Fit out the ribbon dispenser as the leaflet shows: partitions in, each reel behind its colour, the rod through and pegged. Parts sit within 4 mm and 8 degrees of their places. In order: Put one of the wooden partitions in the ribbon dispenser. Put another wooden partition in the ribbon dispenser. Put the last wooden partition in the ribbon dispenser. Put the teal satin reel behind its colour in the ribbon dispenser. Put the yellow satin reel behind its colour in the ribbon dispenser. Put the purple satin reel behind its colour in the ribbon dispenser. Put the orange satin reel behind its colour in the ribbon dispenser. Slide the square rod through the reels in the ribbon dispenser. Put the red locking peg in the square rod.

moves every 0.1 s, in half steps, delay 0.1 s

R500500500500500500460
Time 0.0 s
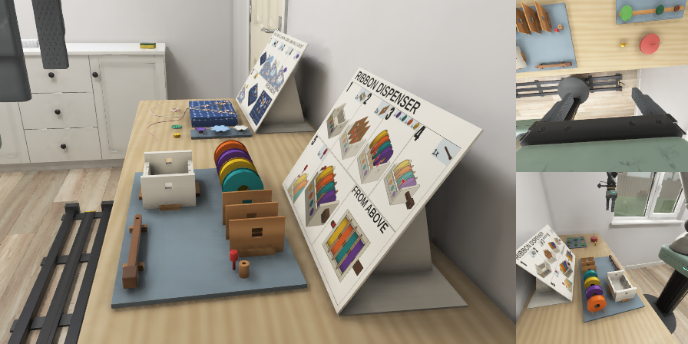C523 R455517334500600500518500402110e384438386

R503504506500500500460
R508510517500500500460
R518520538500500500460
R526530558500500500460
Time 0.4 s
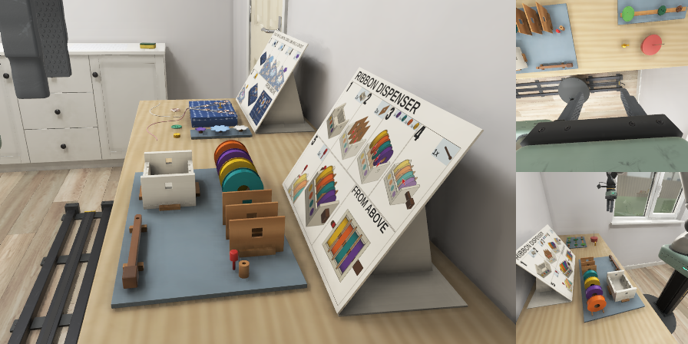C523 R457519338500600500518500402038e385438387

R531538573500500500488
R536544583
R538546587
R538548587
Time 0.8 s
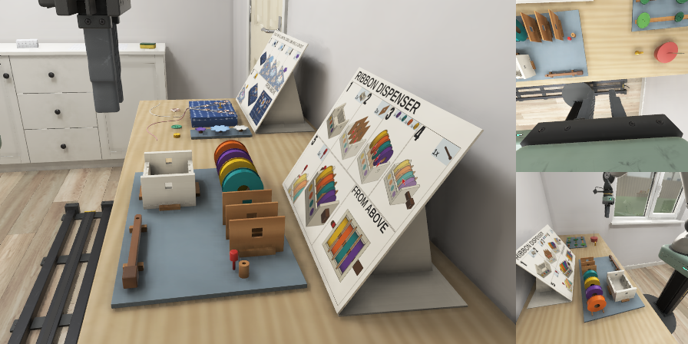C523 R465529355500600500518500402026e389438392

R536548587
R538546587
R538546587
R538546587
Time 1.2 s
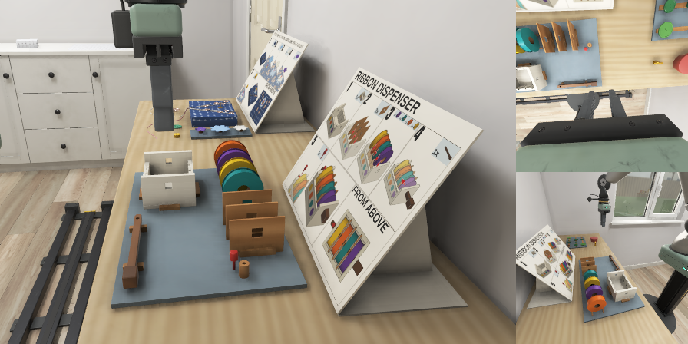C523 R473539375500600500518500402026e395440396

R536548587
R538548587
R538546587
R538546587
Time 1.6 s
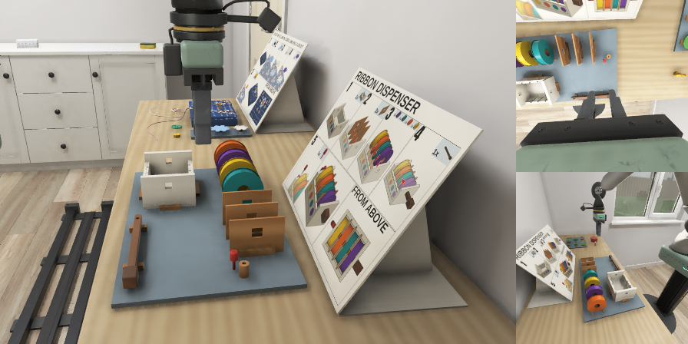C523 R482550394500600500518500402026e405445402

R536546587
R538548587
R536552585
R534556579
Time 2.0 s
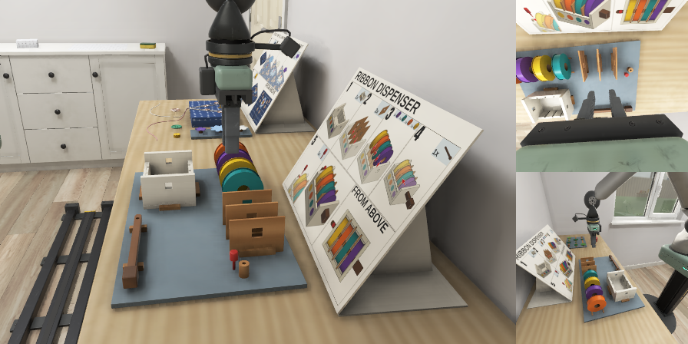C523 R489559411500600500518500402026e412450407

R528564562
R520572542500502500500
R510564523
R503544510
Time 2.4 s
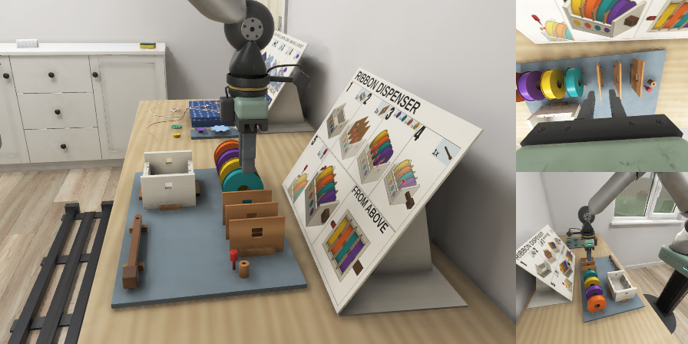C523 R494575424499600500517500402026e424461415

R500524502
hold
hold
hold
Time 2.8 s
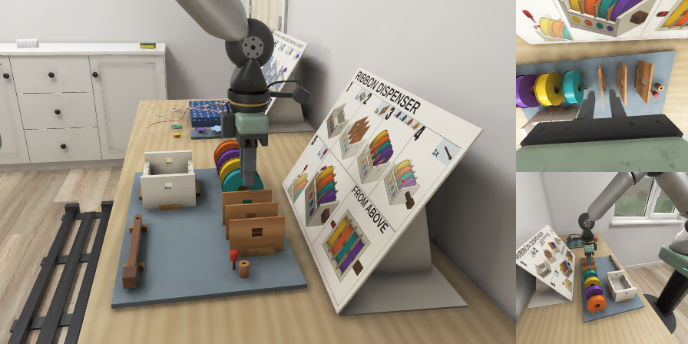C523 R494579424500600500517500402026e425463415

hold
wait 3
R500510500
R500522500
R502534500
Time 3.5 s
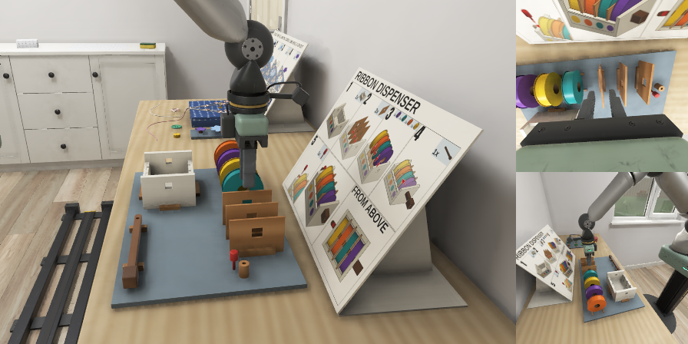C523 R494581424500600500517500402026e426464415

R500540500e515522493
R500536500
R500524500
R500512500
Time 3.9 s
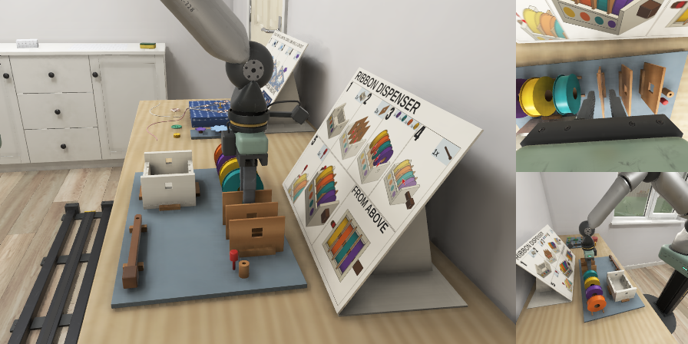C523 R495588424500600500517500402026e429469414

hold
hold
R500500500500500500474
hold
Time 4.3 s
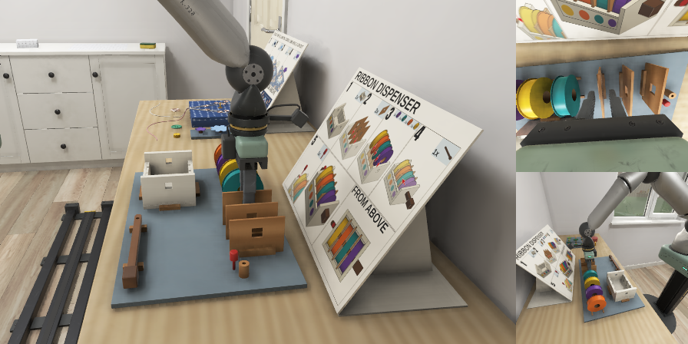C523 R495588424500600500518500402021e429469414

hold
hold
hold
hold
R500488500
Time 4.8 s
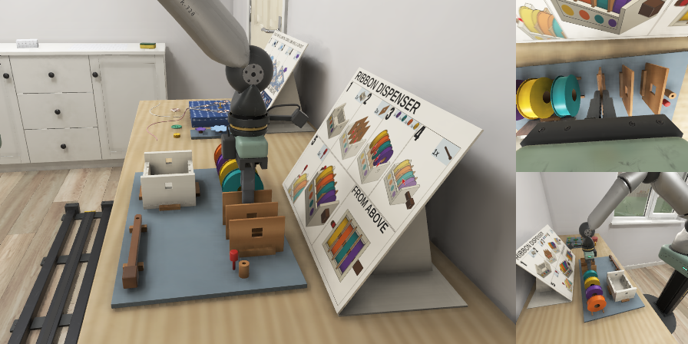C523 R495589424500600500518500402003e429469414

R500472500
R496450502
R491434507
R482428518
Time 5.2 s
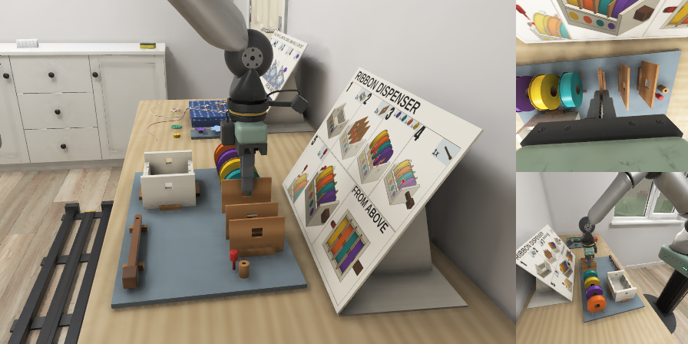C523 R494580424500600500518500402003e426465414

R467434529500500500500
R452452545
R439468556
R432484563
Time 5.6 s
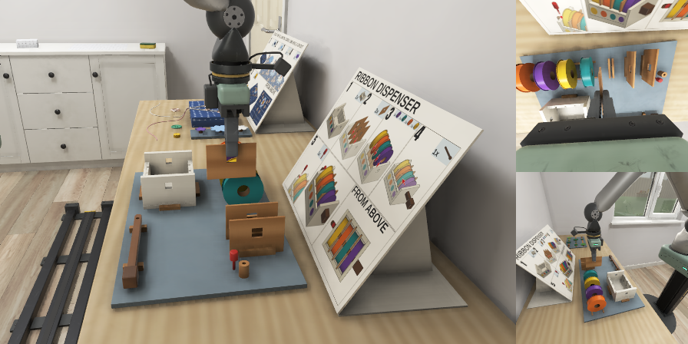C523 R485568432500600500517500402003e417454417

R428496565
R426500565
R426500565
R426500565
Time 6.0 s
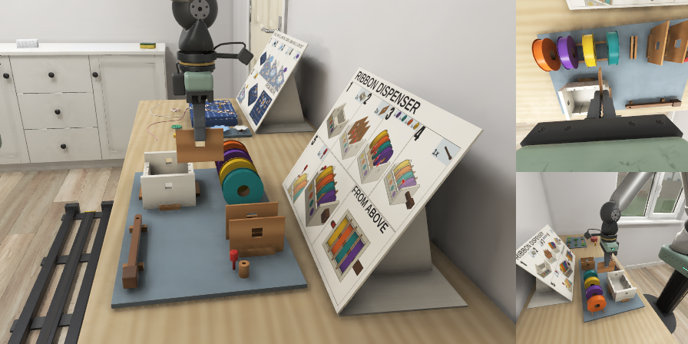C523 R467567448500600500517500402003e407444426

R430500565
R441502556
R454506541
R472522525
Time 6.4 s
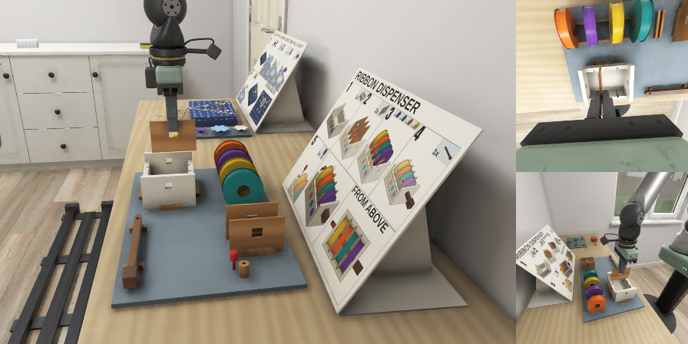C523 R455567460500600500517500402003e402441431

R485534513
R495536507
R498528500
R500516498
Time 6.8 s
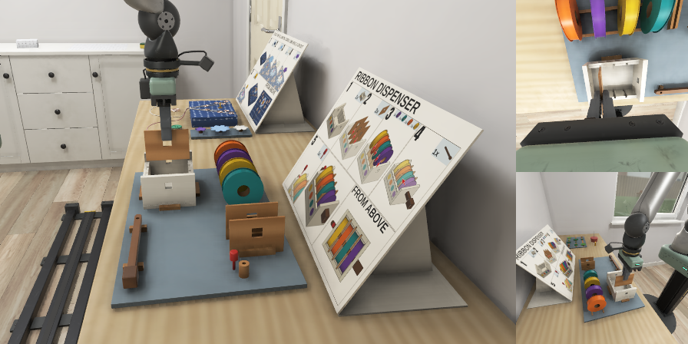C523 R452574462500600500518500402003e403443435

hold
hold
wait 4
R500504500
R500510500
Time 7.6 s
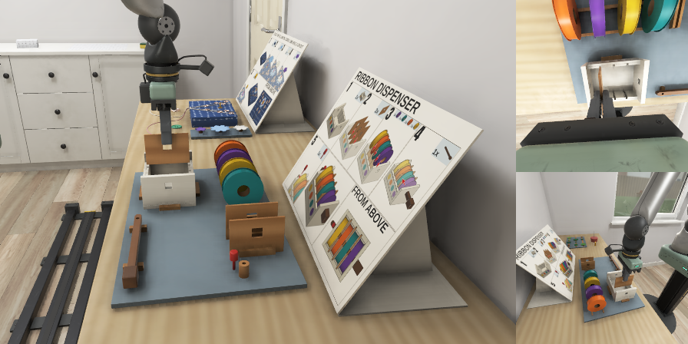C523 R452575462500600500518500402003e405444435

R500512500
R500512500
hold
hold
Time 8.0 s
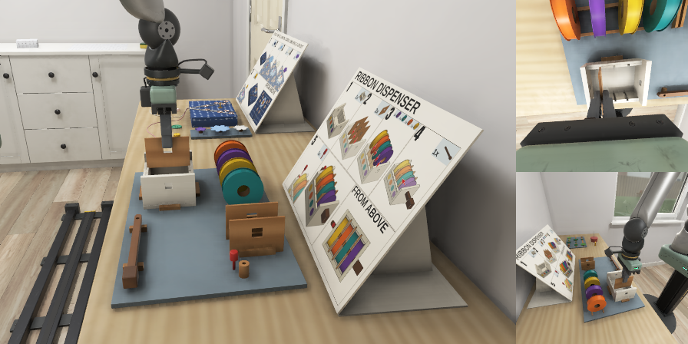C523 R452577462500600500518500402003e406445436

hold
R500510500
R500522500
R500532500
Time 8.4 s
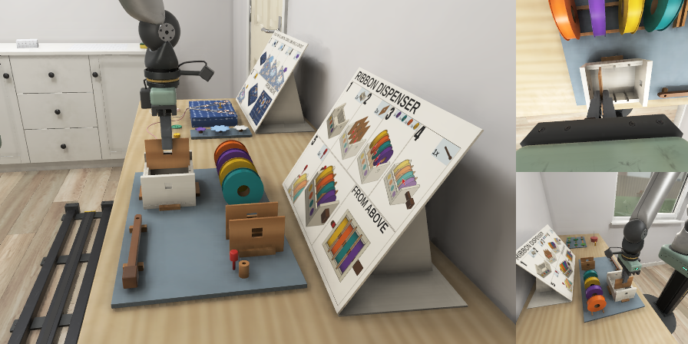C523 R452579462500600500518500402003e408447436

R500536500
R500530500
R500520500
hold
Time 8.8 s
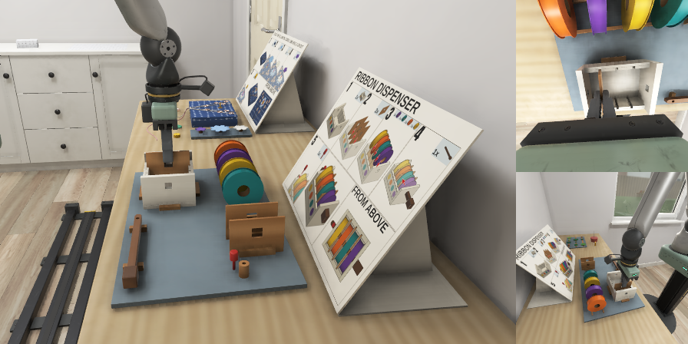C523 R452585462500600500518500402003e411450438

R502502500
hold
hold
R500500500500500500517
hold
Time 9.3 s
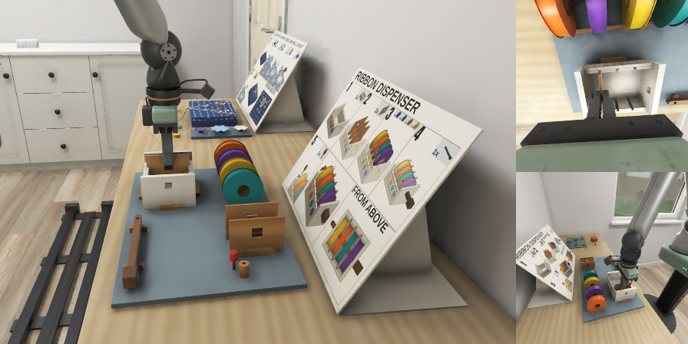C523 R452587462500600500518500402003e412451438

hold
hold
hold
hold
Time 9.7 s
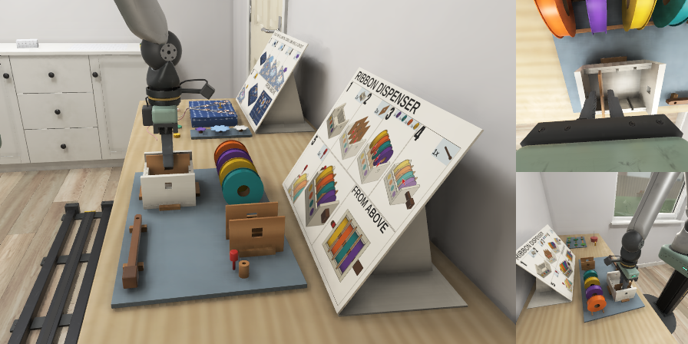C523 R452587462500600500518500402020e412451438

R500488500
R500476500
R505462493
R513454485500500500505
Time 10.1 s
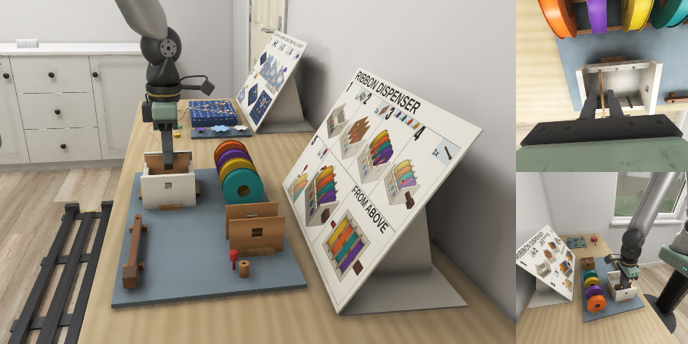C523 R452584462500600500517500402020e410449438

R527464469
R540480456
R555492441
R562498430
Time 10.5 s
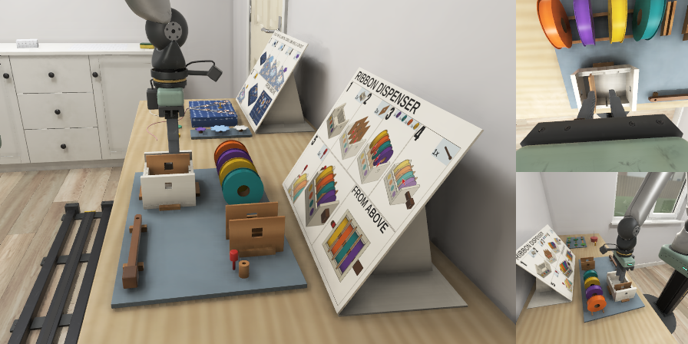C523 R459576454500600500518500402025e409447429

R565502425
R567502425e529526451
R567500423
R567500423
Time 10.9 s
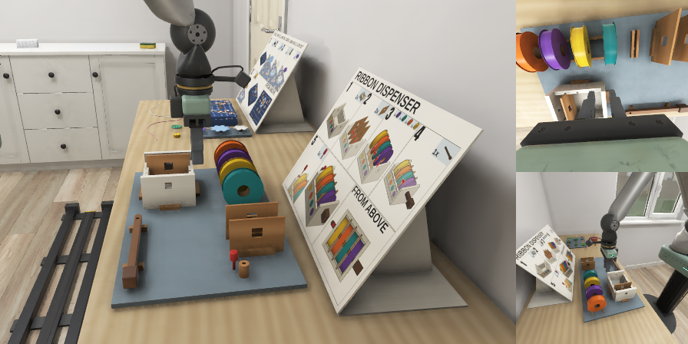C523 R472576440500600500517500402025e414451422

R567500425
R565500425
R562500430
R556502438
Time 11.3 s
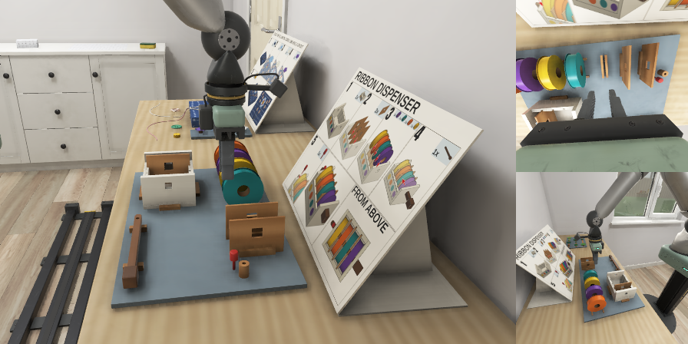C523 R487576423500600500517500402025e420457412

R542504454
R525506469
R513512487
R506518495
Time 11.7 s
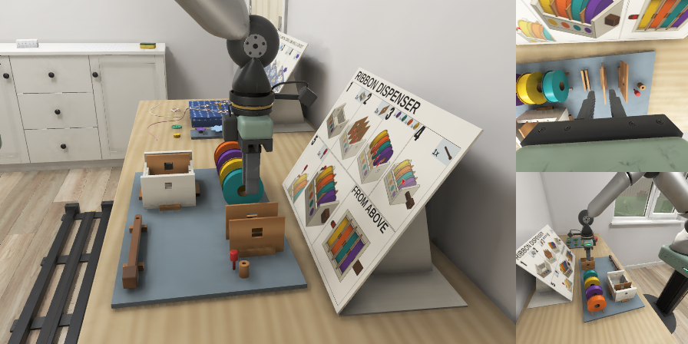C523 R496577412499600500518500402025e424464407

R500514500
hold
hold
hold
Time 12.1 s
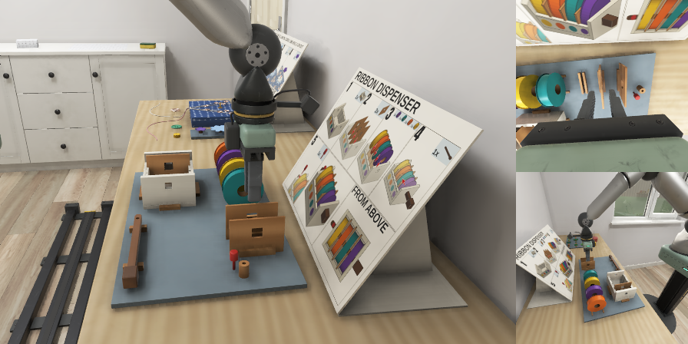C523 R497580412500600500518500402025e426465407

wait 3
R500508500
R500518502
R500530502
R500536500
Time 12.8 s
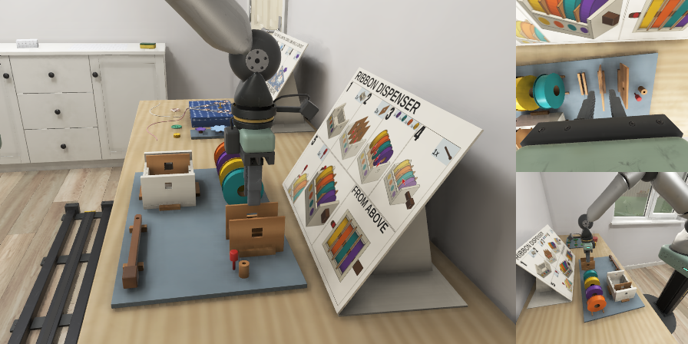C523 R497582412500600500518500402025e426466407

R500532500
R500522500
R500510500
R500504500
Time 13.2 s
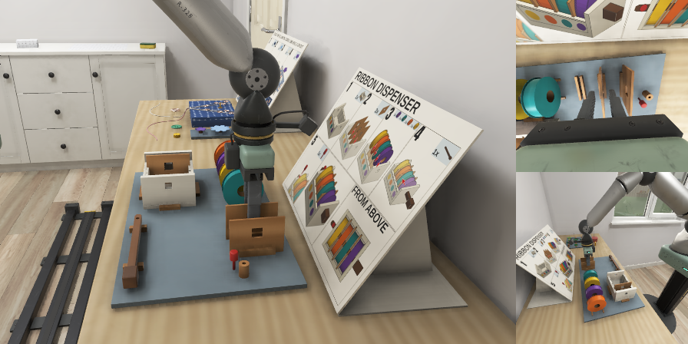C523 R497588412500600500518500402025e429470407

hold
R500500500500500500475
hold
hold
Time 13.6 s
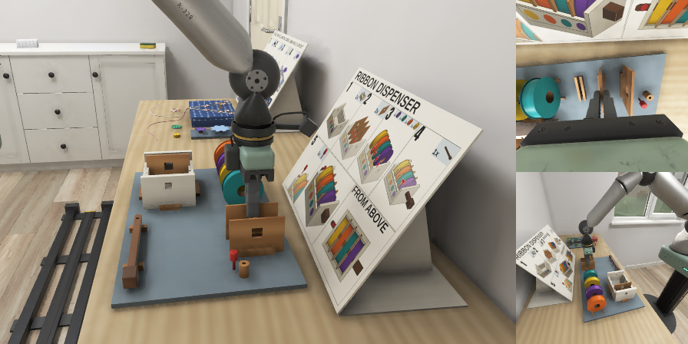C523 R497588412500600500518500402003e429470407

hold
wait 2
R500488500
R500470500
R500446500
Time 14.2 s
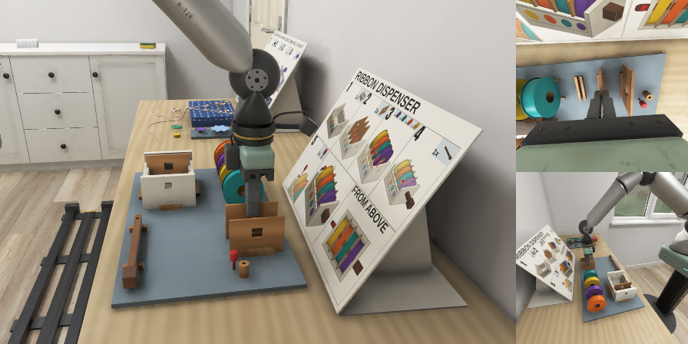C523 R497587412500600500518500402003e428468407

R498430502
R489432511
R478444522
R461464538
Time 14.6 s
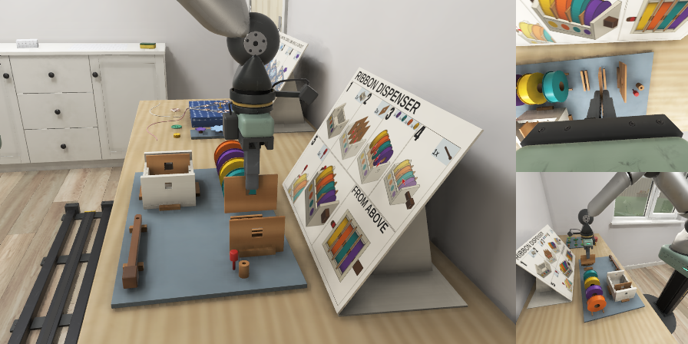C523 R495573413500600500517500402003e421459409

R447482553
R436494564
R428500571
R427500573
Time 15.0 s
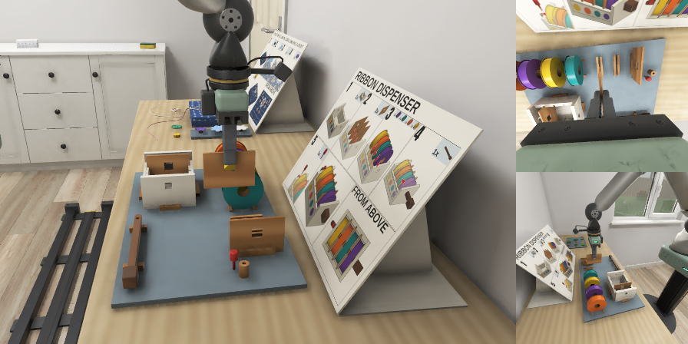C523 R485569424500600500518500402003e416453414

R427500573
R425500573
R426500571
R432500567
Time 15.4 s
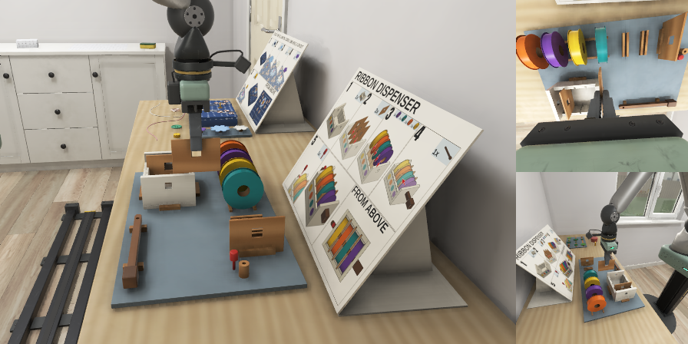C523 R466569442500600500517500402003e406444424

R439500560
R454510545
R473520529
R487526513
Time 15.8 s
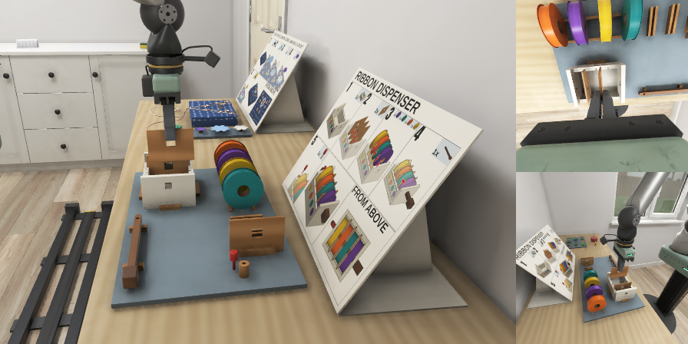C523 R455570454500600500517500402003e403442430

R496526504e518512498
R500516500
hold
hold
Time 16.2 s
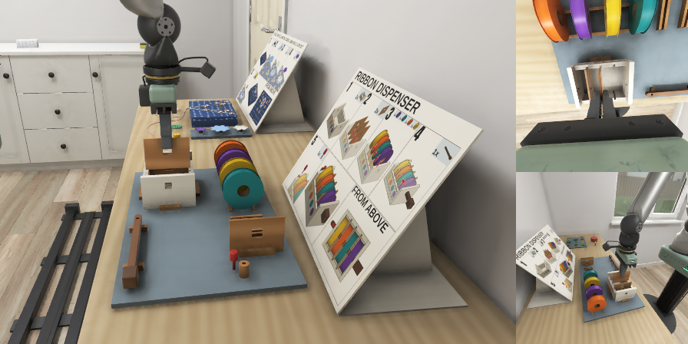C523 R453575455500600500518500402003e405444430

hold
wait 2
R500504500
R500510500
R500512500
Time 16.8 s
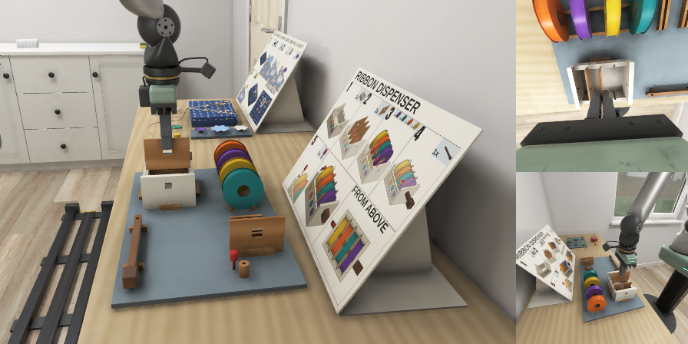C523 R454575455500600500517500402003e406444430

R500510498
R500506498
R500504500
hold
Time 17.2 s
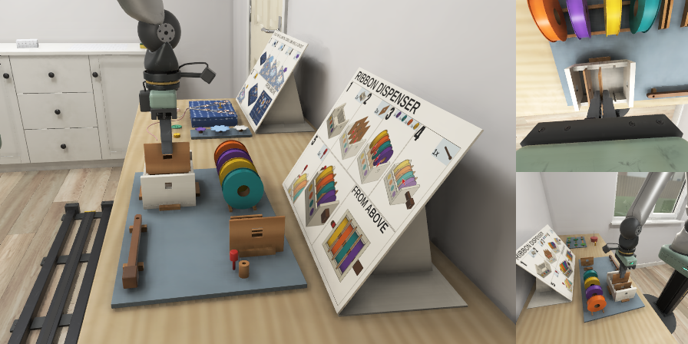C523 R454577455500600500518500402003e407445430

hold
R500508500
R500520500
R500532500
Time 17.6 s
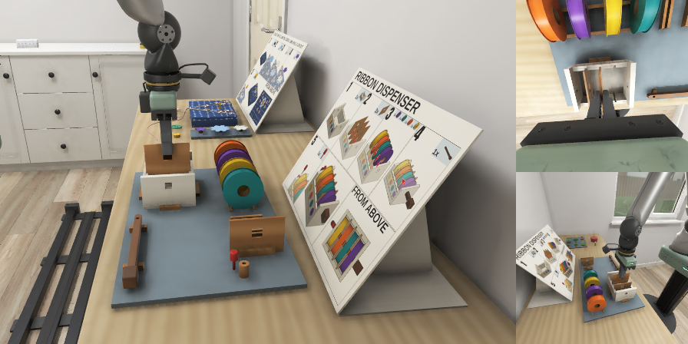C523 R453579455500600500517500402003e408446431

R500538500
R500532500
R500520500
hold
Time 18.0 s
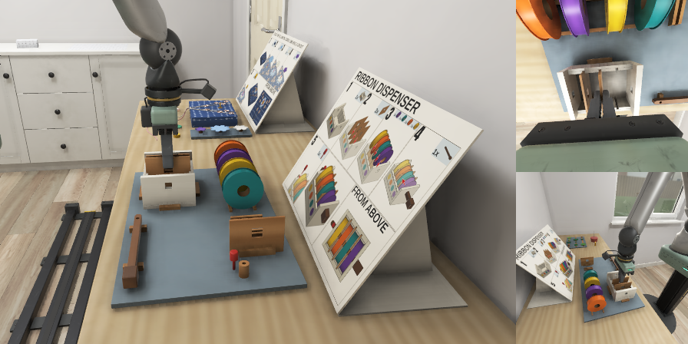C523 R454585455500600500518500402003e412450432

hold
hold
R500500500500500500517
hold
hold
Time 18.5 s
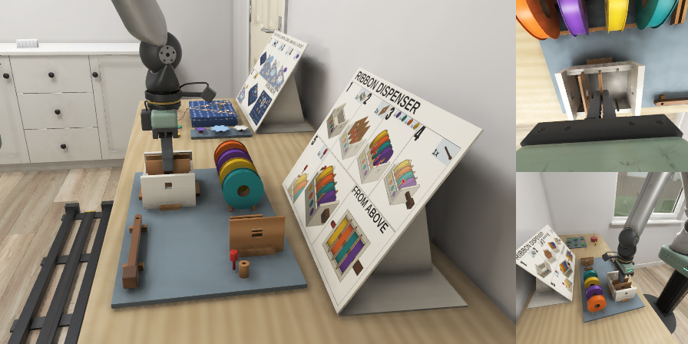C523 R453586455500600500518500402003e412450433

hold
hold
hold
R500488500
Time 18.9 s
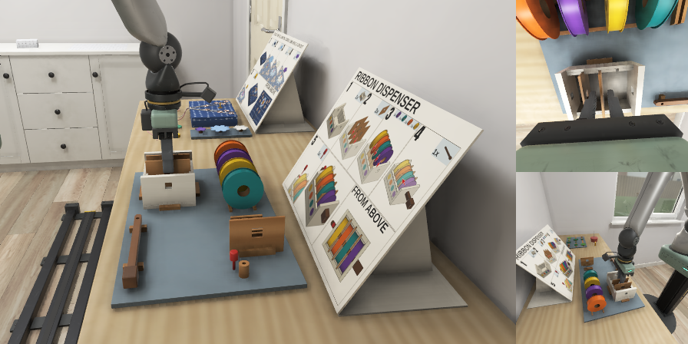C523 R453587455500600500518500402020e412450433

R502472500
R505454493
R514446483500500500505
R529454465
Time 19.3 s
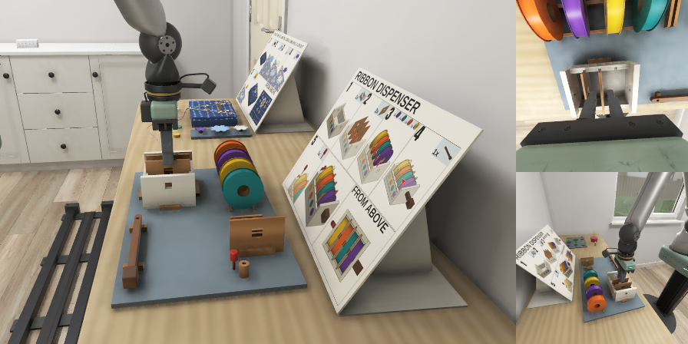C523 R455579454500600500518500402022e407445429

R541472450
R554488435
R563498424
R566502417
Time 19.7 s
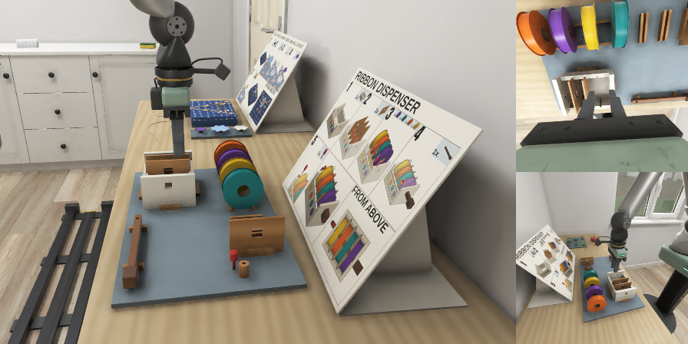C523 R463573444500600500518500402025e408446423

R568500417
R566500417
R566502417
R569500419
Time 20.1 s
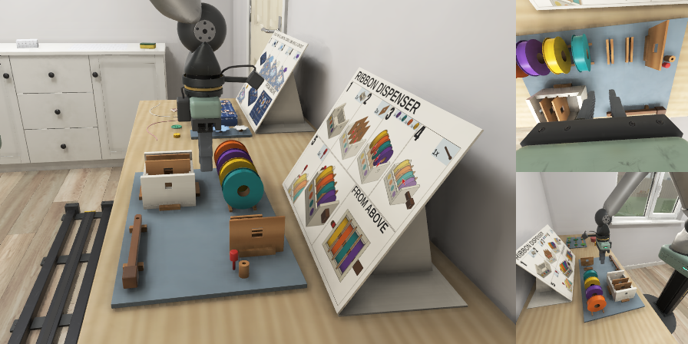C523 R479574423500600500518500402025e416453411

R567500419
R563500424
R556502430
R541510450
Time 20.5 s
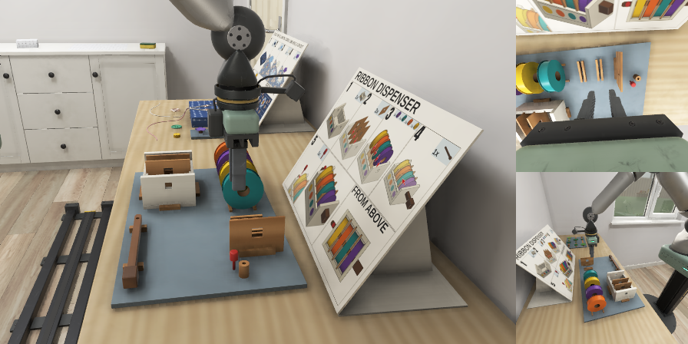C523 R494574405500600500518500402025e422462403

R527518467
R515524485
R506526495
R502518500
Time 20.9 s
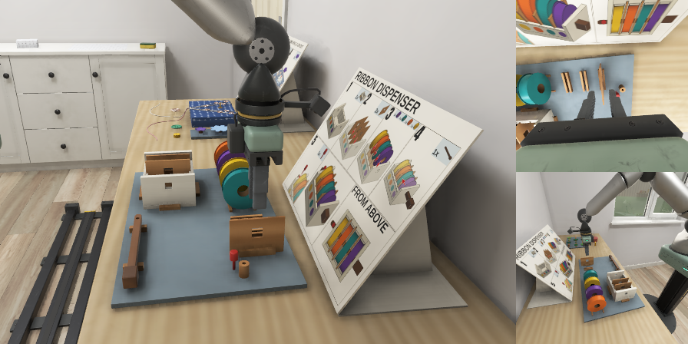C523 R499577399500600500518500402025e425466401

hold
hold
hold
hold
hold
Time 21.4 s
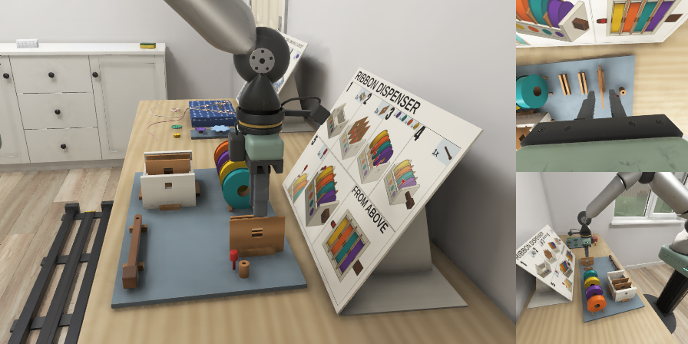C523 R499579399500600500518500402025e426468401

hold
R498508502
R498518502
R500530502
R500536500
R500532500
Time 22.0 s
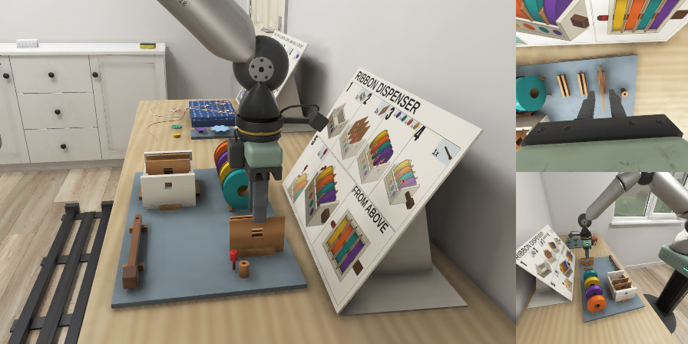C523 R499583400500600500518500402025e427470401

R500522500
R500510500
hold
hold
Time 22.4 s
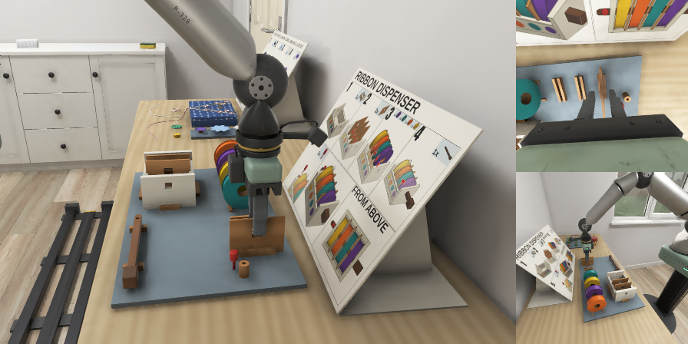C523 R499588400500600500518500402025e429472401

R500500500500500500475
hold
hold
hold
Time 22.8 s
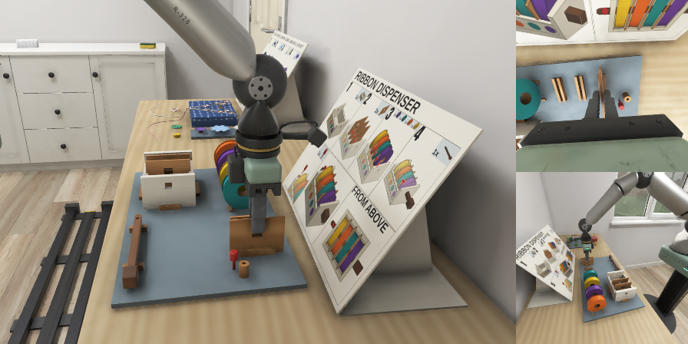C523 R499588400500600500518500402004e429472401

hold
hold
R500488500
R500472500
R496448504
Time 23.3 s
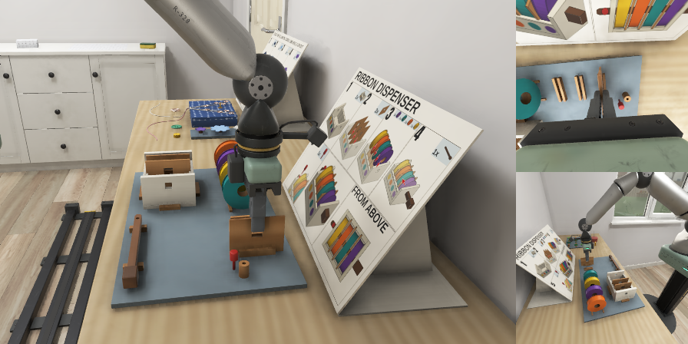C523 R499587400500600500518500402003e428471401

R491432511
R480432522e466452505
R467444535
R453462551
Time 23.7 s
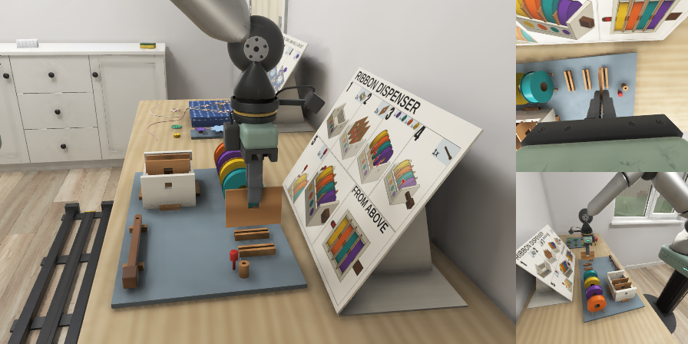C523 R496573403501600500518500402003e421460403

R440480566
R433492573
R431498575
R431500575
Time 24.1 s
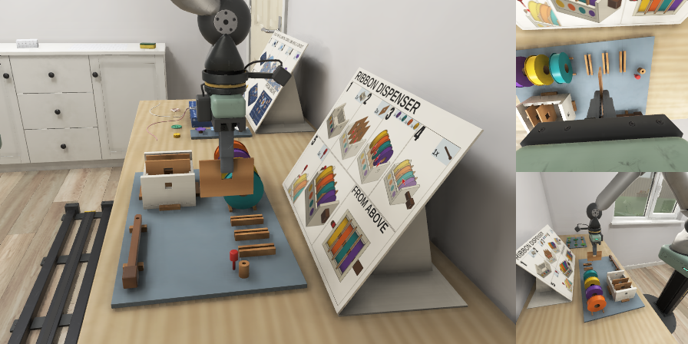C523 R482569418500600500518500402003e413450411

R431500575
R431500575
R431500573
R436500568
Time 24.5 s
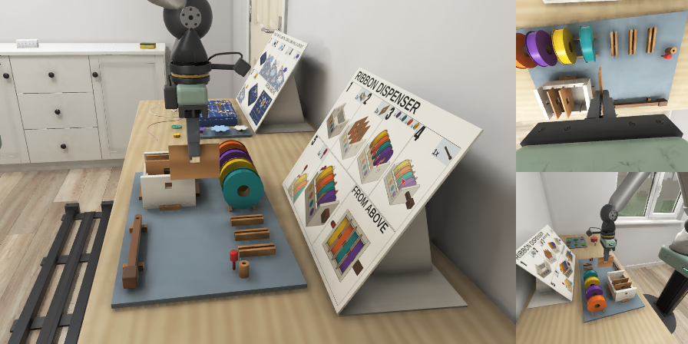C523 R469569432500600500518500402003e408445417

R444500562
R458510544
R473520529
R487526513
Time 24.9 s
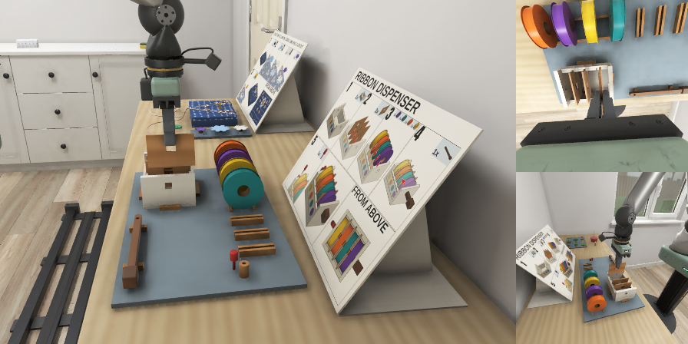C523 R456570445500600500518500402003e403441424

R496526504
R500516500
hold
hold
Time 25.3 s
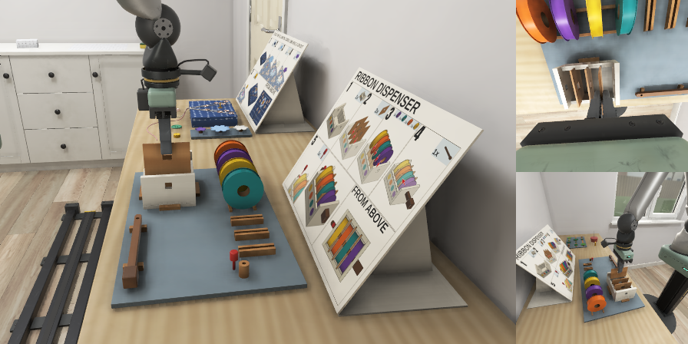C523 R455575447500600500518500402003e405443426

hold
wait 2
R500506498
R500512498
R500512498
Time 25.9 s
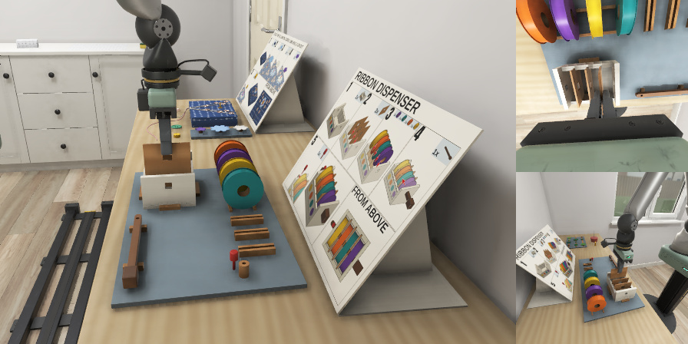C523 R455575447500600500518500402003e405444426

R500510500
R500506500
hold
hold
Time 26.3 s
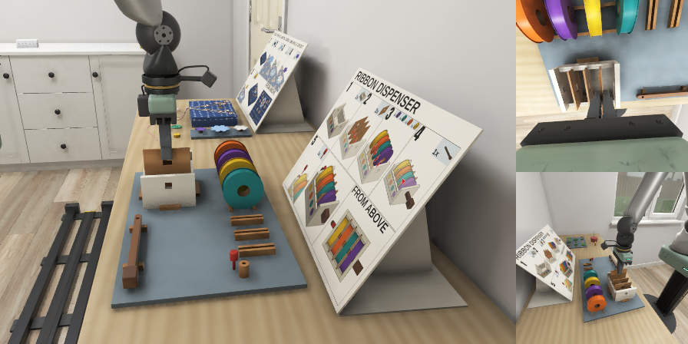C523 R455577447500600500518500402003e407445426

R500510500
R500522500
R500532500
R500538500
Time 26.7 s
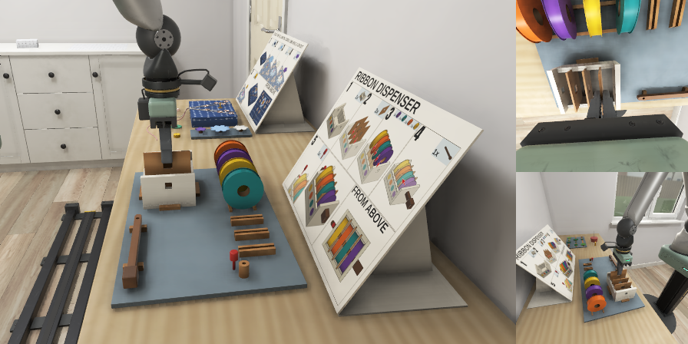C523 R455580447500600500518500402003e408446427

R502530500
R502518500
R500508500
hold
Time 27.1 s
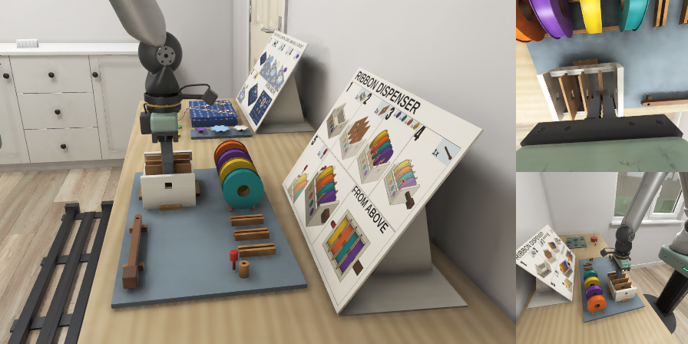C523 R455586447500600500518500402003e413450428

hold
R500502500500500500517
hold
hold
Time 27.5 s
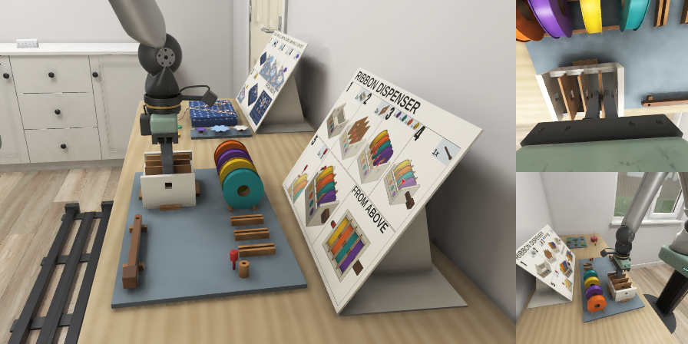C523 R455587447500600500518500402020e413450428

hold
hold
hold
R500486500
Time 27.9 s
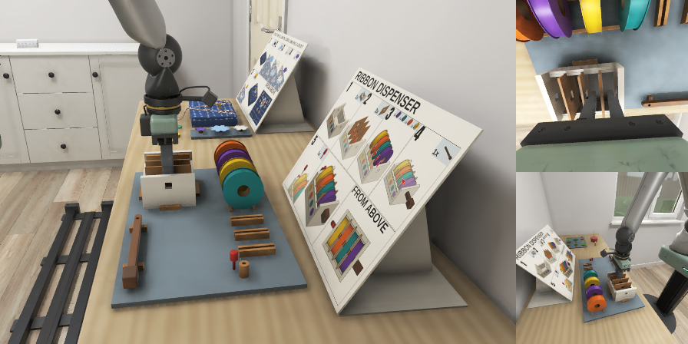C523 R455587447500600500518500402020e413450428

R500470500
R508456497
R518450496500502500540
R522464496500510500540
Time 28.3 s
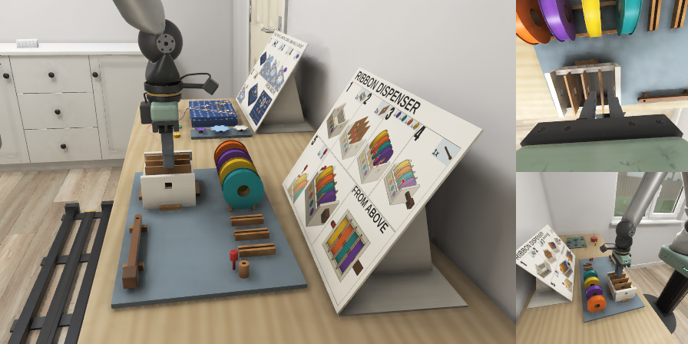C523 R457578446500600500517500401040e408446426

R520482498500520500540
R518494498500530500539
R520496496500536500500
R522498496500536500500
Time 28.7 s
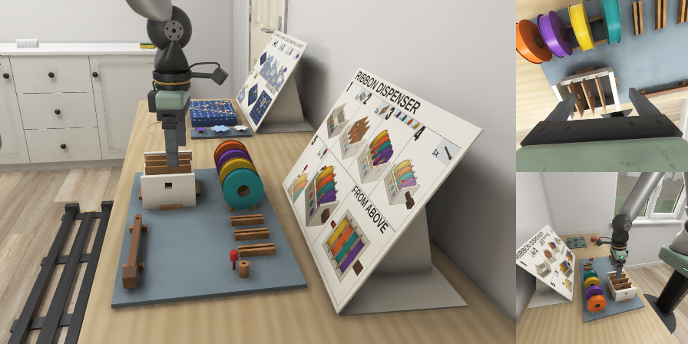C523 R461575446500600500496500400099e408446427

R528498495500536500500
R530498495500536500500
R533500493500538500500
R533500493500538500500e516514500
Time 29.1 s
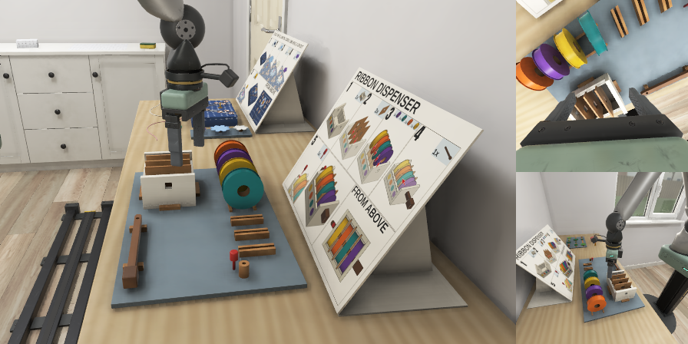C523 R467575445500600500472500404099e409447429

R534500495500536500500e516512500
R531500493500536500500
R532502495500536500500
R534500495500536500500
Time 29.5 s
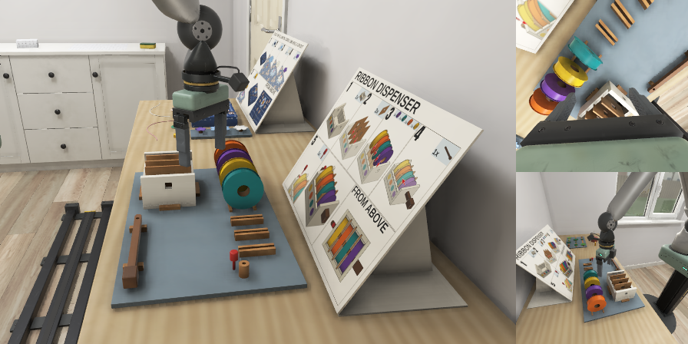C523 R474575443500600500445500416099e413450430

R534500495500538500500
R533500493500538500500
R533500493500536498500
R531500493500536498500
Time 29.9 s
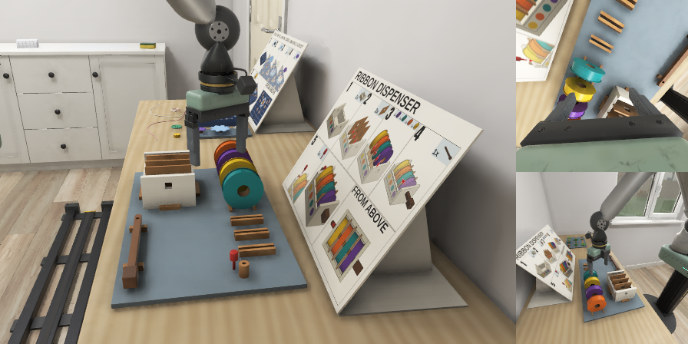C523 R482575442500600500424500435099e416454432

R531500493500538500500
R534500495500538500500
R532500495500534500500
R526502496500530500500
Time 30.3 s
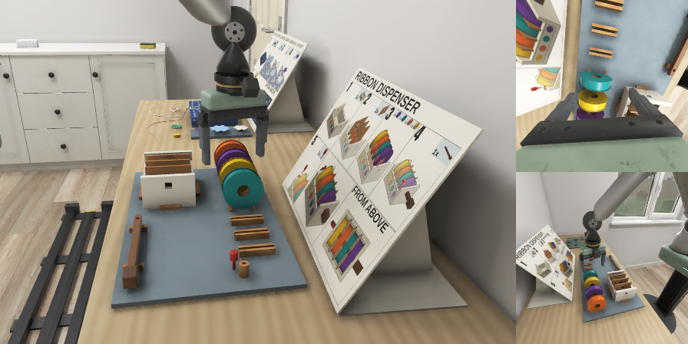C523 R489575441500600500408500460099e419458435

R518506496500526500500
R510514499500524498500
R504520500500520498500
R502514500500512500500
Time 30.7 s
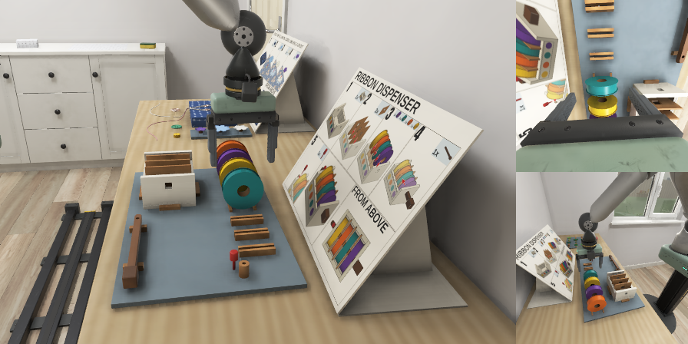C523 R492578440500600500402500481099e422462437

hold
hold
hold
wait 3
R498510500
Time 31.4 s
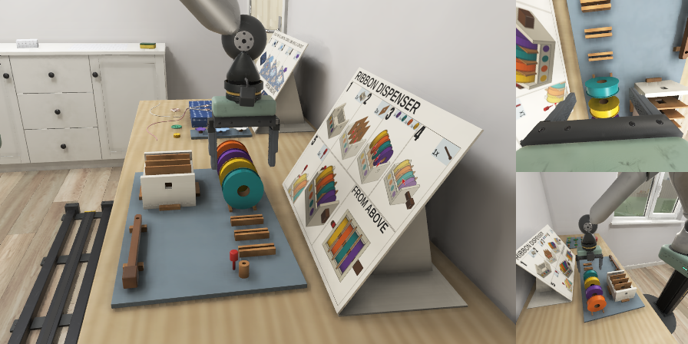C523 R492578440500600500402500482099e422462437

R498524500
R500538500
R502546500
R500540500
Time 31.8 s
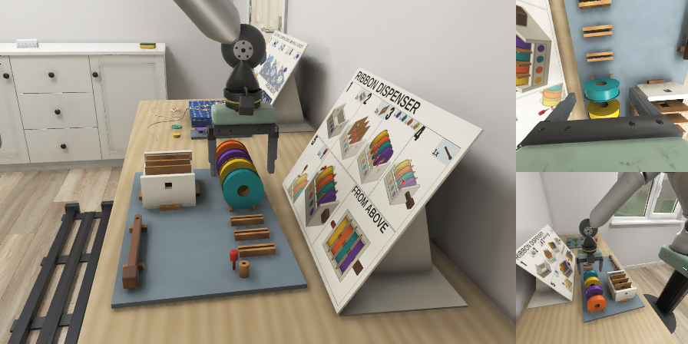C523 R492583440500600500402500482099e424465437

R500528500
R498514500
hold
hold
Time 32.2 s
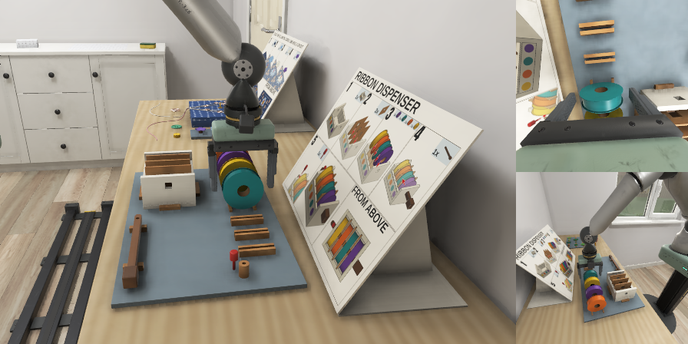C523 R492590440500600500402500482099e427468438

R502500502500500500460
R502500500500500500460
R500500500500500500460
R500500500500500500490
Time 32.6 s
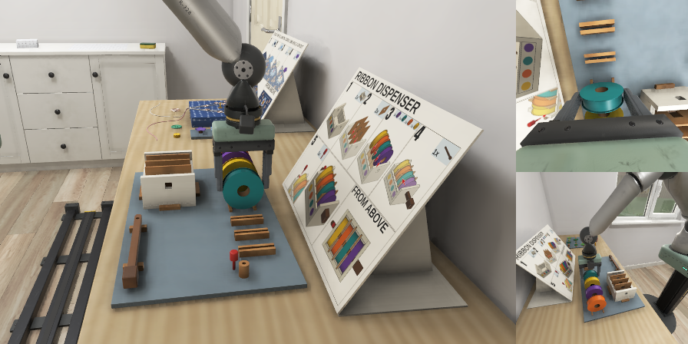C523 R492590440500600500402500482079e427469438

R500500500500500500490
R500500500500500500490
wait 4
R500488500
R498474500
R496454500
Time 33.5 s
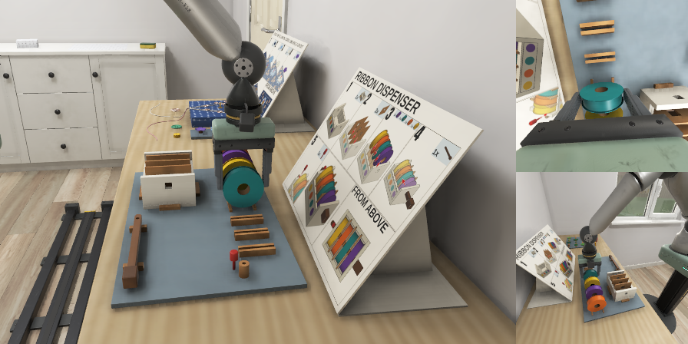C523 R492587440500600500402500482079e426467438

R490438503
R476430506
R461434510
R443448515
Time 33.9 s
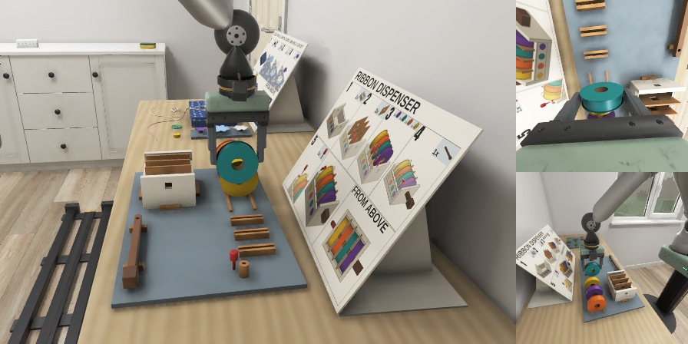C523 R487573441500600500402500482079e417456438

R428464521
R418482524
R412494524
R414498524
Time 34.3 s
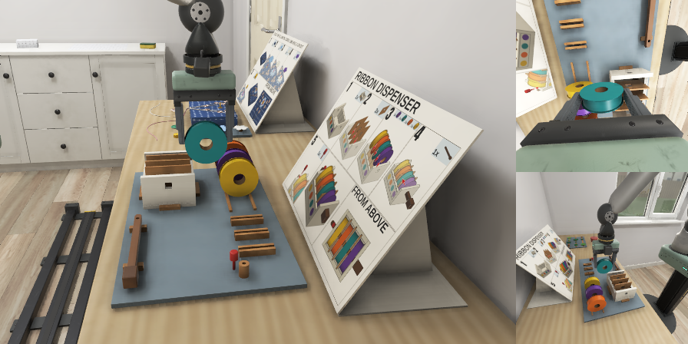C523 R472568446500600500402500482079e408448439

R420498522
R437502516
R457504512
R476508506
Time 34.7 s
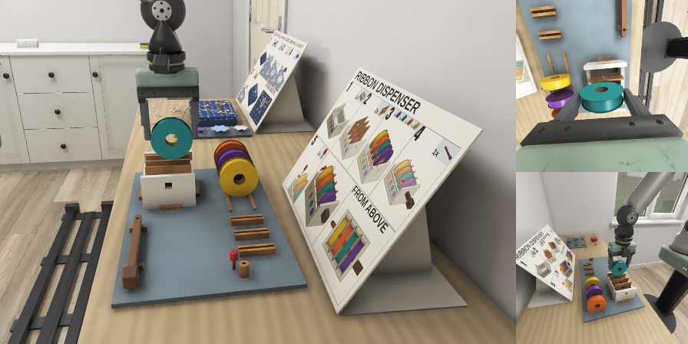C523 R455568450500600500402500482079e397440441

R492512503
R500510500
R500504500
hold
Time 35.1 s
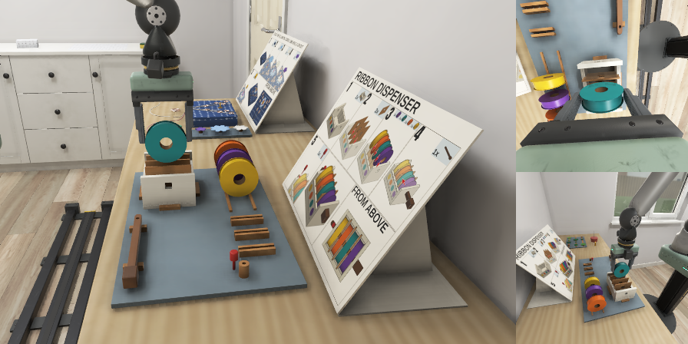C523 R454570451500600500402500482079e398441441

hold
hold
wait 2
R502512500
R502526502
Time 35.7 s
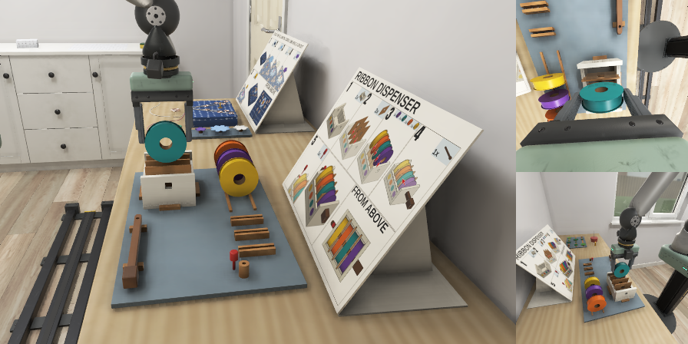C523 R454571451500600500402500482079e399441442

R500544502
R500556500
R500558500
R500550500
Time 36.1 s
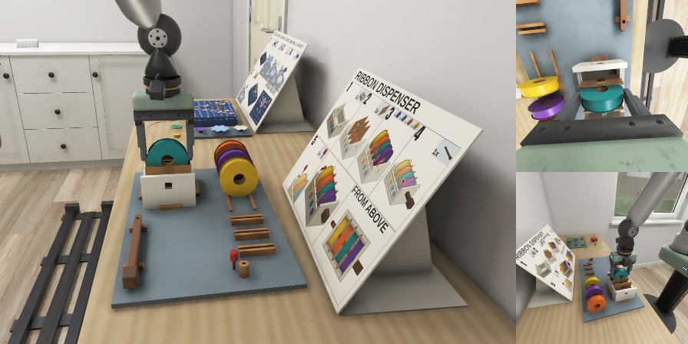C523 R454581451500600500402500482079e404446443

R500534500
R500520500
R500508500
R500502500
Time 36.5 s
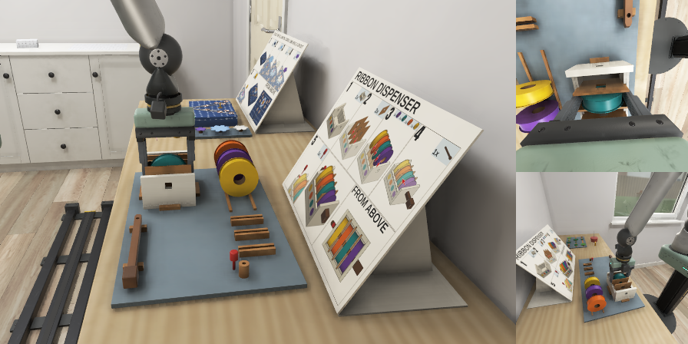C523 R454588451500600500402500482079e409451445

hold
hold
R500500500500500500516
hold
hold
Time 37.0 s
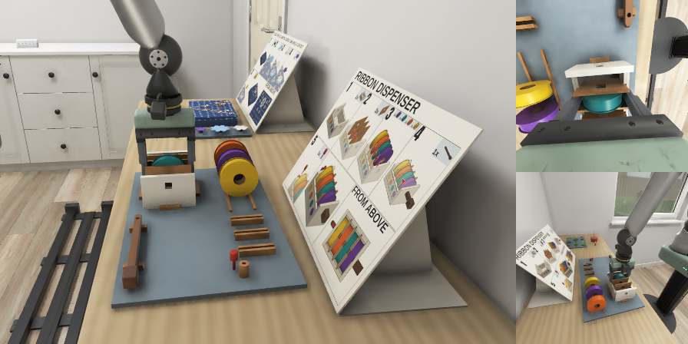C523 R454588451500600500402500482094e409451445

hold
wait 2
R500490500
R500476500e485486491
R500458500e475476488
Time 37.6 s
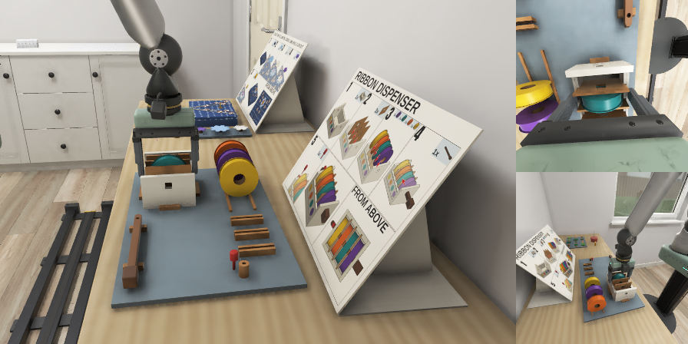C523 R454587451500600500402500482095e409450445

R506448499500500500505e469472491
R518454502e479482494
R534468503e496496496
R557484503e518514500
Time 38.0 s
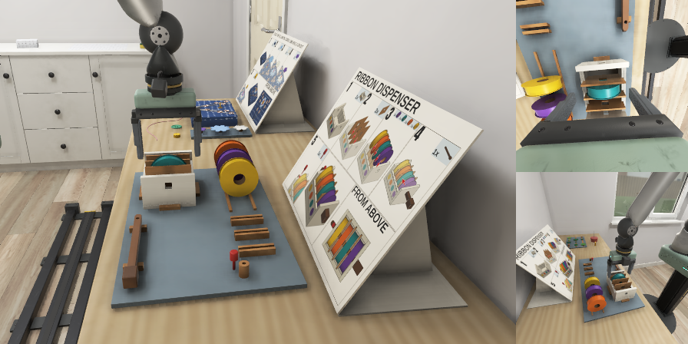C523 R456577451500600500402500482100e403445442

R575496505e534528503
R587500508e545538504
R591500507
R587500506
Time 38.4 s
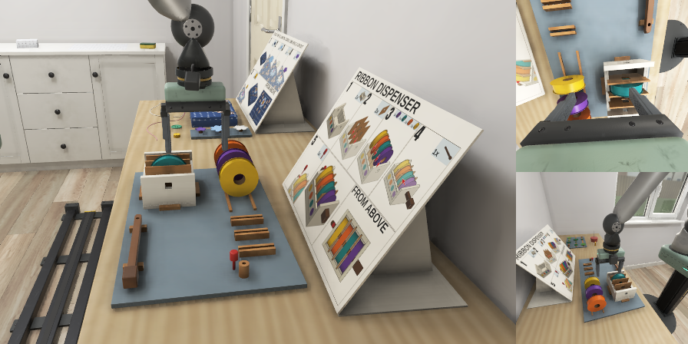C523 R471575452500600500402500482100e410451443

R575502507
R553504505
R532506503
R516512500
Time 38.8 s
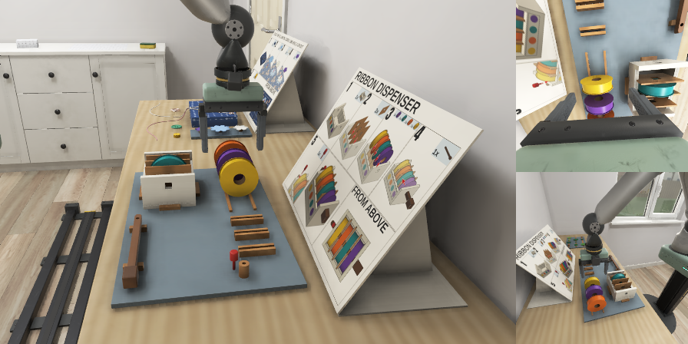C523 R488575453499600500402499482100e418459444

R506518499
R500512500
R500504500
hold
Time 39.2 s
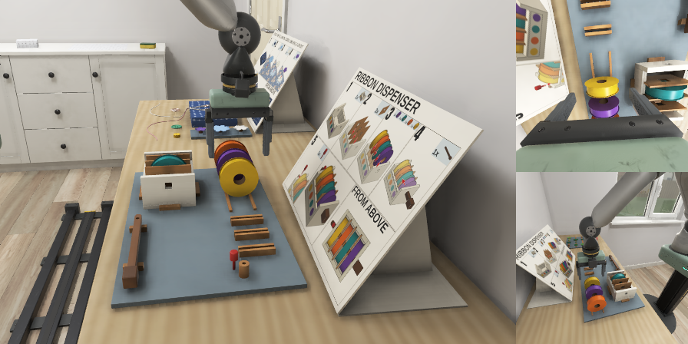C523 R490578453500600500402500482100e420462444

hold
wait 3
R500512500
R500524500
R500538500
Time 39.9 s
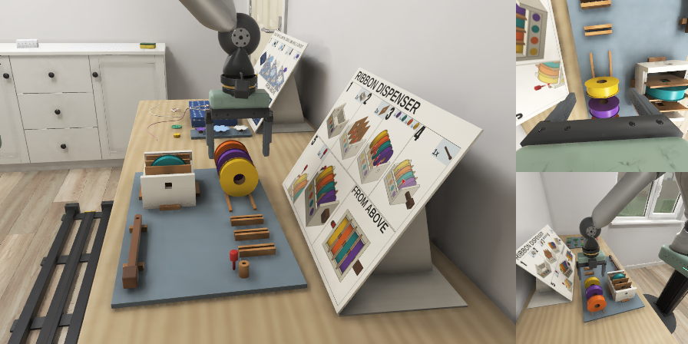C523 R490579453500600500402500482100e421463444

R500544500
R500540500
R500528500
R498514500
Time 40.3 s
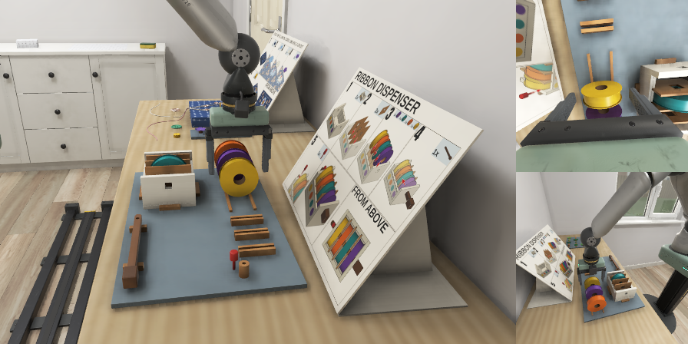C523 R490588453500600500402500482100e424467445

hold
R500500502
R500500502500500500460
R500500500500500500460
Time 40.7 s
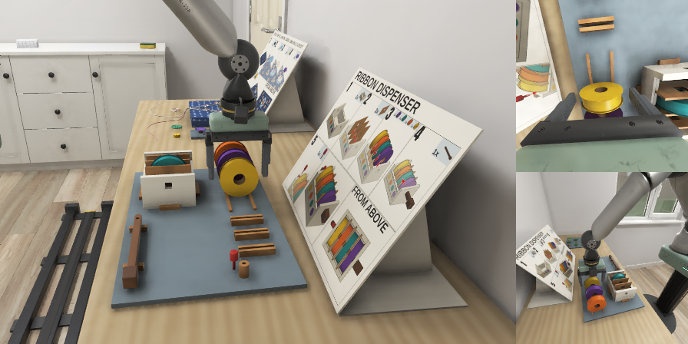C523 R490590453500600500402500482100e425468445

R500500500500500500460
R500500500500500500490
R500500500500500500490
R500500500500500500490
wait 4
R500488500
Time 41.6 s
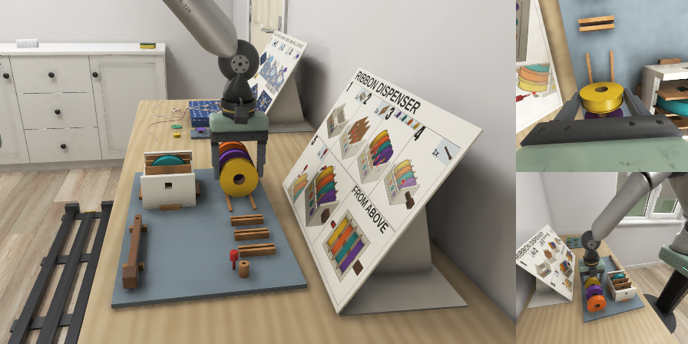C523 R490590454500600500402500482079e425469445

R500474500
R496452500
R490436503
R476430506
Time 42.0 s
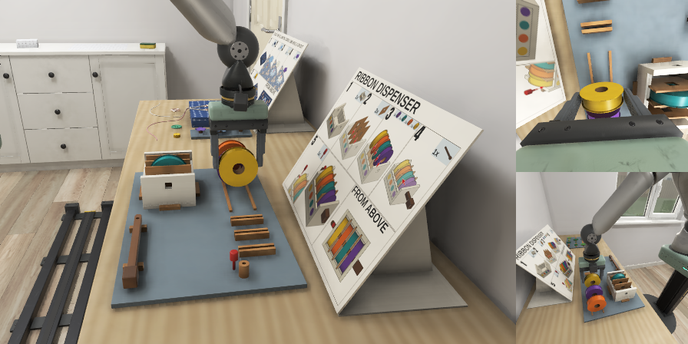C523 R489582454500600500402500482079e422465445

R461434512
R442450520
R426466525
R416482526
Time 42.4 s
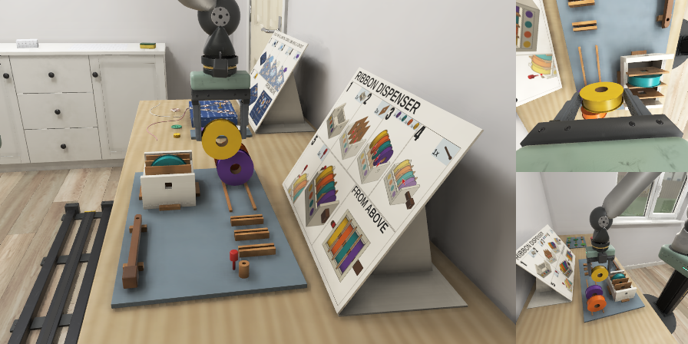C523 R476569458500600500402500482079e409451445

R412492526
R414498528
R420500526
R436502520
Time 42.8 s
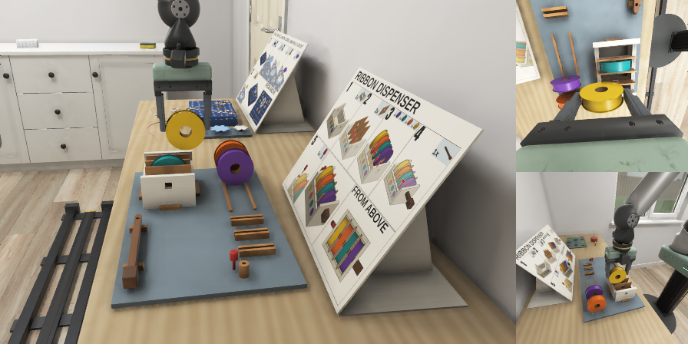C523 R460568463500600500402500482079e400444447

R455504514
R479510508
R492514503
R498510500
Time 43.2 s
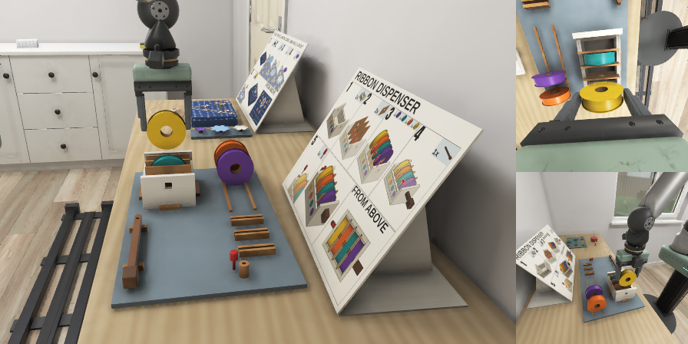C523 R451570466500600500402500482079e395442448

hold
hold
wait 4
R500510500
R500526500
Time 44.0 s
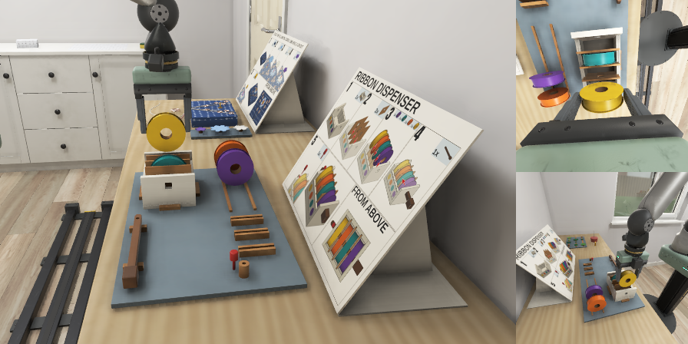C523 R451570466500600500402500482079e396442449

R502544502
R502558502
R500558500
R498548500
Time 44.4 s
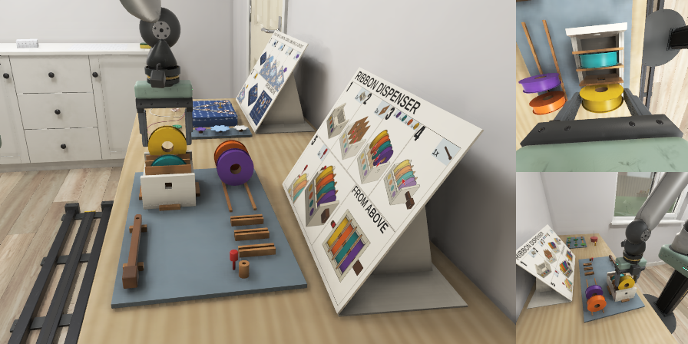C523 R451581466500600500402500482079e403448452

R498534500
R500522500
hold
R500502500
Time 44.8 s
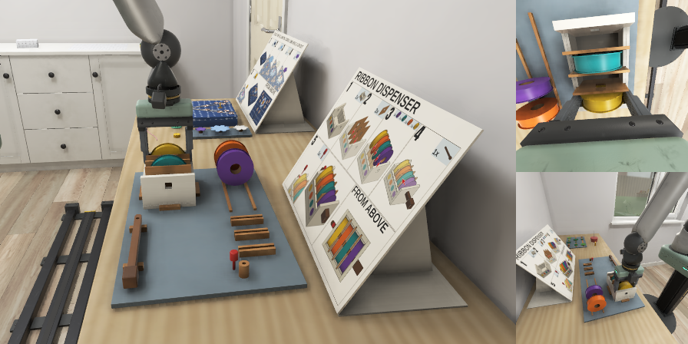C523 R451587466500600500402500482079e406451453

hold
hold
R500500500500500500515
hold
hold
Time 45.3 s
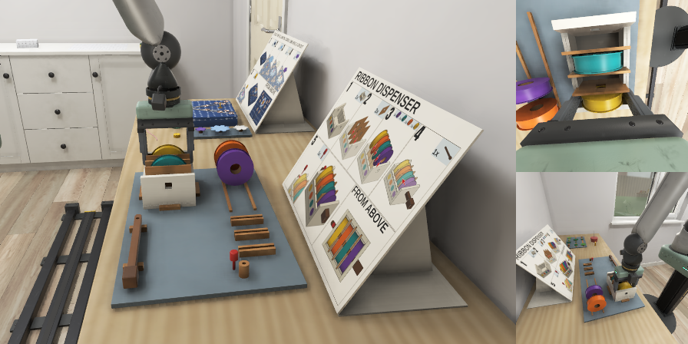C523 R451588466500600500402500482094e406452453

hold
hold
hold
R500490500
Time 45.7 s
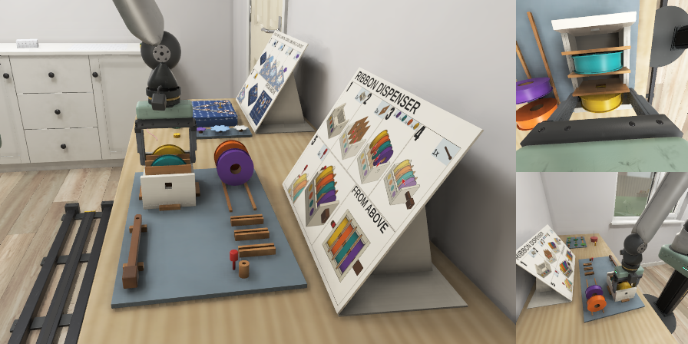C523 R451588466500600500402500482094e406452453

R500476500e489486489
R502458500e478476484
R506448499500500500506
R518454500
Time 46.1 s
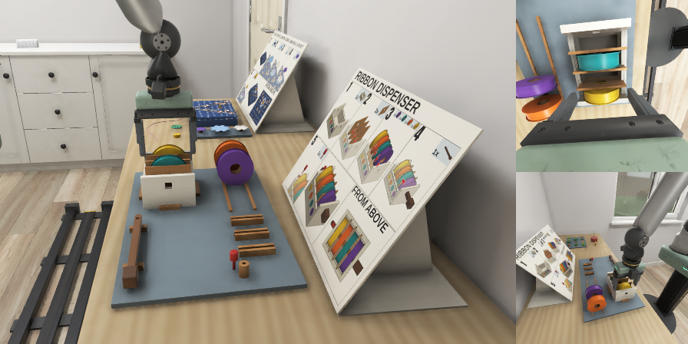C523 R452579466500600500402500482094e402447450

R534468501
R558484500
R577494503
R589500504
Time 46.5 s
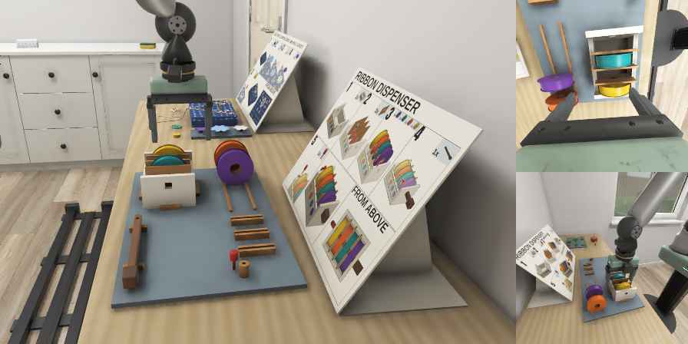C523 R461575466500600500402500482100e403447450

R591502503
R587502502
R574500501
R554502501
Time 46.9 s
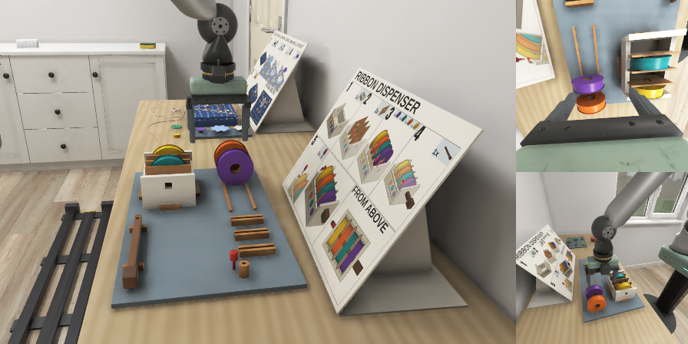C523 R481575467500600500402500482100e413457451

R532508501
R516514500
R504518502
R500512502
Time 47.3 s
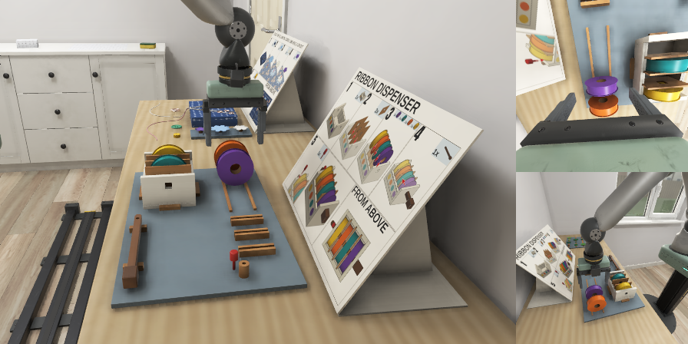C523 R487577467500600500402500482100e418462451

hold
hold
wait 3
R500512498
R500524498
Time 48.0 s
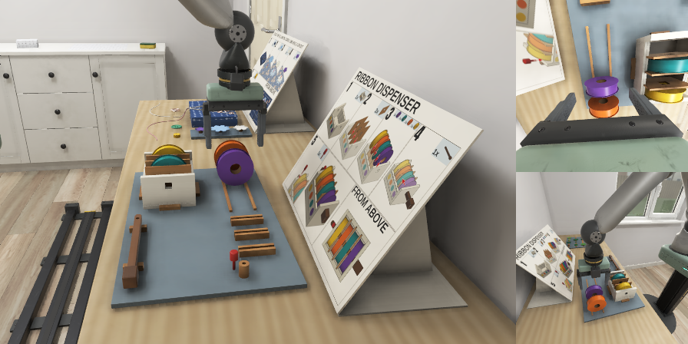C523 R487578467500600500402500482100e419463451

R500538500
R500546500
R500542500
R500528500
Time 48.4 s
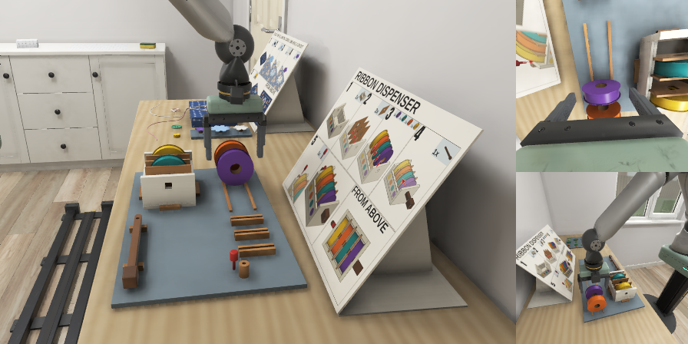C523 R487587467500600500402500482100e422468452

R500514500
hold
hold
R500500500500500500460
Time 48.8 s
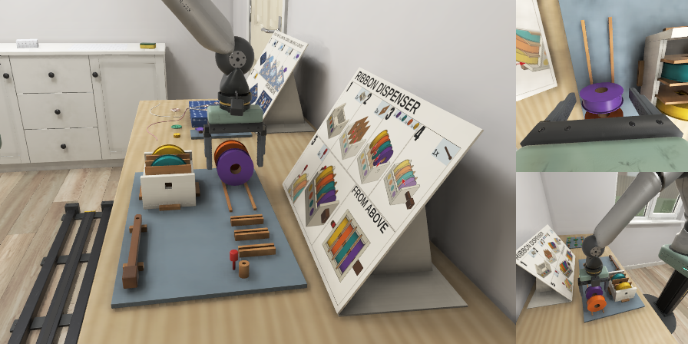C523 R487590467500600500402500482100e422469452

R500500502500500500460
R500500500500500500460
R500500500500500500490
R500500500500500500490
R500500500500500500490
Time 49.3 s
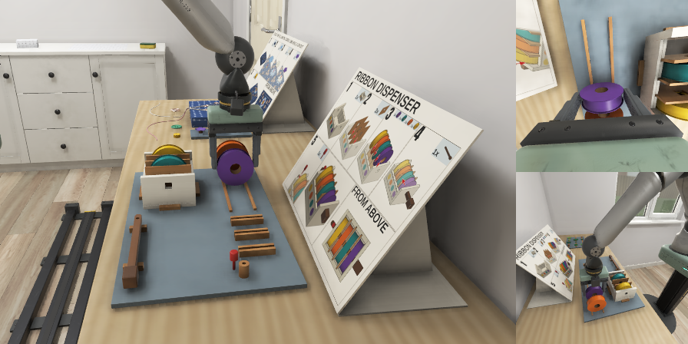C523 R487590467500600500402500482079e422470452

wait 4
R500488500
R500472500
R498450498
R493432495
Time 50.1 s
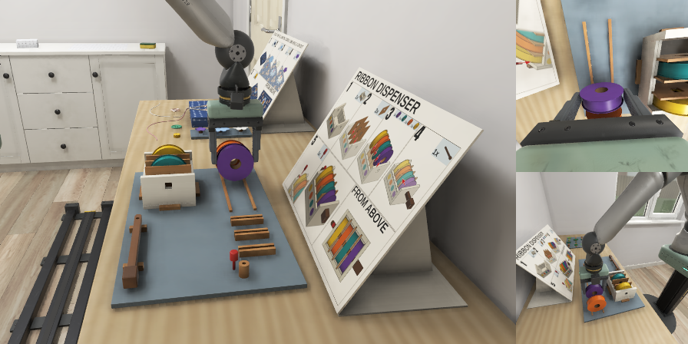C523 R487585467500600500402500482079e421468452

R481422486
R467426475
R452442464
R439460454
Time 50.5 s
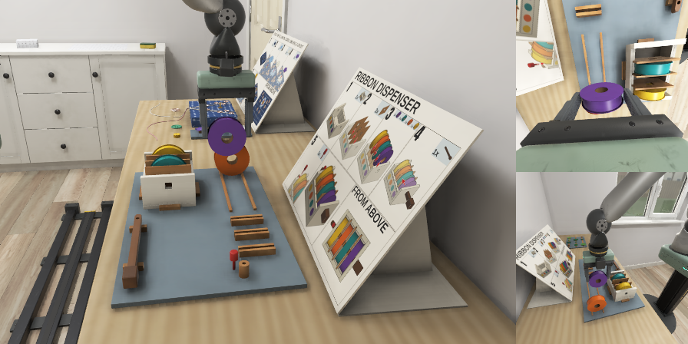C523 R480568462501600500402501482079e411453447

R428478445e454448462
R424490441
R426496445
R433500450
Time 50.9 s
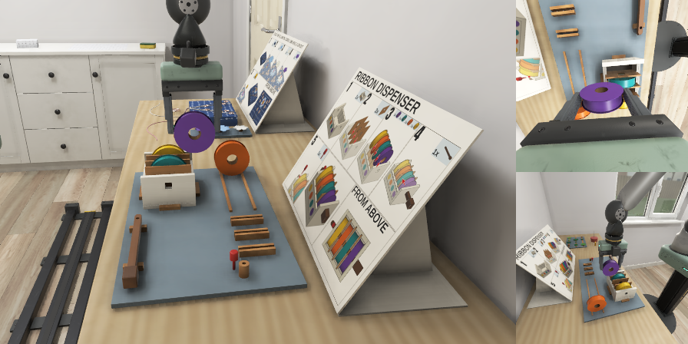C523 R464565449501600500402501482079e400442440

R448508463
R465516473
R483522486
R494522497
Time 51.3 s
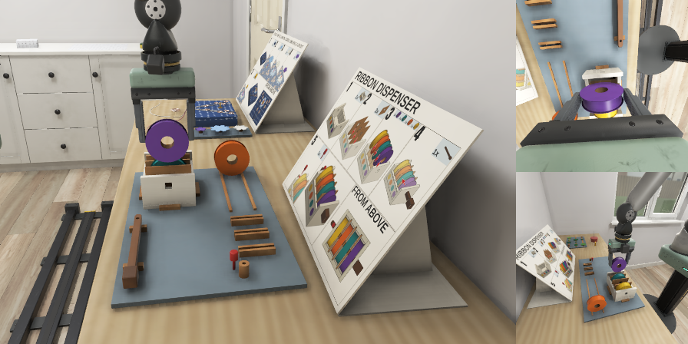C523 R456567443500600500402500482079e397440437

R498514500
hold
hold
hold
hold
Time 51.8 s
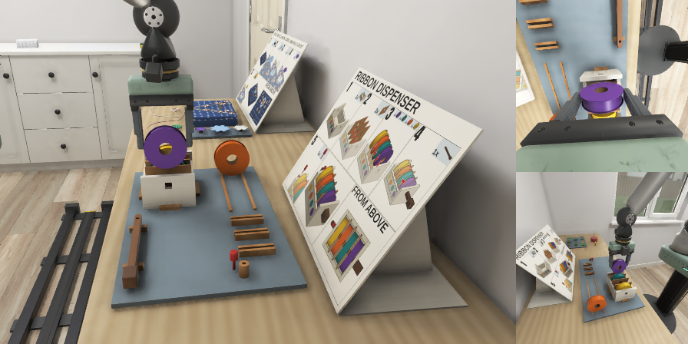C523 R455570443500600500402500482079e399441437

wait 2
R500512500
R500526502
R502544502
R500558500
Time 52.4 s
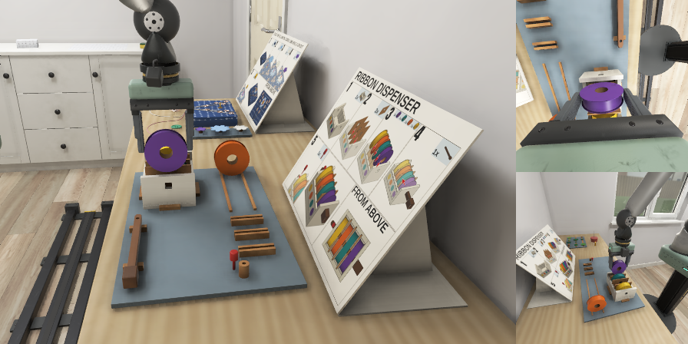C523 R455573443500600500402500482079e401442438

R500558498
R500548498
R500534500
R500522502
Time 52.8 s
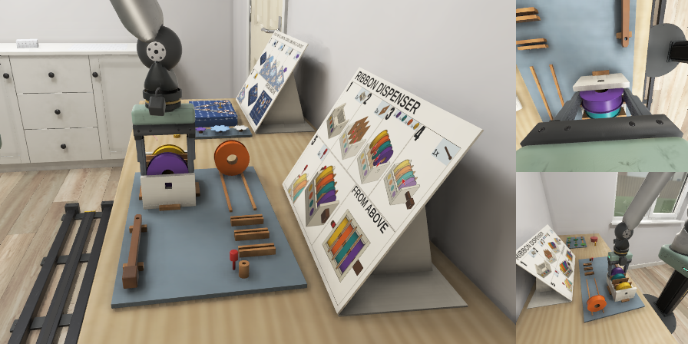C523 R455585443500600500402500482079e409449439

hold
hold
R500500498
hold
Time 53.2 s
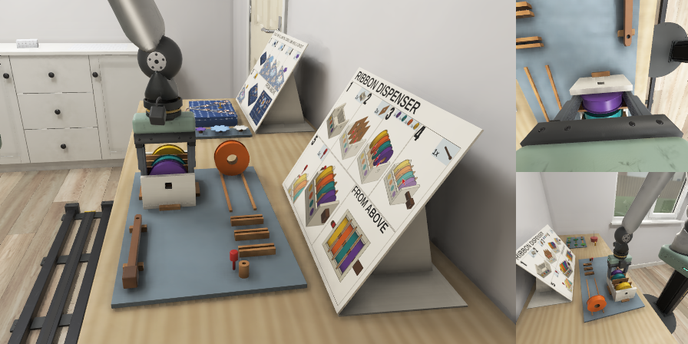C523 R455588443500600500402500482079e411450440

R500500500498500500516
hold
hold
hold
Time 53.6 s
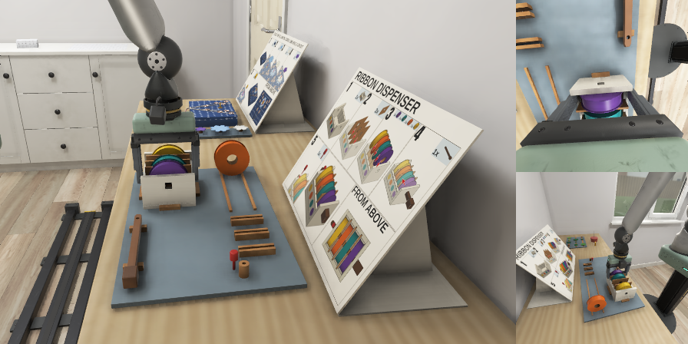C523 R455588443500600499402500482095e410450440

hold
hold
R500490500
R500476500
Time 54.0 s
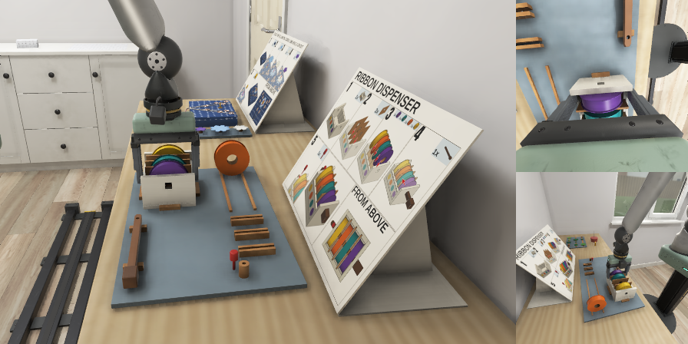C523 R455587443500600499402500482095e410450440

R500458502
R503448506500502500505
R511454515
R523468528
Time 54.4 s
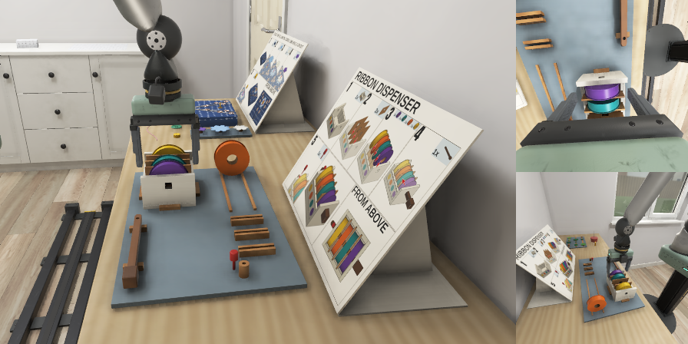C523 R456578444501600499401500483100e405446440

R539484547
R548496562
R555502571502498500500
R559500575
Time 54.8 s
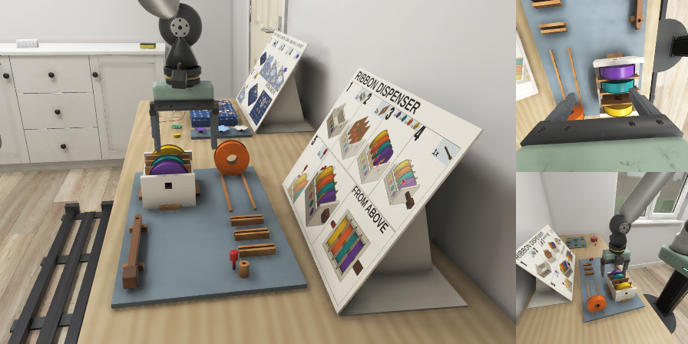C523 R467575457500600500402500482100e407449446

R559500575500500500500e529538531
R558500577
R555500569
R548502560
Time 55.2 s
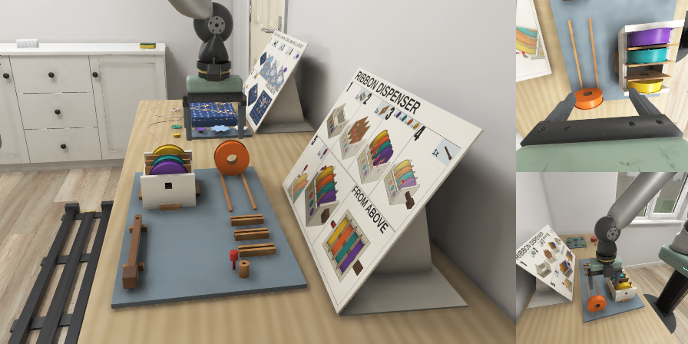C523 R478575472500600499402500482100e411456452

R534504543502500500500
R521506528
R509512513
R502518504
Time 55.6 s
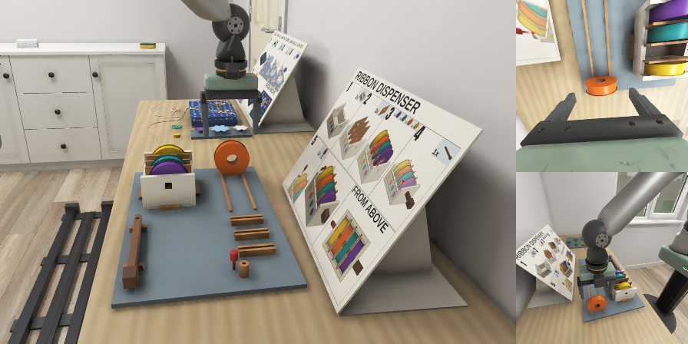C523 R485576480500600500402500483100e416463457

R502512500
hold
hold
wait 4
R500512500
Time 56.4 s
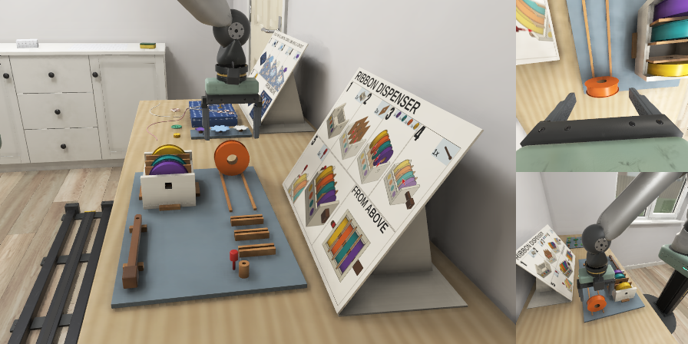C523 R485578481500600500402500482100e417465457

R500526500
R500538500
R500544498
R500540498
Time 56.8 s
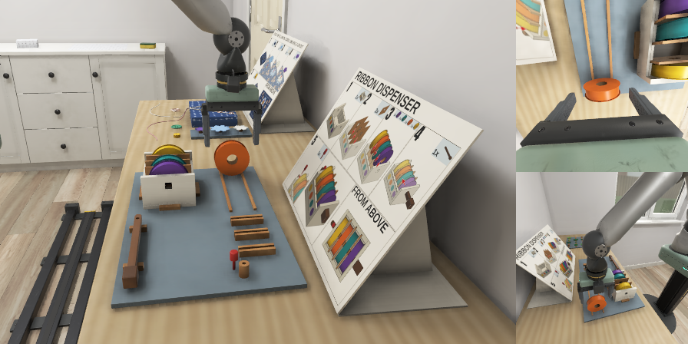C523 R485583481500600500402500482100e418468458

R500528500
R500514502
hold
R500500500
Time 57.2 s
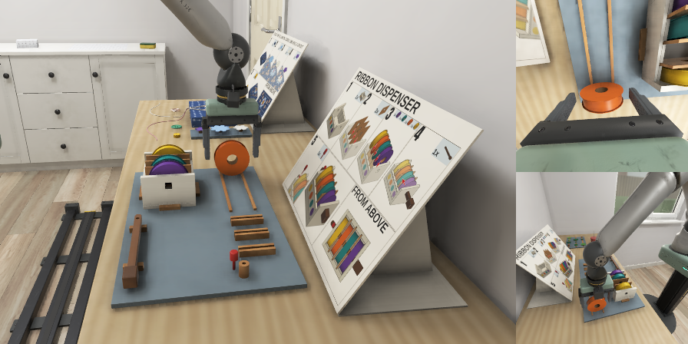C523 R485590480500600500402500482100e420471459

R500500500500500500460
R500500500500500500460
R500500500500500500460
R500500500500500500490
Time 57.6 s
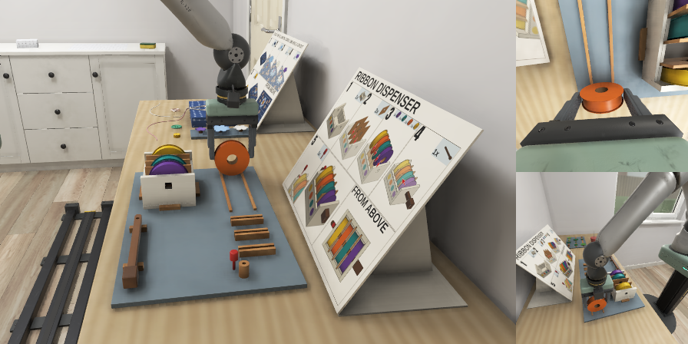C523 R485590480500600500402500482079e420471459

R500500500500500500490
R500500500500500500490
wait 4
R500488500
R500474500
R498450498
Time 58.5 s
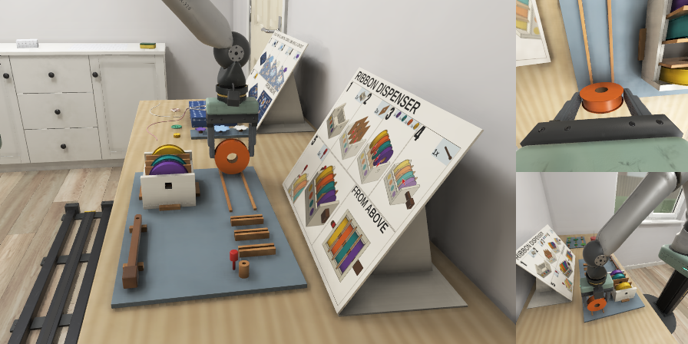C523 R485587480500600500402500482079e419470459

R493432495
R483422488
R468426479
R451442467
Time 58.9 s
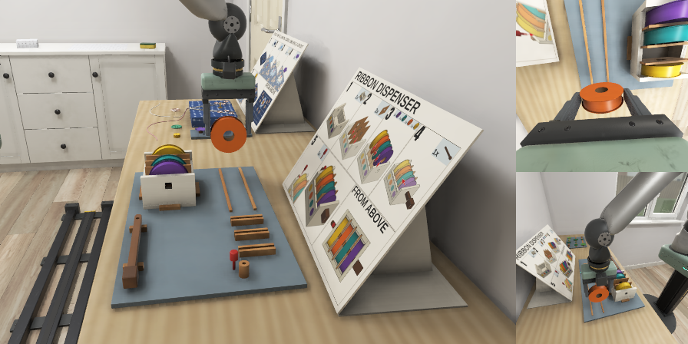C523 R482573478500600500402500482079e414462456

R438460456
R429478449
R422490445
R425498447
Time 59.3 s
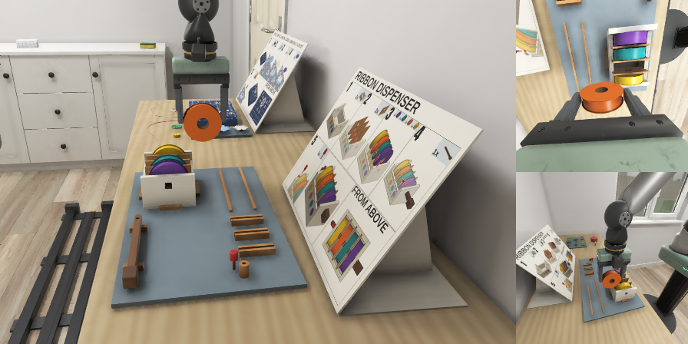C523 R465565467500600500402500482079e401446449

R431500452
R448508463
R465514475
R483520488
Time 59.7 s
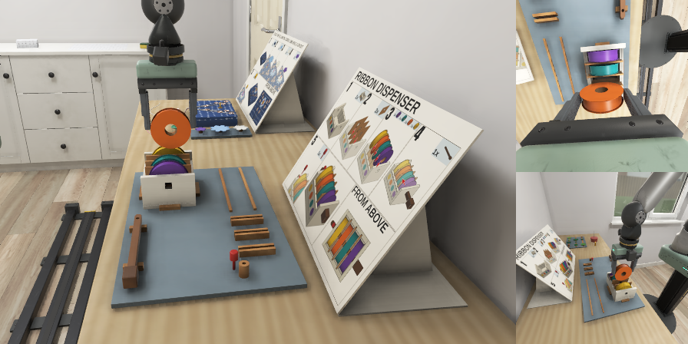C523 R454566459500600500402500482079e396441445

R494522497
hold
R500504500
hold
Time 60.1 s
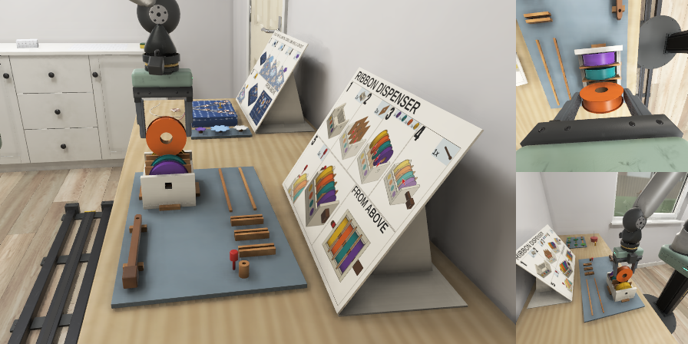C523 R453570458500600500402500482079e397441445

hold
hold
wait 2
R500512500
R500526500
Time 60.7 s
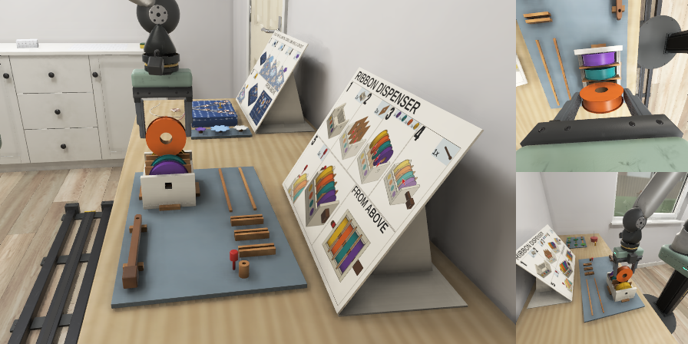C523 R453570458500600500402500482079e397441445

R502544500
R502556500500500498500
R500558502
R498550502
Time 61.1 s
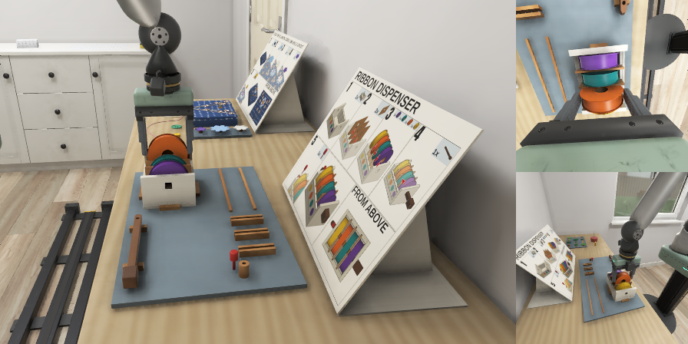C523 R453582458500600500402500482079e404448448

R500534500
R500522500
R500510500
hold
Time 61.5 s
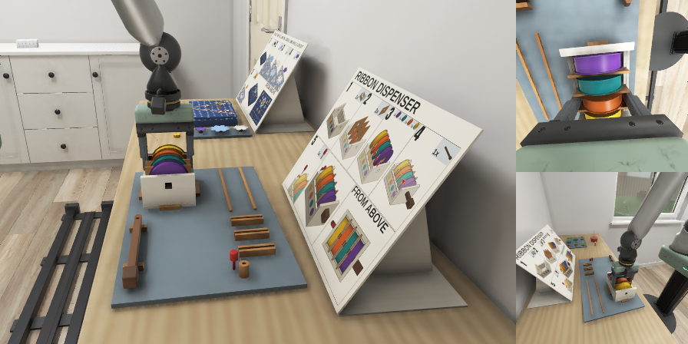C523 R453588458500600500402500482079e408451449

hold
R500500500500500500516
hold
hold
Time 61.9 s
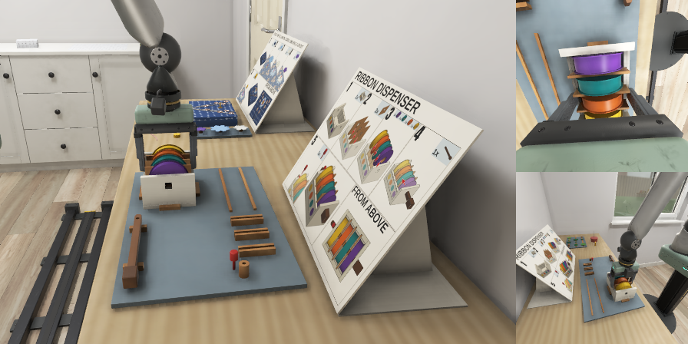C523 R453588458500600500402500482095e408451449

hold
hold
hold
R500488500
R500474500
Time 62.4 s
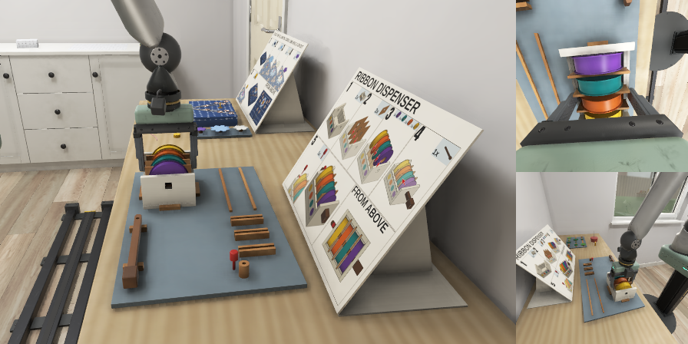C523 R453587458500600500402500482095e407450449

R500456496
R501446492500500500460
R500454478500500500460e475472474
R500472460500500500460e487480467
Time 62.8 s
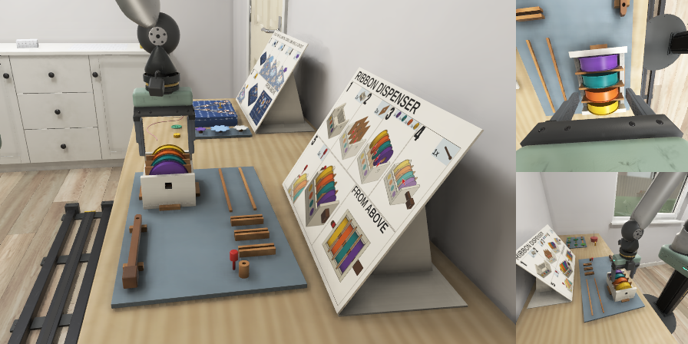C523 R453577457501600500402501482071e402446447

R502488434500500502487e498488462
R500496414e504492455
R501500403e507492449
R501500401e507494447
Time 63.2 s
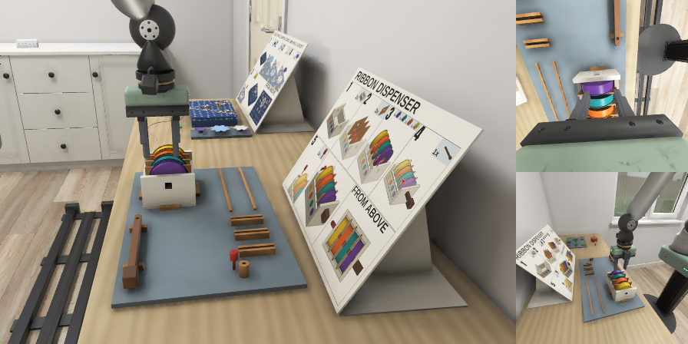C523 R453575441500600500402500482044e401442438

R502500399
R502500399
R500500400
R500500400
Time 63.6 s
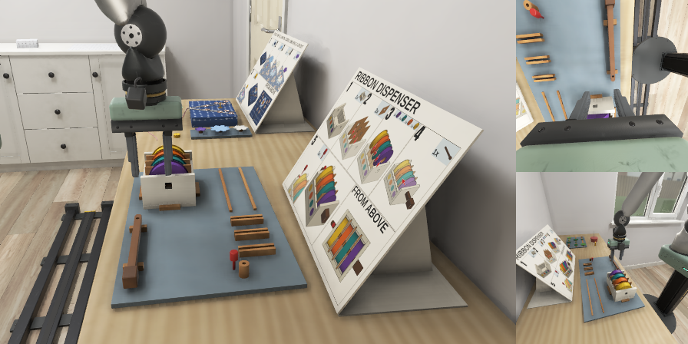C523 R453575419500600500402500482044e403442426

R500500400
R500500400
R501502401
R501504403
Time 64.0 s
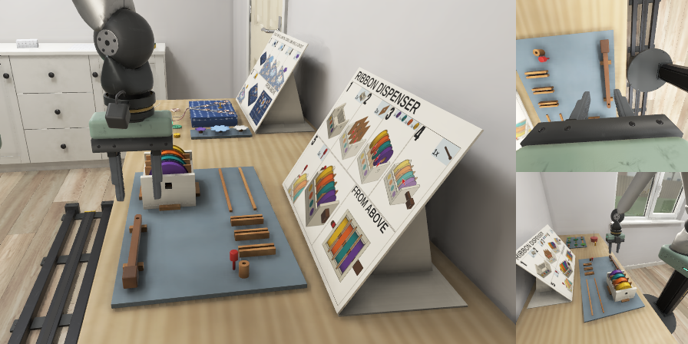C523 R453575396500600500402500482044e404442415

R502514415
R502530434
R502548456
R500558474
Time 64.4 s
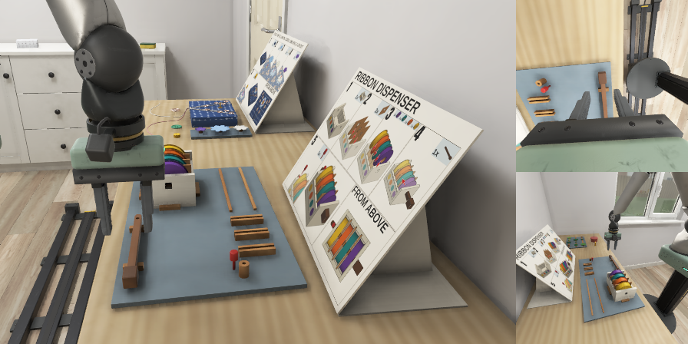C523 R453580379499600500402499482044e407446405

R501548488
R500532498
hold
R500504500
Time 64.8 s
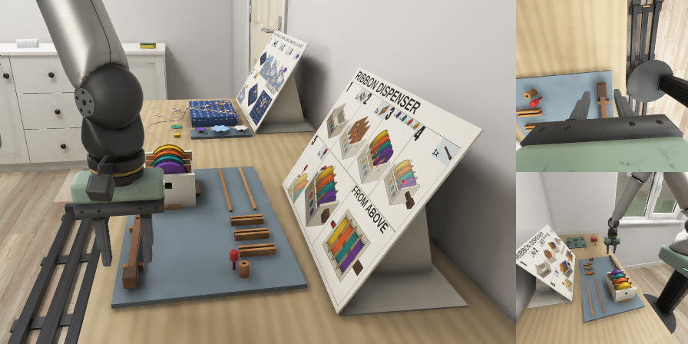C523 R453589377499600500402500482044e413453400

hold
hold
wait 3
R500508500
R500516500
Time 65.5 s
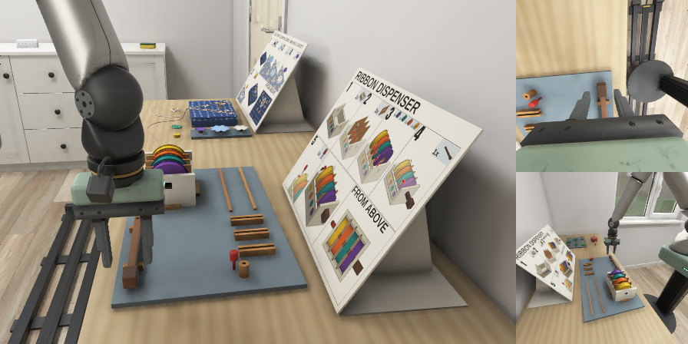C523 R453589377500600500402500482044e413453400

R500528500
R500536500
R502530500
R500520500
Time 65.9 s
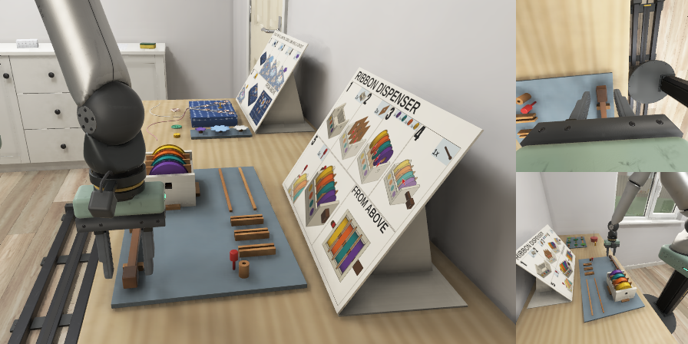C523 R453595377500600500402500482044e417457398

R500510500
hold
hold
R500500502500500498460
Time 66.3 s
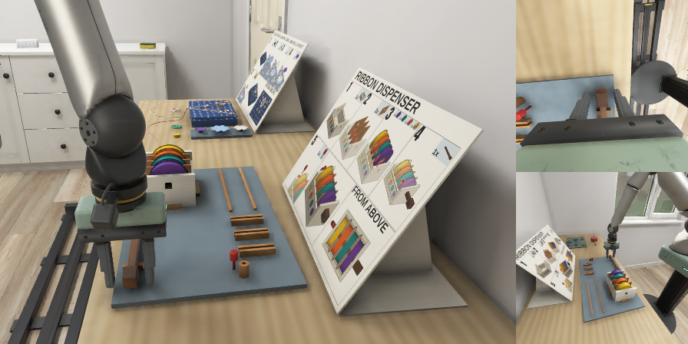C523 R453598377500600500402500482044e418459398

R500500502500500500460
R500500500500500500460
R500500500500500500481
hold
hold
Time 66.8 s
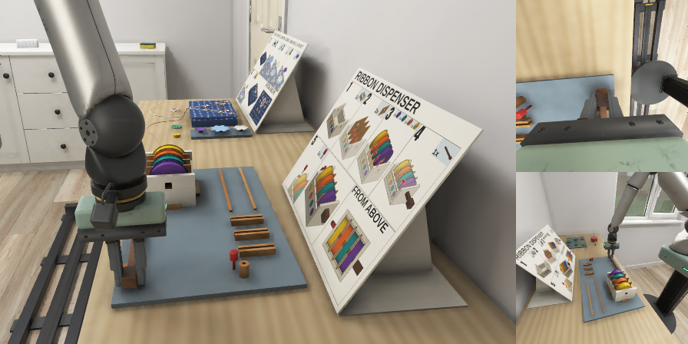C523 R454598377500600500402500482019e418458398

hold
hold
R500490500
R500478500
R505470506
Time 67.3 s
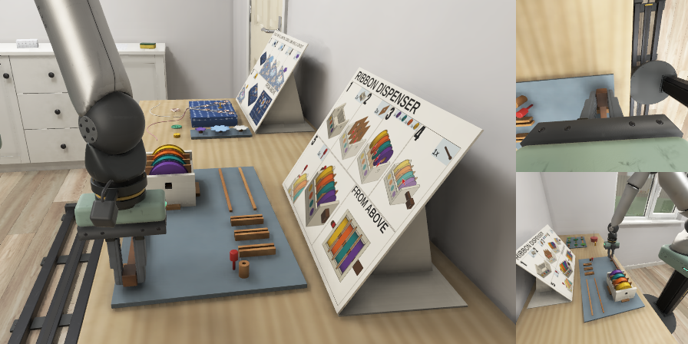C523 R453595377500600500402500482019e417457398

R511466513
R521474526
R530486539
R537494549e511504527
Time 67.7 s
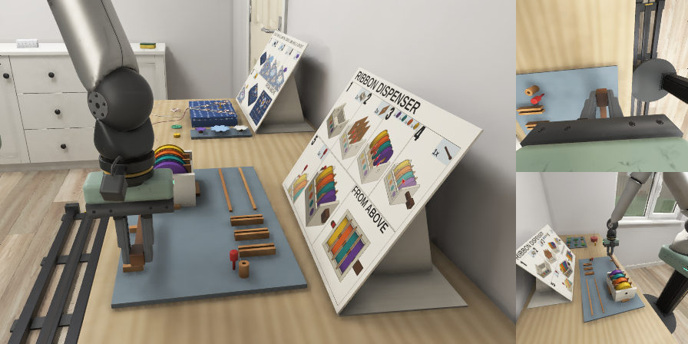C523 R457590381500600500402500482019e415454402

R539498549
R530500537
R518500524
R507500509
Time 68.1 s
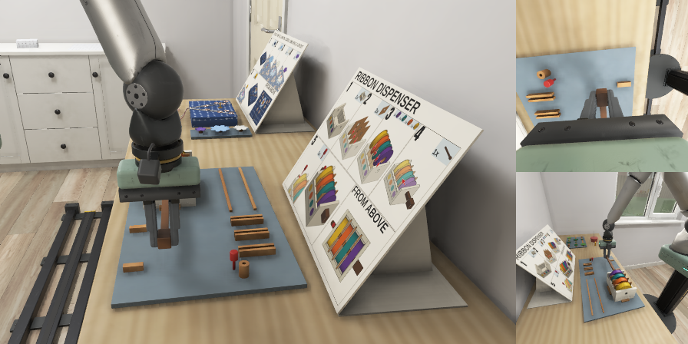C523 R464590391500600500402500482019e418455409

hold
hold
R500500500
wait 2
R501500506
R499500510
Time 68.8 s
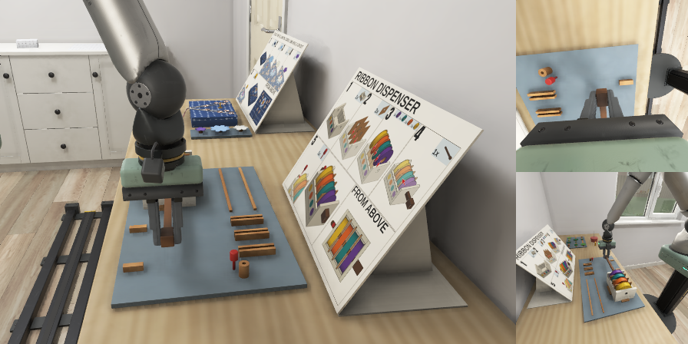C523 R465590391500600500402500482019e418455409

R497500512
R497500512
R497500512
R497500510
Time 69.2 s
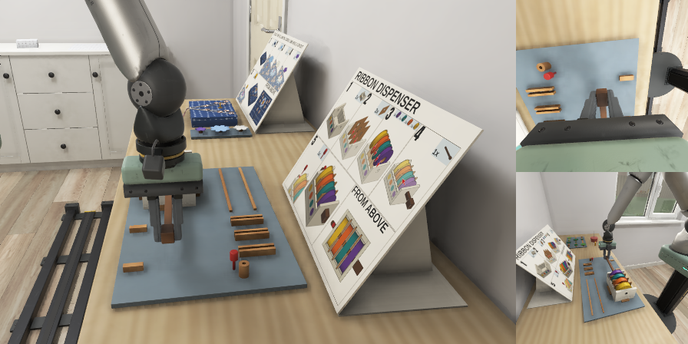C523 R464590394500600500402500482019e418455411

R499500506
hold
hold
hold
R497500510
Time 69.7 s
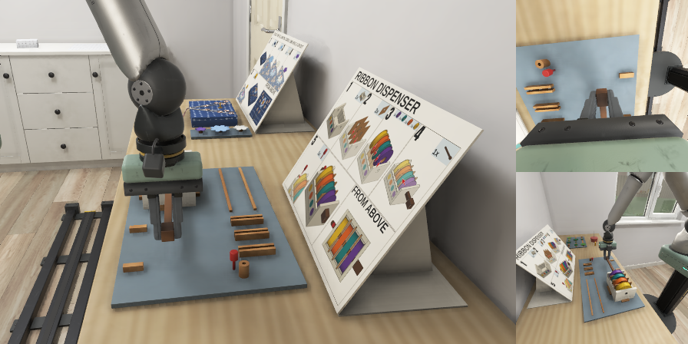C523 R464590395500600500402500482019e418455412

R494500525
R494500541
R493500551
R489500555
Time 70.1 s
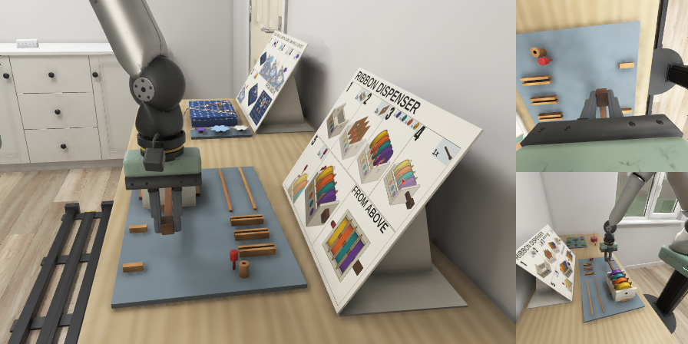C523 R463590402500600500402500482019e418454415

R489498557
R489500557
R489500557
R491500555
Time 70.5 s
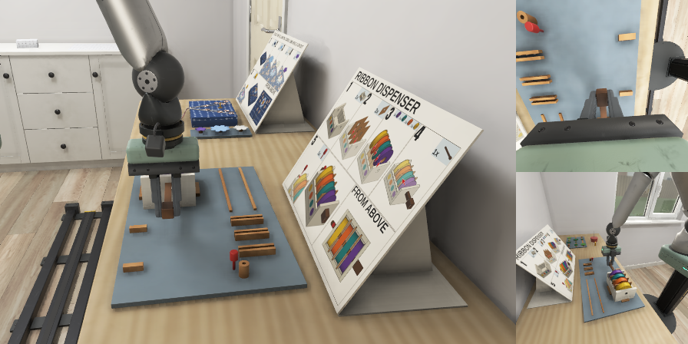C523 R460590416500600500402500482019e416453425

R491500551
R492500539
R495500529
R496500524
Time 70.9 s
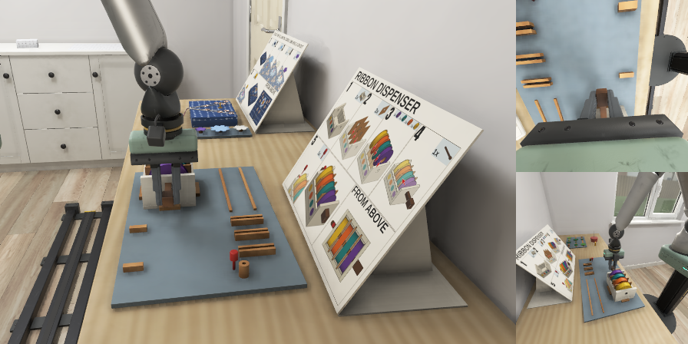C523 R459590424500600500402500482019e415452430

R495500527
R495498529
R495498529
R496500524
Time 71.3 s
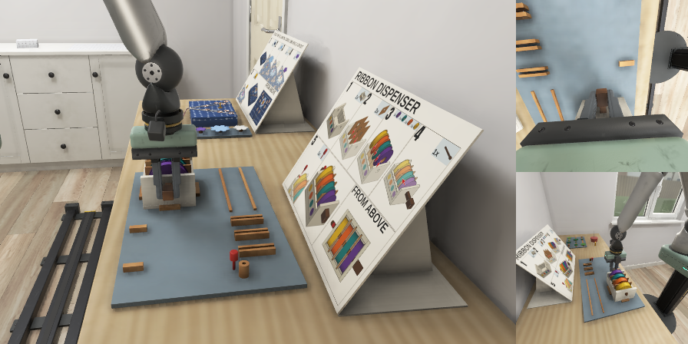C523 R458590431500600500402500482019e414452433

R498500518
R499500508
hold
hold
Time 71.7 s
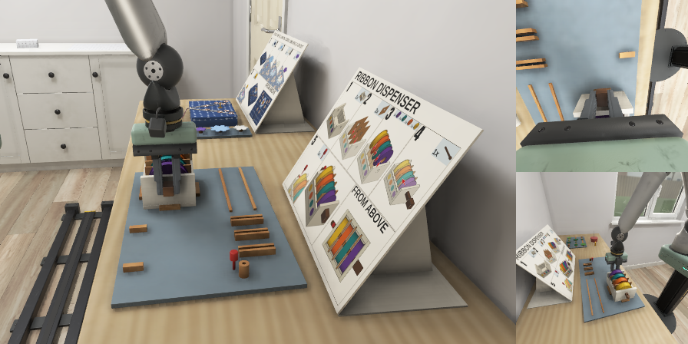C523 R457590434500600500402500482019e413452436

R500500500500500500519
hold
hold
hold
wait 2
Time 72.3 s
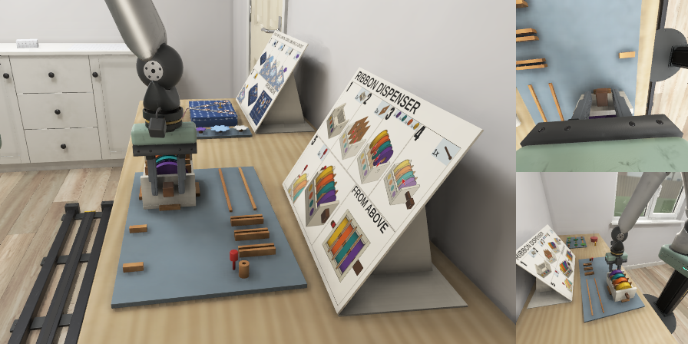C523 R457590434500600500402500482038e413452436

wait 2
R500488500
R500476500500500500503
R500470498
R505472493500498500495
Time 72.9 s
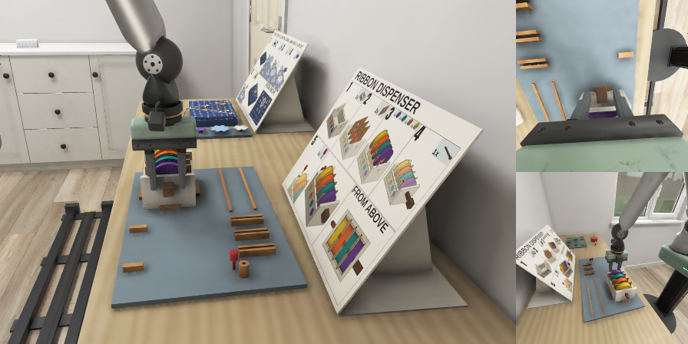C523 R457586434500600500402500482041e412450436

R518482476
R530494457500500500500
R544500440
R555500424
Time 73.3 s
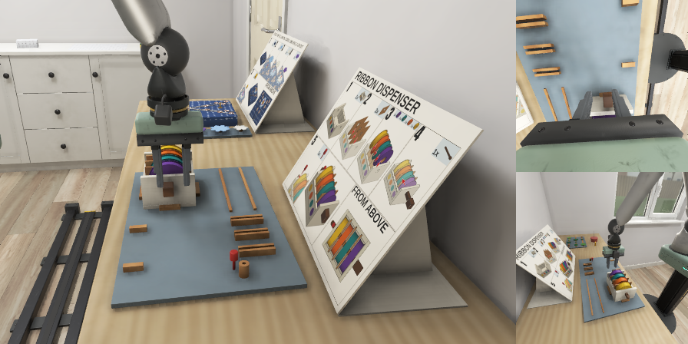C523 R462583427500600500402500482036e411449433

R560500418
R562500416
R562500416
R560500416
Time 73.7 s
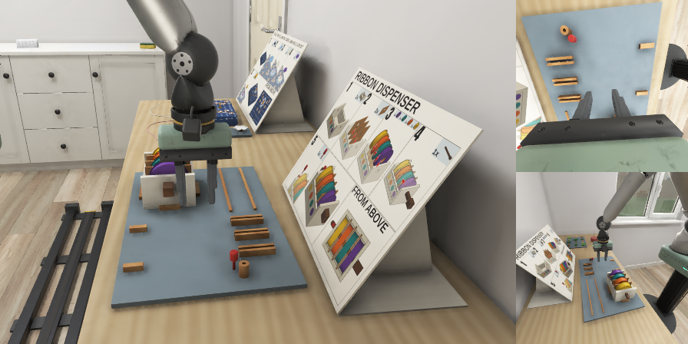C523 R476583409500600500402500482036e418454423

R557500422
R553502429
R539506448
R525512465
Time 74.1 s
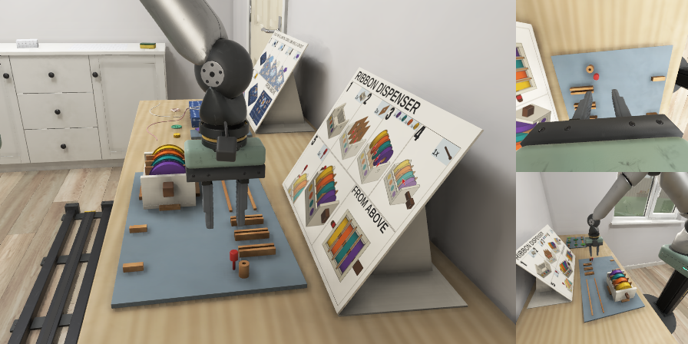C523 R488584391500600500402500482036e425464413

R512520483
R504524496
R500514500
R500504500
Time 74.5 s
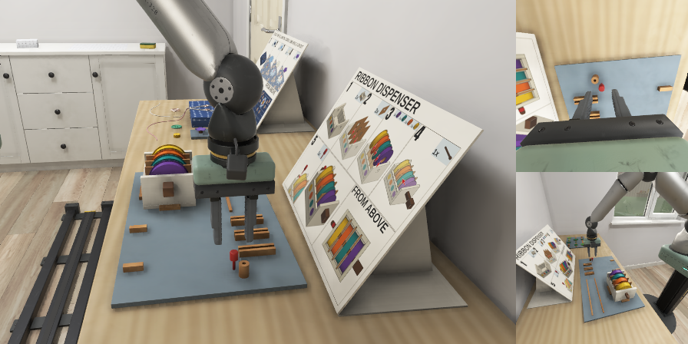C523 R490587389500600500402500482036e427467411

hold
hold
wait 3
R500512500
R500526500
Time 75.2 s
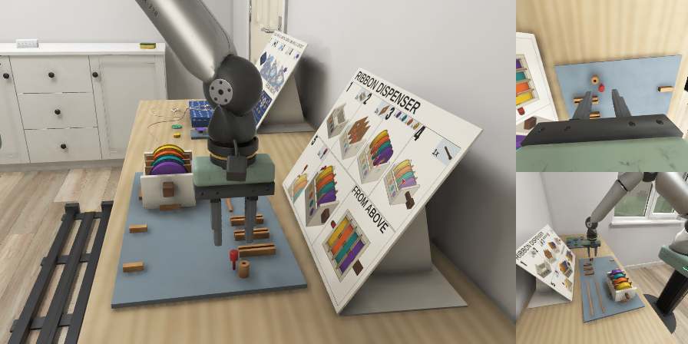C523 R490588389500600500402500482036e428467411

R500532500
R500526500
R500516502
hold
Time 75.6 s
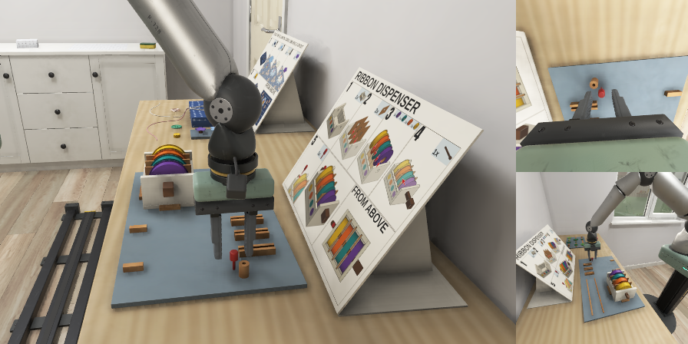C523 R490594389500600500402500482036e430471411

hold
R500500500500500500464
hold
hold
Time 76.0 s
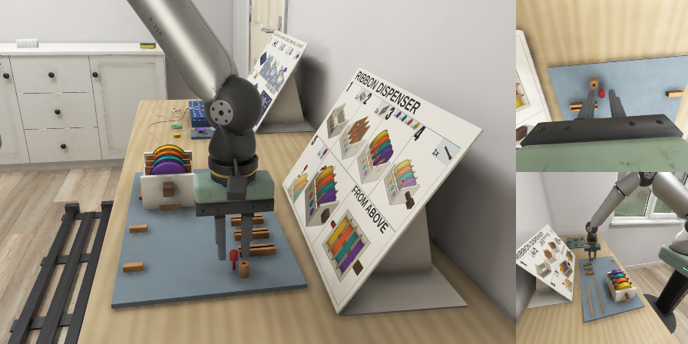C523 R490594389500600500402500482011e430471411

hold
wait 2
R500486500e493490493
R500470500
R498448502
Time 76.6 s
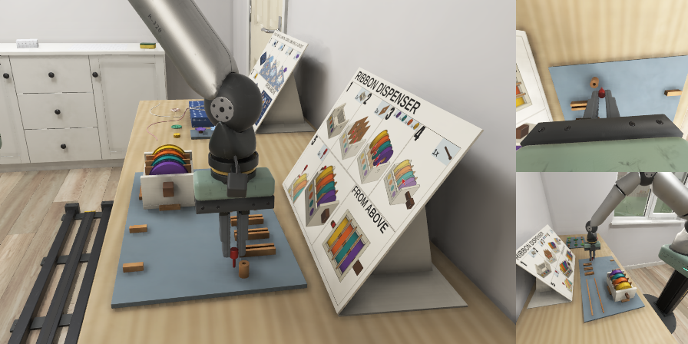C523 R490591389500600500402500482012e429469410

R497430506
R490420519
R483424536
R473442557
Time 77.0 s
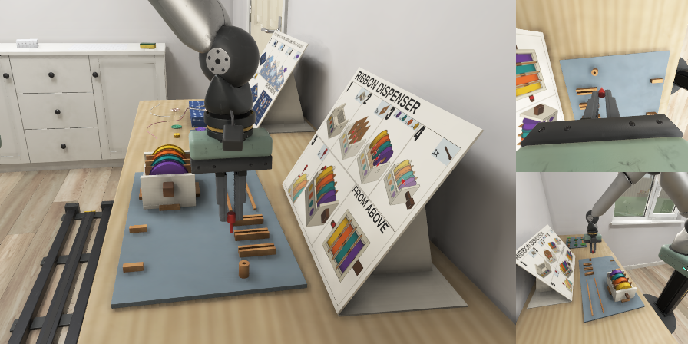C523 R488577392500600500402500482012e423461412

R467462571
R462480584
R458492590
R457498593
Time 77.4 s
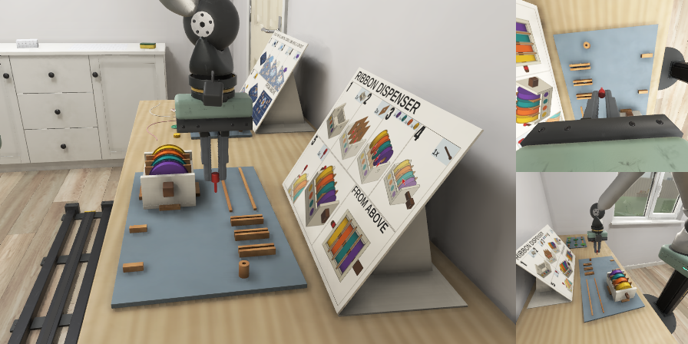C523 R479569411500600500402500482012e413450424

R457500593
R457502593
R457500593
R457500593
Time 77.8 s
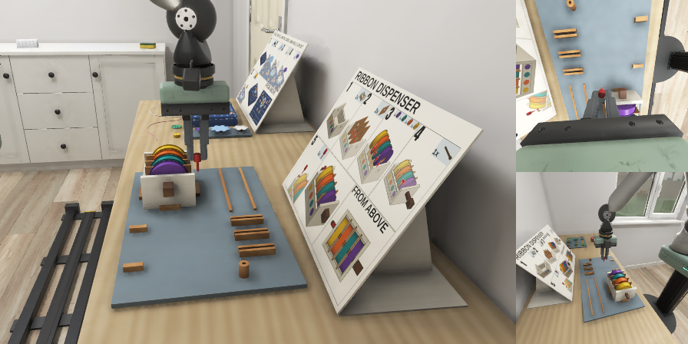C523 R470569432500600500402500482012e407446434

R456500591
R456500591
R457500593
R457500593
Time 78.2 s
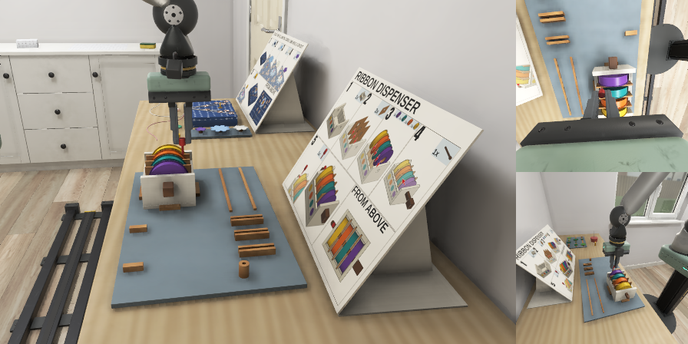C523 R461569450500600500402500482012e402444441

R456500591
R460502582
R467506571
R477520550
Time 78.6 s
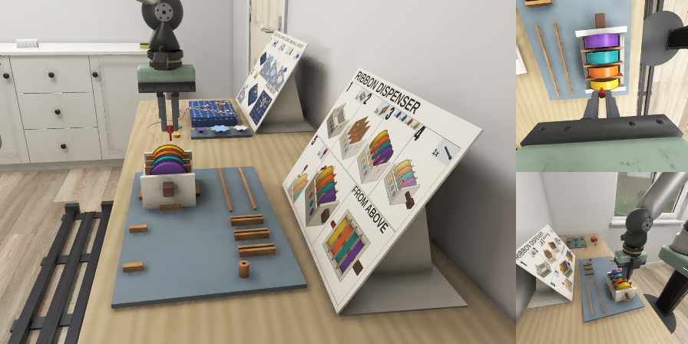C523 R452570469500600500402500482012e396443450

R487534531
R493536515
R498528504
R500516500
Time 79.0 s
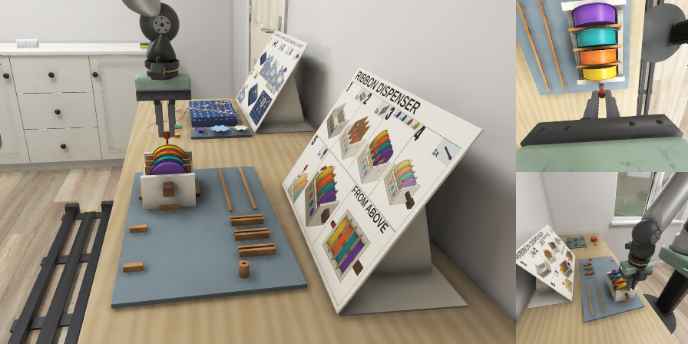C523 R449576475500600500402500482012e397446455

hold
hold
hold
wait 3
R502508500500502500500
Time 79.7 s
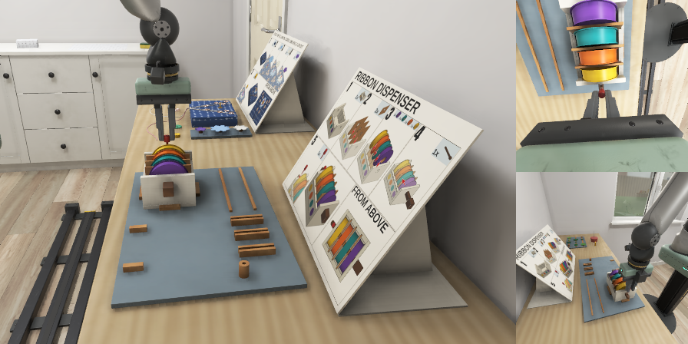C523 R450577475500600500402500482012e398447456

R502516500
R502516500
R502512500
R500512500
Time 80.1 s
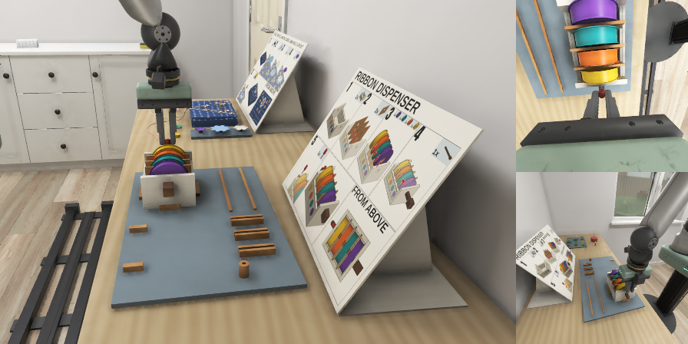C523 R450580475500600500402500483012e400448457

R500514500
R500518500
R500518500
R500518500
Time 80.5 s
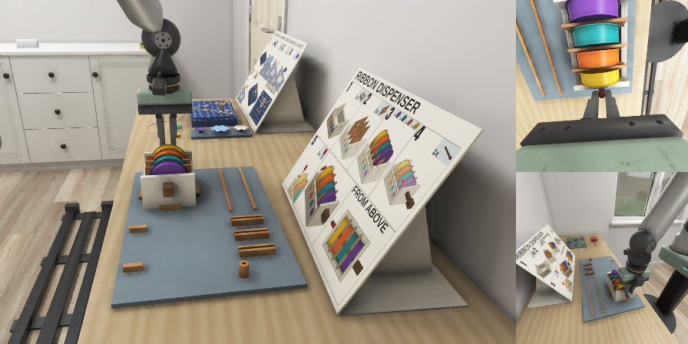C523 R450584475500600500402500483012e402451458

R500516500
R500510500
hold
hold
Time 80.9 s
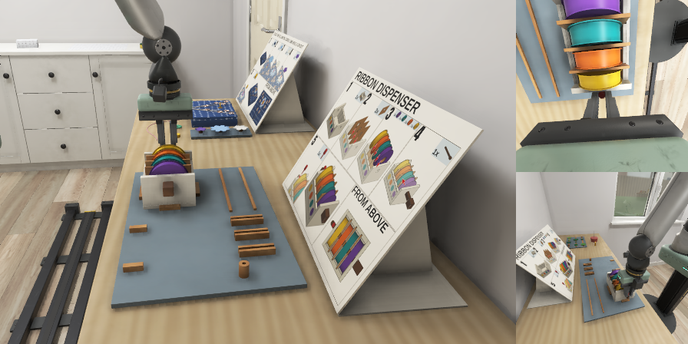C523 R450586475500600500402500483012e403452458

R500504500500500500519
hold
hold
hold
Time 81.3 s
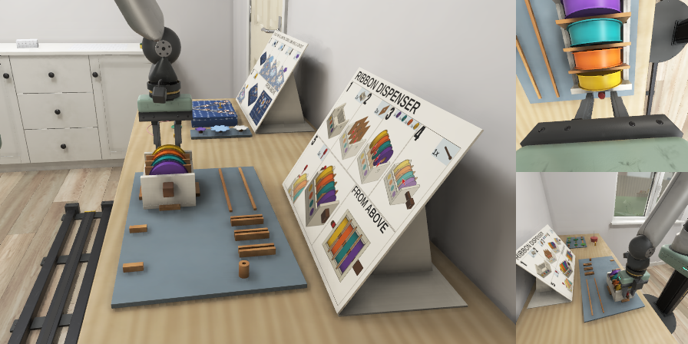C523 R450587475500600500402500483031e403452458

hold
hold
R500488500
R500474500
R500452500e478472480
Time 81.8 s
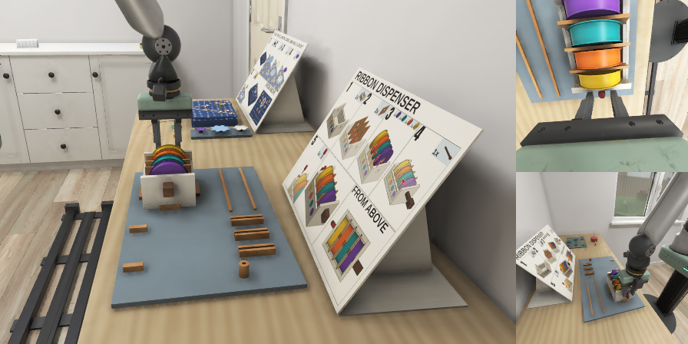C523 R450585475500600500402500483031e403451458

R500434500
R500424500
R500428500
R500448500
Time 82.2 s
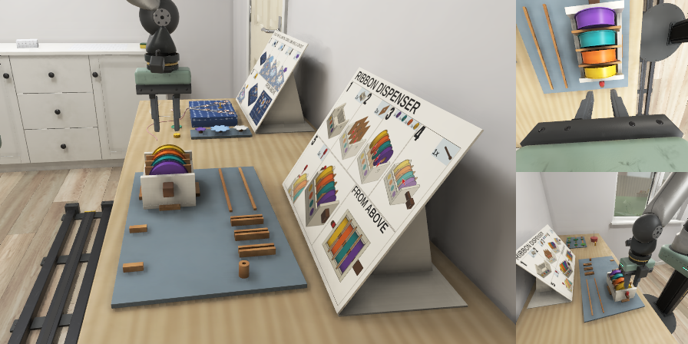C523 R450568475500600500402500483031e394442452

R500468500
R500486500
R500496500
hold
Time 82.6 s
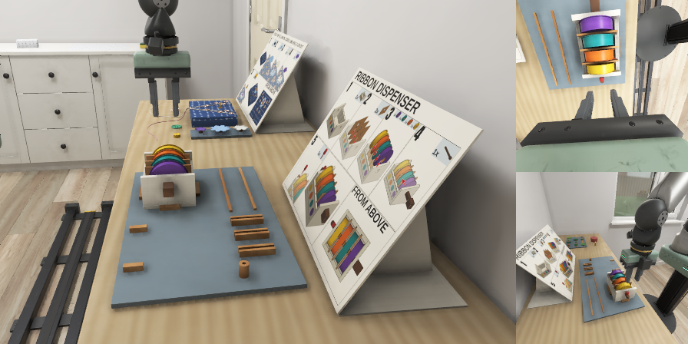C523 R450564475500600500402500483031e391440451

hold
hold
hold
hold
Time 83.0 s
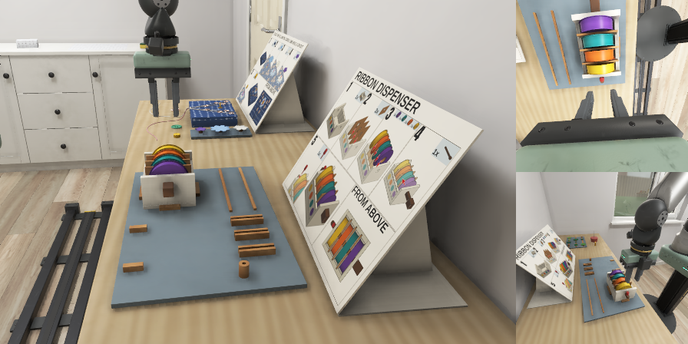C523 R450564475500600500402500483031e391440451

hold
hold
hold
hold
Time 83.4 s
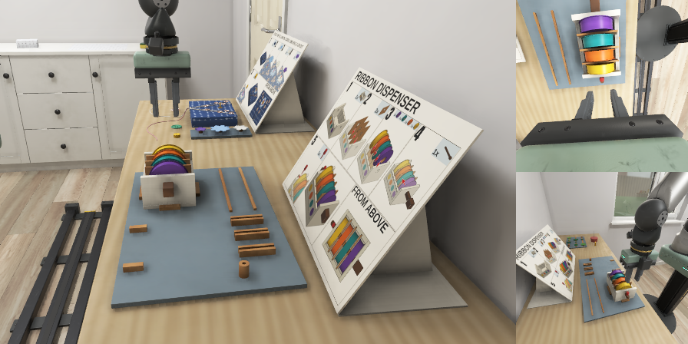C523 R450564475500600500402500483031e391440451

done
